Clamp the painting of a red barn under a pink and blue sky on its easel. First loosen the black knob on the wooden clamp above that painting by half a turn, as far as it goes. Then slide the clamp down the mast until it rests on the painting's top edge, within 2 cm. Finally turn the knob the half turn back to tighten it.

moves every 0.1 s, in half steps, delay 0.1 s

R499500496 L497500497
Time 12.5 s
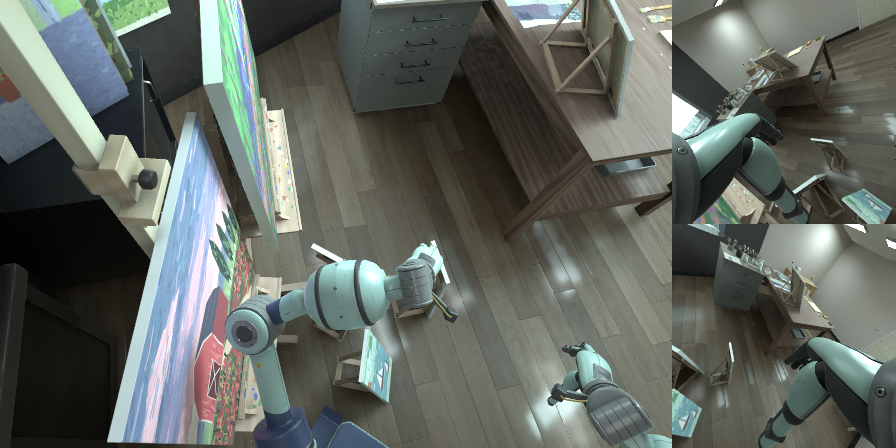C562 R634717285501600500552500585096t515488623i521606624m504606625r487607622e662695195 L564714333500600500448500415096t515512623i521394624m504394625r487393622e475703300

Lm500502500
Li498500500m500519499r500511501
L499498496i496500500m500544485r500542494
Li495500500m501556462r502564467
R497498497 Lm502543456r503553448
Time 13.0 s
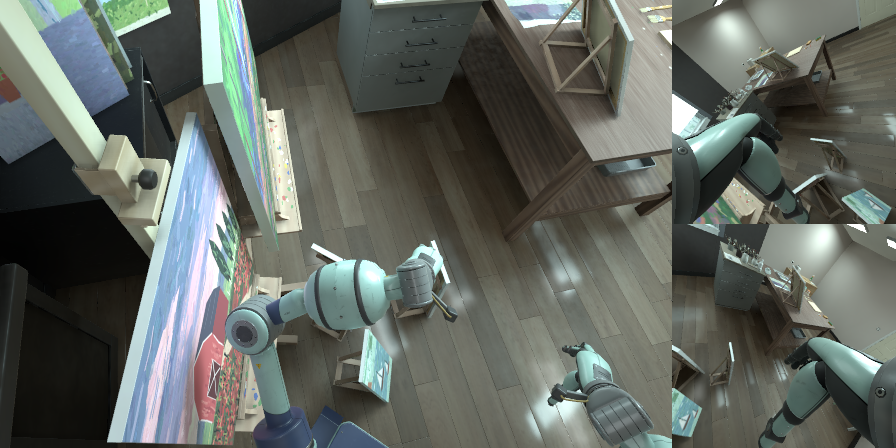C562 R634717285501600500552500585096t515488623i521606624m504606625r487607622e662695195 L564714333500600500448500415087t515512623i518395624m504426618r487420621e475703300

Li498500500m502519467r503526454
Lr501503475
Lm501501493r500500491
Lm500500496r500499496
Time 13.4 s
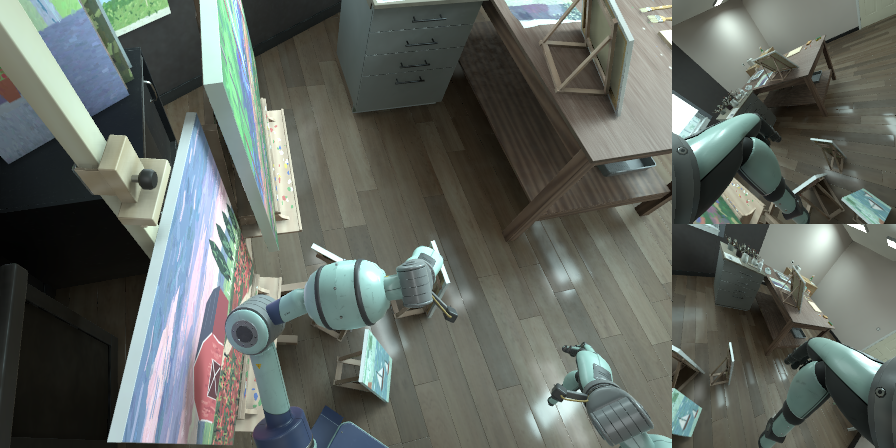C562 R634717285501600500552500585096t515488623i521606624m504606625r487607622e662695195 L564714333500600500448500415072t515512623i516395624m506456578r490460569e475703300

Lr500500498
L499494499503502500500
L500486506508502500500
L500476511514504500500
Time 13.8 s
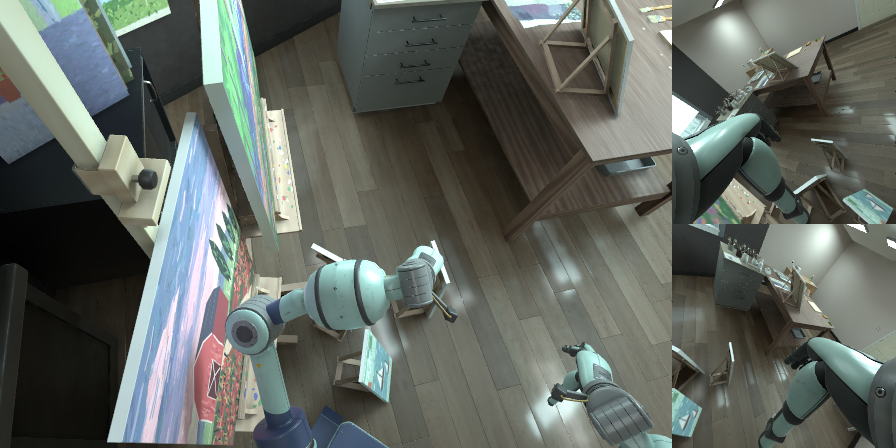C562 R634717285501600500552500585096t515488623i521606624m504606625r487607622e662695195 L564714333500600501447501415072t515512623i516395624m506456575r490460566e475703300

L500466514518506502500e529500511
L499456520523506503500e532500511
L499450525527508505500e534498509
L496442528531508506500e535496508
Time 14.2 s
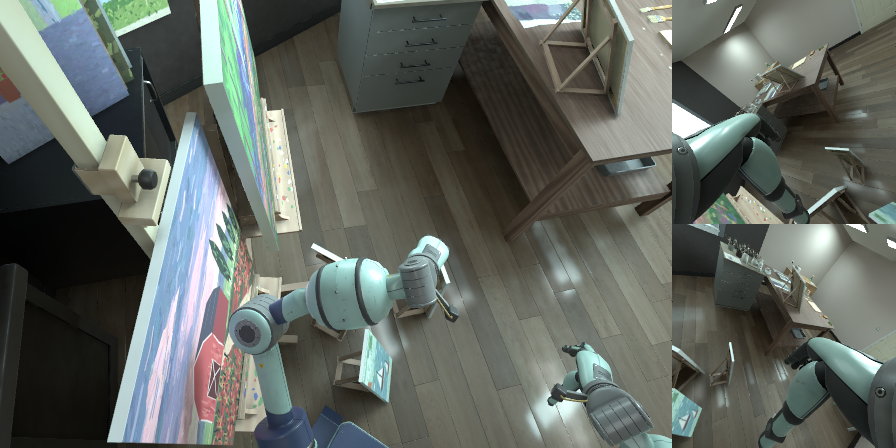C562 R634717285501600500552500585096t515488623i521606624m504606625r487607622e662695195 L564706339499599517444513418072t515512623i516395624m506456575r490460566e477702300

L494432531537508509500e538496508
L489422532541506511500e538496508
L486414532542504512500e539494507
L482406531543502514500e542494507
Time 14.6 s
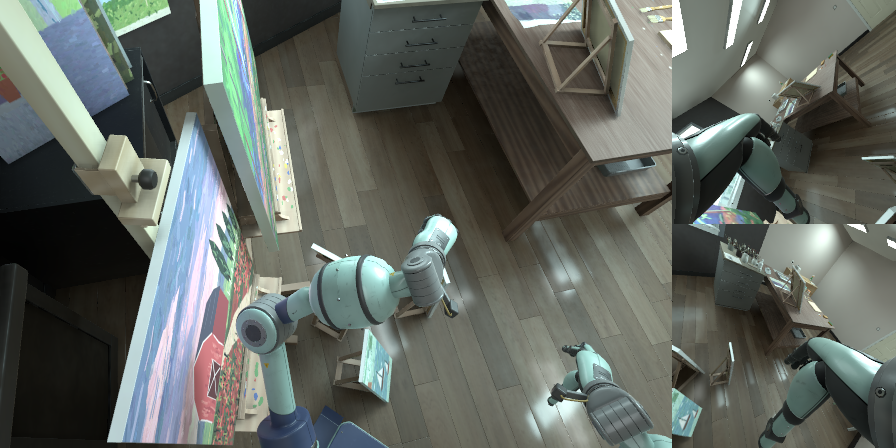C562 R634717285501600500552500585096t515488623i521606624m504606625r487607622e662695195 L563690347493590543438530428072t515512623i516395624m506456575r490460566e481700300

L475400529543500517500e542494507
L468396527545496521500e545494507
L460394524545492524500e544496505
L451396521543488525500e545498504
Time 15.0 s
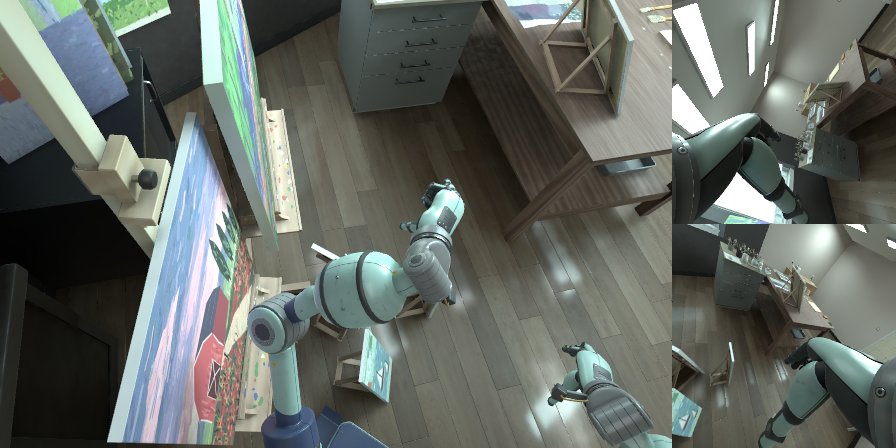C562 R634717285501600500552500585096t515488623i521606624m504606625r487607622e662695195 L557667356481569570433543439072t515512623i516395624m506456575r490460566e486698299

L443396515542482527500e545498504
L436400511537478528500e548496504
L432406507532474531500e549496503
L425414502527470532500e549498503
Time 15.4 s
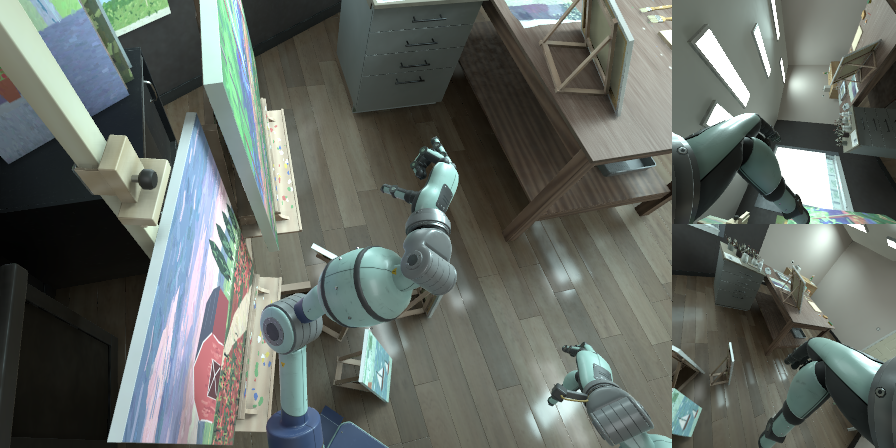C562 R634717285501600500552500585096t515488623i521606624m504606625r487607622e662695195 L543644360459541581432546443072t515512623i516395624m506456575r490460566e492696299

L422422497522468535500e548498501
L421432492516464534500e548498501
L421442489510462534500e548500501
L425454488505462534500e547502500
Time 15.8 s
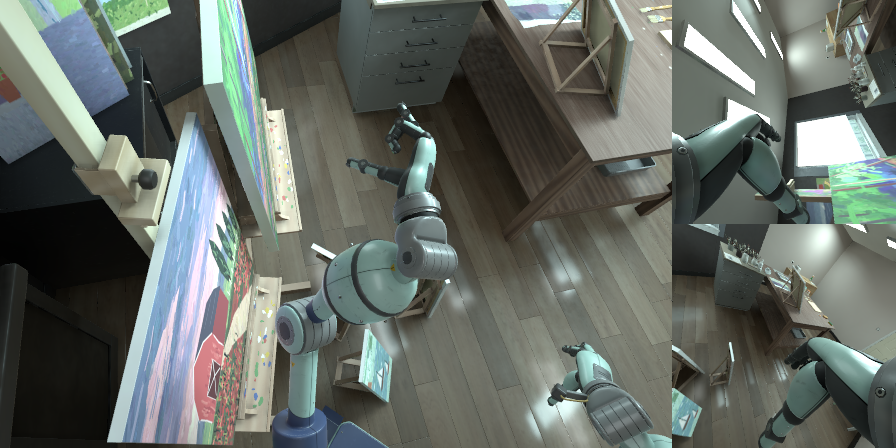C562 R634717285501600500552500585096t515488623i521606624m504606625r487607622e662695195 L525626360432517572437538432072t515512623i516395624m506456575r490460566e499694298

L428462485498462535500e547502497
L431470483492460535500e547502497
L438478481488460534500e547502497
L447484482486464532500e542502498
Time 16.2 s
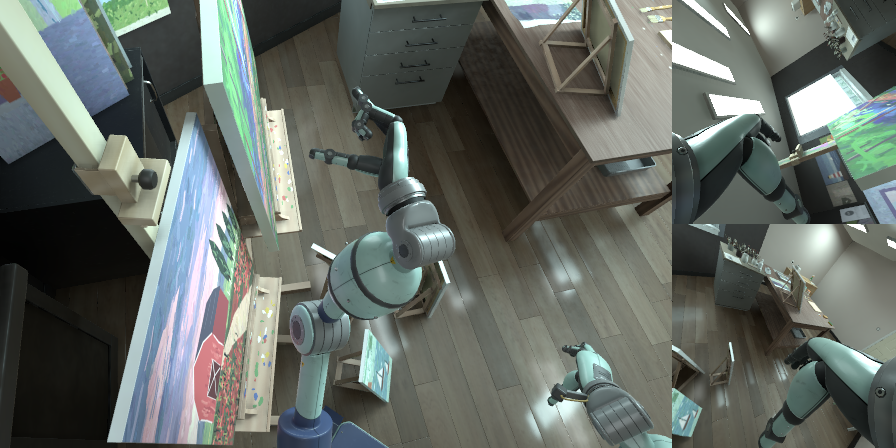C562 R634717285501600500552500585096t515488623i521606624m504606625r487607622e662695195 L509618357413498549452521415072t515512623i516395624m506456575r490460566e505693297

L452490482482466531500e541502497
L458494482479466528500e540502495
L467496482478470526500e538500494
L472498482477474525500e536502494
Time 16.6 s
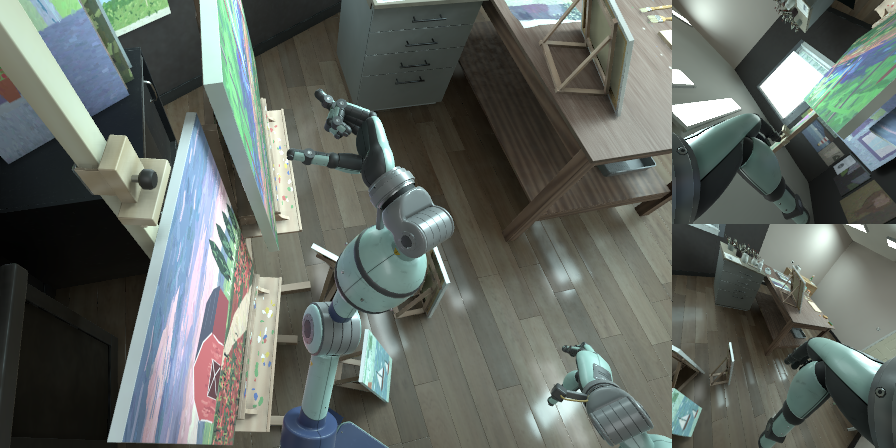C562 R634717285501600500552500585096t515488623i521606624m504606625r487607622e662695195 L499615353405483527473499404072t515512623i516395624m506456575r490460566e511693296

L478500482478476523500e536502494
L482500484478478521500e533500494
L486500485481480518500e530500494
L489500488484484515500e526500495
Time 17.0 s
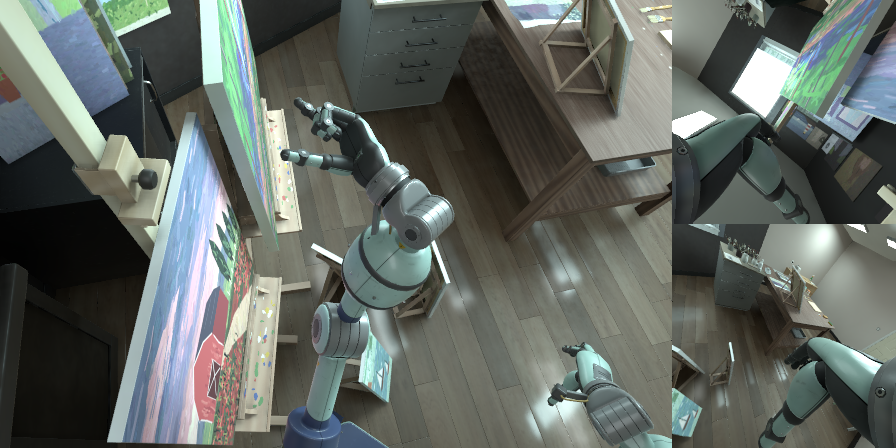C562 R634717285501600500552500585096t515488623i521606624m504606625r487607622e662695195 L495614350406470514492479403072t515512623i516395624m506456575r490460566e515693295

L490504490484486512500e523500495
L493504490487490510500e521498493
L496502490493492507500e519498493
L496502493496496504500e516498493
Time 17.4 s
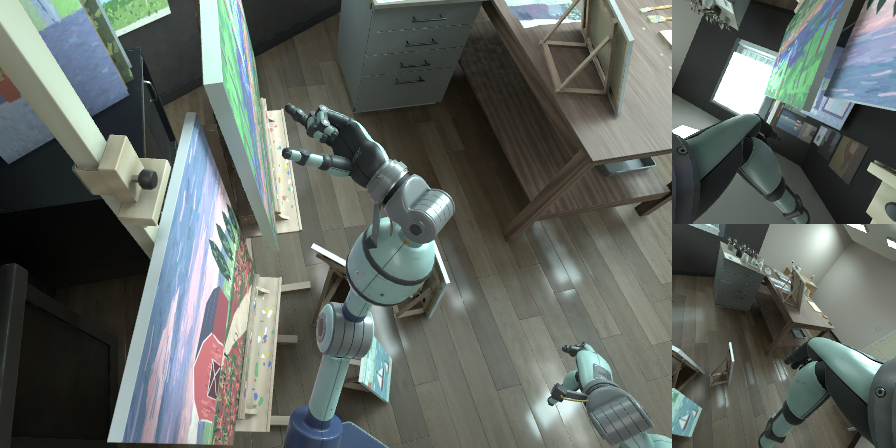C562 R634717285501600500552500585096t515488623i521606624m504606625r487607622e662695195 L494614349408463509503469405072t515512623i516395624m506456575r490460566e517693295

L496500493
hold
hold
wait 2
L496502493
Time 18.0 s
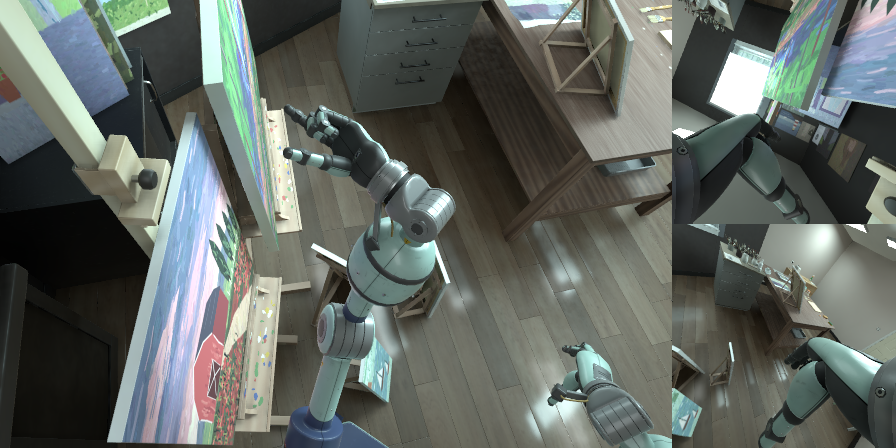C562 R634717285501600500552500585096t515488623i521606624m504606625r487607622e662695195 L494614349408462509505467406072t515512623i516395624m506456575r490460566e517693295

L495502491
hold
hold
hold
L490500487499498499500t500497501i500502501
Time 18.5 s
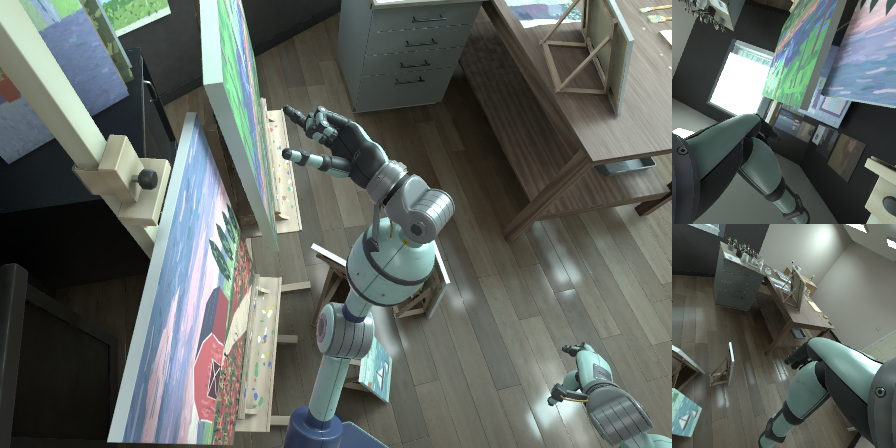C562 R634717285501600500552500585096t515488623i521606624m504606625r487607622e662695195 L493614348408462509505467406072t515512623i516395624m506456575r490460566e517693295

L484500477496496496500t500494501i499506501
L474500467493494493500t500491501i500509501
L467498462492492491500t500490501i500510501
L461498462490492493500t500490500i500510500
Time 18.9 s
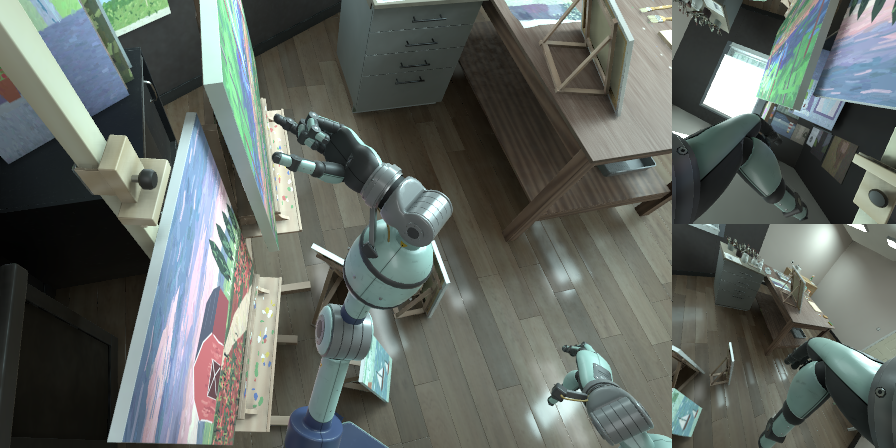C562 R634717285501600500552500585096t515488623i521606624m504606625r487607622e662695195 L491614345407465507506464407063t515506624i515401625m506456575r490460566e516691294

L460498464490492493500t500489500i500510500
L460500466492492491500t500489500i500511500
L460500466493492493500t500489500i500511500
L458500468492494494500t500489500i500511500
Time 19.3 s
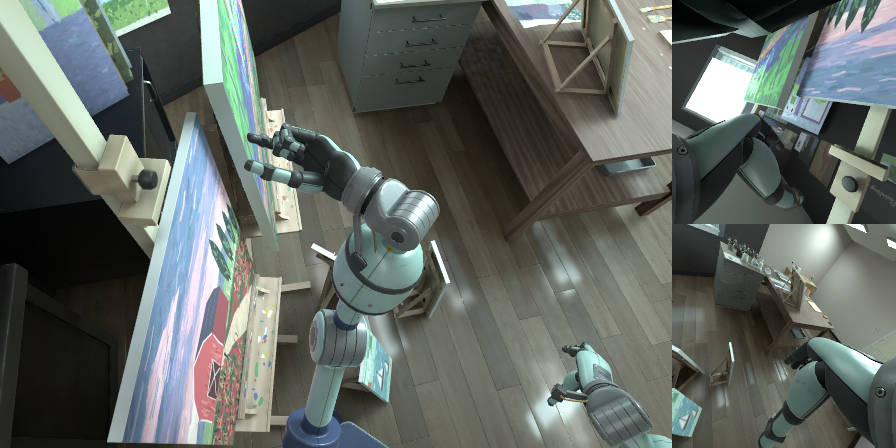C562 R634717285501600500552500585096t515488623i521606624m504606625r487607622e662695195 L482613337404471503510457410041t515492625i515415625m506456575r490460566e513687290

L457500469493494493500t500490500i500506500
L456500471493494493500t500492500i500505500
L456500471493494493500t500498500i500504500
L457502472494494494500t500498500
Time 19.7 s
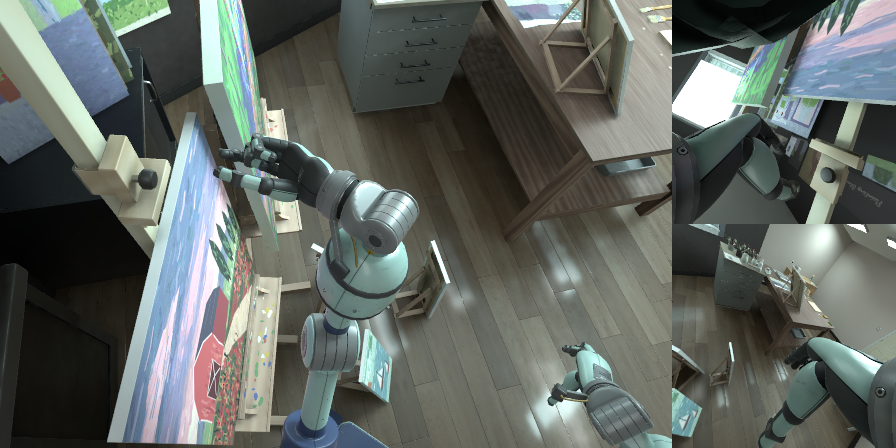C562 R634717285501600500552500585096t515488623i521606624m504606625r487607622e662695195 L473613332403476500512451414025t515481625i515424625m506456575r490460566e510684288

L458502473493494496500t500495499i500506499m500500499r500500499
L464500479494496497500t500499500i500501500r499500500
L469502482496496496500t500497500i500503500r500500499
L478502485t500502500i500498500r500500501
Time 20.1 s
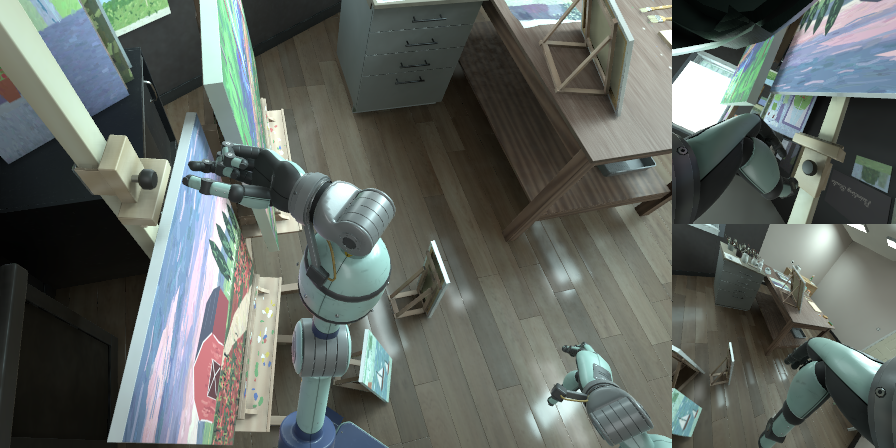C562 R634717285501600500552500585096t515488623i521606624m504606625r487607622e662695195 L464613328402479498513447416021t515478624i516428625m506456574r490460566e506681285

L485502487499500499500t500501500
Lm500500501
hold
hold
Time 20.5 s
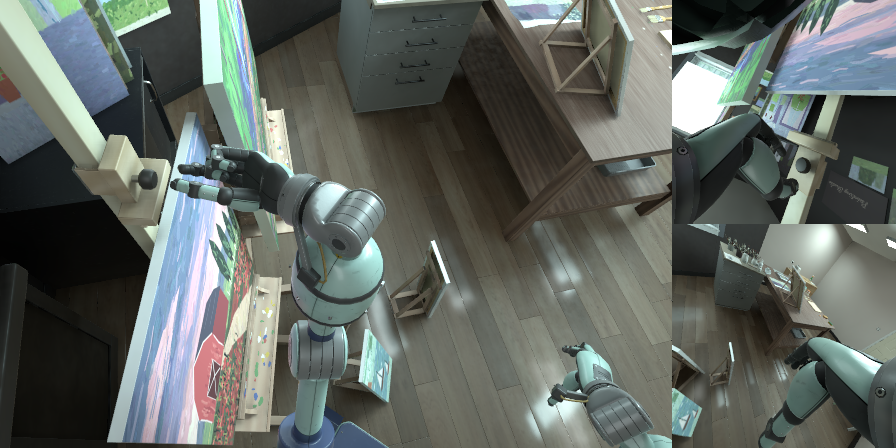C562 R634717285501600500552500585096t515488623i521606624m504606625r487607622e662695195 L462613326402481497513446417022t515479624i516427625m506456574r490460566e504680284

hold
L489506494501498499500t500498500
L480510494504496496500t500499500
L472510494506496494500t500493499i500505500m500500499r500500499
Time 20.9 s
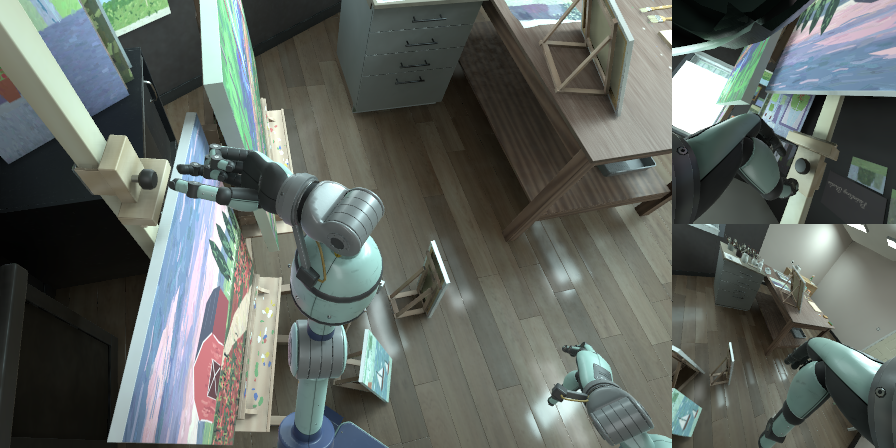C562 R634717285501600500552500585096t515488623i521606624m504606625r487607622e662695195 L461613326402482496514446417022t515479624i516427625m506456575r490460567e504680284

L466510493506498494500t500499500i499500500
L465508492i500502500
L469504494t500494499i500506499
L478502494t500501500i500500501m500500501
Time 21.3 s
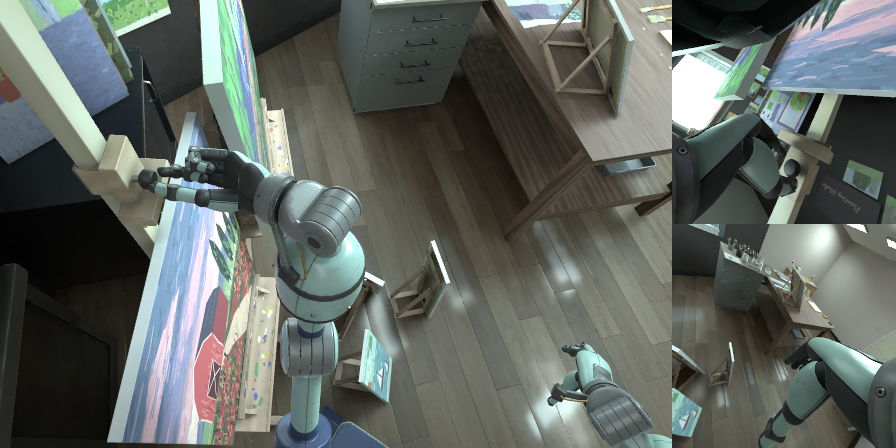C562 R634717285501600500552500585096t515488623i521606624m504606625r487607622e662695195 L454615326401485494513448415019t515476624i515428625m506456574r490460566e500681285

L483502494t500498500i500501500
Lt500504501i500498501
hold
hold
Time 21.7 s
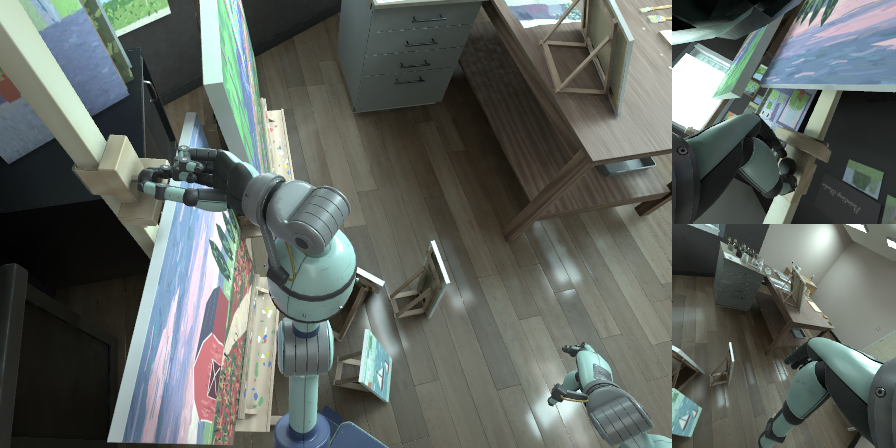C562 R634717285501600500552500585096t515488623i521606624m504606625r487607622e662695195 L452615326401485494513448415018t515476625i516429626m506456574r490460566e499682285

Lt500501500
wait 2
Lt500495500i500504500
Li500506500
Lt500495500
Lt500495500i500506500
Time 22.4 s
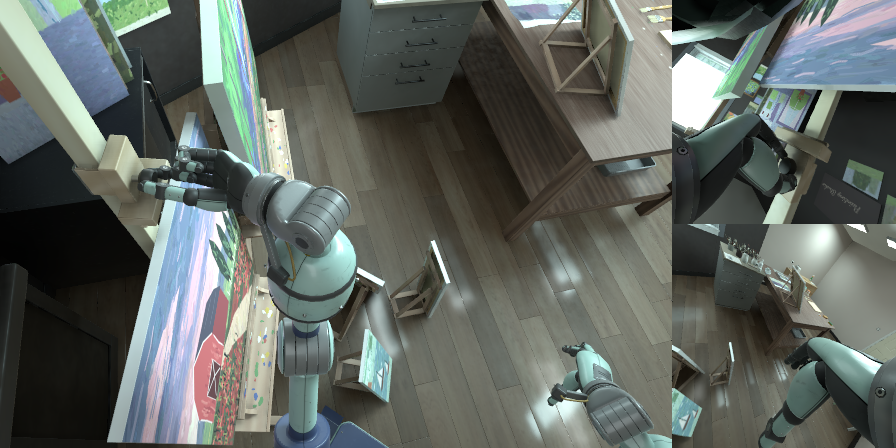C562 R634717285501600500552500585096t515488623i521606624m504606625r487607622e662695195 L452615326401485494513448415013t515473625i516433626m506456574r490460566e499682285

Lt500495498i500507498
Lt501483495i502518494m500500497r500500498
Lt503472489i505529488r500500497
Lt504468487i506531486m500500497
Lt503468487m500500497r500500497
Lm500500497r500500497
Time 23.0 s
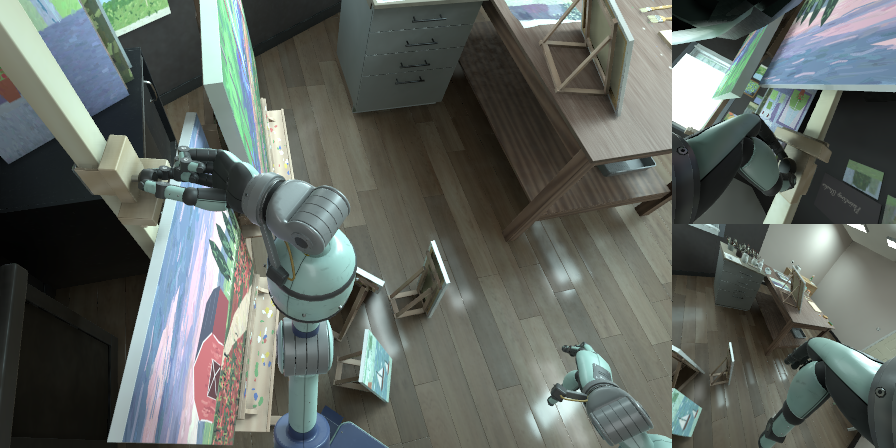C562 R634717285501600500552500585096t515488623i521606624m504606625r487607622e662695195 L452615326401485494513448415010t515471624i515436625m506456572r490460563e499682285

Lm500500497
Lm500500497r500499497
hold
Li506531486m500500497r500499497
hold
Lm500500497r500499498
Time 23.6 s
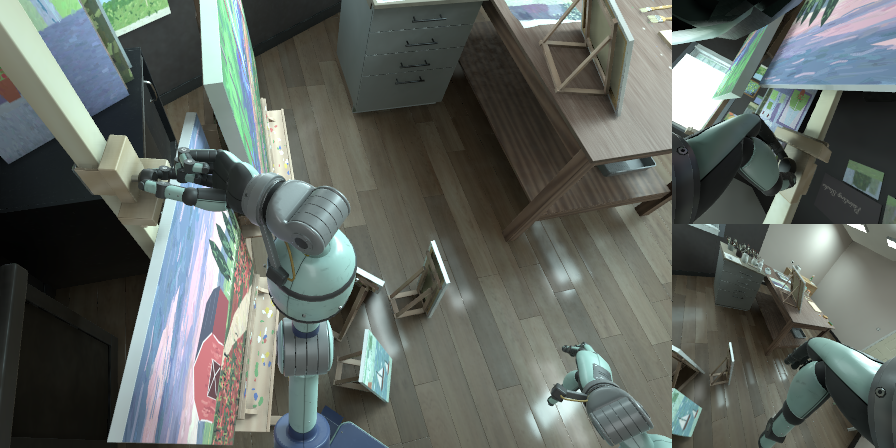C562 R634717285501600500552500585096t515488623i521606624m504606625r487607622e662695195 L452615326401485494513448415010t515471624i515436625m507456566r490459558e499682285

L499502493
hold
Lm500499498r500499499
hold
L499502493503498500500
L500500494506498500500
L500500494510500502500
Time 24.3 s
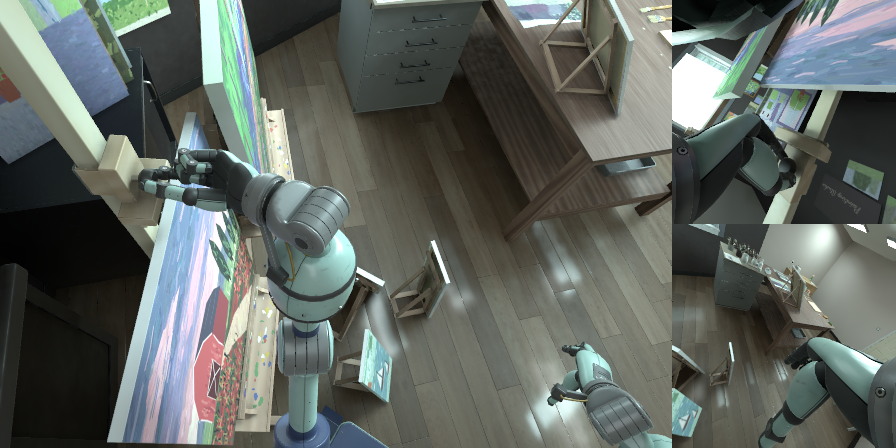C562 R634717285501600500552500585096t515488623i521606624m504606625r487607622e662695195 L452615326401485494513449415010t515471624i515436625m507455563r490457556e499682286

L500500494516500502500
L500500494521500502500
L500498494527500502500
L500498494531500501500
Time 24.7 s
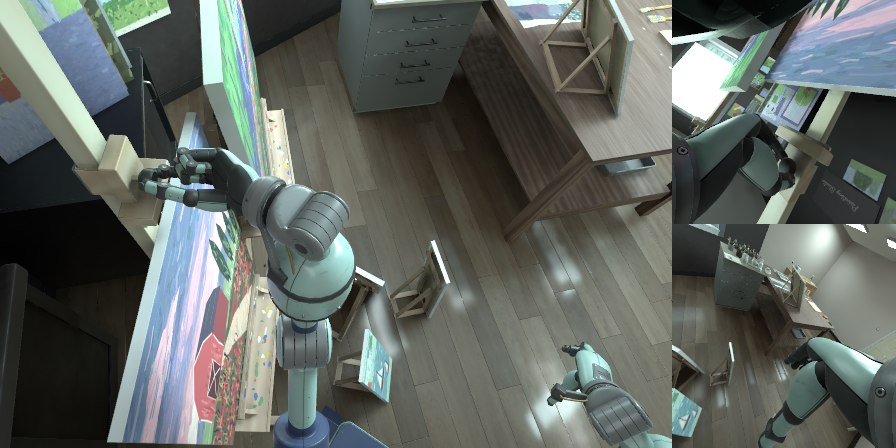C562 R633717285501600500552500585096t515488623i521606624m504606625r487607622e662695195 L452615326401485493513458410010t513471624i515436625m507455562r490457556e498685289

L502496496537500501500
L502496496540500501500t509469487
L502496496538498500500
L503494494540498498500
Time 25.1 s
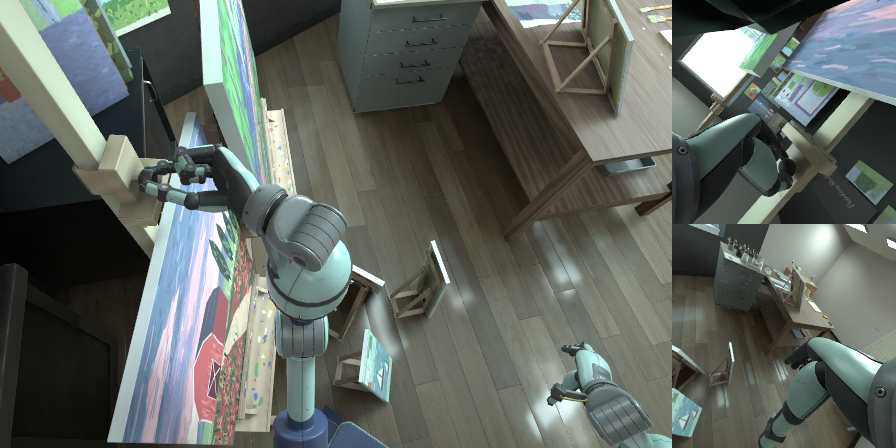C562 R633717285501600500552500585096t515488623i521606624m504606625r487607622e662695195 L451615326401488490512483402010t509470624i516437625m507455562r490457556e497691295

L502494493540498498500
L502496493540500498500t512468487i504529487
L502496493540500498500
L502496493538500497500
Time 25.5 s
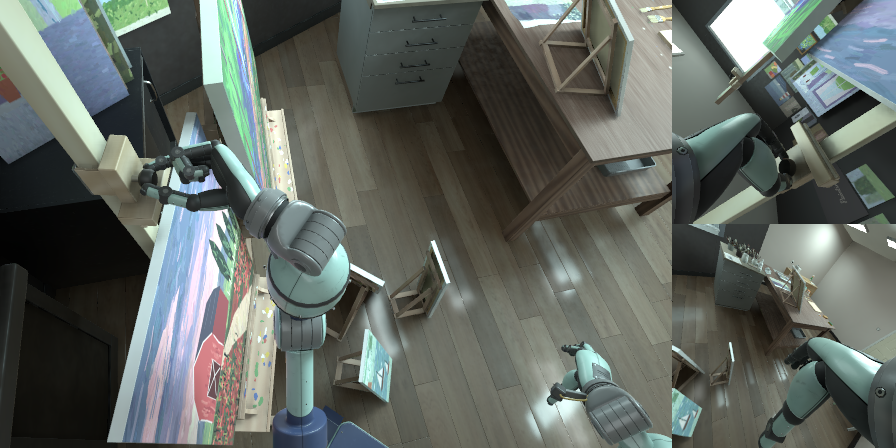C562 R633717286501600500552500585096t515488623i521606624m504606625r487607622e662695195 L451615326401494487513511401010t509471624i517437625m507455562r490457556e496695299

L502496493540500495500t514468487
L502496493540500495500
L502496493540500495500
L502498493538500494500t515468486
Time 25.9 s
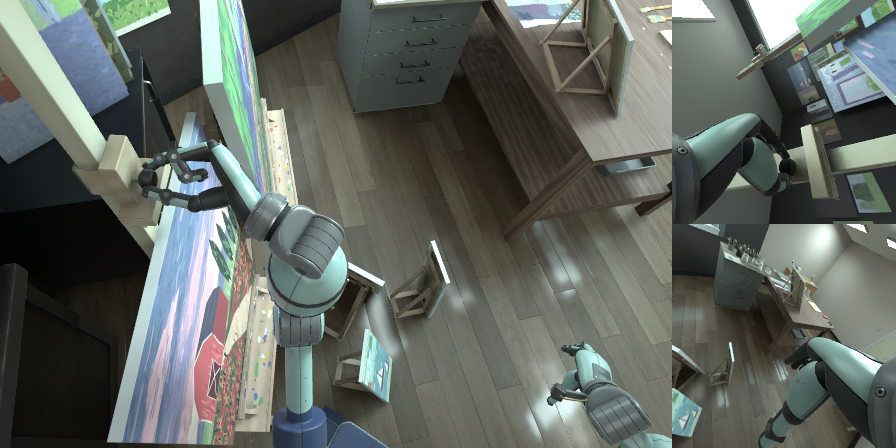C562 R633717286501600500552500585096t515488623i521606624m504606625r487607622e662695195 L451614326401501487512539409009t509470624i518437625m507455562r490457556e495699301

L503498492538502494500
L502498493538502494500t516468486
L502498493538502494500
L502498493540504495500
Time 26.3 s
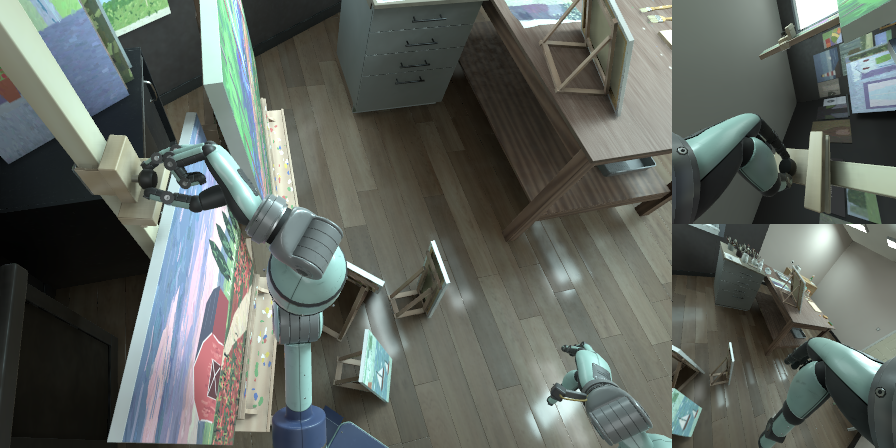C562 R633717286501600500552500585096t515488623i521606624m504606625r487607622e662695195 L451614326401508490513560421009t510470624i518437625m507455562r490457556e495701303

L502498493538504497500t517468486i503530486
L502500493538504494500
L502500493538506494500
L502500493538506494500i505528488
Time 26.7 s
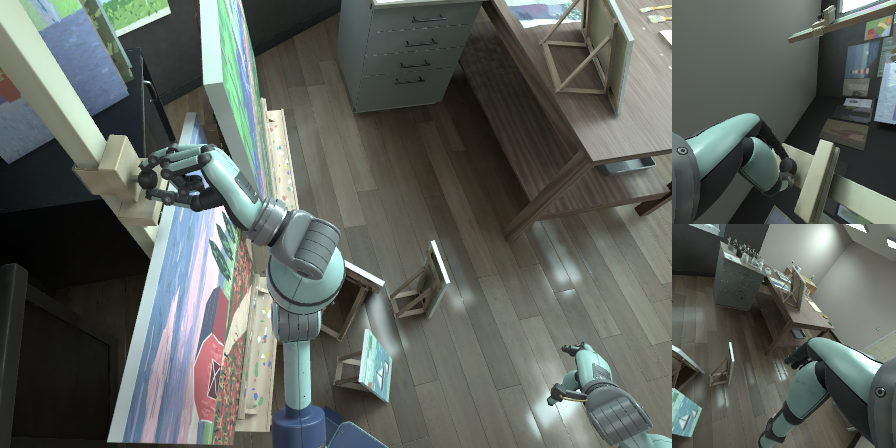C562 R633717285501600500552500585096t515488623i521606624m504606625r487607622e662695195 L451614326401514497513581443010t514471624i515437625m507455562r490457556e494704305

L502500496537506495500
L502502496538506497500
L502502496538506497500t509467486
L501502499538508497500
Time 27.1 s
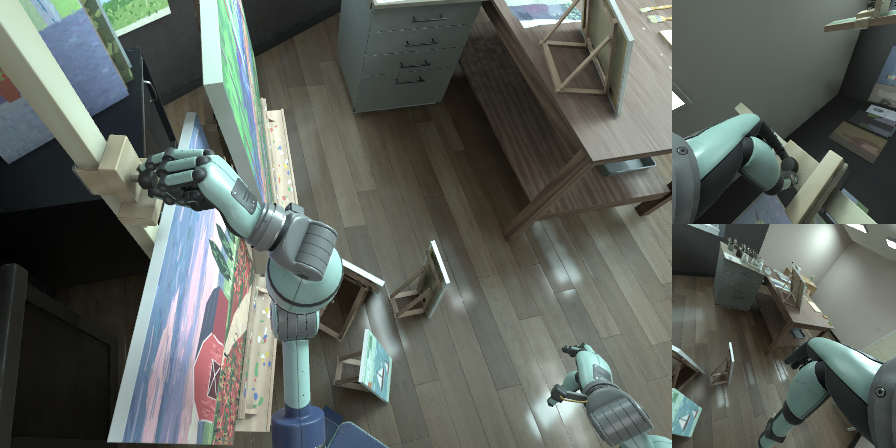C562 R633717285501600500552500585096t515488623i521606624m504606625r487607622e662695195 L451614325402516507513594468010t518471624i517437625m507455562r490457556e493707307

L501502499538508497500
L501502499538508497500
L501502499538508500500
L501502499538508500500
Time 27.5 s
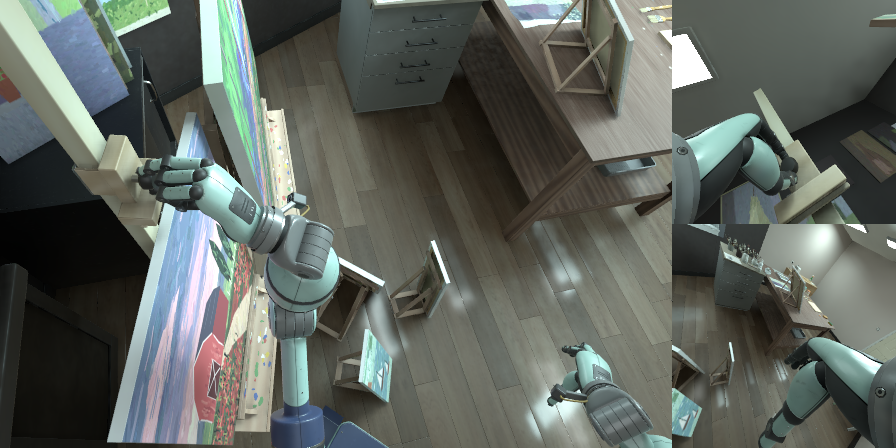C562 R633716285501600500552500585096t515488623i521606624m504606625r487607622e662695195 L451614325402514517514599495010t517471624i517437625m507455562r490457556e492711308

L501502499538506500500
L501502499538506500500e496518507
L501502499540508501500
L501500499540508501500
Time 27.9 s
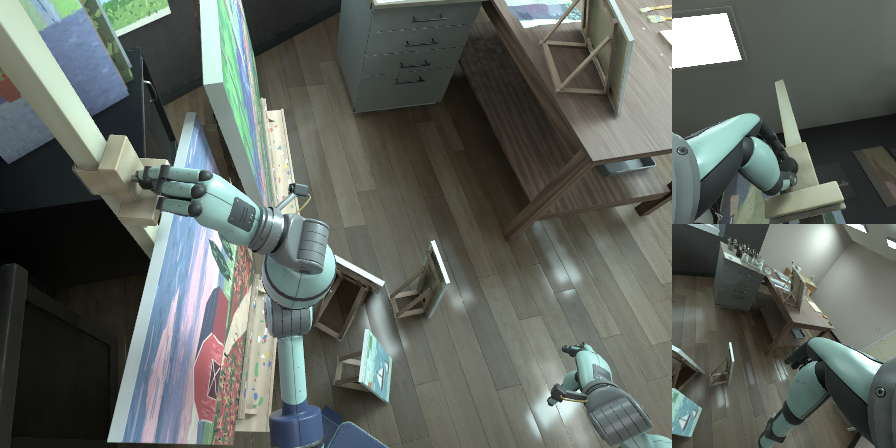C562 R633717285501600500552500585096t515488623i521606624m504606625r487607622e662695195 L451614325403508525513597522010t516471624i517437625m507455562r490457556e489714310

L501500499538506500500
L501502499540504501500
L501502499538504502500
L501502499538506502500
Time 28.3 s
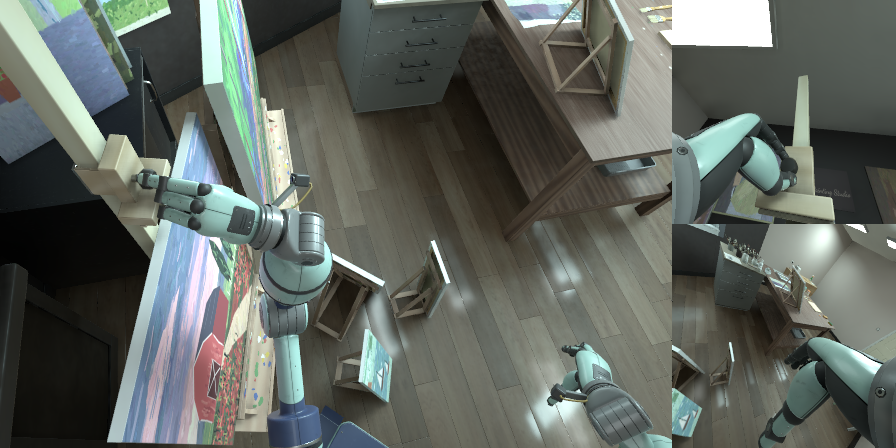C562 R633717285501600500552500585096t515488623i521606624m504606625r487607622e662695195 L451615325405498530514586549010t516471624i517437625m507455562r490457556e487717310

L501502499540504501500
L501500499540502501500
L503500500540502501500
L503502500540502501500
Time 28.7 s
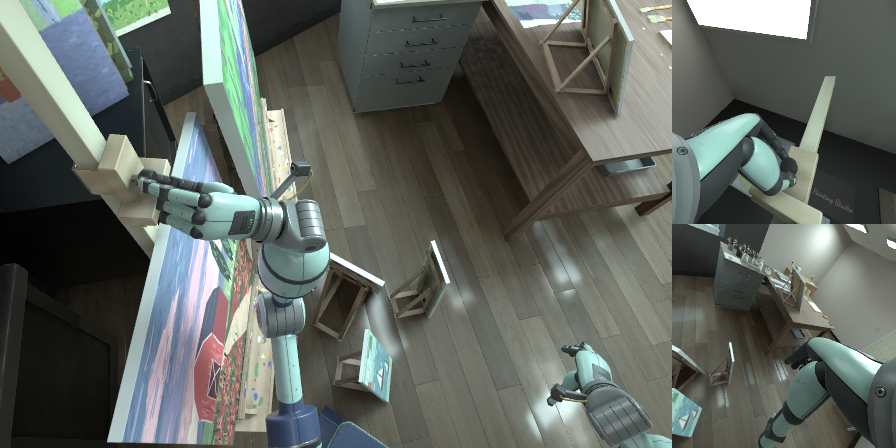C562 R633716285501600500552500585096t515488623i521606624m504606625r487607622e662695195 L451615325405489531514572568010t515471624i517437625m507455562r490457556e486718310

L501502499540502501500
L501500499540502501500
L501500499540502501500
L501500499538500500500
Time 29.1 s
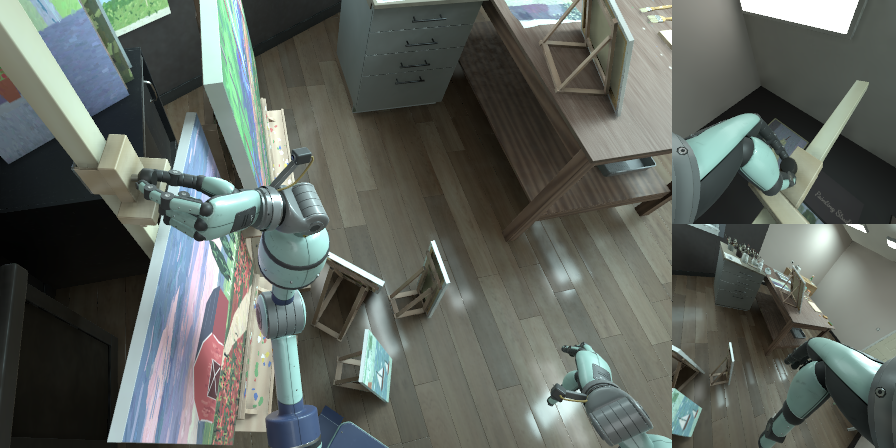C562 R633717285501600500552500585096t515488623i521606624m504606625r487607622e662695195 L451615325406479526514546588010t515471624i517437625m507455562r490457556e486715309

L501500499534500498500
L502500496530500499500
L502500496523502498500
L502500496516502499500
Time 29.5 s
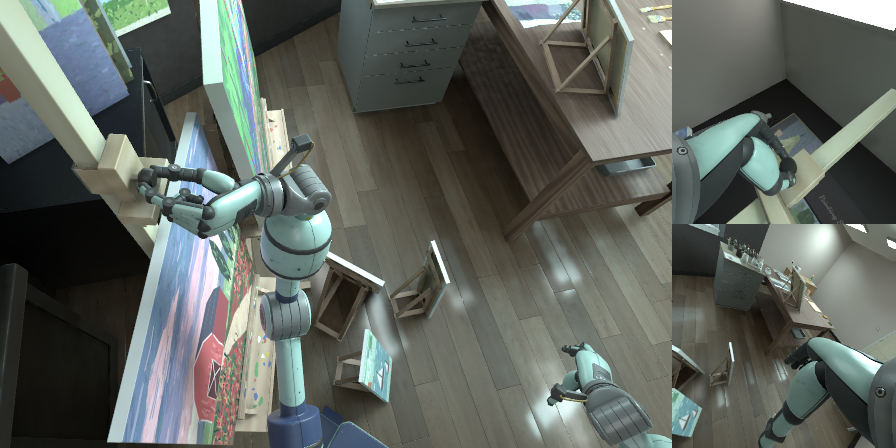C562 R633717285501600500552500585096t515488623i521606624m504606625r487607622e662695195 L451615325406473520514523596010t515471624i517436625m507455562r490457556e489710307

hold
hold
L502500493501500499500
hold
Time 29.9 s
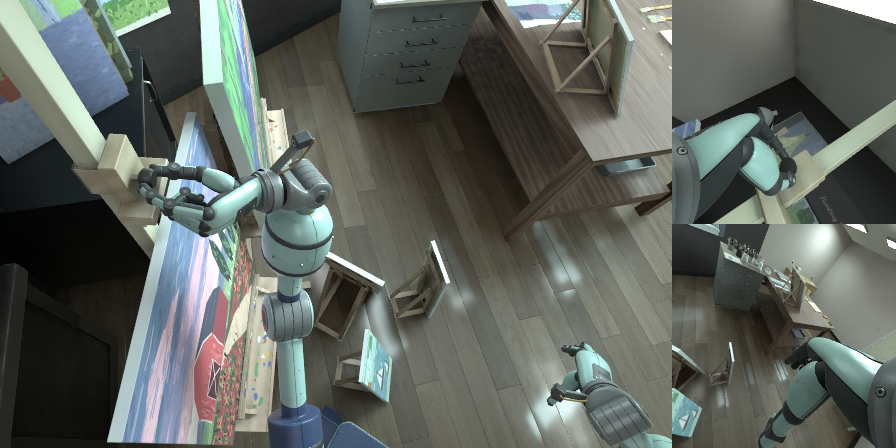C562 R633717285501600500552500585096t515488623i521606624m504606625r487607622e662695195 L451615325406472518514516598010t515471624i517436625m507455562r490457556e490708306

Lt513467485i504529487
hold
L500506494496502498500
L500516494490502498500i505528488
L502526496482500495500
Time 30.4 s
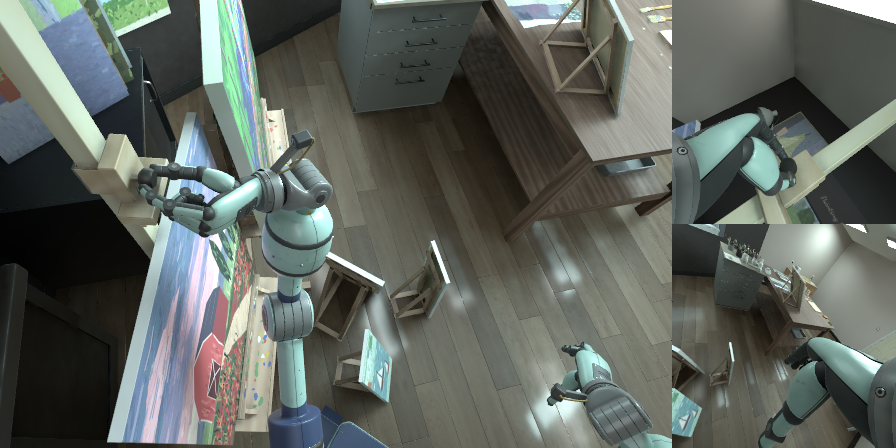C562 R633717285501600500552500585096t515488623i521606624m504606625r487607622e662695195 L451615325406473519514518597010t516471624i515437625m507455562r490457556e490708307

L504532496476498492500t507468486
L506538494479498490500t500471487
L502542490483496483500t493483493i503515493
L497548491488492478500
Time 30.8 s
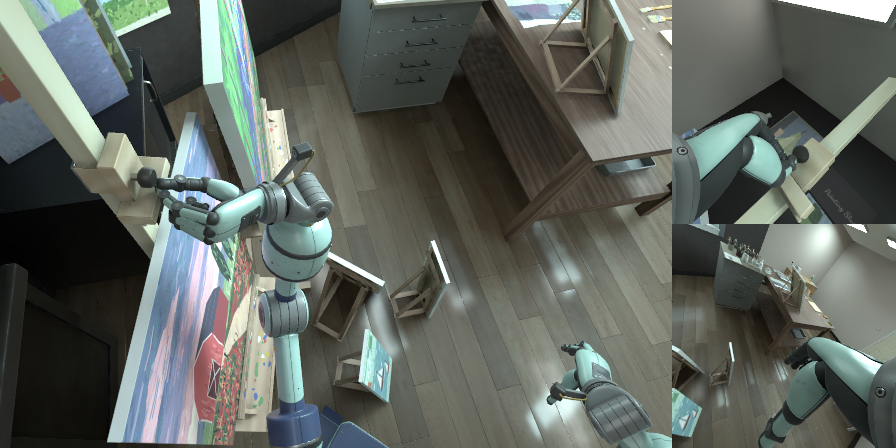C562 R634717286501600500552500585096t515488623i521606624m504606625r487607622e662695195 L452622326404480521515532594000t528451617i518454619m507455562r490457556e487717310

L496550493491490476500t487517507i498487506m500501512r500503511
L494550497491490476500i498490505
L493548498491492476500i499492505r500502509
L494544500492492480500i499498502
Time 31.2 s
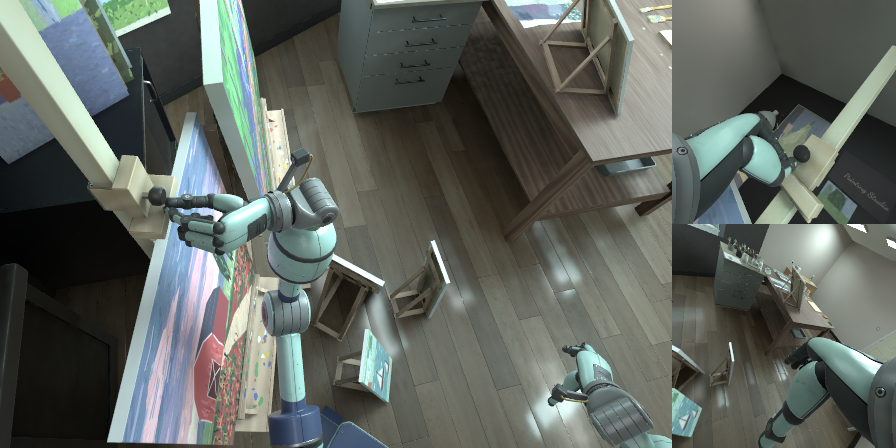C562 R634717285501600500552500585096t515488623i521606624m504606625r487607622e662695195 L452633325401498516514537592000t524458622i517448623m507457571r490460563e488721312

L496540498493494484500i500503501
L496536498493496490500t498499500i501505499
L496530498494498494500t500485496i503515494m500500498r500500498
L496522498t501474490i505525487m500500497r500500497
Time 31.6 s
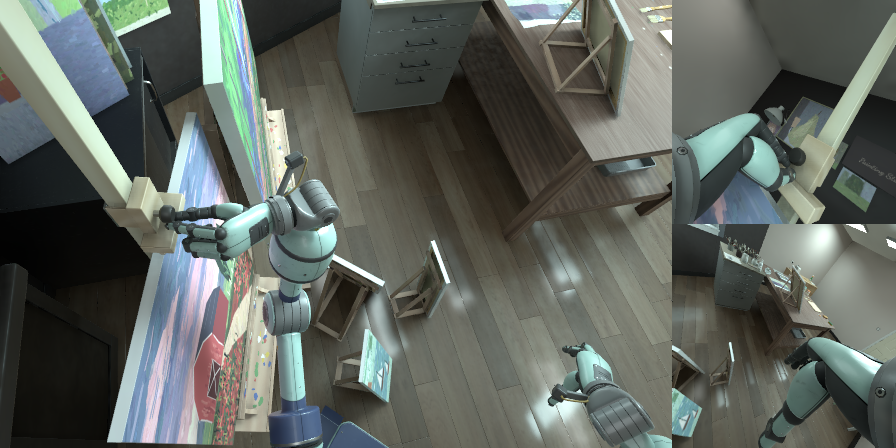C562 R634717285501600500552500585096t515488623i521606624m504606625r487607622e662695195 L452643325401510511514541590000t517465624i516446626m507456574r490460566e488725313

L497514497499498499500t500476490i504522488
Lt499484494i502515493m500500497r500500497
L496502496499500499500t497503501i499497501m500500503r500500503
Lt497499501i499499501r500500503
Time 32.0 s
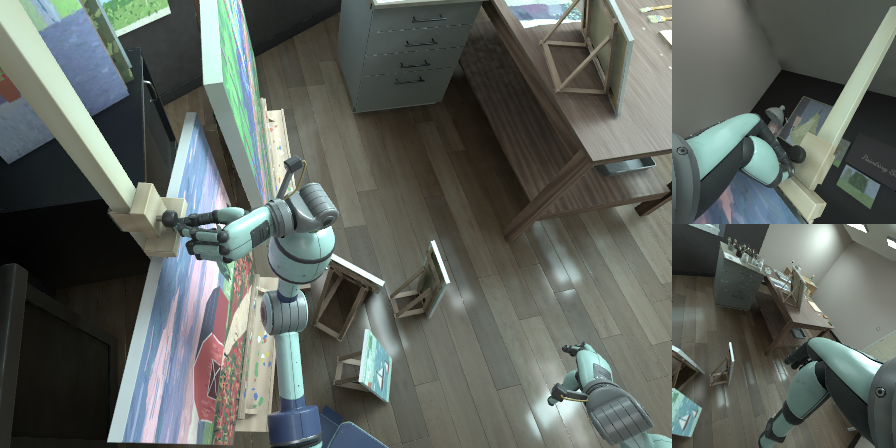C562 R634717285501600500552500585096t515488623i521606624m504606625r487607622e662695195 L452646325401512510514542590000t518460623i517451624m507456571r490460563e487728314

Lt497498501
hold
Lt499493498i502508498
L494506497t500483493i504519492m500500497r500500497
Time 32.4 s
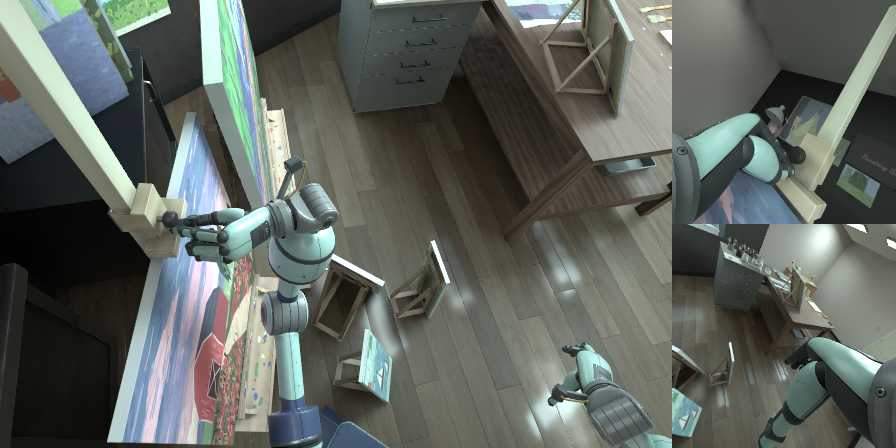C562 R634717285501600500552500585096t515488623i521606624m504606625r487607622e662695195 L452646325401512510514542590000t517460625i516447626m507456574r490460566e487728314

L493512496t500485494i503518493
L492516497m500500497r500500497
L492518497m500500497r500500497
L494518497t499485494i502518492m500500497
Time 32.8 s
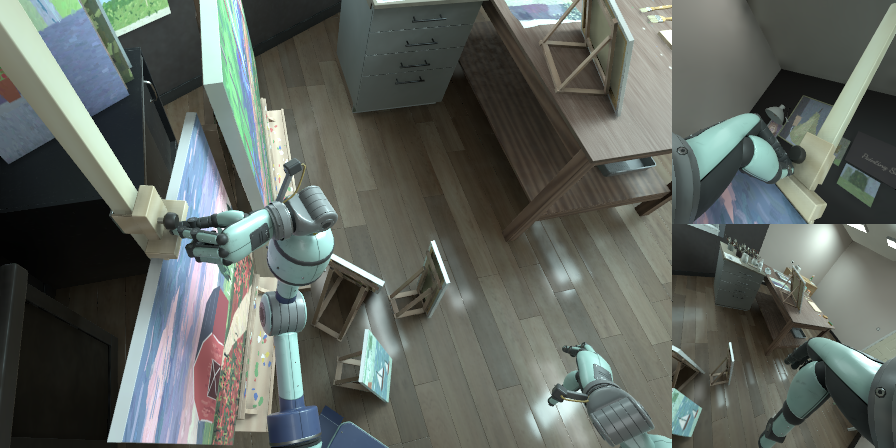C562 R634717285501600500552500585096t515488623i521606624m504606625r487607622e662695195 L452648325401512510514542590000t518458624i518448626m507456572r490460563e486730314

L494518500t499482492i501521490m500500497r500500497
Lt499483493i502519492m500500497r500499497
Lt499485494i504518493m500500497
Lt499483492i504522490m500500497r500499497
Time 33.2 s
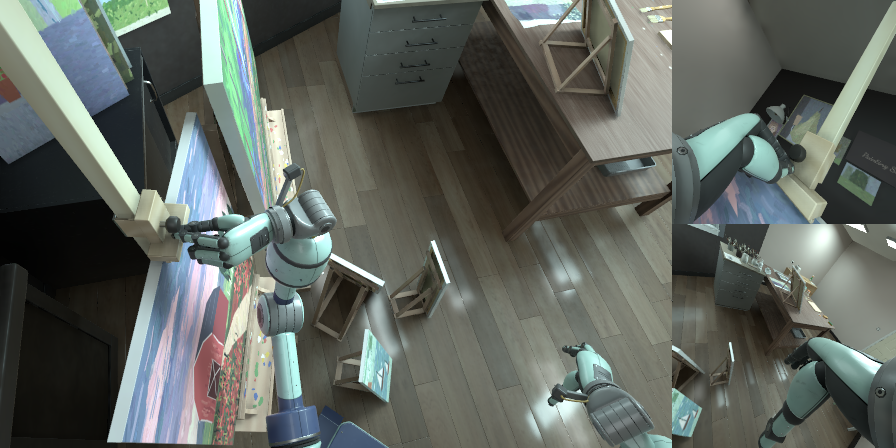C562 R634717285501600500552500585096t515488623i521606624m504606625r487607622e662695195 L452651325401512510514542590000t519457624i517448626m507456568r490460560e485733314

Lt499480491i505525489m500500497
Lt499478490i505525488r500499498
L499500499t498488494i503515493m500500501r500500501
L503496497t497508500i500495499m500500506r500501505
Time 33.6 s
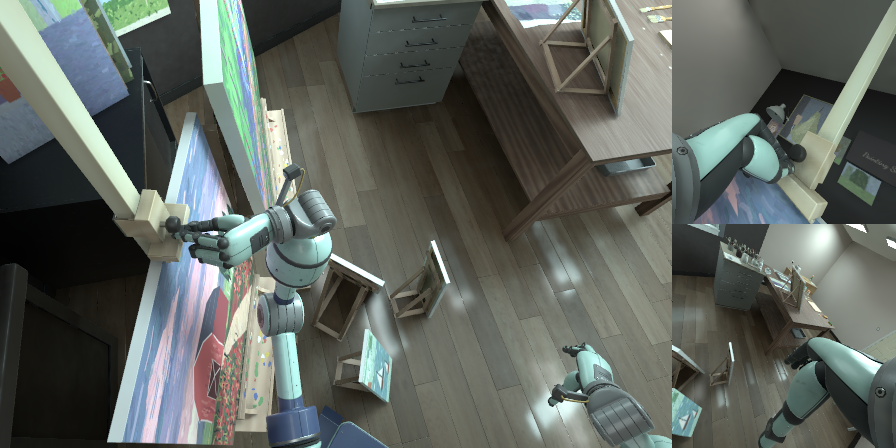C562 R634717285501600500552500585096t515488623i521606624m504606625r487607622e662695195 L452651325401512510514542590000t519457624i517449626m507456564r490458557e485733314

L514496498t496521501i498480500m499499507e521492502
L526496498494500500500t496523501i497480501m500500506r500501506
L530494499489500500500t497521501i498482501m500500502r500500506
L530492499486500500500t498509500m500500502r500500504
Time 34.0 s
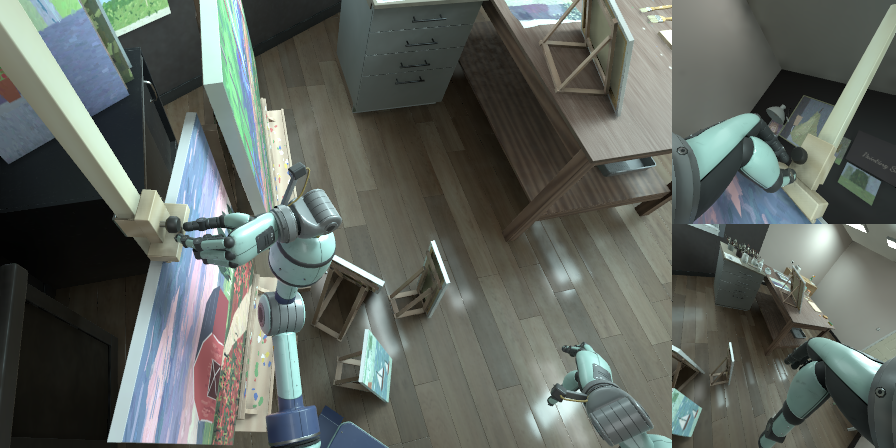C562 R633717285501600500552500585096t515488623i521606624m504606625r487607622e662695195 L455651325401512510514544589012t516472624i516434626m506455571r490460562e486732314

L524488499483500500500t500502500m500500502
L516484499480500499500t500499500
L507484499480500499500i500501499
L500486500482500501500t500499500m500501501
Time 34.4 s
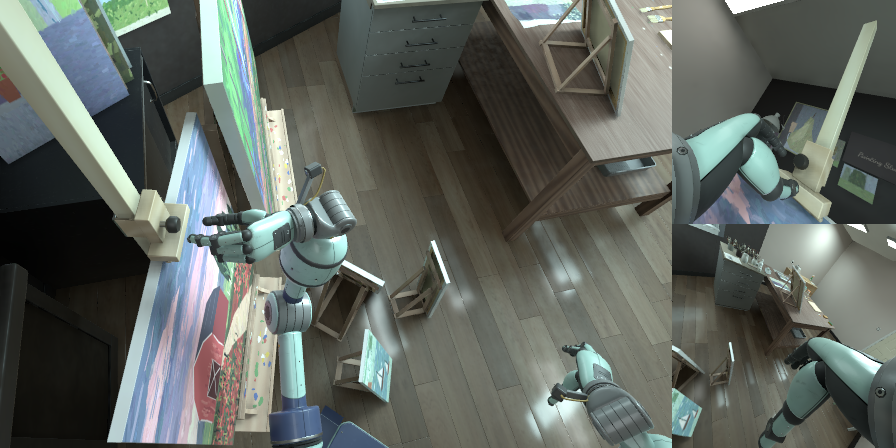C562 R634717285501600500552500585096t515488623i521606624m504606625r487607622e662695195 L461648326401514508514555582025t515481624i515426626m506456573r490460566e489731315

L497492500487502501500
L496496498492502500500
L497498497
hold
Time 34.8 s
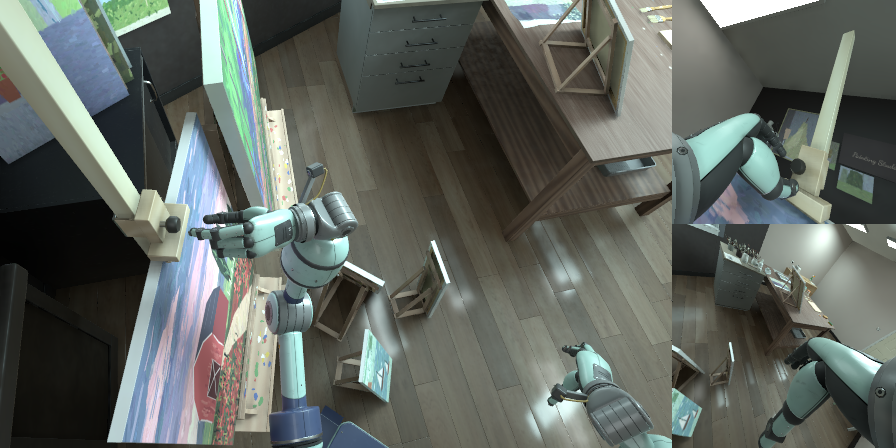C562 R634717285501600500552500585096t515488623i521606624m504606625r487607622e662695195 L461646327401514507515563576023t515480624i515427625m507457574r490460566e490731315

L499498496500500500500
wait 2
L496500496
L493500496t500497500i500502500
L486496494500498500500t500496500i500503500
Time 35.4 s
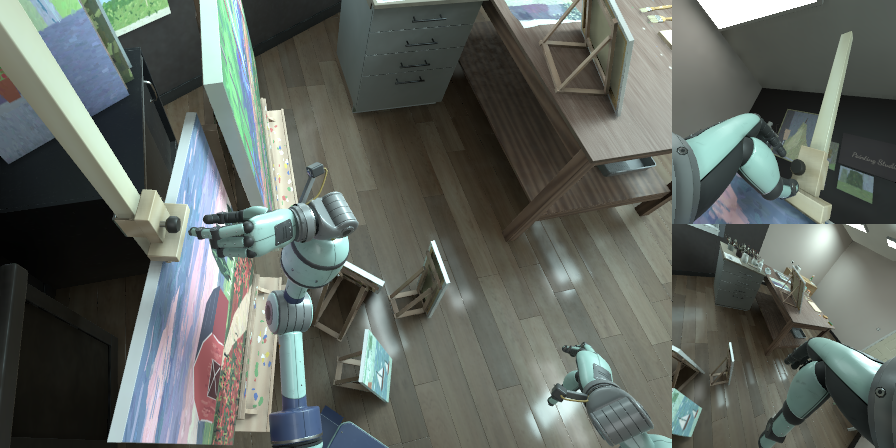C562 R634717285501600500552500585096t515488623i521606624m504606625r487607622e662695195 L461646327401514507515564576023t515480624i515427625m507457574r490460566e490731315

L476494492t501488498i501511498m500500497r500500498
L468496492500498500500t500499500i500501500m499500500r500500501
L466498493t500494499i500505499m500500499r500500499
L469498496t499505501i499495501m500500502r500500501
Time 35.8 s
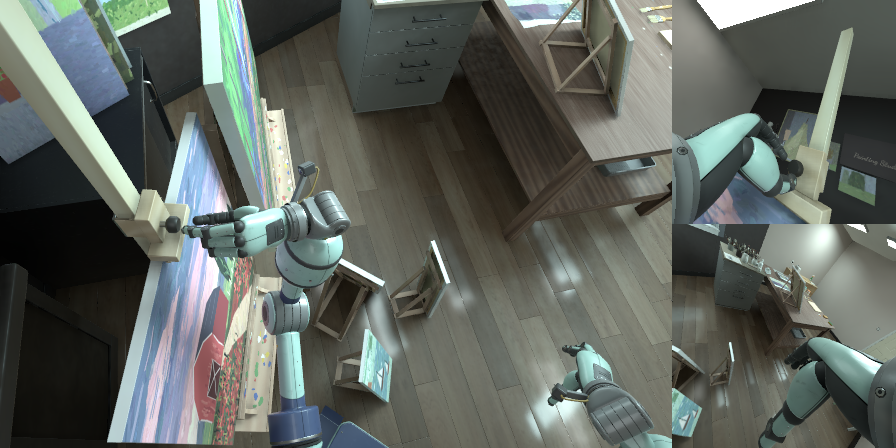C562 R634717285501600500552500585096t515488623i521606624m504606625r487607622e662695195 L457645326401514506513564576011t516472624i516434624m506457573r490460565e487731314

L475498496
L483500497
L489500497t500502500
hold
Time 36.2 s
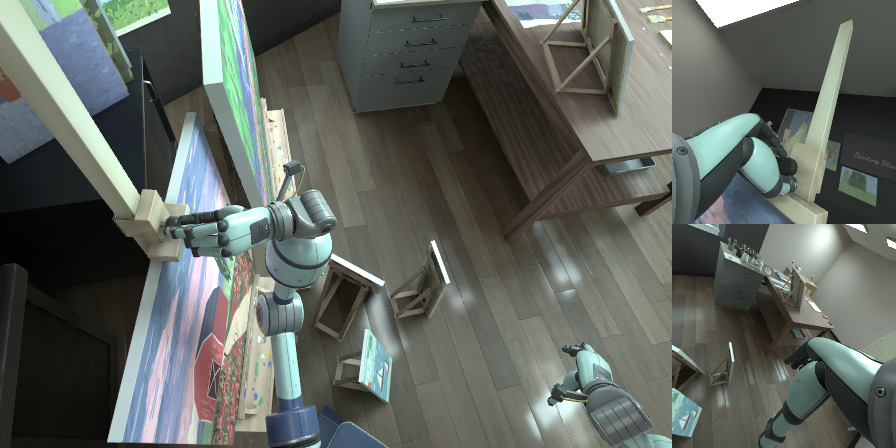C562 R634717285501600500552500585096t515488623i521606624m504606625r487607622e662695195 L452645326401514505513564576018t515476624i515430625m506457574r490460566e484731314

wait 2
Lt500498500i500501500
Lt500495500i500504500
hold
Lt500495500i500504500
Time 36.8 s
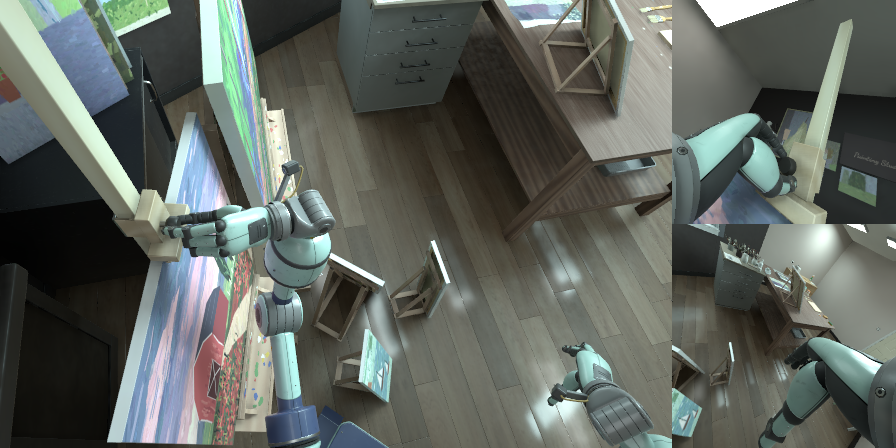C562 R634717285501600500552500585096t515488623i521606624m504606625r487607622e662695195 L451645326401514506513564576015t515474624i515431625m506457575r490460566e484731314

Lt500496500i500504500
Lt501500500i500501500
Lt501490497i501511497m500500498r500500499
Lt502479493i503520493m500500497r500500497
Lt503472489i505527489m500500497
Lm500500497r500500497
Lt503470488i503529488m500500497r500500497
Lm500500497
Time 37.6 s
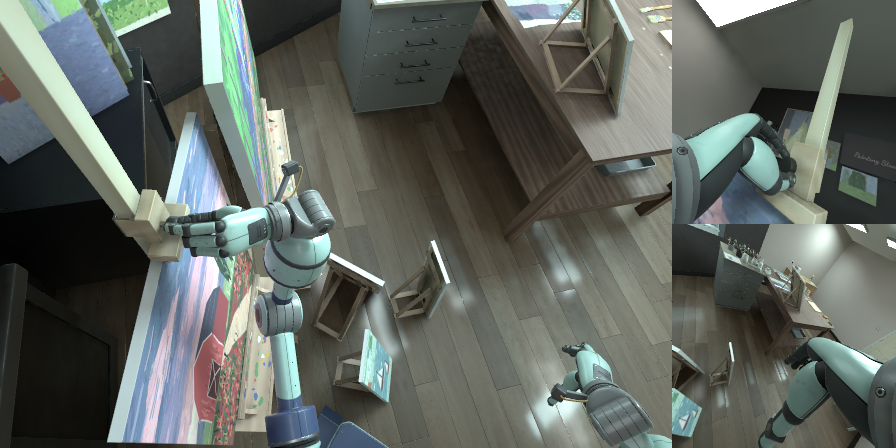C562 R634717285501600500552500585096t515488623i521606624m504606625r487607622e662695195 L451645326401514505513564576009t515470624i522436625m506457571r490460563e484731314

Lt504470487i497528487m500500497r500500497
L499500496499500499500t505469487m500500497r500499497
L499500496493500498500
L497502494489500500500t508469487i502528488m500500497r500499497
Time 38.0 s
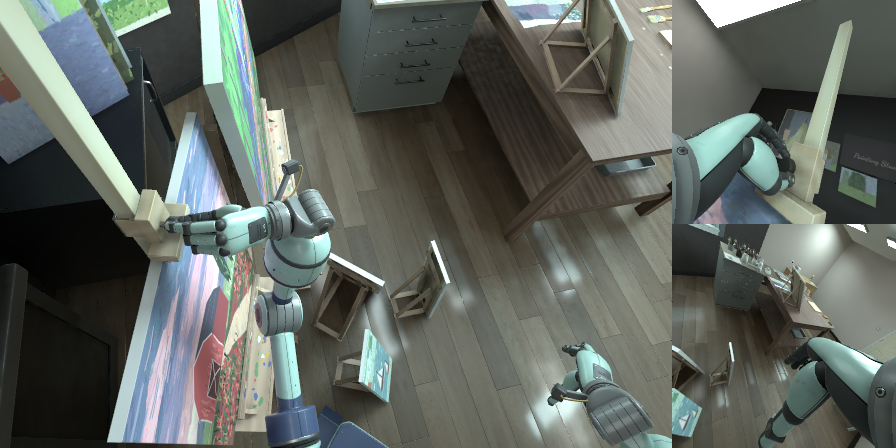C562 R634717285501600500552500585096t515488623i521606624m504606625r487607622e662695195 L451645326401514505513564576008t513470624i518436625m506457567r490459559e484731314

L499502493482500498500
L499502493476500498500
L497502494470500498500m500499498r500499499
L499502493465500498500
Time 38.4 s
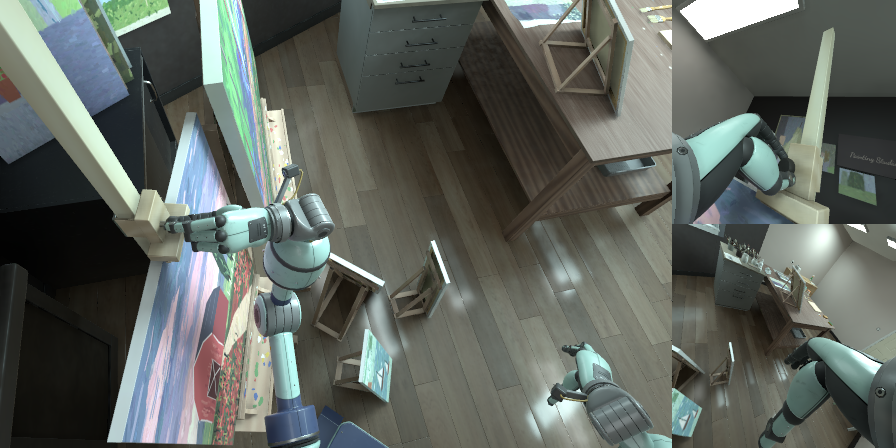C562 R634717285501600500552500585096t515488623i521606624m504606625r487607622e662695195 L451645326401514503513574566009t515470624i515435625m507457565r490458556e483733314

L497502494462500498500
L497500494462500498500
L499500496463498499500t501470487m500499500
L499500496462500500500t499473490i505526490m500499499r500499500e503514503
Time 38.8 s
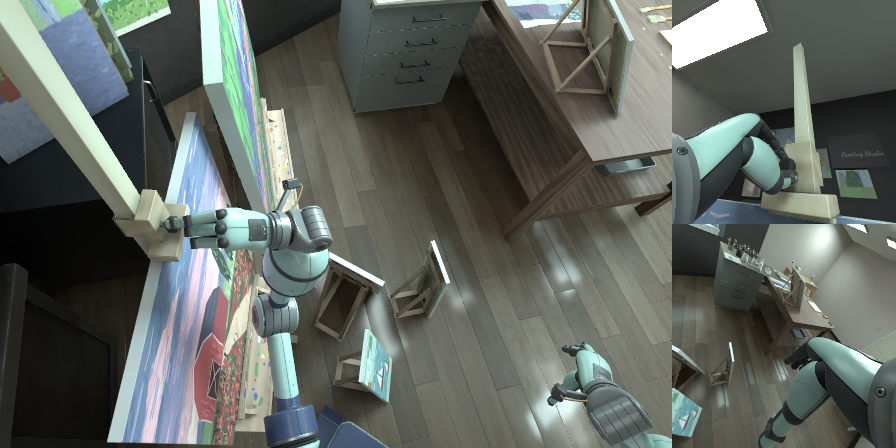C562 R634717285501600500552500585096t515488623i521606624m504606625r487607622e662695195 L451645326401516499514589543009t520469624i515435625m507456563r490457556e482736314

L497500497462500500500t496482494i503518494r500499499
L499498499463500499500t494482494i502519494
L496498496463500499500t494479492i498522491
L497500491462500498500t496476491i502525490
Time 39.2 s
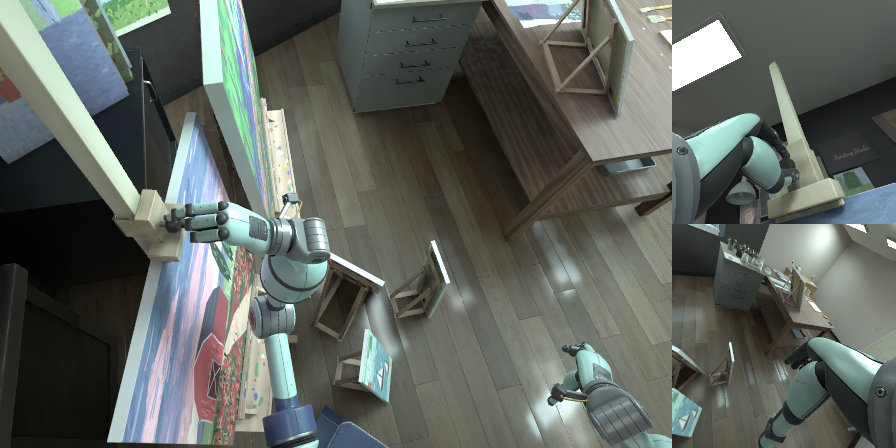C562 R634717286501600500552500585096t515488623i521606624m504606625r487607622e662695195 L451645327401514495513598516008t521468624i517436625m507455562r490456555e480739314

L497500489462500498500t497474489i505528488r500500501
L497498489463500499500t496473489i506529487
L499498490463500499500t494474489
L497498491463500499500t492474489e514500503
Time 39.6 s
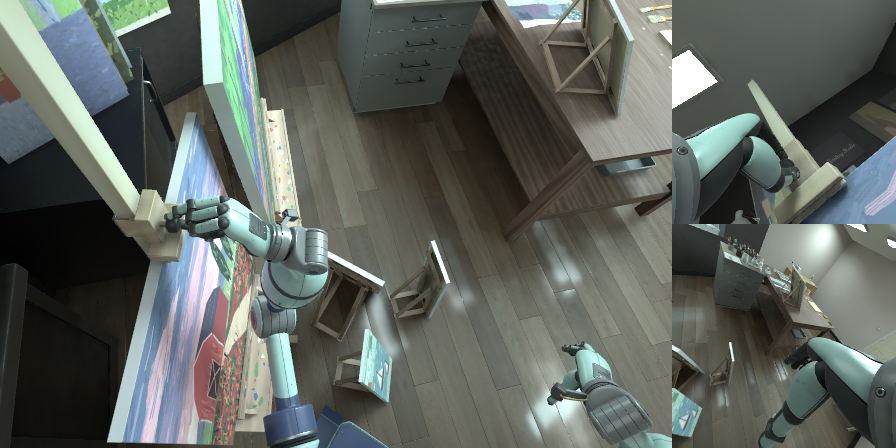C562 R634717286501600500552500585096t515488623i521606624m504606625r487607622e662695195 L451645327401512491514598488006t524467623i515436625m507455562r490456556e481739315

L497498491462500498500e510494502
L498498486463500499500t491475489e514498503
L498496483463500499500e517494503
L499496482463498499500e520492503
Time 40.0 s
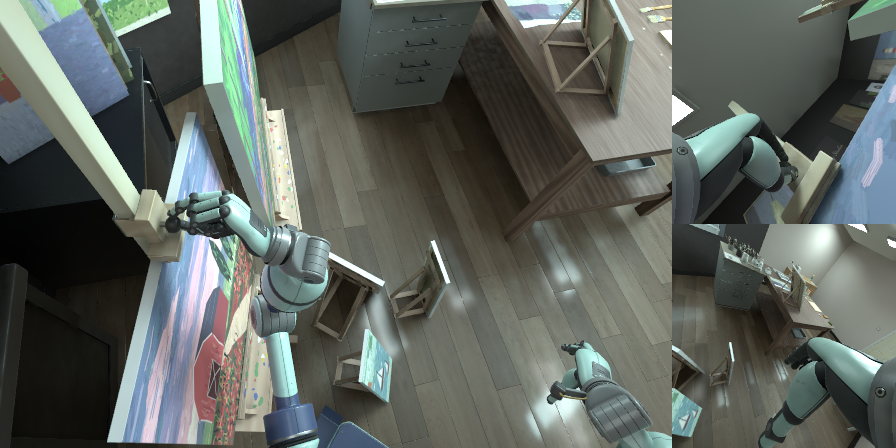C562 R633717286501600499552500585096t515488623i521606624m504606625r487607622e662695195 L451645328401509488513591460003t522465623i516439624m507455562r490456556e481738315

L498492477465498498500t494474488i505525488m500500501
L498492477466500499500
L499492476475500499500t499477489i505524489
L499492473484498498500t498486493i504521490
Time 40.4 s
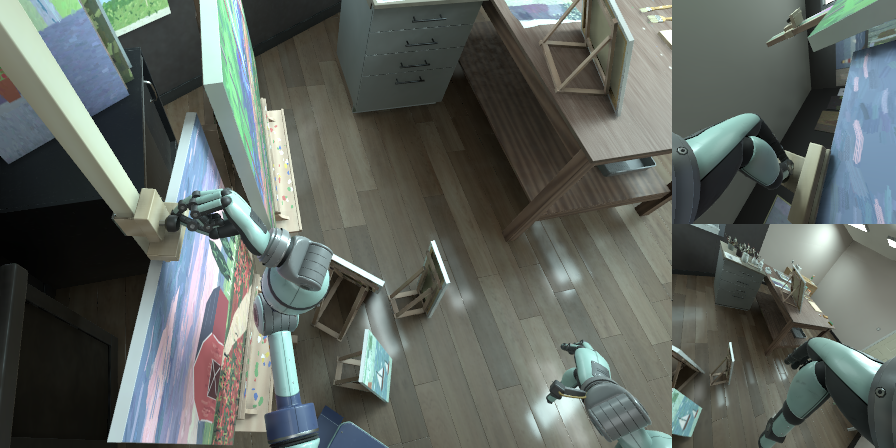C562 R633717287501600499552500585096t515488623i521606624m504606625r487607622e662695195 L451646329401505486513575436000t520454619i517445622m507455562r490456556e483736315

L498490474493498498500
L498490474t494511506i499491503m500502512r500503510
Lt493508506
hold
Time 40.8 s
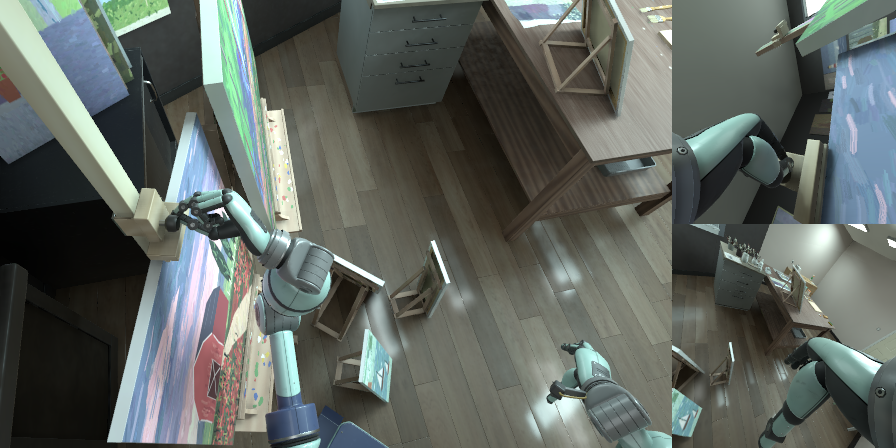C562 R633717286501600499552500585096t515488623i521606624m504606625r487607622e662695195 L451646329401504485514569429000t522452619i517444623m507456565r490457557e483735315

L493494479t491517504i499499501m499500502
L492500491t489525503i499498500m499499500
L493504501t487529502i499495500
L503504500t488533499i500491499
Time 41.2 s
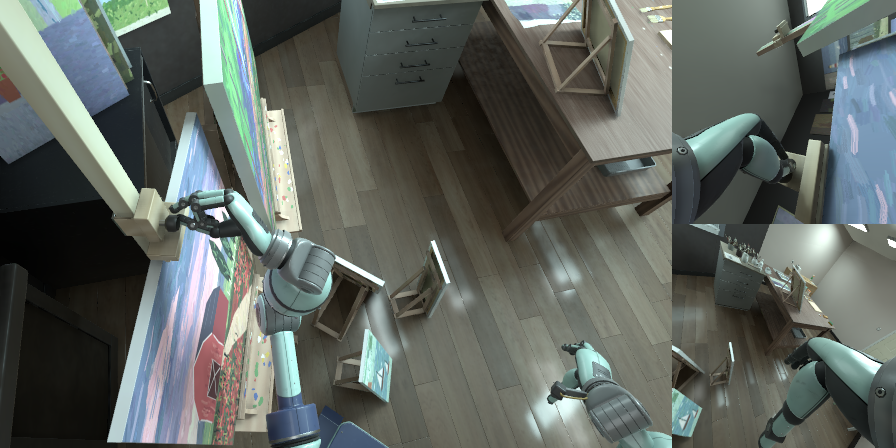C562 R634717286501600499552500585096t515488623i521606624m504606625r487607622e662695195 L452646329401504485514570430000t521459623i515437626m506457574r490459566e483735315

L517504500t495519498i500492500
L530502502t502503500
L534502501501500499500t505495501
L524500496514500500500t504492501
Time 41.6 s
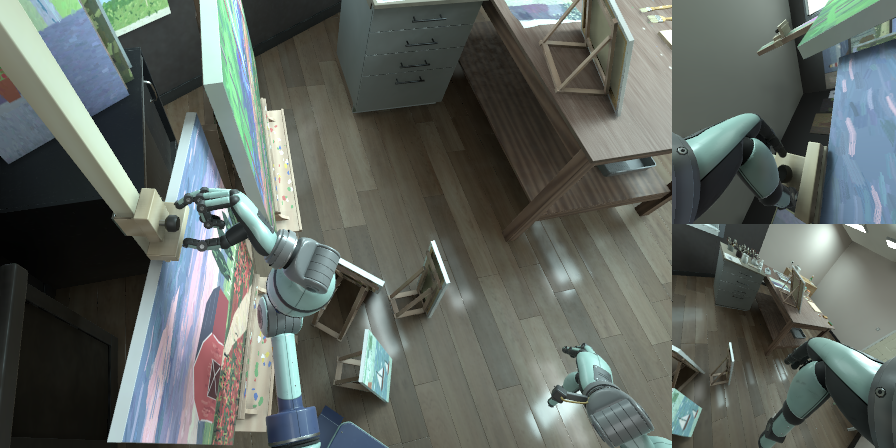C562 R633716285501600500552500585096t515488623i521606624m504606625r487607622e662695195 L455647329401505485514570430031t511488623i515428625m506456574r490459566e486736315

L509496492531500501500
L502496487547500500500t501497500
L503498489558500500500
L504498493561500500500e499516501
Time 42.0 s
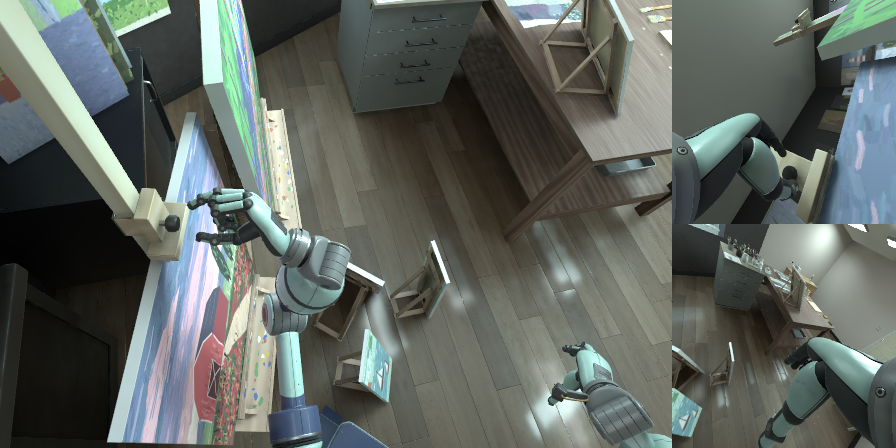C562 R634717285501600500552500585096t515488623i521606624m504606625r487607622e662695195 L459646329401508486514583447023t515480624i515427626m506456574r490459566e487737316

L506498494562500502500
L504498493562500502500
L502498493561500500500
L499498490561500500500
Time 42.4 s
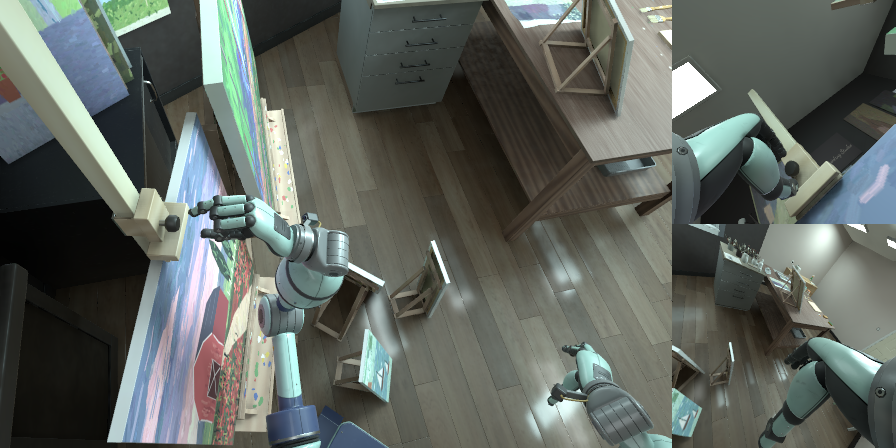C562 R634717285501600500552500585096t515488623i521606624m504606625r487607622e662695195 L460646328401513491514599491023t515480624i515427626m506456574r490459566e485739316

L496498490564500500500
L495498491561500500500
L496498493557500502500
L497498494542500501500
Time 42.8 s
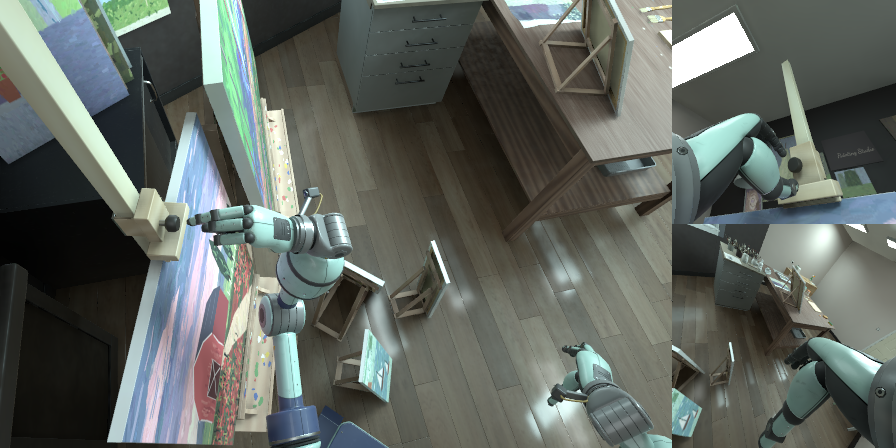C562 R634717285501600500552500585096t515488623i521606624m504606625r487607622e662695195 L460646327401516497514592536023t515480624i515427626m506456574r490459566e486737315

L496498493528500501500
L496500493516500499500
L496500496
L497500497500502500500
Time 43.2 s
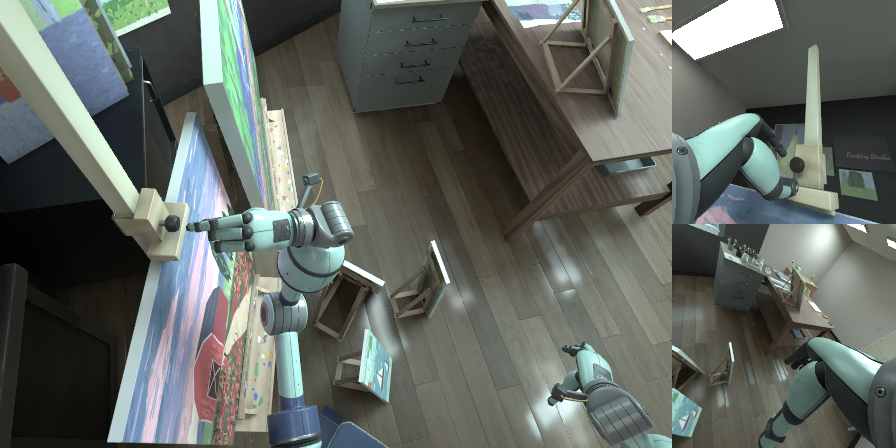C562 R634717285501600500552500585096t515488623i521606624m504606625r487607622e662695195 L460646327401515501513581557023t515480624i515427626m506456574r490459566e487735315

L497500497
hold
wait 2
L496498496
hold
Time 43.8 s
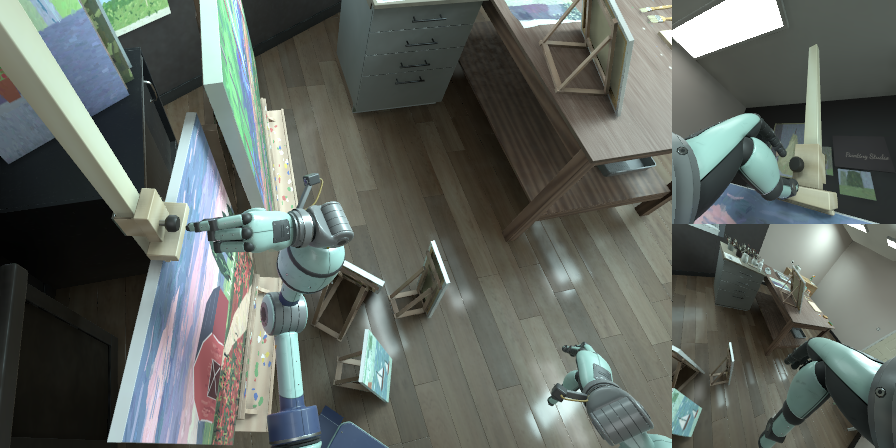C562 R634717285501600500552500585096t515488623i521606624m504606625r487607622e662695195 L460646327401515502513581557023t515480624i515427626m506456574r490459566e487735315

hold
hold
L485494493t500498500i500502500
L473490489t500497500i500504499
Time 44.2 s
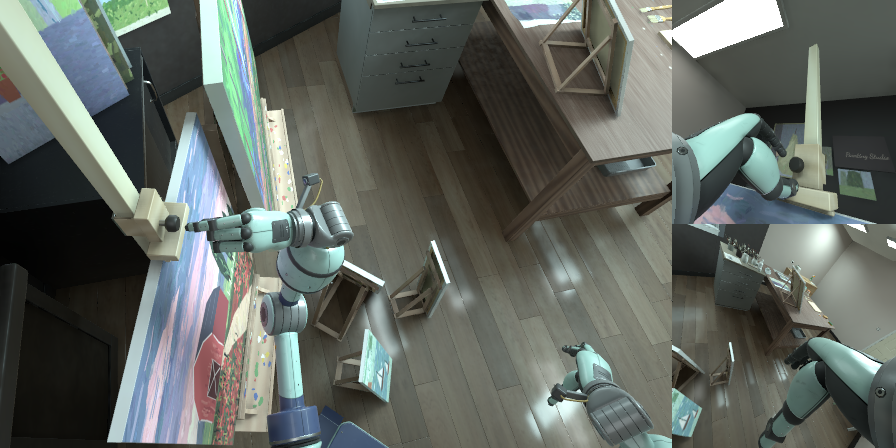C562 R634717285501600500552500585096t515488623i521606624m504606625r487607622e662695195 L460646327401515502513581557023t515479624i515427626m506456574r490459566e487735315

L464490488t501490499i501511498m500500498r500500498
L461492490t500499500i500501500m500500501r500501500
L469496494t500496499i500504499m501500500
L479500495t499504501i499495501m500500501
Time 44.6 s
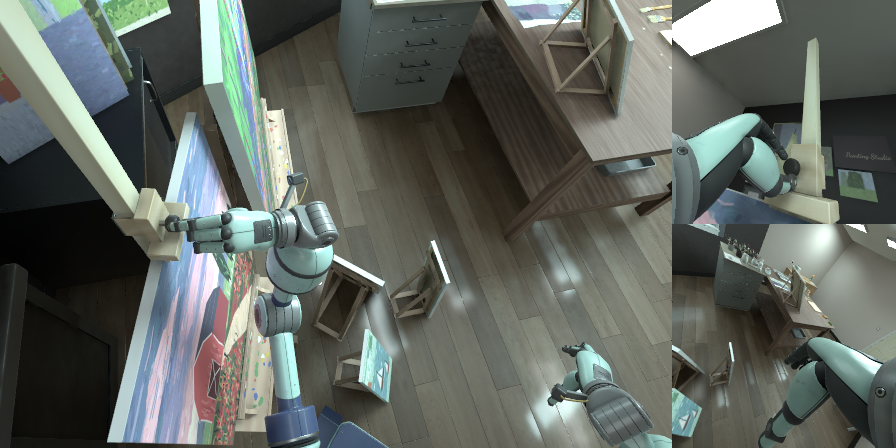C562 R634717285501600500552500585096t515488623i521606624m504606625r487607622e662695195 L452644325401515502514581557015t516474624i516433625m506456573r490460565e483734314

L490500498r500500501
hold
Li500499500
hold
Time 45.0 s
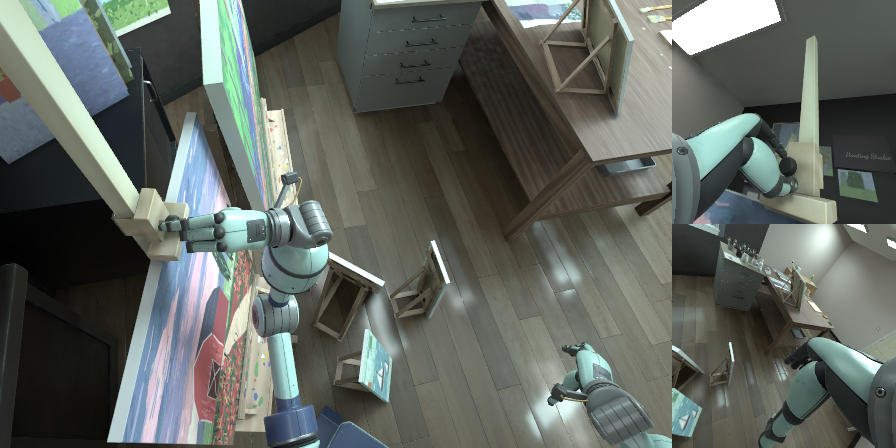C562 R634717285501600500552500585096t515488623i521606624m504606625r487607622e662695195 L451644325401515502513581557019t515477625i515429625m506456574r490460566e482734314

L496500496t500496500i500502500
L496500496t500493500i499504500
hold
Lt500494500i500505500
Lt500500499i500505500
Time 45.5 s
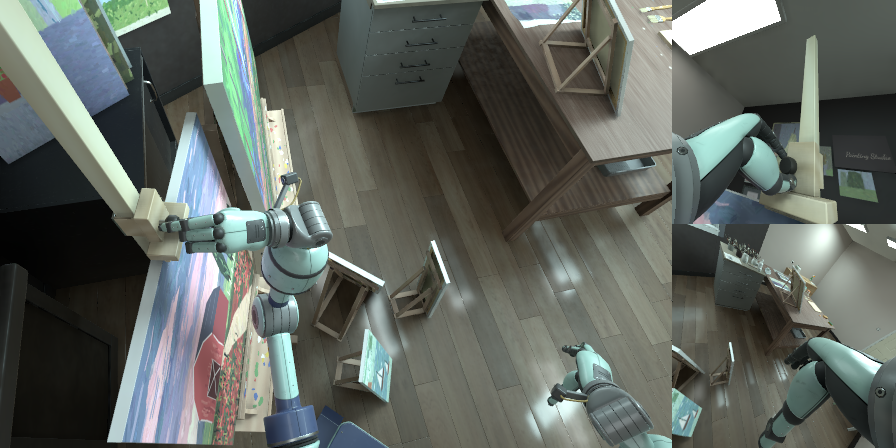C562 R634717285501600500552500585096t515488623i521606624m504606625r487607622e662695195 L451644325401515502513581557013t515473625i515432625m506456574r490460566e482734314

Li500505500
Lt501491498i501506498
Lt502478494i503517494m500500498r500500498
Lt504467488i505526489m500500497r500500497
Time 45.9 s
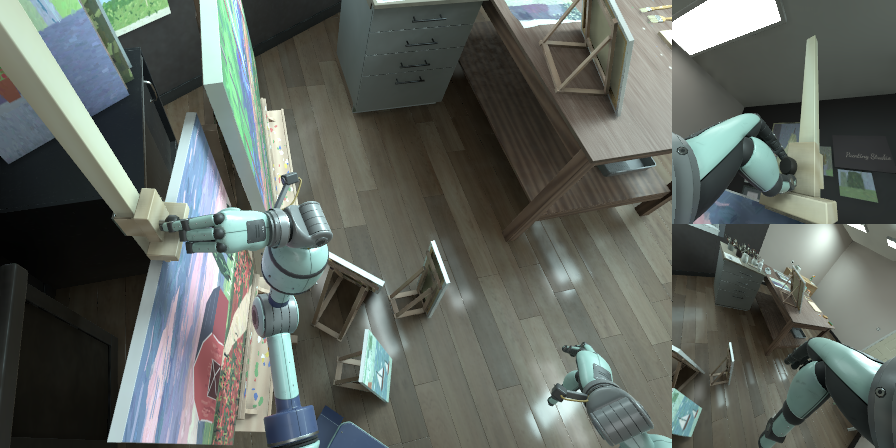C562 R634717285501600500552500585096t515488623i521606624m504606625r487607622e662695195 L451644325401515502513581557013t514473624i515435626m506456574r490460566e482734314

Lt504465486i505529487
Lm500500497r500500497
L497498500494502500500m500500497r500500497
L499498499489502500500m500500497e508502503
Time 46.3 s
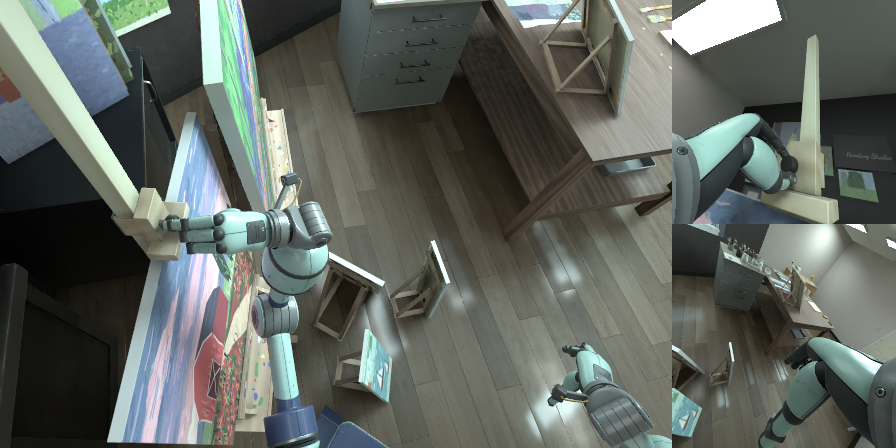C562 R634717285501600500552500585096t515488623i521606624m504606625r487607622e662695195 L451644325401515502513581557009t515470624i518436625m506456571r490460563e482734314

L499500499480500499500m500500497r500500497
L500500497472500499500
L500500497469500499500m500500497r500499497
L499500499469500499500
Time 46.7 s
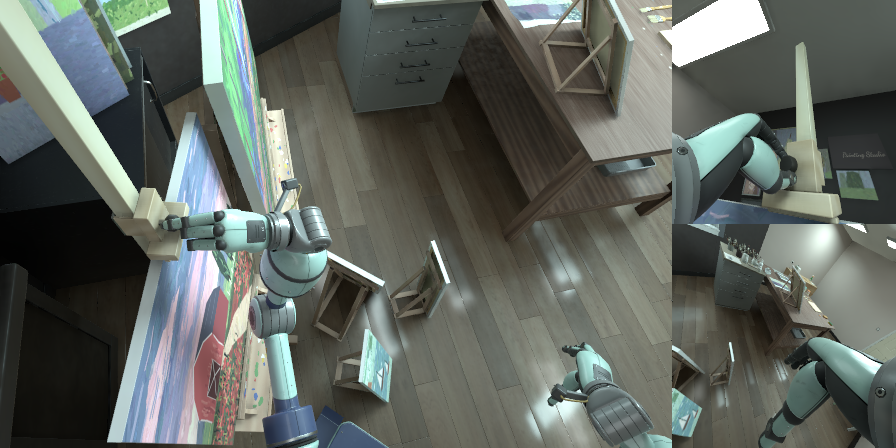C562 R633717285501600500552500585096t515488623i521606624m504606625r487607622e662695195 L451644325401515500514588545009t517470625i516436625m506456567r490460559e480736314

L500500500469500499500t500468486m500500497r500499498
L500502500467500501500
L499502501467502501500
L499500501466502499500t496469487i506531486m500499499r500499499
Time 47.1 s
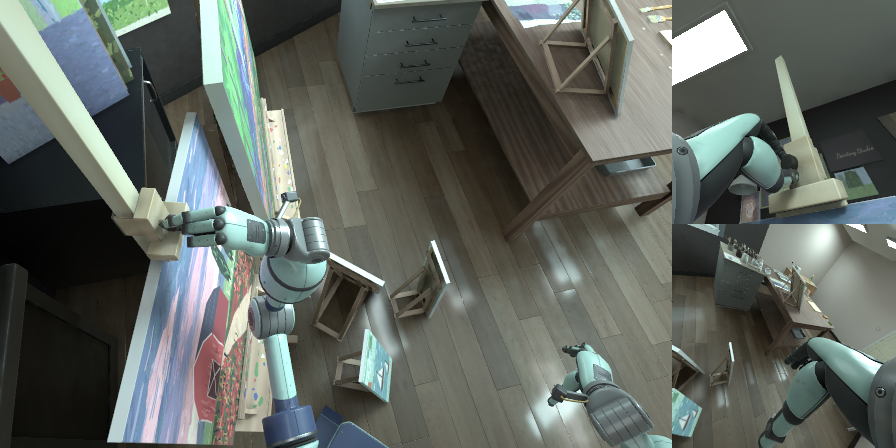C562 R634717285501600500552500585096t515488623i521606624m504606625r487607622e662695195 L451644325401515496514595526008t520469624i515436625m506456564r490459557e479738314

L500500503466500499500
L498500504468500498500t494470487r500499499
L498500504475502499500e511502503
L500502506480502499500
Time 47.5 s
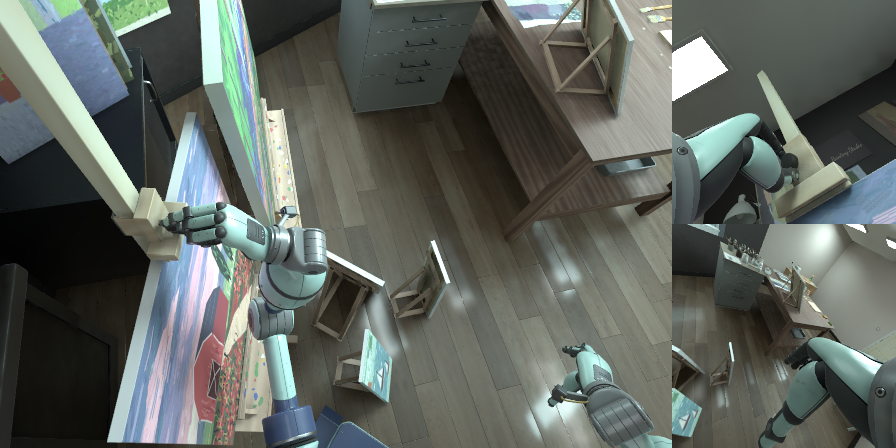C562 R634716285501600500552500585096t515488623i521606624m504606625r487607622e662695195 L451644324401514492514599500007t521468624i515435625m506455563r490458556e480739314

hold
Lt493471488r500499500
hold
hold
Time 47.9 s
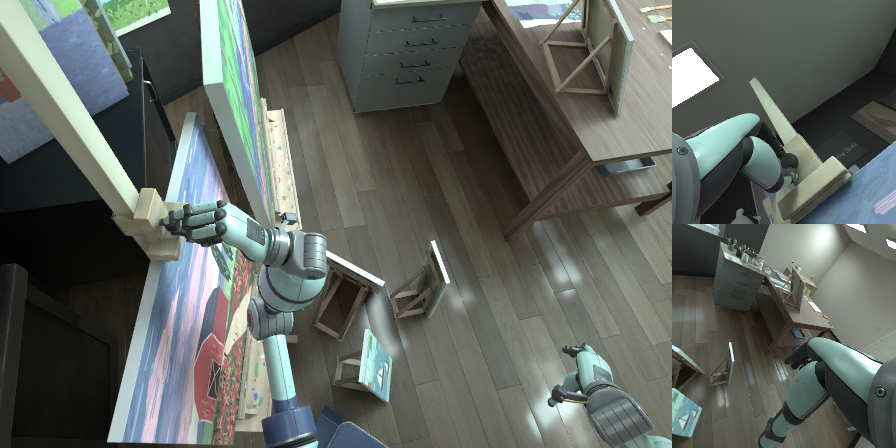C562 R634716285501600500552500585096t515488623i521606624m504606625r487607622e662695195 L451644324401513491513599492007t521468624i515435625m506455563r490457556e479739314

hold
Lt494471487
L498500504t496485495i503517495
L498498504t501500500i500501500
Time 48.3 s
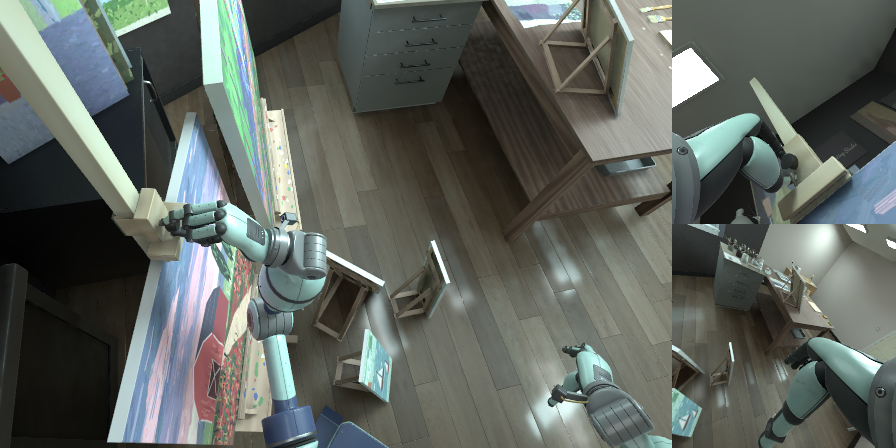C562 R634716285501600500552500585096t515488623i521606624m504606625r487607622e662695195 L451644324401513491513599492007t519468624i515435625m506455563r490457556e479739314

L500498503504502499500t501500500i500499500
L500496503513502499500t501500500i500499500
L499496501520500501500i500499500
L499498499524500499500t501499499i500499500
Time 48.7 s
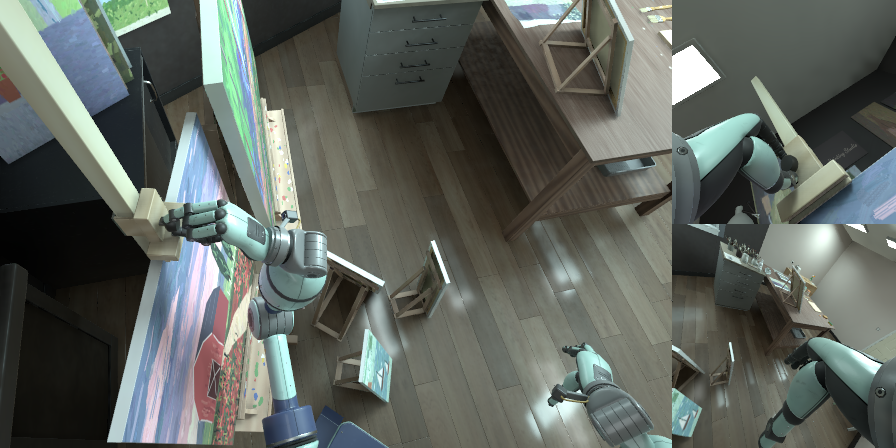C562 R634717285501600500552500585096t515488623i521606624m504606625r487607622e662695195 L451644325401513492514599495011t518471625i515434626m506455563r490457556e479738314

L499498499518500499500t502502499i500495500m500500501
Lt500505499m500500502r500502504
L497498494503500500500t498505499i500497500m500502507r500503506
Lt497503500m500501509r500502507
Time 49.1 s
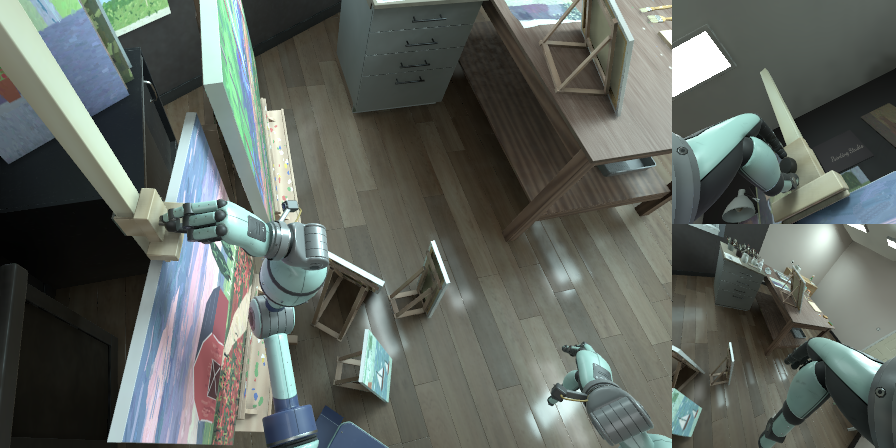C562 R634717285501600500552500585096t515488623i521606624m504606625r487607622e662695195 L451644326401514494514599508017t519474624i515430625m506455564r490457557e480738314

L496500496t497501500i500501500m500501507r500501506
Lt498499501m500500502r500500504
Lt499499500m500500502
L499500499m500500502r500500501
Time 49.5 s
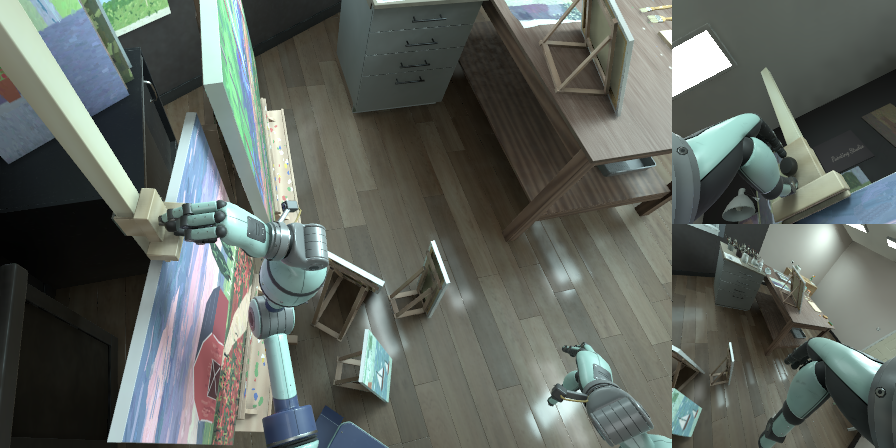C562 R634717285501600500552500585096t515488623i521606624m504606625r487607622e662695195 L451644325401514494514599509019t515477624i515429626m506457572r490460565e480738314

Lr500500501
L497500497m500499502
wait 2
L497500497t500497500i500504500
L499500499t500496500i500506500
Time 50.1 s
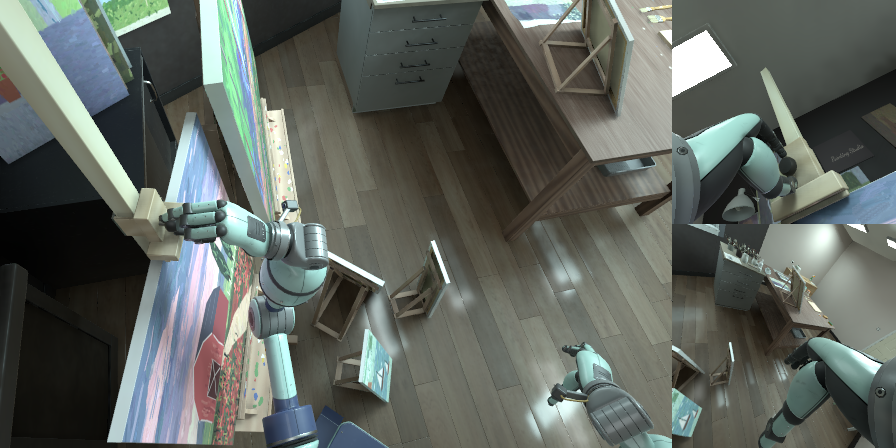C562 R634717285501600500552500585096t515488623i521606624m504606625r487607622e662695195 L451644326401514494514599509018t515476624i515429626m506456574r490460566e480738314

L499500499493500498500
L499498499486500500500t500496500i500506500
L497498497476500501500t500497500i500501499
L497500497467500501500t500496499i501507498
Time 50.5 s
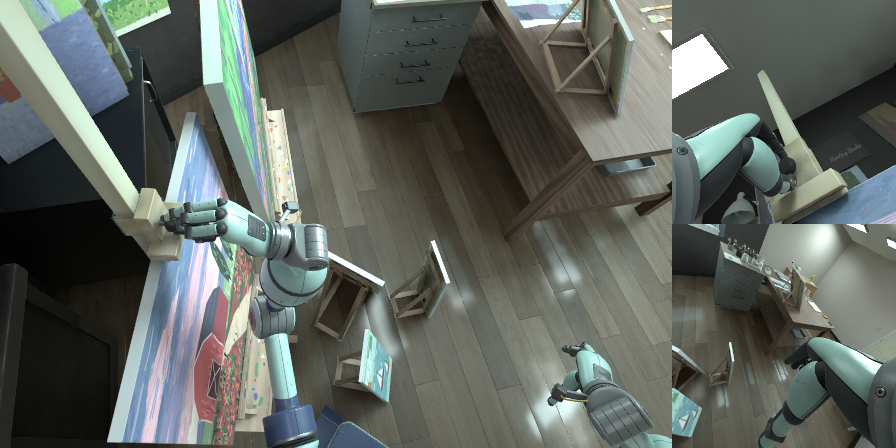C562 R634717285501600500552500585096t515488623i521606624m504606625r487607622e662695195 L451644326401514493514599503013t515473624i515434626m506456574r490460566e480738314

L497500497466500499500t501484495i503518494m500500497r500500498
L497500497468500498500t502473490i505529489r500500497
L497500497475500499500t502470488i506531486m500500497e507500502
L499500499483500500500t501470488i505531486m500500497r500500497
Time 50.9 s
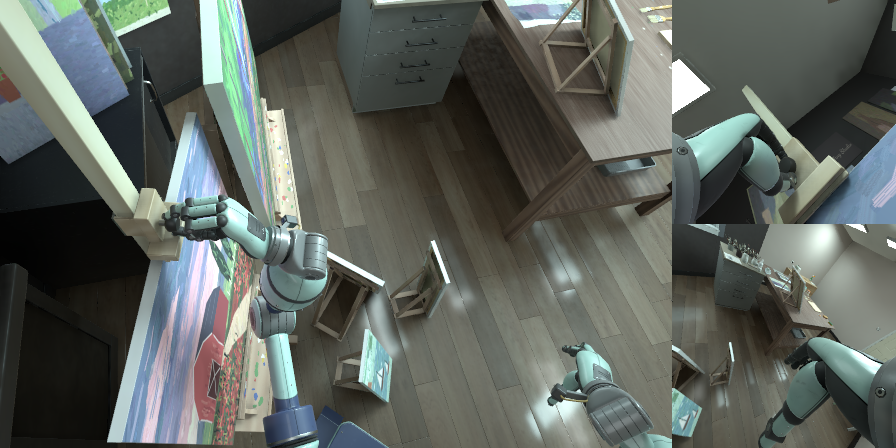C562 R634717285501600500552500585096t515488623i521606624m504606625r487607622e662695195 L451644326401512490514597479010t517471624i516436625m506456572r490460564e481738314

L497500500490500498500m500500497r500500497
Lm500500497
Lt498470488m500500497r500500497
hold
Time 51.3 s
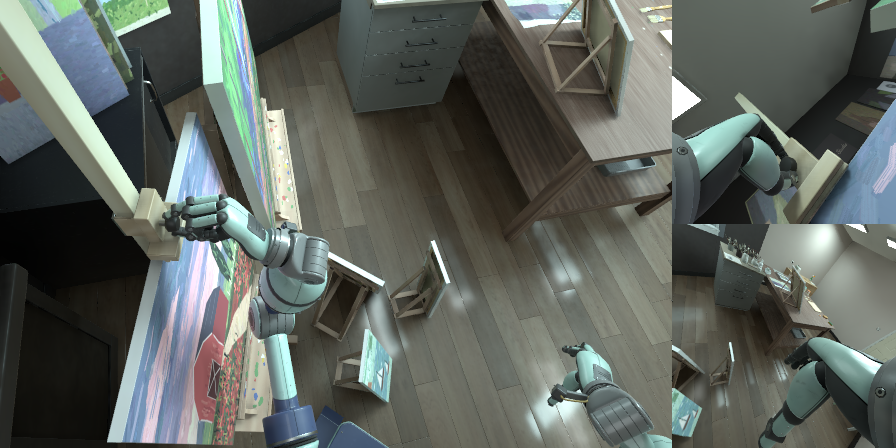C562 R634717285501600500552500585096t515488623i521606624m504606625r487607622e662695195 L451644326401511489514595471009t519471624i516436625m506456569r490459561e480737314

L497500500497502500500m500500497r500499497
L497500500484502501500
L497500500472500499500m500500497r500499498
L497502500468500498500
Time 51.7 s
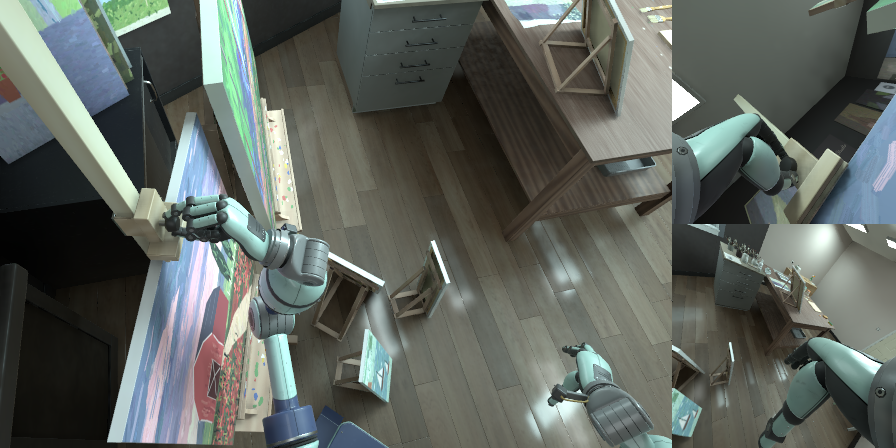C562 R634717285501600500552500585096t515488623i521606624m504606625r487607622e662695195 L451644326401511489514594470009t519471624i516436625m507456566r490459558e480738314

L497502500470500498500
L497500500480500499500t497470488m500499499r500499499
hold
hold
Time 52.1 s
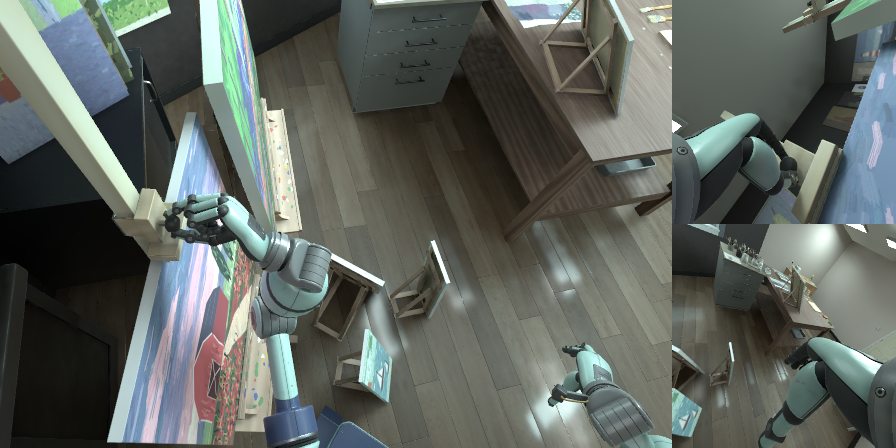C562 R634717285501600500552500585096t515488623i521606624m504606625r487607622e662695195 L451644326401508486514585450010t519471624i516436625m507456564r490458557e481736314

L497500500492500500500
L497500500482500498500
L497500500472500499500
L497502500465500498500t496470487
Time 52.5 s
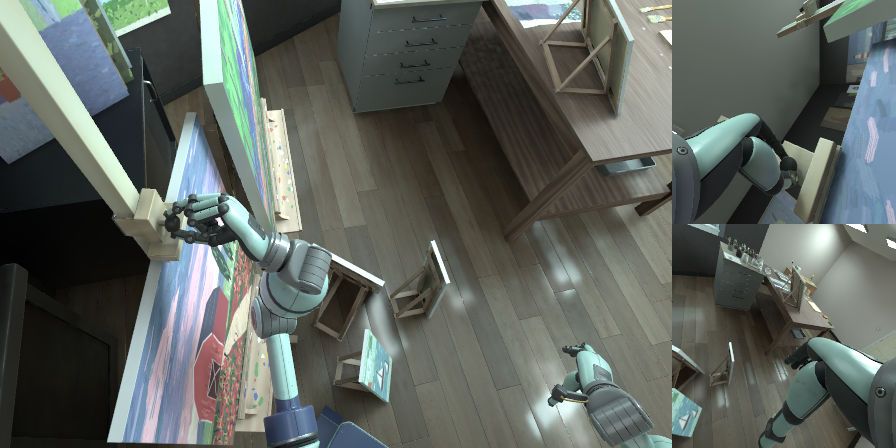C562 R634717285501600500552500585096t515488623i521606624m504606625r487607622e662695195 L451644326401507486514583446010t519471624i516436625m507455563r490457556e481736314

L497502500462500498500
L497500500463502499500
L497500500469502499500
L497502500477500499500t495470488
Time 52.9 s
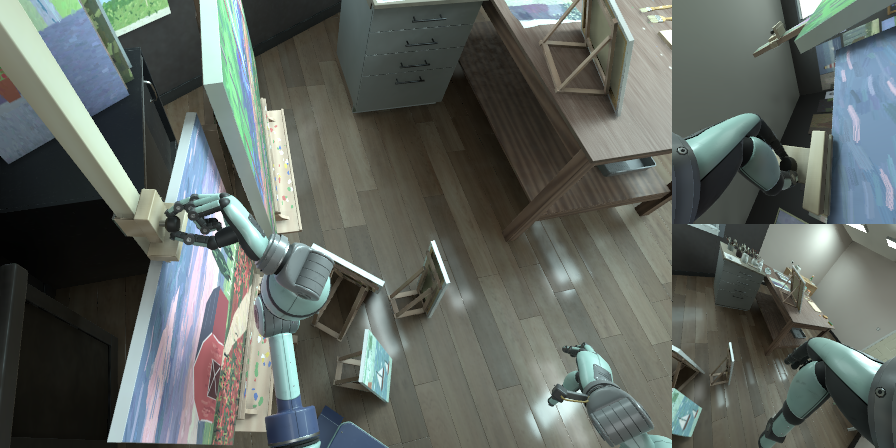C562 R634717285501600500552500585096t515488623i521606624m504606625r487607622e662695195 L451644326401503485514564424010t519471624i516436625m507455563r490457556e483732314

L497500500487500498500
hold
hold
L497500500492500500500
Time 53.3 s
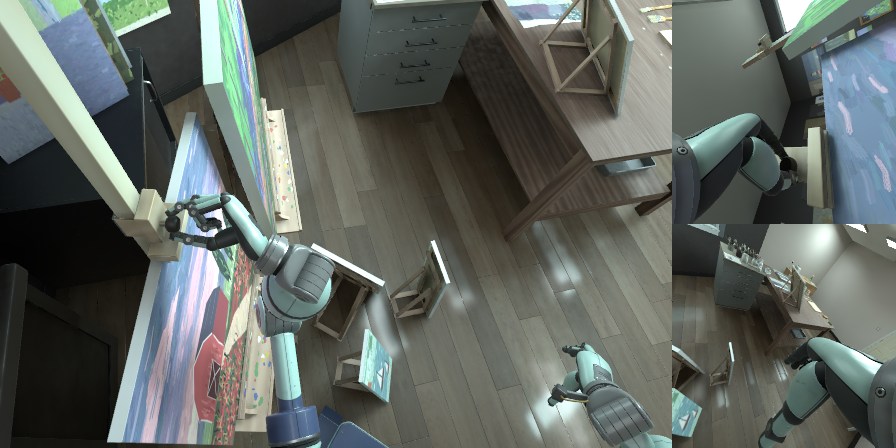C562 R634717285501600500552500585096t515488623i521606624m504606625r487607622e662695195 L451644326401502485514556418010t519471624i516436625m507455563r490457556e484731314

L497500500480500499500
L497502500470500498500t494470487i505531486
L497502500466500499500
L496500498462500500500e513486499
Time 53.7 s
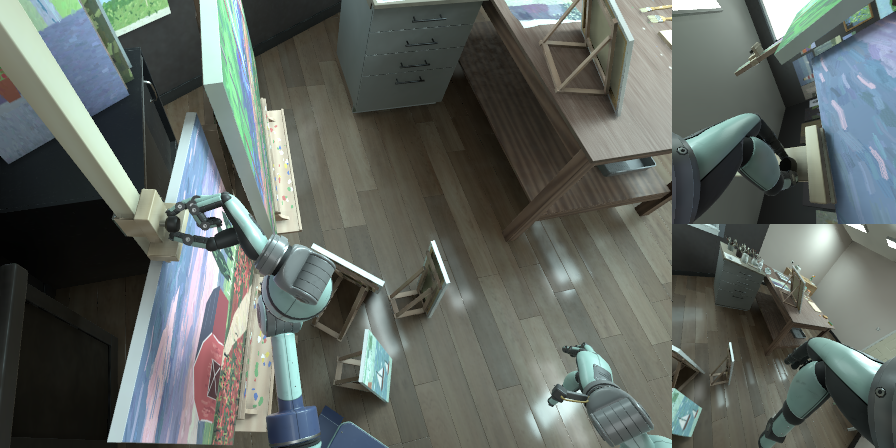C562 R634717285501600500552500585096t515488623i521606624m504606625r487607622e662695195 L451644326401500485514545412010t518471624i516436625m507455563r490457556e485729314

L497500497463500499500
L497500497469498499500
L497500497477498499500
L497500497487500498500
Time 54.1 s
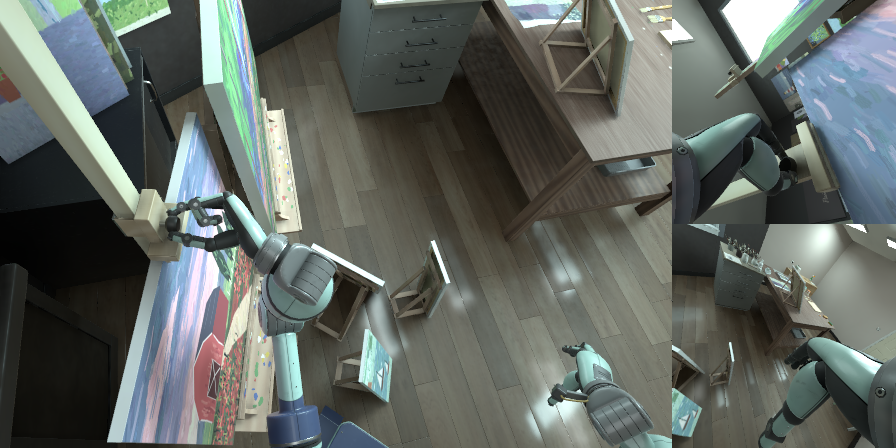C562 R634717285501600500552500585096t515488623i521606624m504606625r487607622e662695195 L451644326401495485514521403010t518471624i515436625m507455563r490457556e486725313

hold
hold
L497500497490500498500
L497500497480500499500t494470488
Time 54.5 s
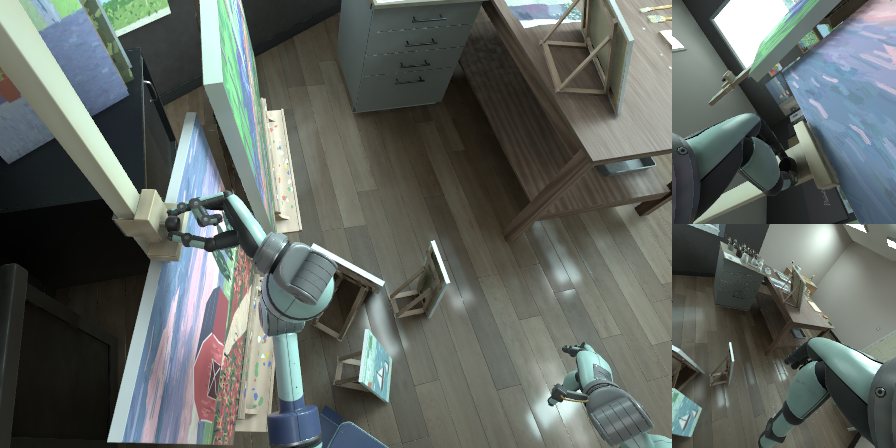C562 R634717285501600500552500585096t515488623i521606624m504606625r487607622e662695195 L451644326401495485514516402010t518471624i515436625m507455563r490457556e486724313

L497500497472498499500
L497500497466498499500
L497500497463500499500e534488501
L497500497463500499500e549488503
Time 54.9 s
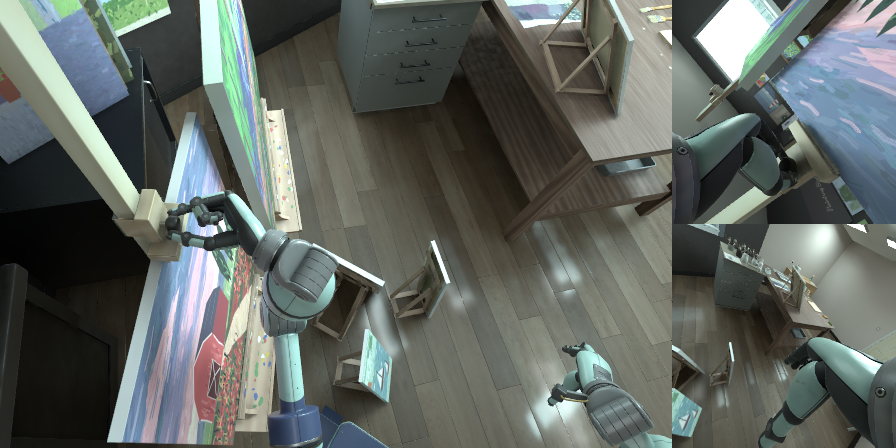C562 R634717285501600500552500585096t515488623i521606624m504606625r487607622e662695195 L451645326401492486514497401010t517471624i515436625m507455563r490457556e487720312

L497498497469498499500e549492503
L497498497477498499500e544496503
L497498497487500498500t494470487
hold
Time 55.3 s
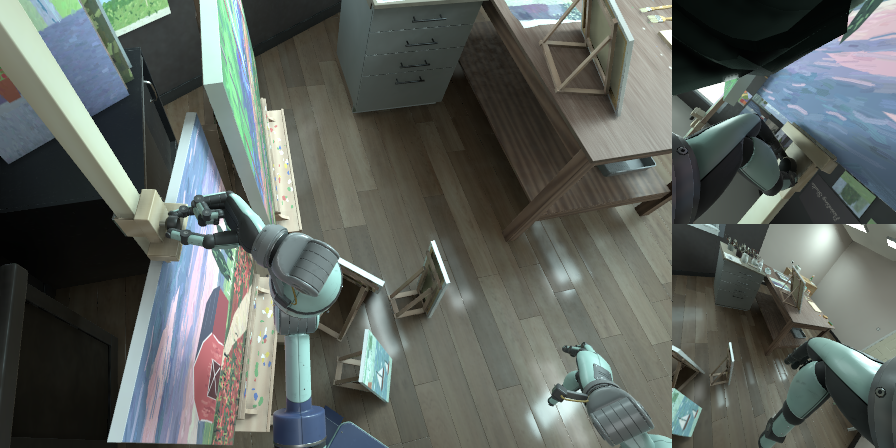C562 R634717285501600500552500585096t515488623i521606624m504606625r487607622e662695195 L451645326401489488514475404010t517471624i515436625m507455563r490457556e495717311

hold
hold
hold
L497500497490500501500e525506504
L497500497479500501500e540500501
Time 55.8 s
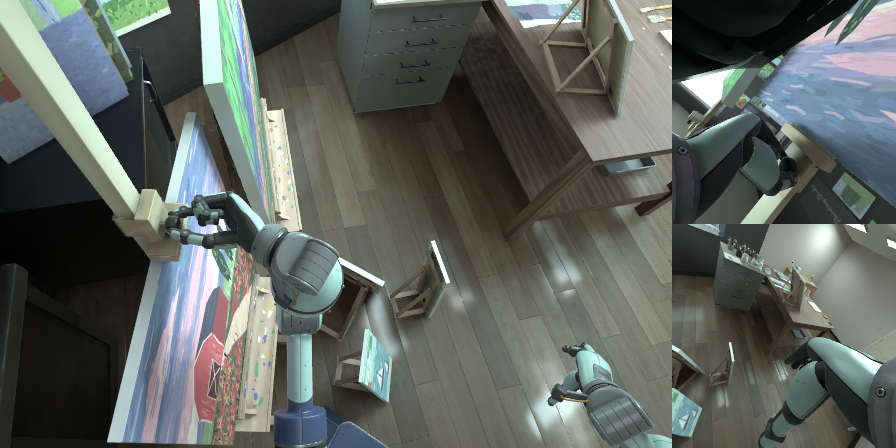C562 R634717285501600500552500585096t515488623i521606624m504606625r487607622e662695195 L451645326401490489514473405010t517471624i515436625m507455563r490457556e495717311

L497498497472498499500t493470487e547492497
L497498497466498499500e550488494
L497500497462500500500e551486493
L497500497463500499500e547486491
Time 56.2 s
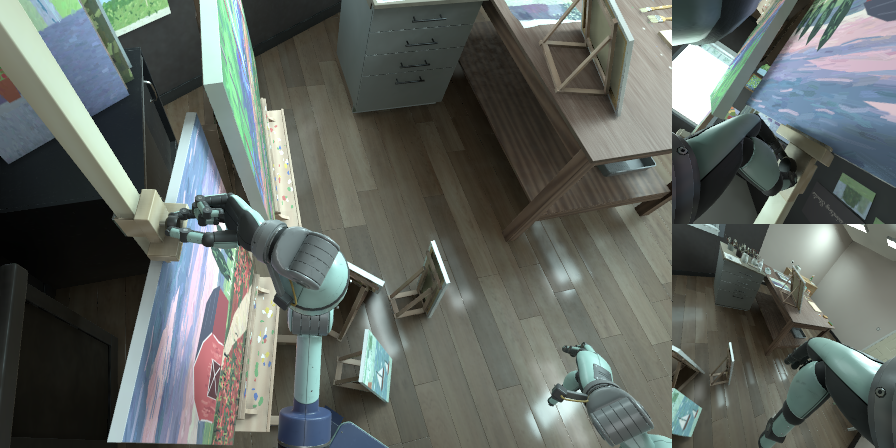C562 R634717285501600500552500585096t515488623i521606624m504606625r487607622e662695195 L451645326401488491514455412010t517471624i515436625m507455563r490457556e503714310

L497498497469498499500
L497498497477498499500
L497498497487500501500
hold
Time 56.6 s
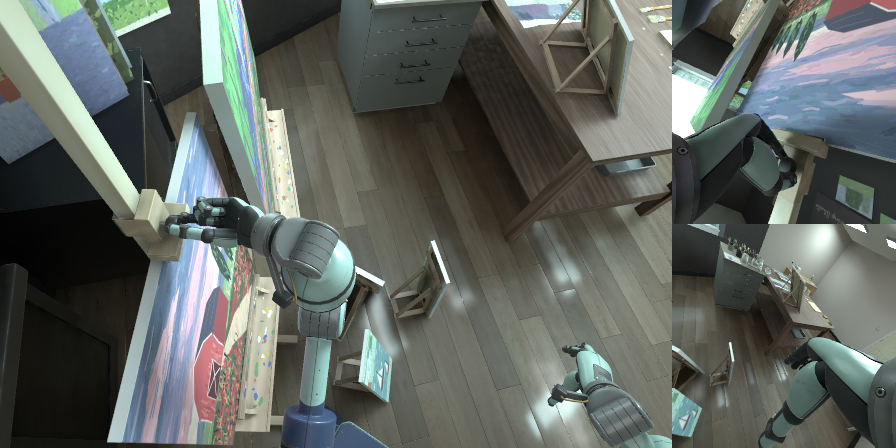C562 R634717285501600500552500585096t515488623i521606624m504606625r487607622e662695195 L451645326401486494514437424010t517471624i515436625m507455563r490457556e507710308

hold
L497498497492498500500e523502498
L497498497483498500500e530496494
L497498497475500499500
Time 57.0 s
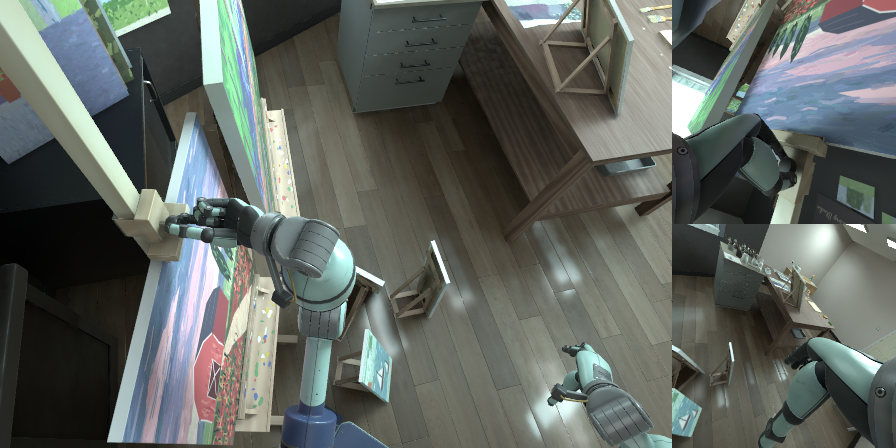C562 R634717285501600500552500585096t515488623i521606624m504606625r487607622e662695195 L451645326401486494514434426010t517471624i515436625m507455563r490457556e508709308

L497500497469500499500e520492492
L497500497467500501500e527490491
L497500497467500501500e524490491
L497500497472498499500
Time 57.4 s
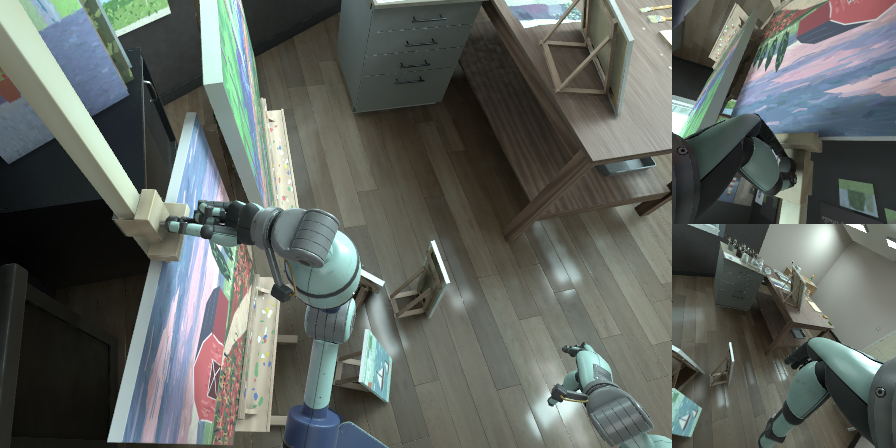C562 R634717285501600500552500585096t515488623i521606624m504606625r487607622e662695195 L451645326401485498513420442010t516471624i515436625m507455563r490457556e512706306

L497500497479498501500e517496495
Lt493471487i506532485
hold
hold
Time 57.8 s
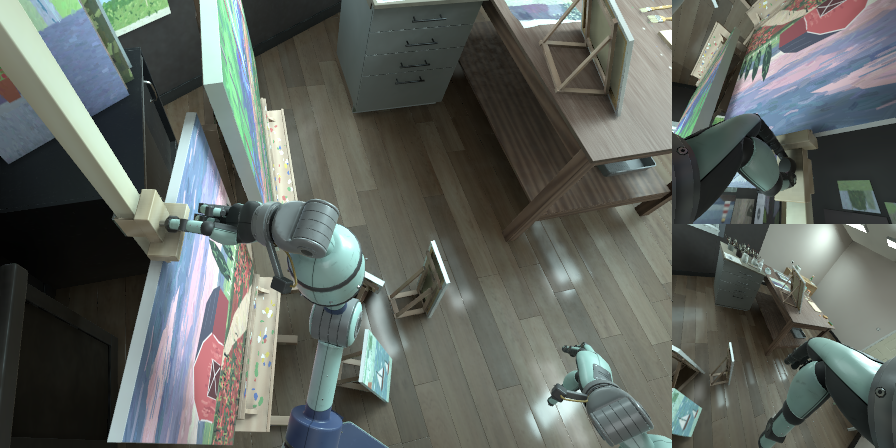C562 R634717285501600500552500585096t515488623i521606624m504606625r487607622e662695195 L451645326401484500514412454010t516471624i515436625m507455563r490457556e514704304

L499498499497500500500
hold
hold
L497498500493498501500
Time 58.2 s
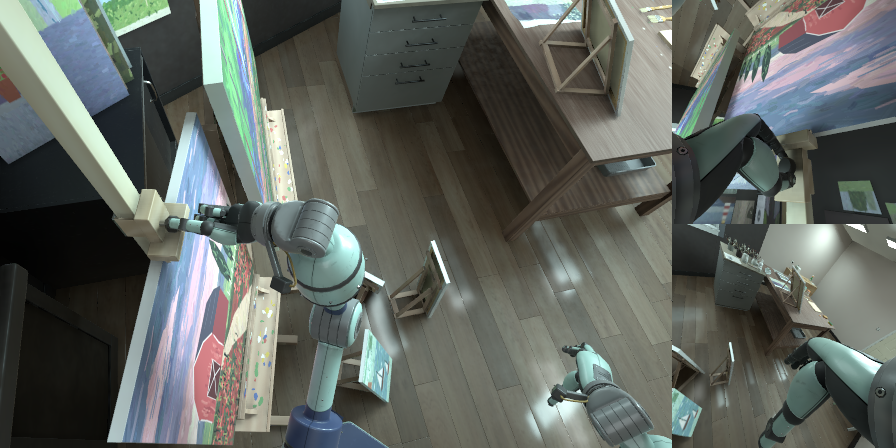C562 R634717285501600500552500585096t515488623i521606624m504606625r487607622e662695195 L451645326401485500513412455010t515471624i515436625m507455563r490457556e514704304

L497498500483498500500e509498497
L499498499475498499500e514490492
L499500499470498501500e519488491
L499500499467496501500
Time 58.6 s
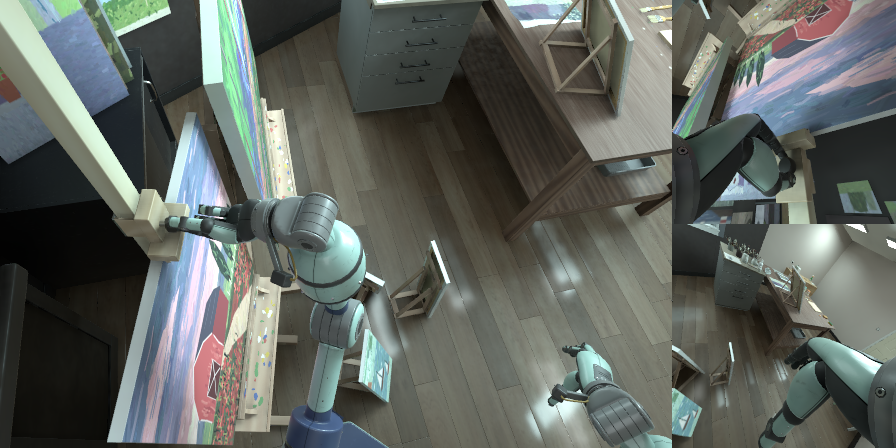C562 R634716285501600500552500585096t515488623i521606624m504606625r487607622e662695195 L451645326401486501513407465010t515470624i515436625m507455563r490457556e515702303

L499500499467496501500e509488492
L496500498473496501500
L497500497479498501500e507496496
hold
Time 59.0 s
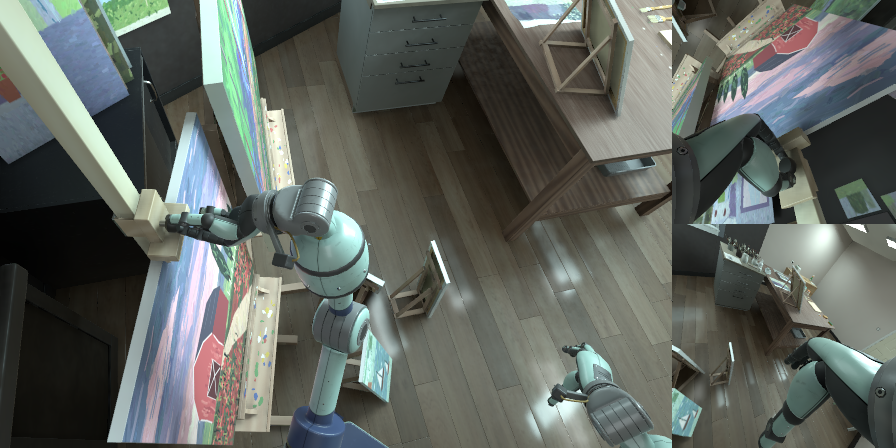C562 R634717285501600500552500585096t515488623i521606624m504606625r487607622e662695195 L451645326401487502513402486010t515471624i515436625m507455563r490457556e516699300

L497500497494500503500
hold
hold
L496500498490496501500e503498497
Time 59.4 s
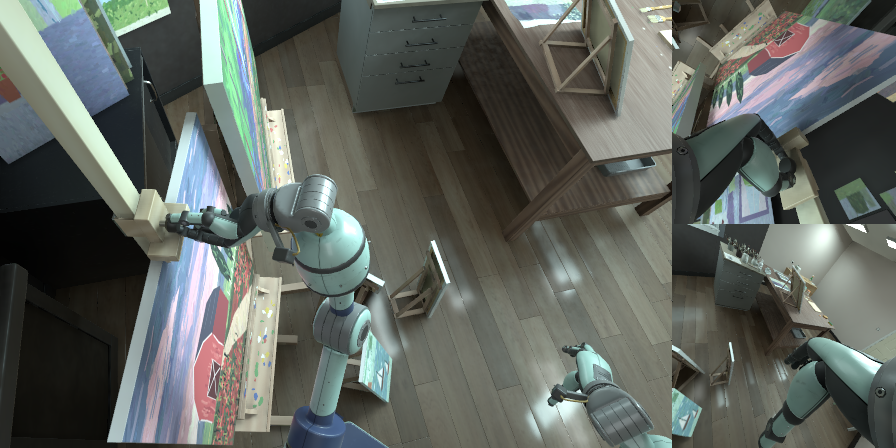C562 R634717285501600500552500585096t515488623i521606624m504606625r487607622e662695195 L451645326401487502513401491010t515471624i515436625m507455563r490457556e516699300

L496500498479494501500
L496500498472492502500t496470487e502492493
L496502496467490503500e504490493
L497498491470492503500t508478492i505529486
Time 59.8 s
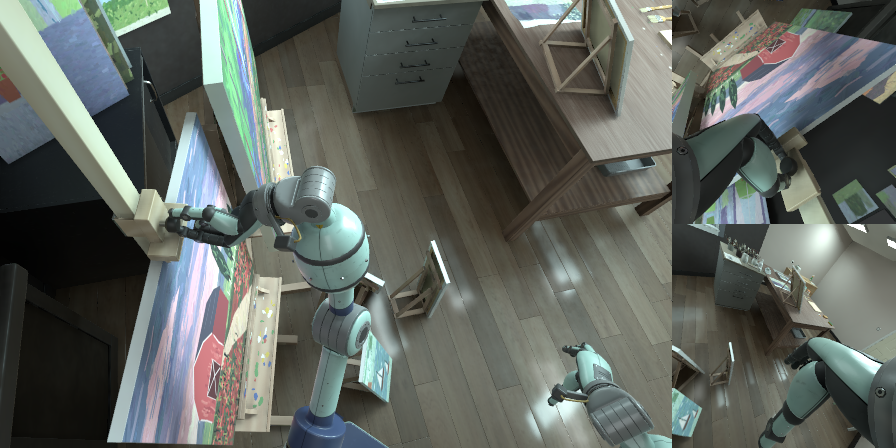C562 R634717285501600500552500585096t515488623i521606624m504606625r487607622e662695195 L451646327401487500513401504003t505465621i516438625m507455563r490457556e516697298

L498492486479494504500t512493498i504525487
L499490484490496504500t509501502
L498490483
hold
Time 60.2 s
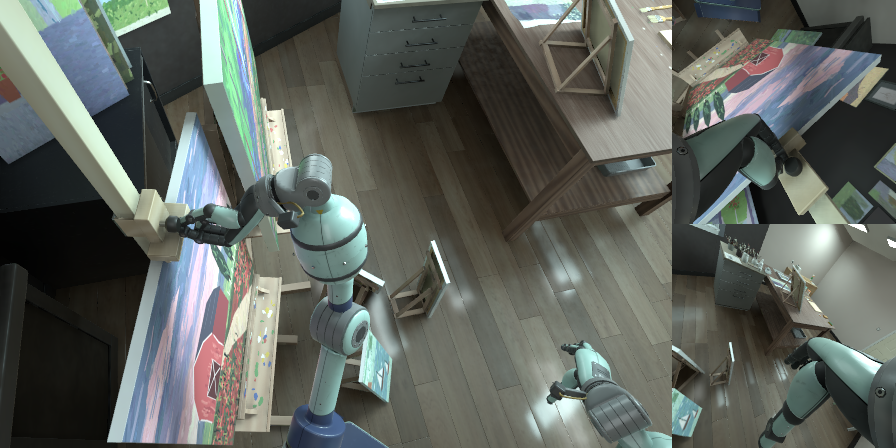C562 R633717286501600499552500585096t515488623i521606624m504606625r487607622e662695195 L451647328401487498512403521000t510445614i517442624m507455563r490457556e515696298

Lt507500501
L496490482
L497496489
L499502496
L506502500t507495499i504527487
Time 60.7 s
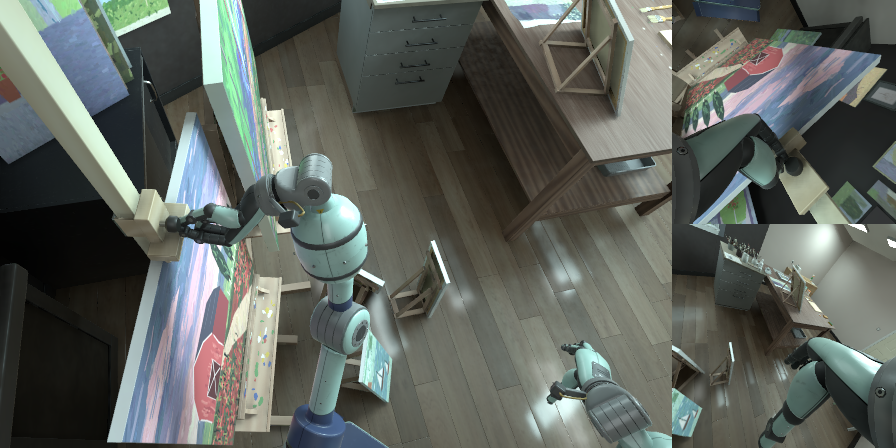C562 R633717286501600500552500585096t515488623i521606624m504606625r487607622e662695195 L451647329401486498513403521000t510446614i518443624m507455563r490457556e515697299

L517500503
L531498501t507493498r500499500
L538498494t508490496i505525487
L527498491t506515508i498491504m500502511r500503510
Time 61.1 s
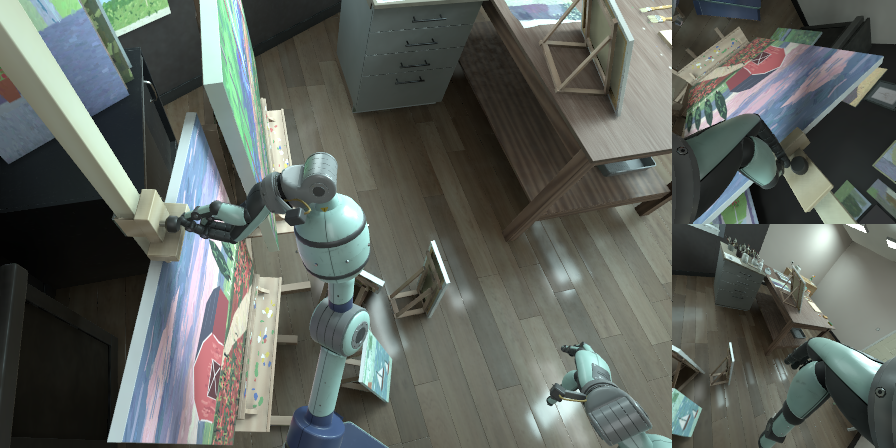C562 R633717286501600500552500585096t515488623i521606624m504606625r487607622e662695195 L454647330401485498514403521000t509449617i517450622m507455563r490457556e516697299

Lt506511507i497488506r500503510
Lt507509507i498489507
Lt507505505i499495504
Lt507506504i499497502
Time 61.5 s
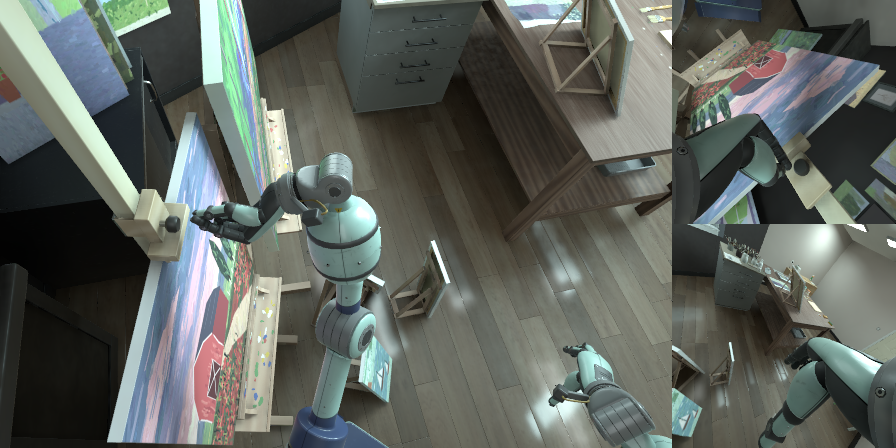C562 R634717285501600500552500585096t515488623i521606624m504606625r487607622e662695195 L458646330401485498514403520000t508452620i518453623m507457573r490460565e517697298

Lt507503501i500499500m500500498r500500498
Lt507503501i501500500m500500497r500500497
L500502492i501499501m500500497
Lt506503501m500500497r500500497
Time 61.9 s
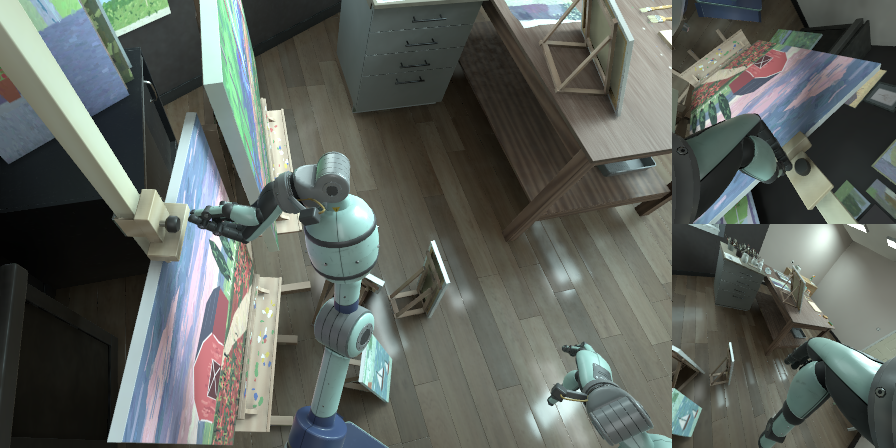C562 R634717285501600500552500585096t515488623i521606624m504606625r487607622e662695195 L458646330401485498514403521000t508451621i518454624m507457572r490460564e517697298

Lm500500497r500499498
R497500497 Lt504505502i500496501m500500499r500499499
Lt505504502i501496501m500500501r500500501
Lt504503501
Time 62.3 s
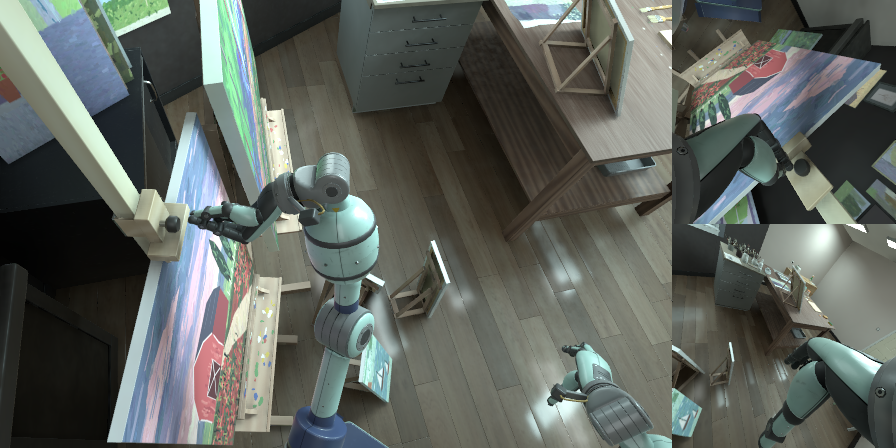C562 R633717285501600500552500585096t515488623i521606624m504606625r487607622e662695195 L457647330401486498514403521000t509452621i519454624m507457569r490459561e517697298

Lt504503501
Lr500500501
Lt504502501i501496501
Lt503501501m500500499r500500499
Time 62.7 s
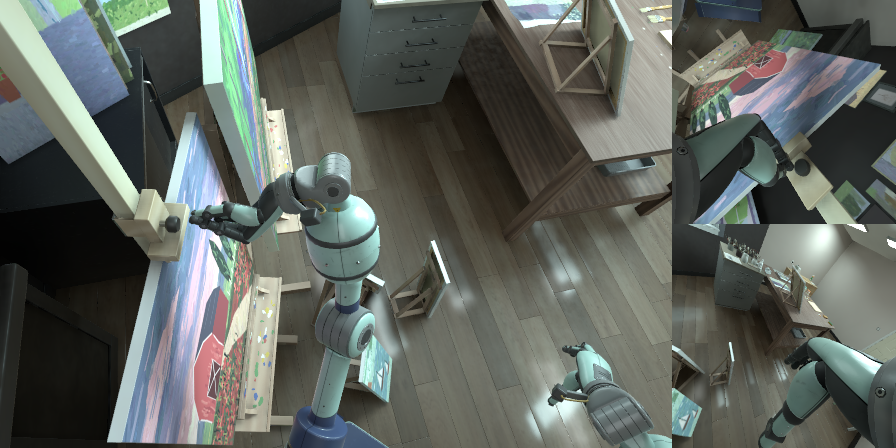C562 R634717285501600500552500585096t515488623i521606624m504606625r487607622e662695195 L458647330401485498514403521000t509453621i520455624m507457571r490459563e517697298

hold
Lt503502501m500500498r500500498
hold
hold
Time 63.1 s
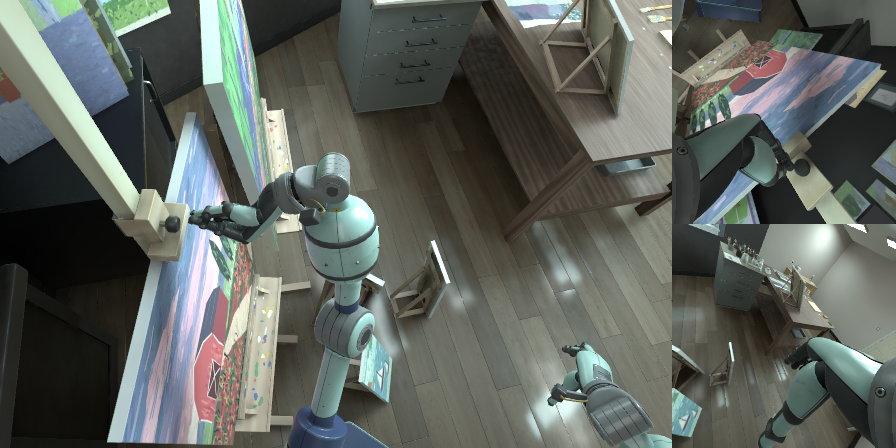C562 R634717285501600500552500585096t515488623i521606624m504606625r487607622e662695195 L458647330401485498514403521000t509453621i520455624m507457570r490459562e517697298

Li501496502
Lt502502501
hold
hold
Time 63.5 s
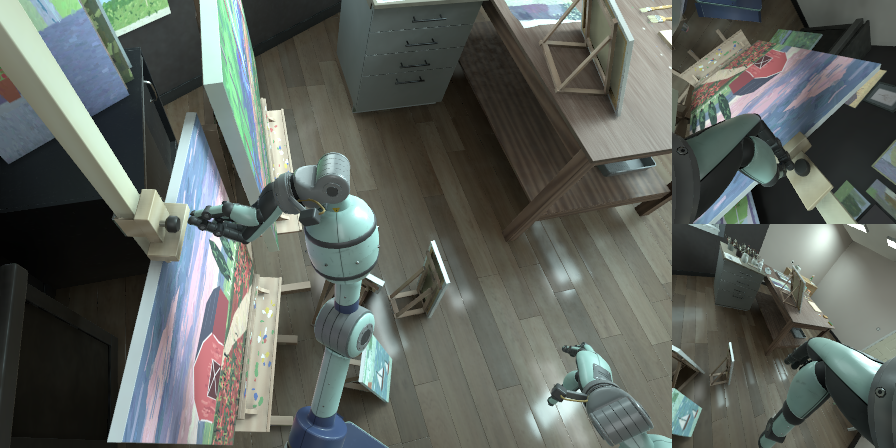C562 R634717285501600500552500585096t515488623i521606624m504606625r487607622e662695195 L458647330401486498514403521000t509453620i521454624m507457569r490459561e517697298

L499502493511502500500t502505501i501495502
L502500493530502502500t501516502i499485504m500500503r500500502
L503498492549502503500t500526502i498475503m500500505r500500504
L505498490566504503500t502524502i498481501m500500505r500500505
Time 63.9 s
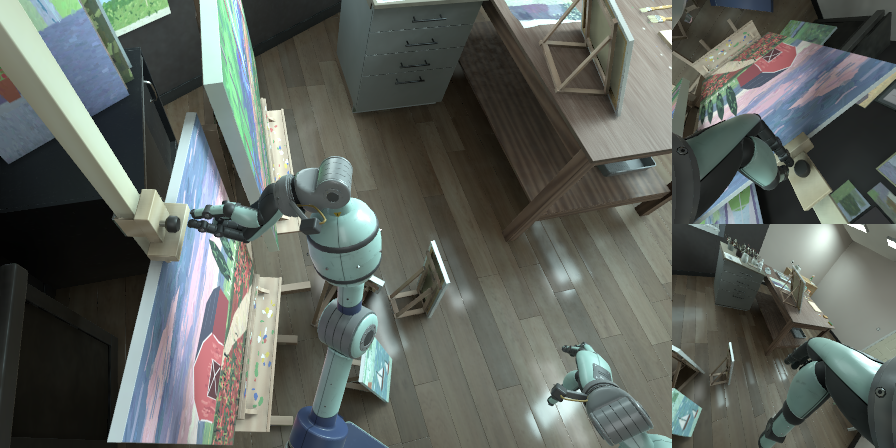C562 R634717285501600500552500585096t515488623i521606624m504606625r487607622e662695195 L458646330401485496515401505000t510461622i521445627m507457570r490459562e519697298

L506498489575506503500i497484499
L505496487576506505500t503506501i498492499
L502496490576506505500i498496499
R497498497 L500496492578506503500i498500499
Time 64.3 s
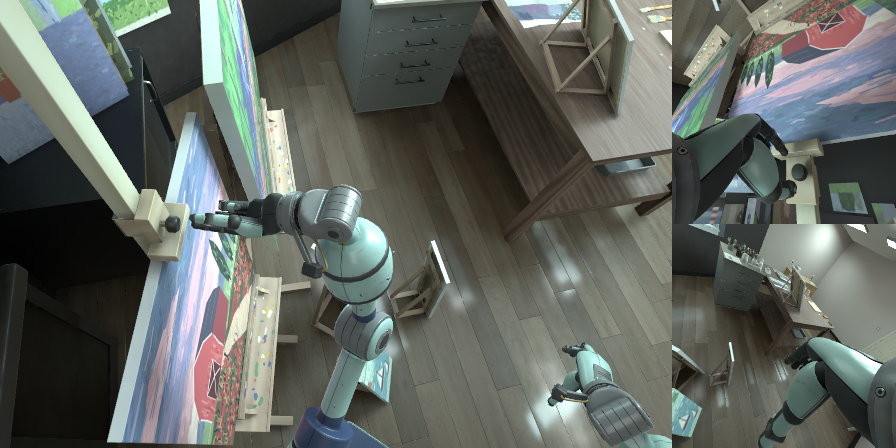C562 R634717285501600500552500585096t515488623i521606624m504606625r487607622e662695195 L459646328401486492517414452024t512481623i518426627m507457574r490459566e527701298

L499498490578504503500t501499500e506556533
L497498489576504505500t501499500e477568549
L495496491573504505500i499500500e463568549
L493496493572506503500e481562535
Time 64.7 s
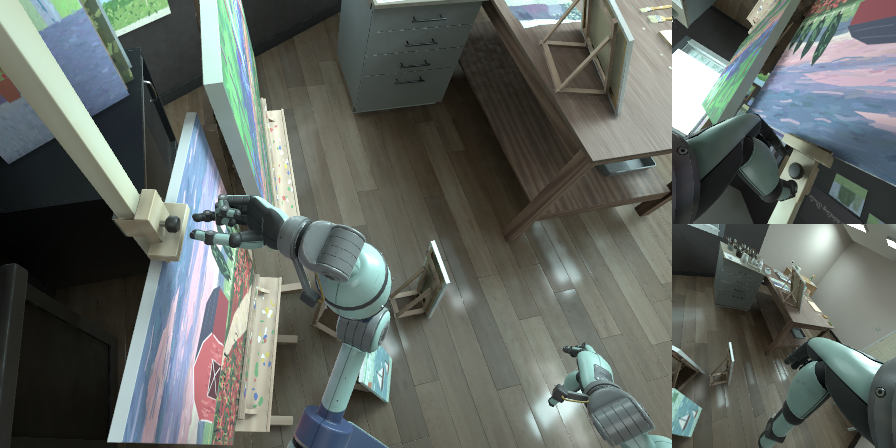C562 R634717285501600500552500585096t515488623i521606624m504606625r487607622e662695195 L460645326401489487516456412023t513480624i516427626m507457574r490459566e528710304

L495496491561504503500t502499501e499554523
L499496490542502504500
L499496493524502502500i499501499
hold
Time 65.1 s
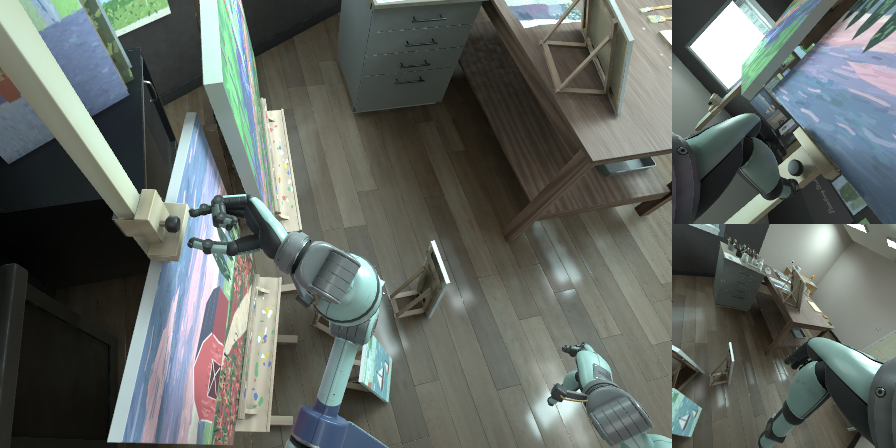C562 R634717285501600500552500585096t515488623i521606624m504606625r487607622e662695195 L459645325401492486514495401023t515479624i516426626m507457574r490459566e525719309

hold
hold
hold
L490500498
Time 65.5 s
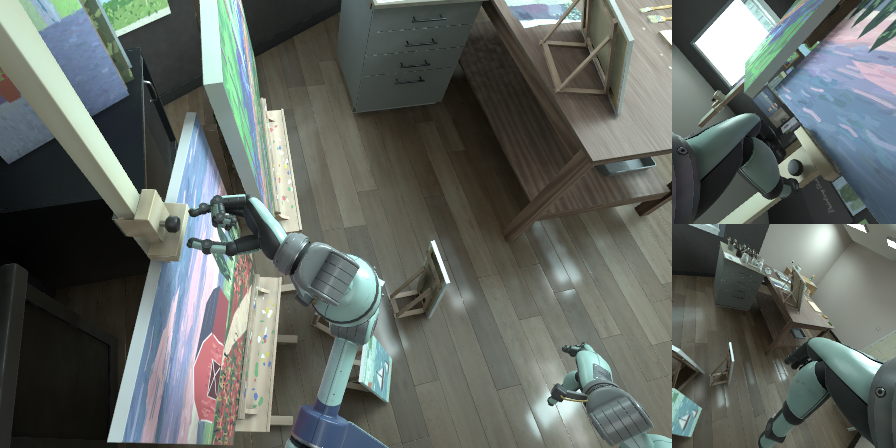C562 R634717285501600500552500585096t515488623i521606624m504606625r487607622e662695195 L459645325401493487514497401022t515479625i515427625m507457574r490459566e525720309

L480500502t500494499i501505500r500500499
L469500502t499498500i500501500r500501500
L465500500t500497500i501502500
L470500498t500501500i500499500
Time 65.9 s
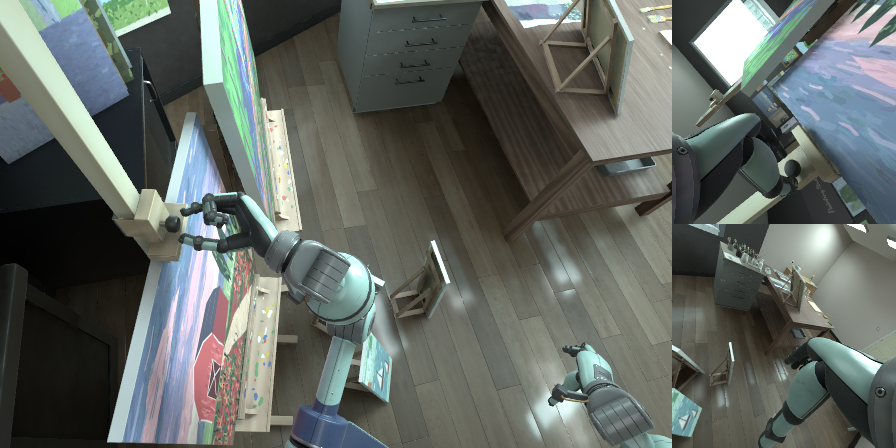C562 R634717285501600500552500585096t515488623i521606624m504606625r487607622e662695195 L454645326401493487514496401018t515476624i515430625m507457574r490460566e523720309

L480498497
Li499500500
hold
L499498496
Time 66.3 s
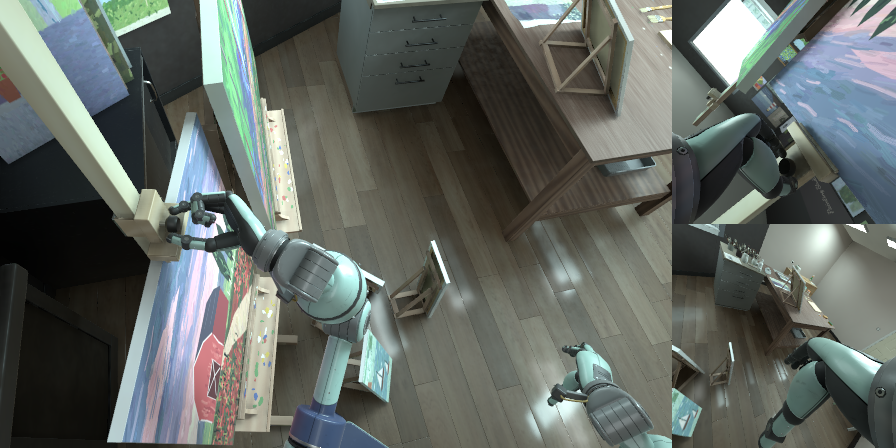C562 R634717285501600500552500585096t515488623i521606624m504606625r487607622e662695195 L451645326401493487514496401019t515477624i515429625m507457574r490460566e521719310

hold
hold
hold
hold
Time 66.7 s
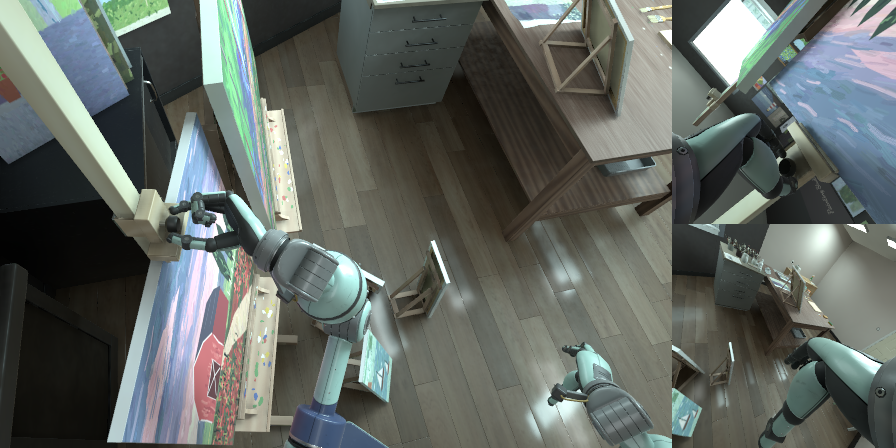C562 R634717285501600500552500585096t515488623i521606624m504606625r487607622e662695195 L451645326401493487514496401019t515477624i515429625m507457574r490460566e521719310

hold
L499498496
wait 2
Lt500497500i500503500
Lt500496500i500504500
Lt500496500i500504500
Lt500496500i500504500
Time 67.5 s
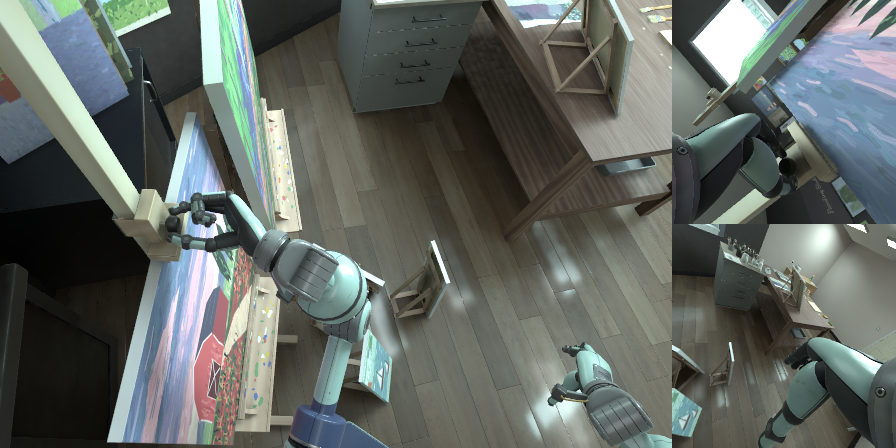C562 R634717285501600500552500585096t515488623i521606624m504606625r487607622e662695195 L451645326401493487514496401016t515475624i515431625m507457574r490460566e521719310

Lt500496500i500504500
Lt500501500i501505500
Lt501490497i502510497m500500499r500499499
Lt502478492i504521492m500500497r500500497
Lt503468487i505530487
Li505528488m500500497r500500497
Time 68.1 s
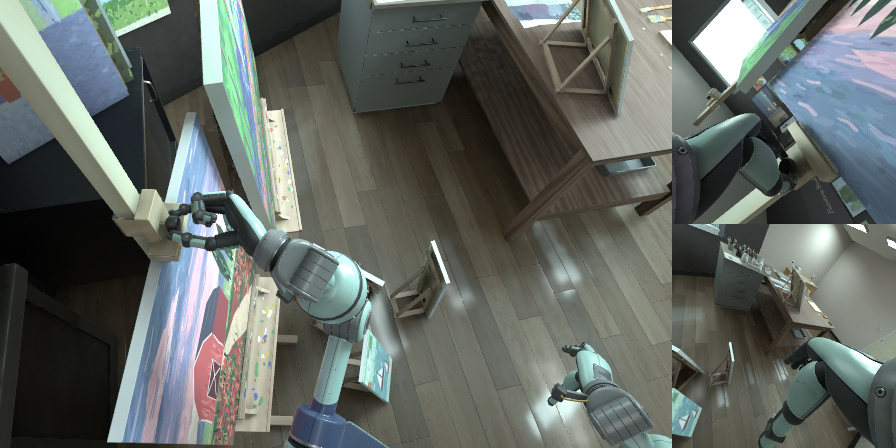C562 R634717285501600500552500585096t515488623i521606624m504606625r487607622e662695195 L451645326401492487514496401011t515472624i516435625m507457573r490460565e521719310

Li504529487m500500497r500500497
Lt503470488m500500497r500500497
L499498496497500500500m500500497r500500497
L499500496489500500500
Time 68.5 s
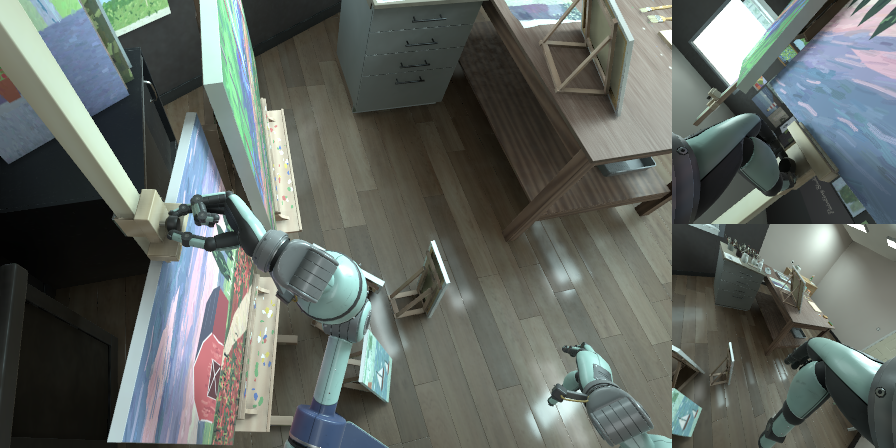C562 R634717285501600500552500585096t515488623i521606624m504606625r487607622e662695195 L451645326401493487513496401009t516471624i517436625m507457569r490460561e521719310

L499500496480500499500m500500497r500499497
L499500496475500499500
L499502496473500501500
L499502496477500499500m500499498r500499498
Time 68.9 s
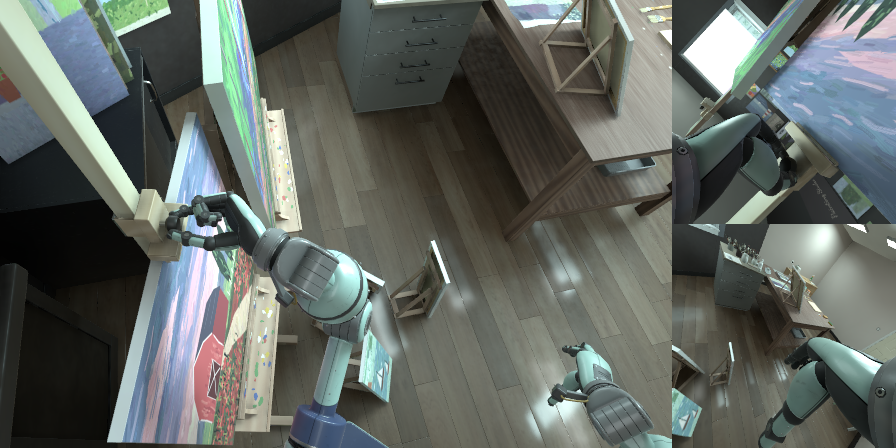C562 R634717285501600500552500585096t515488623i521606624m504606625r487607622e662695195 L451645326401491488513484402009t518470624i517436625m507456566r490459558e521716309

L499502496484500498500
hold
Lm500499498r500498499
hold
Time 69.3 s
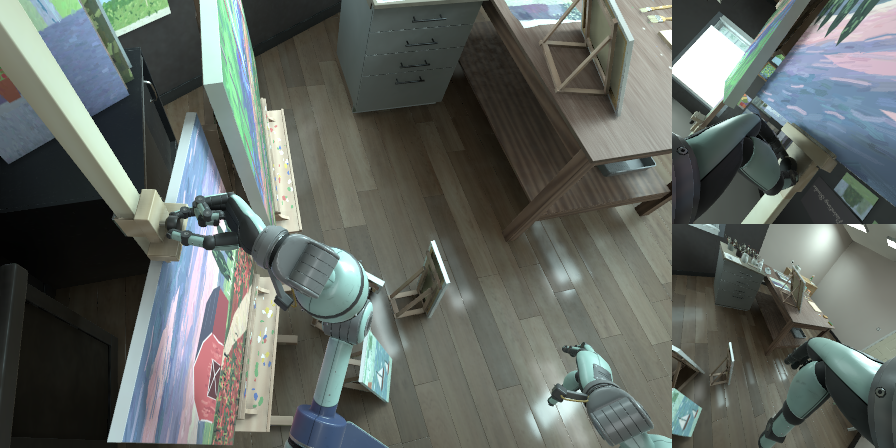C562 R634717285501600500552500585096t515488623i521606624m504606625r487607622e662695195 L451645326401489490513473404010t519470624i517436625m507455563r490457556e521714308

hold
L497502497487498498500
L497502497477498499500t498471488
L499502496473500501500
L497504494475500499500
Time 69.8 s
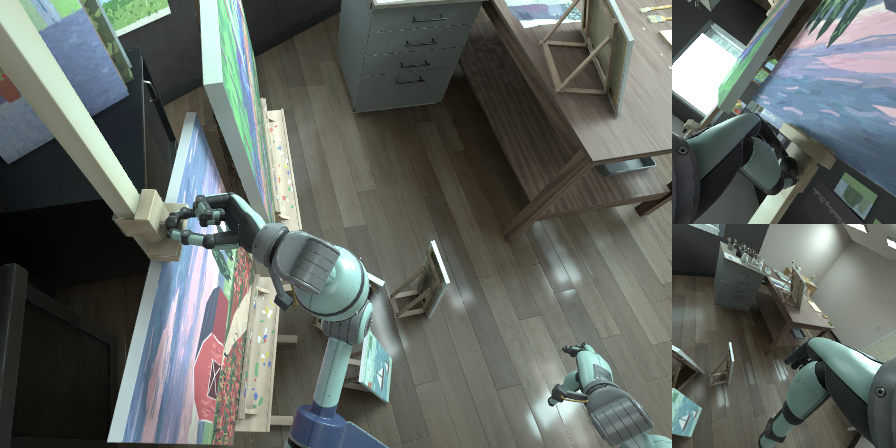C562 R634717285501600500552500585096t515488623i521606624m504606625r487607622e662695195 L451644326401488490513464408010t521470624i517436625m507455562r490456555e520713307

L497502494484500498500
L497500497t495471488
hold
hold
hold
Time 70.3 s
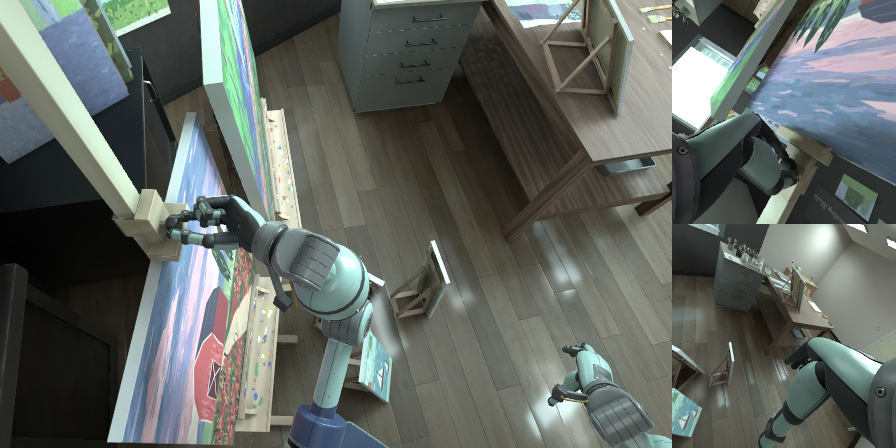C562 R634717285501600500552500585096t515488623i521606624m504606625r487607622e662695195 L451645326401488492513456411009t520470624i517436625m507455562r490456555e520712307

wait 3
Lt494471488
hold
hold
L497498500484498501500
L497498500473498501500
L497498500480500499500
Lt491472488i503529487
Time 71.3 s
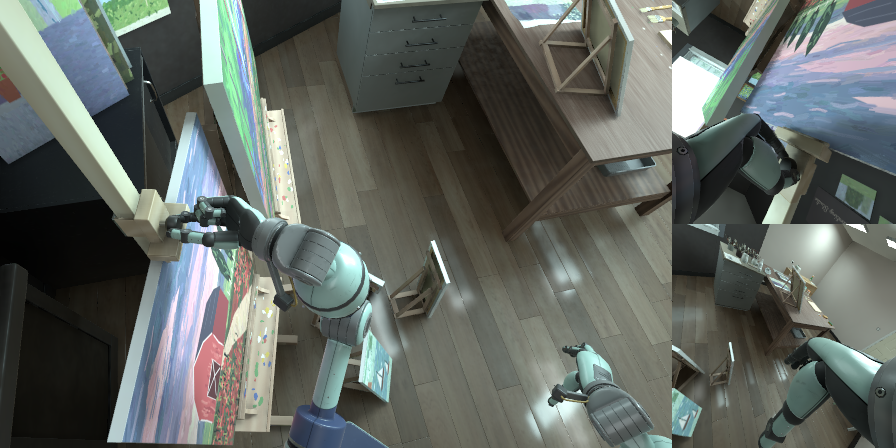C562 R634717285501600500552500585096t515488623i521606624m504606625r487607622e662695195 L451645326401486493513447417009t522470624i517436625m507455562r490456555e520710306

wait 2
Lt496486496i501516495
Lt501500500i499500500
Lt500501500i500499500
hold
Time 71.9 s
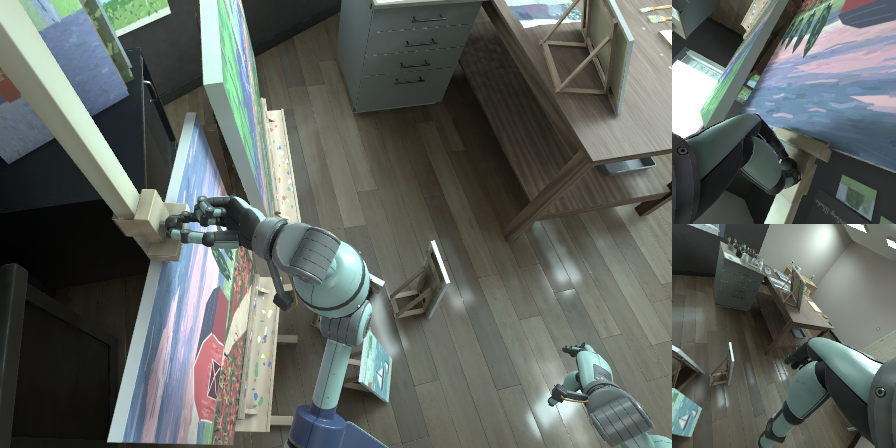C562 R634717285501600500552500585096t515488623i521606624m504606625r487607622e662695195 L451645327401486493513445417011t524471624i517435625m507455562r490456555e520710306

Lt498500500i500499500
Lt498500500i500499500
Lt498503500i500496500
hold
Li500498500
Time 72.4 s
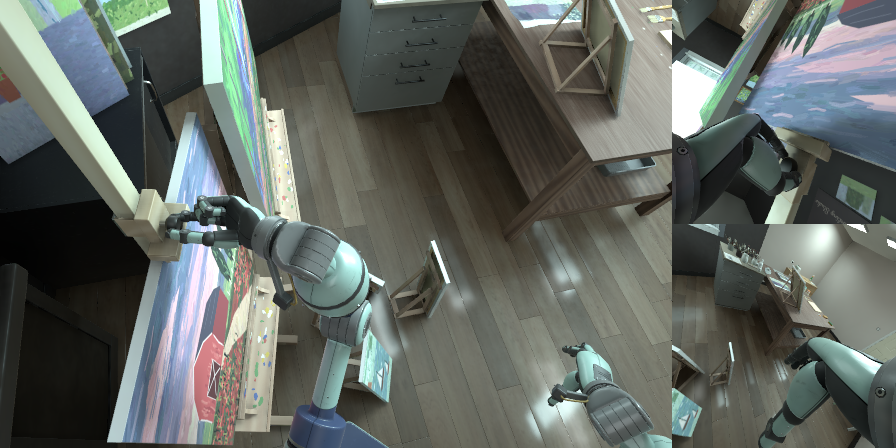C562 R634717285501600500552500585096t515488623i521606624m504606625r487607622e662695195 L451645327401486493513445418015t523474624i517432625m507455562r490456555e519710306

Lt499502500m500500501r500501501
Lt496502500i499500500m500501505r500502505
Lt495502500i499499500m500502507
L497498494506500500500t495501500i498499500m500501508r500501505
L499500496520500501500i499499500m499501507r500501505
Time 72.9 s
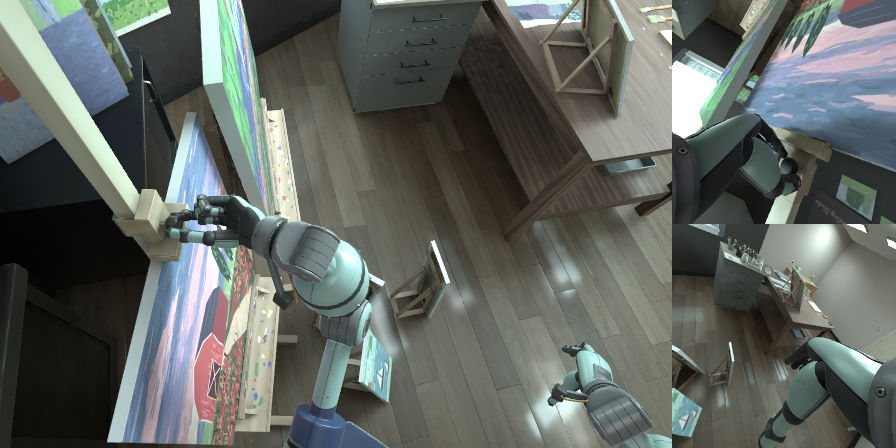C562 R634717285501600500552500585096t515488623i521606624m504606625r487607622e662695195 L451645327401486493513445418018t519477624i516431625m507456566r490458559e519710306

L499500496535500500500t498500500i499499500r500501505
L499498499550500500500m500500502r500501504
L499498499558500500500m500499501
L499498496561500500500t499500500
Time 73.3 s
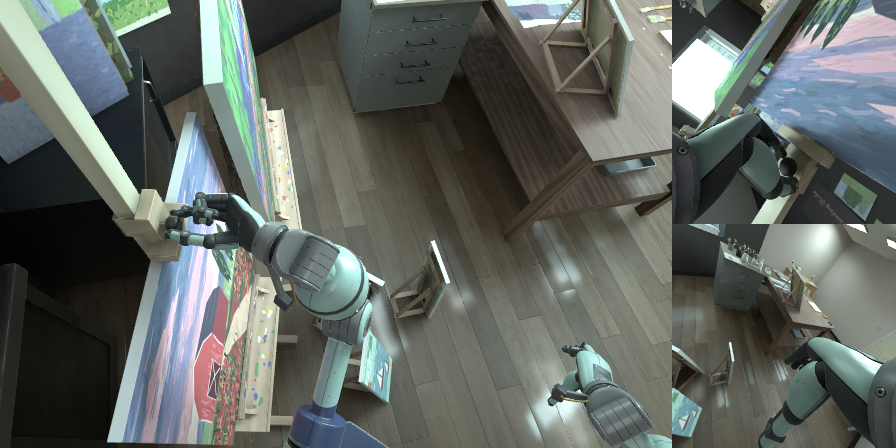C562 R634717285501600500552500585096t515488623i521606624m504606625r487607622e662695195 L451645327401489490513467407019t516477624i515429625m506457573r490459565e520713307

L497498494561500500500m500500501
L497498497561500500500m500500501
L497498497552500500500
L499498496535500500500
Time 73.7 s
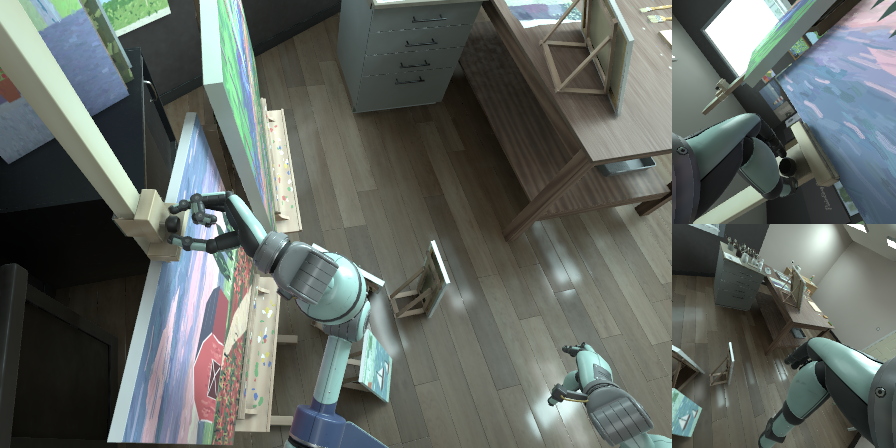C562 R634717285501600500552500585096t515488623i521606624m504606625r487607622e662695195 L451645326401495486513513402019t515477624i515429625m506457574r490460566e521722311

L499498496521500499500
hold
L499498496501500501500
hold
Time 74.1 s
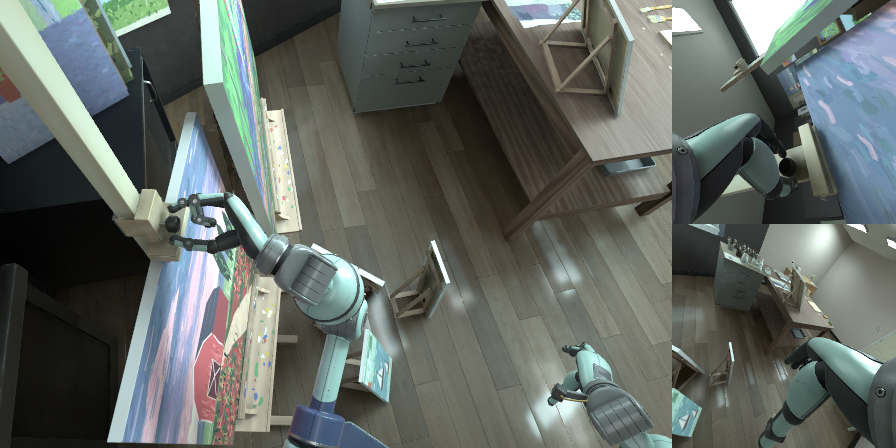C562 R634717285501600500552500585096t515488623i521606624m504606625r487607622e662695195 L451645326401498485513531406019t515477624i515429625m506457574r490460566e520725312

hold
Lt500497500i500502500
Lt500496500i500504500
hold
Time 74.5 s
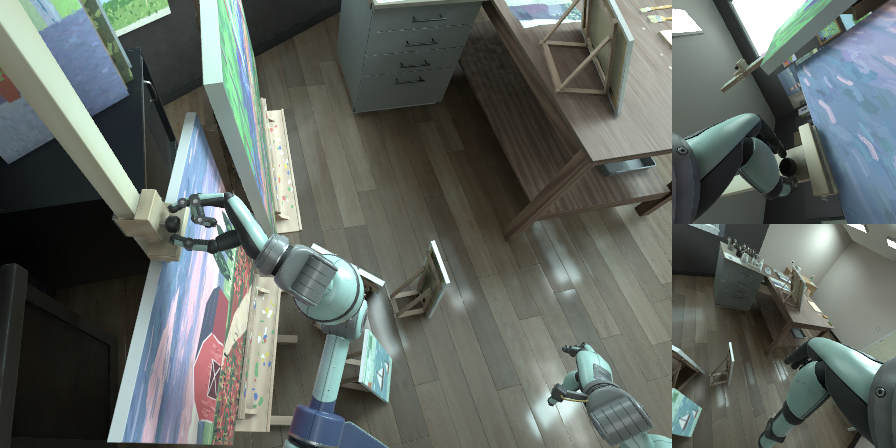C562 R634717285501600500552500585096t515488623i521606624m504606625r487607622e662695195 L451645326401497485513531406018t515476624i515430625m506457574r490460566e520726312

Lt500497500i500504500
Lt500497500i500504500
Lt500497500i500504500
Lt500501500i499500500
Lt501489497i502511497m500500499r500500499
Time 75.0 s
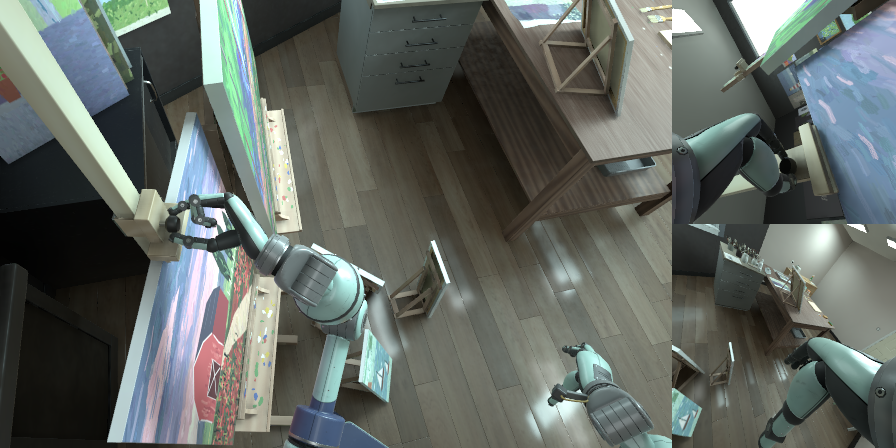C562 R634717285501600500552500585096t515488623i521606624m504606625r487607622e662695195 L451645326401497485513531406013t515473624i515434626m506457574r490460566e520726312

Lt502477492i504522492m500500497r500500497
Lt503468488i505530487
L497500497497500500500t503470488m500500497r500500497
L497500497492500500500m500500497r500500497
L497500497484500498500m500500497
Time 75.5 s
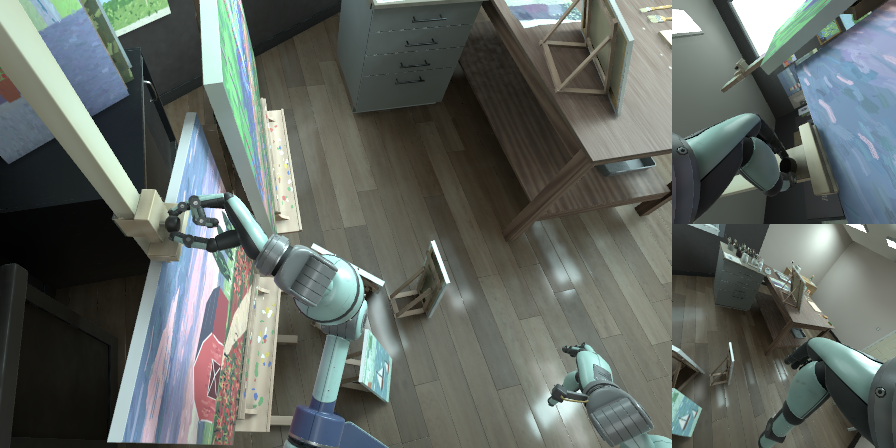C562 R634717285501600500552500585096t515488623i521606624m504606625r487607622e662695195 L451645326401497485513530406009t516471624i517436625m506456571r490460563e520725312

L497500497477500499500i504530487m500500497r500500497
L497502497473500501500m500500497r500499497
L497502497472500499500
L497500497475500499500m500500497r500499498
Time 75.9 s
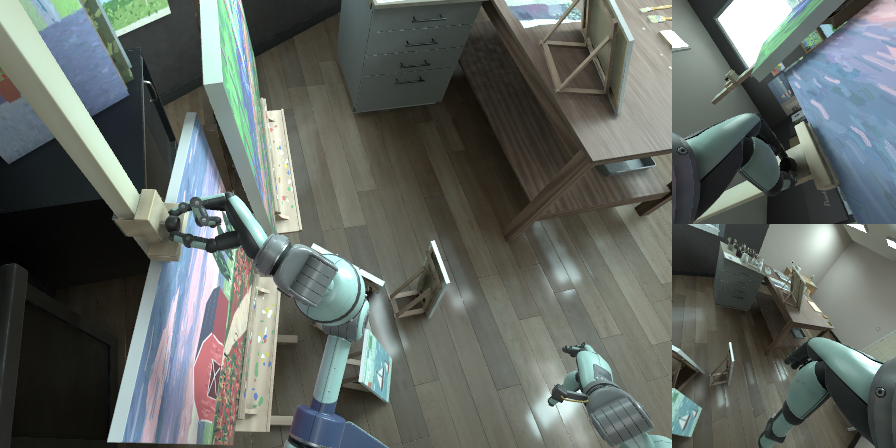C562 R634717285501600500552500585096t515488623i521606624m504606625r487607622e662695195 L451645326401494486513515402009t517470624i515435625m506456567r490459559e521723311

L497500497480500499500
L496502498487498498500t498472489m500500497r500499498
hold
hold
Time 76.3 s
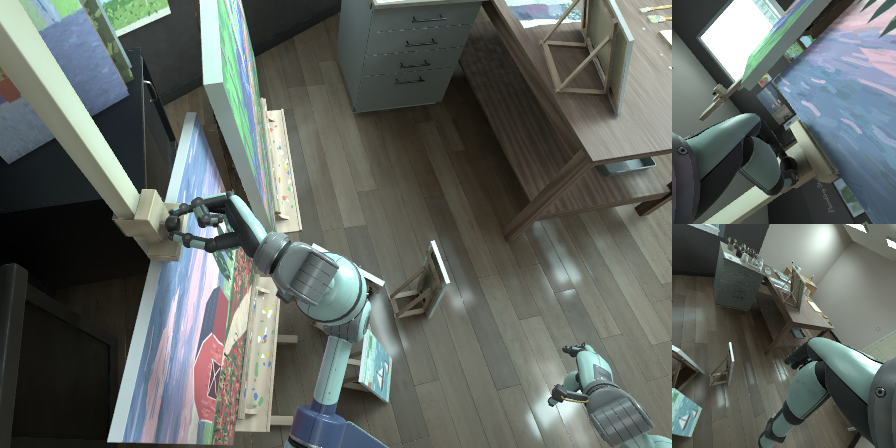C562 R634717285501600500552500585096t515488623i521606624m504606625r487607622e662695195 L451645326401493487513501401009t520470624i515435625m507456564r490458557e521720310

L496502498490500498500t496472489m500499499r500499500
L496502498482500498500
L496502498477500499500
L496502498480500499500
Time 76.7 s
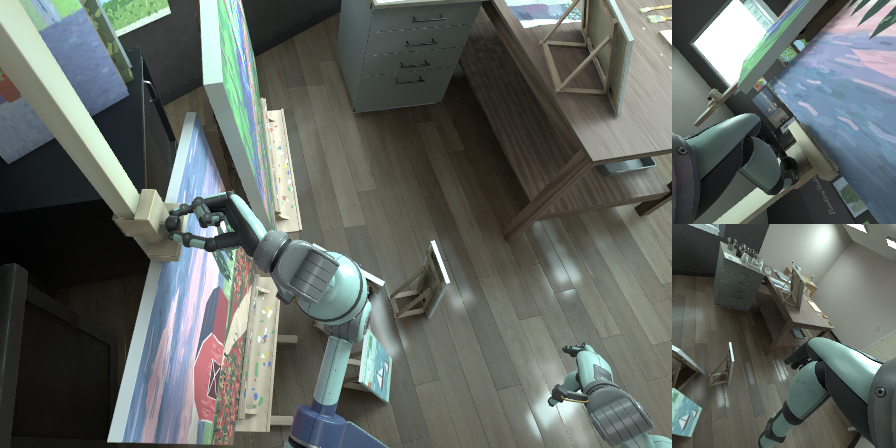C562 R634717285501600500552500585096t515488623i521606624m504606625r487607622e662695195 L451645326401492488513494401009t521469624i515435625m507456563r490457556e521718309

L496502498487500498500t493473489i506531486
hold
Lt491473489
hold
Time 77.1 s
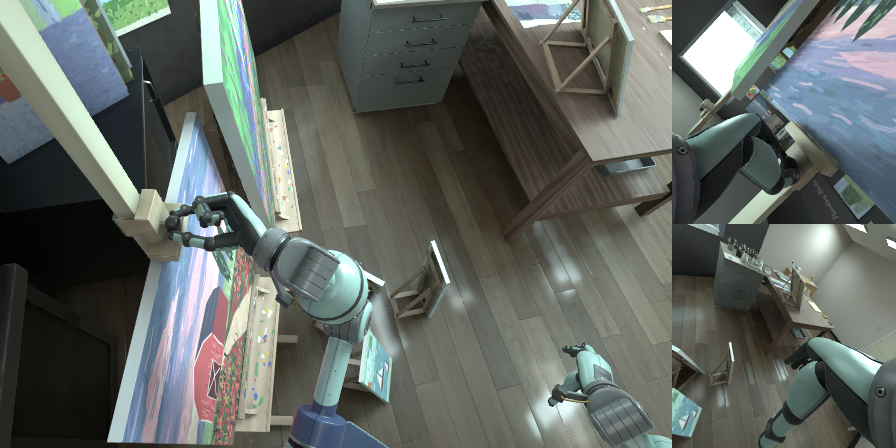C562 R634717285501600500552500585096t515488623i521606624m504606625r487607622e662695195 L452645326401491489513485402009t522469624i515435625m507455562r490457556e521717309

Lt494479493i505524491
L499500499t497493498i501509498
Lt500501500i499500500
L500496497i498499500
L503494497i499498500
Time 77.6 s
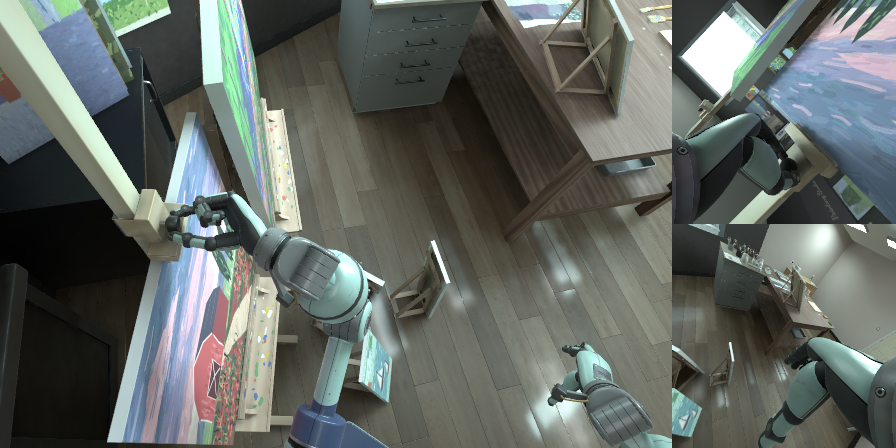C562 R634717285501600500552500585096t515488623i521606624m504606625r487607622e662695195 L452645327401491488513485402012t522472624i515435625m507455562r490457556e521717309

L506496494t500499500
L510496496t499501500i500497500
L523496498t497507500i500493500m500501503r500501503
L535496497t494512500i500490500m500501506r500501505
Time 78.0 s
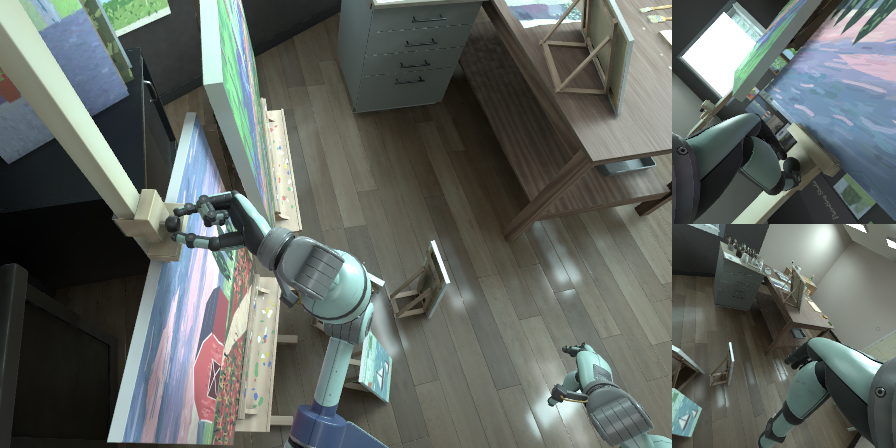C562 R634717285501600500552500585096t515488623i521606624m504606625r487607622e662695195 L454644326401491488513485402014t522472624i515432625m507455563r490457556e522716308

L554494496t494510500i500493500m500500507r500501505
L569492495t496505500m500500506r500501505e517516500
L575490495t498501500m500500506r500501505e508514503
L567492495r500502504e507510502
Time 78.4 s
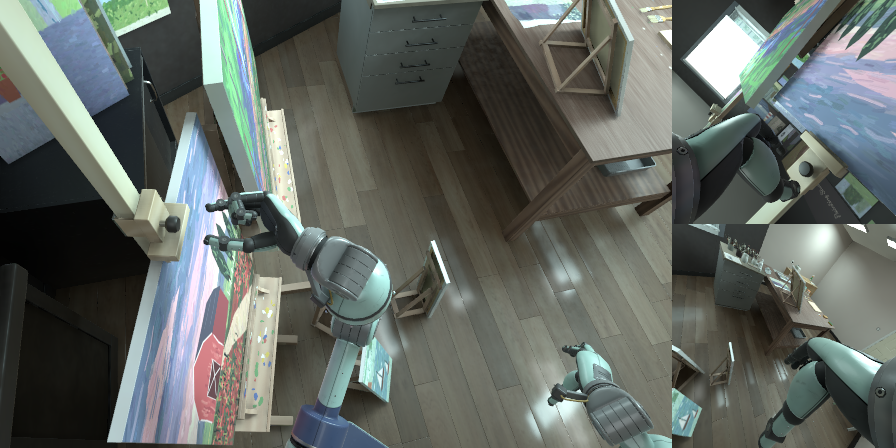C562 R634717285501600500552500585096t515488623i521606624m504606625r487607622e662695195 L467643326401491489513484402028t516483624i515424625m507456570r490459562e526717307

L554494496e513508499
L538496497
L521496496
Lm500500501
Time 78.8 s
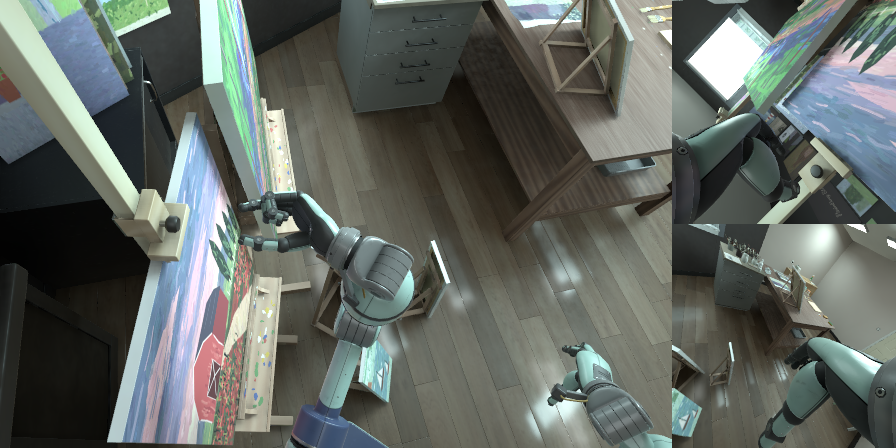C562 R634717285501600500552500585096t515488623i521606624m504606625r487607622e662695195 L479642326401491489513484402027t516483624i515424625m507456574r490460566e527716307

hold
hold
hold
hold
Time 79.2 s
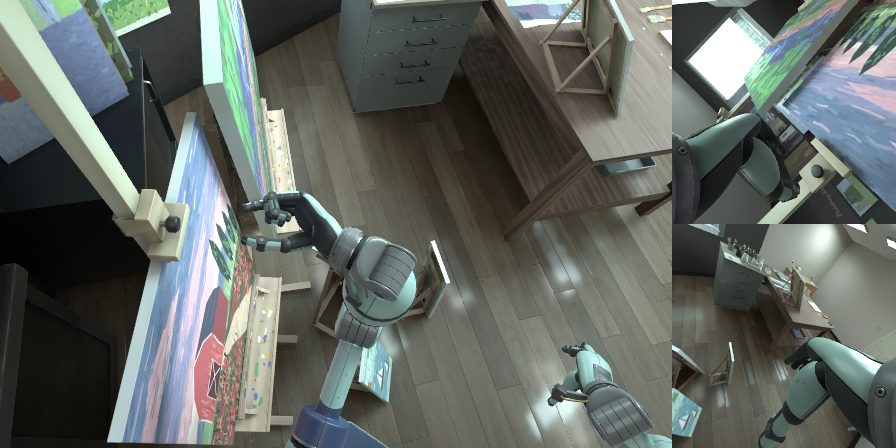C562 R634717285501600500552500585096t515488623i521606624m504606625r487607622e662695195 L479642326401491488513484402027t516483624i515424625m507456574r490460566e528716306

L499498496
hold
hold
hold
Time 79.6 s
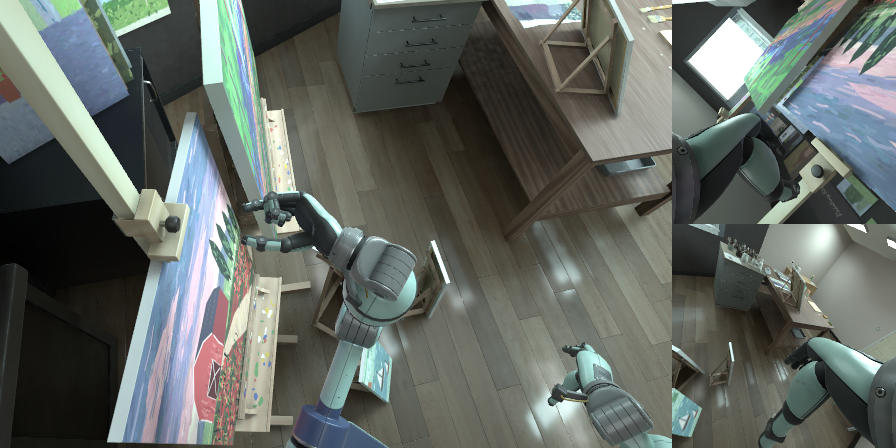C562 R634717285501600500552500585096t515488623i521606624m504606625r487607622e662695195 L479642326401491488513484402027t516483624i515424625m507456574r490460566e528716306

hold
hold
hold
hold
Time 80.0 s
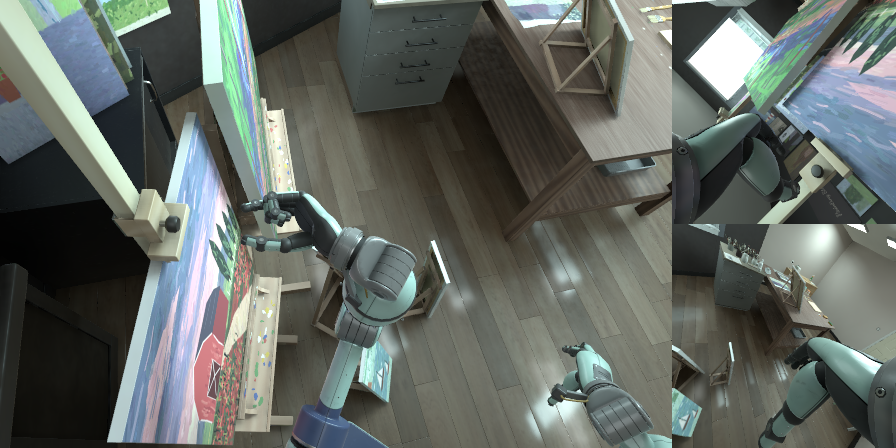C562 R634717285501600500552500585096t515488623i521606624m504606625r487607622e662695195 L479642326401491488513484402027t516483624i515424625m507456574r490460566e528716306

done
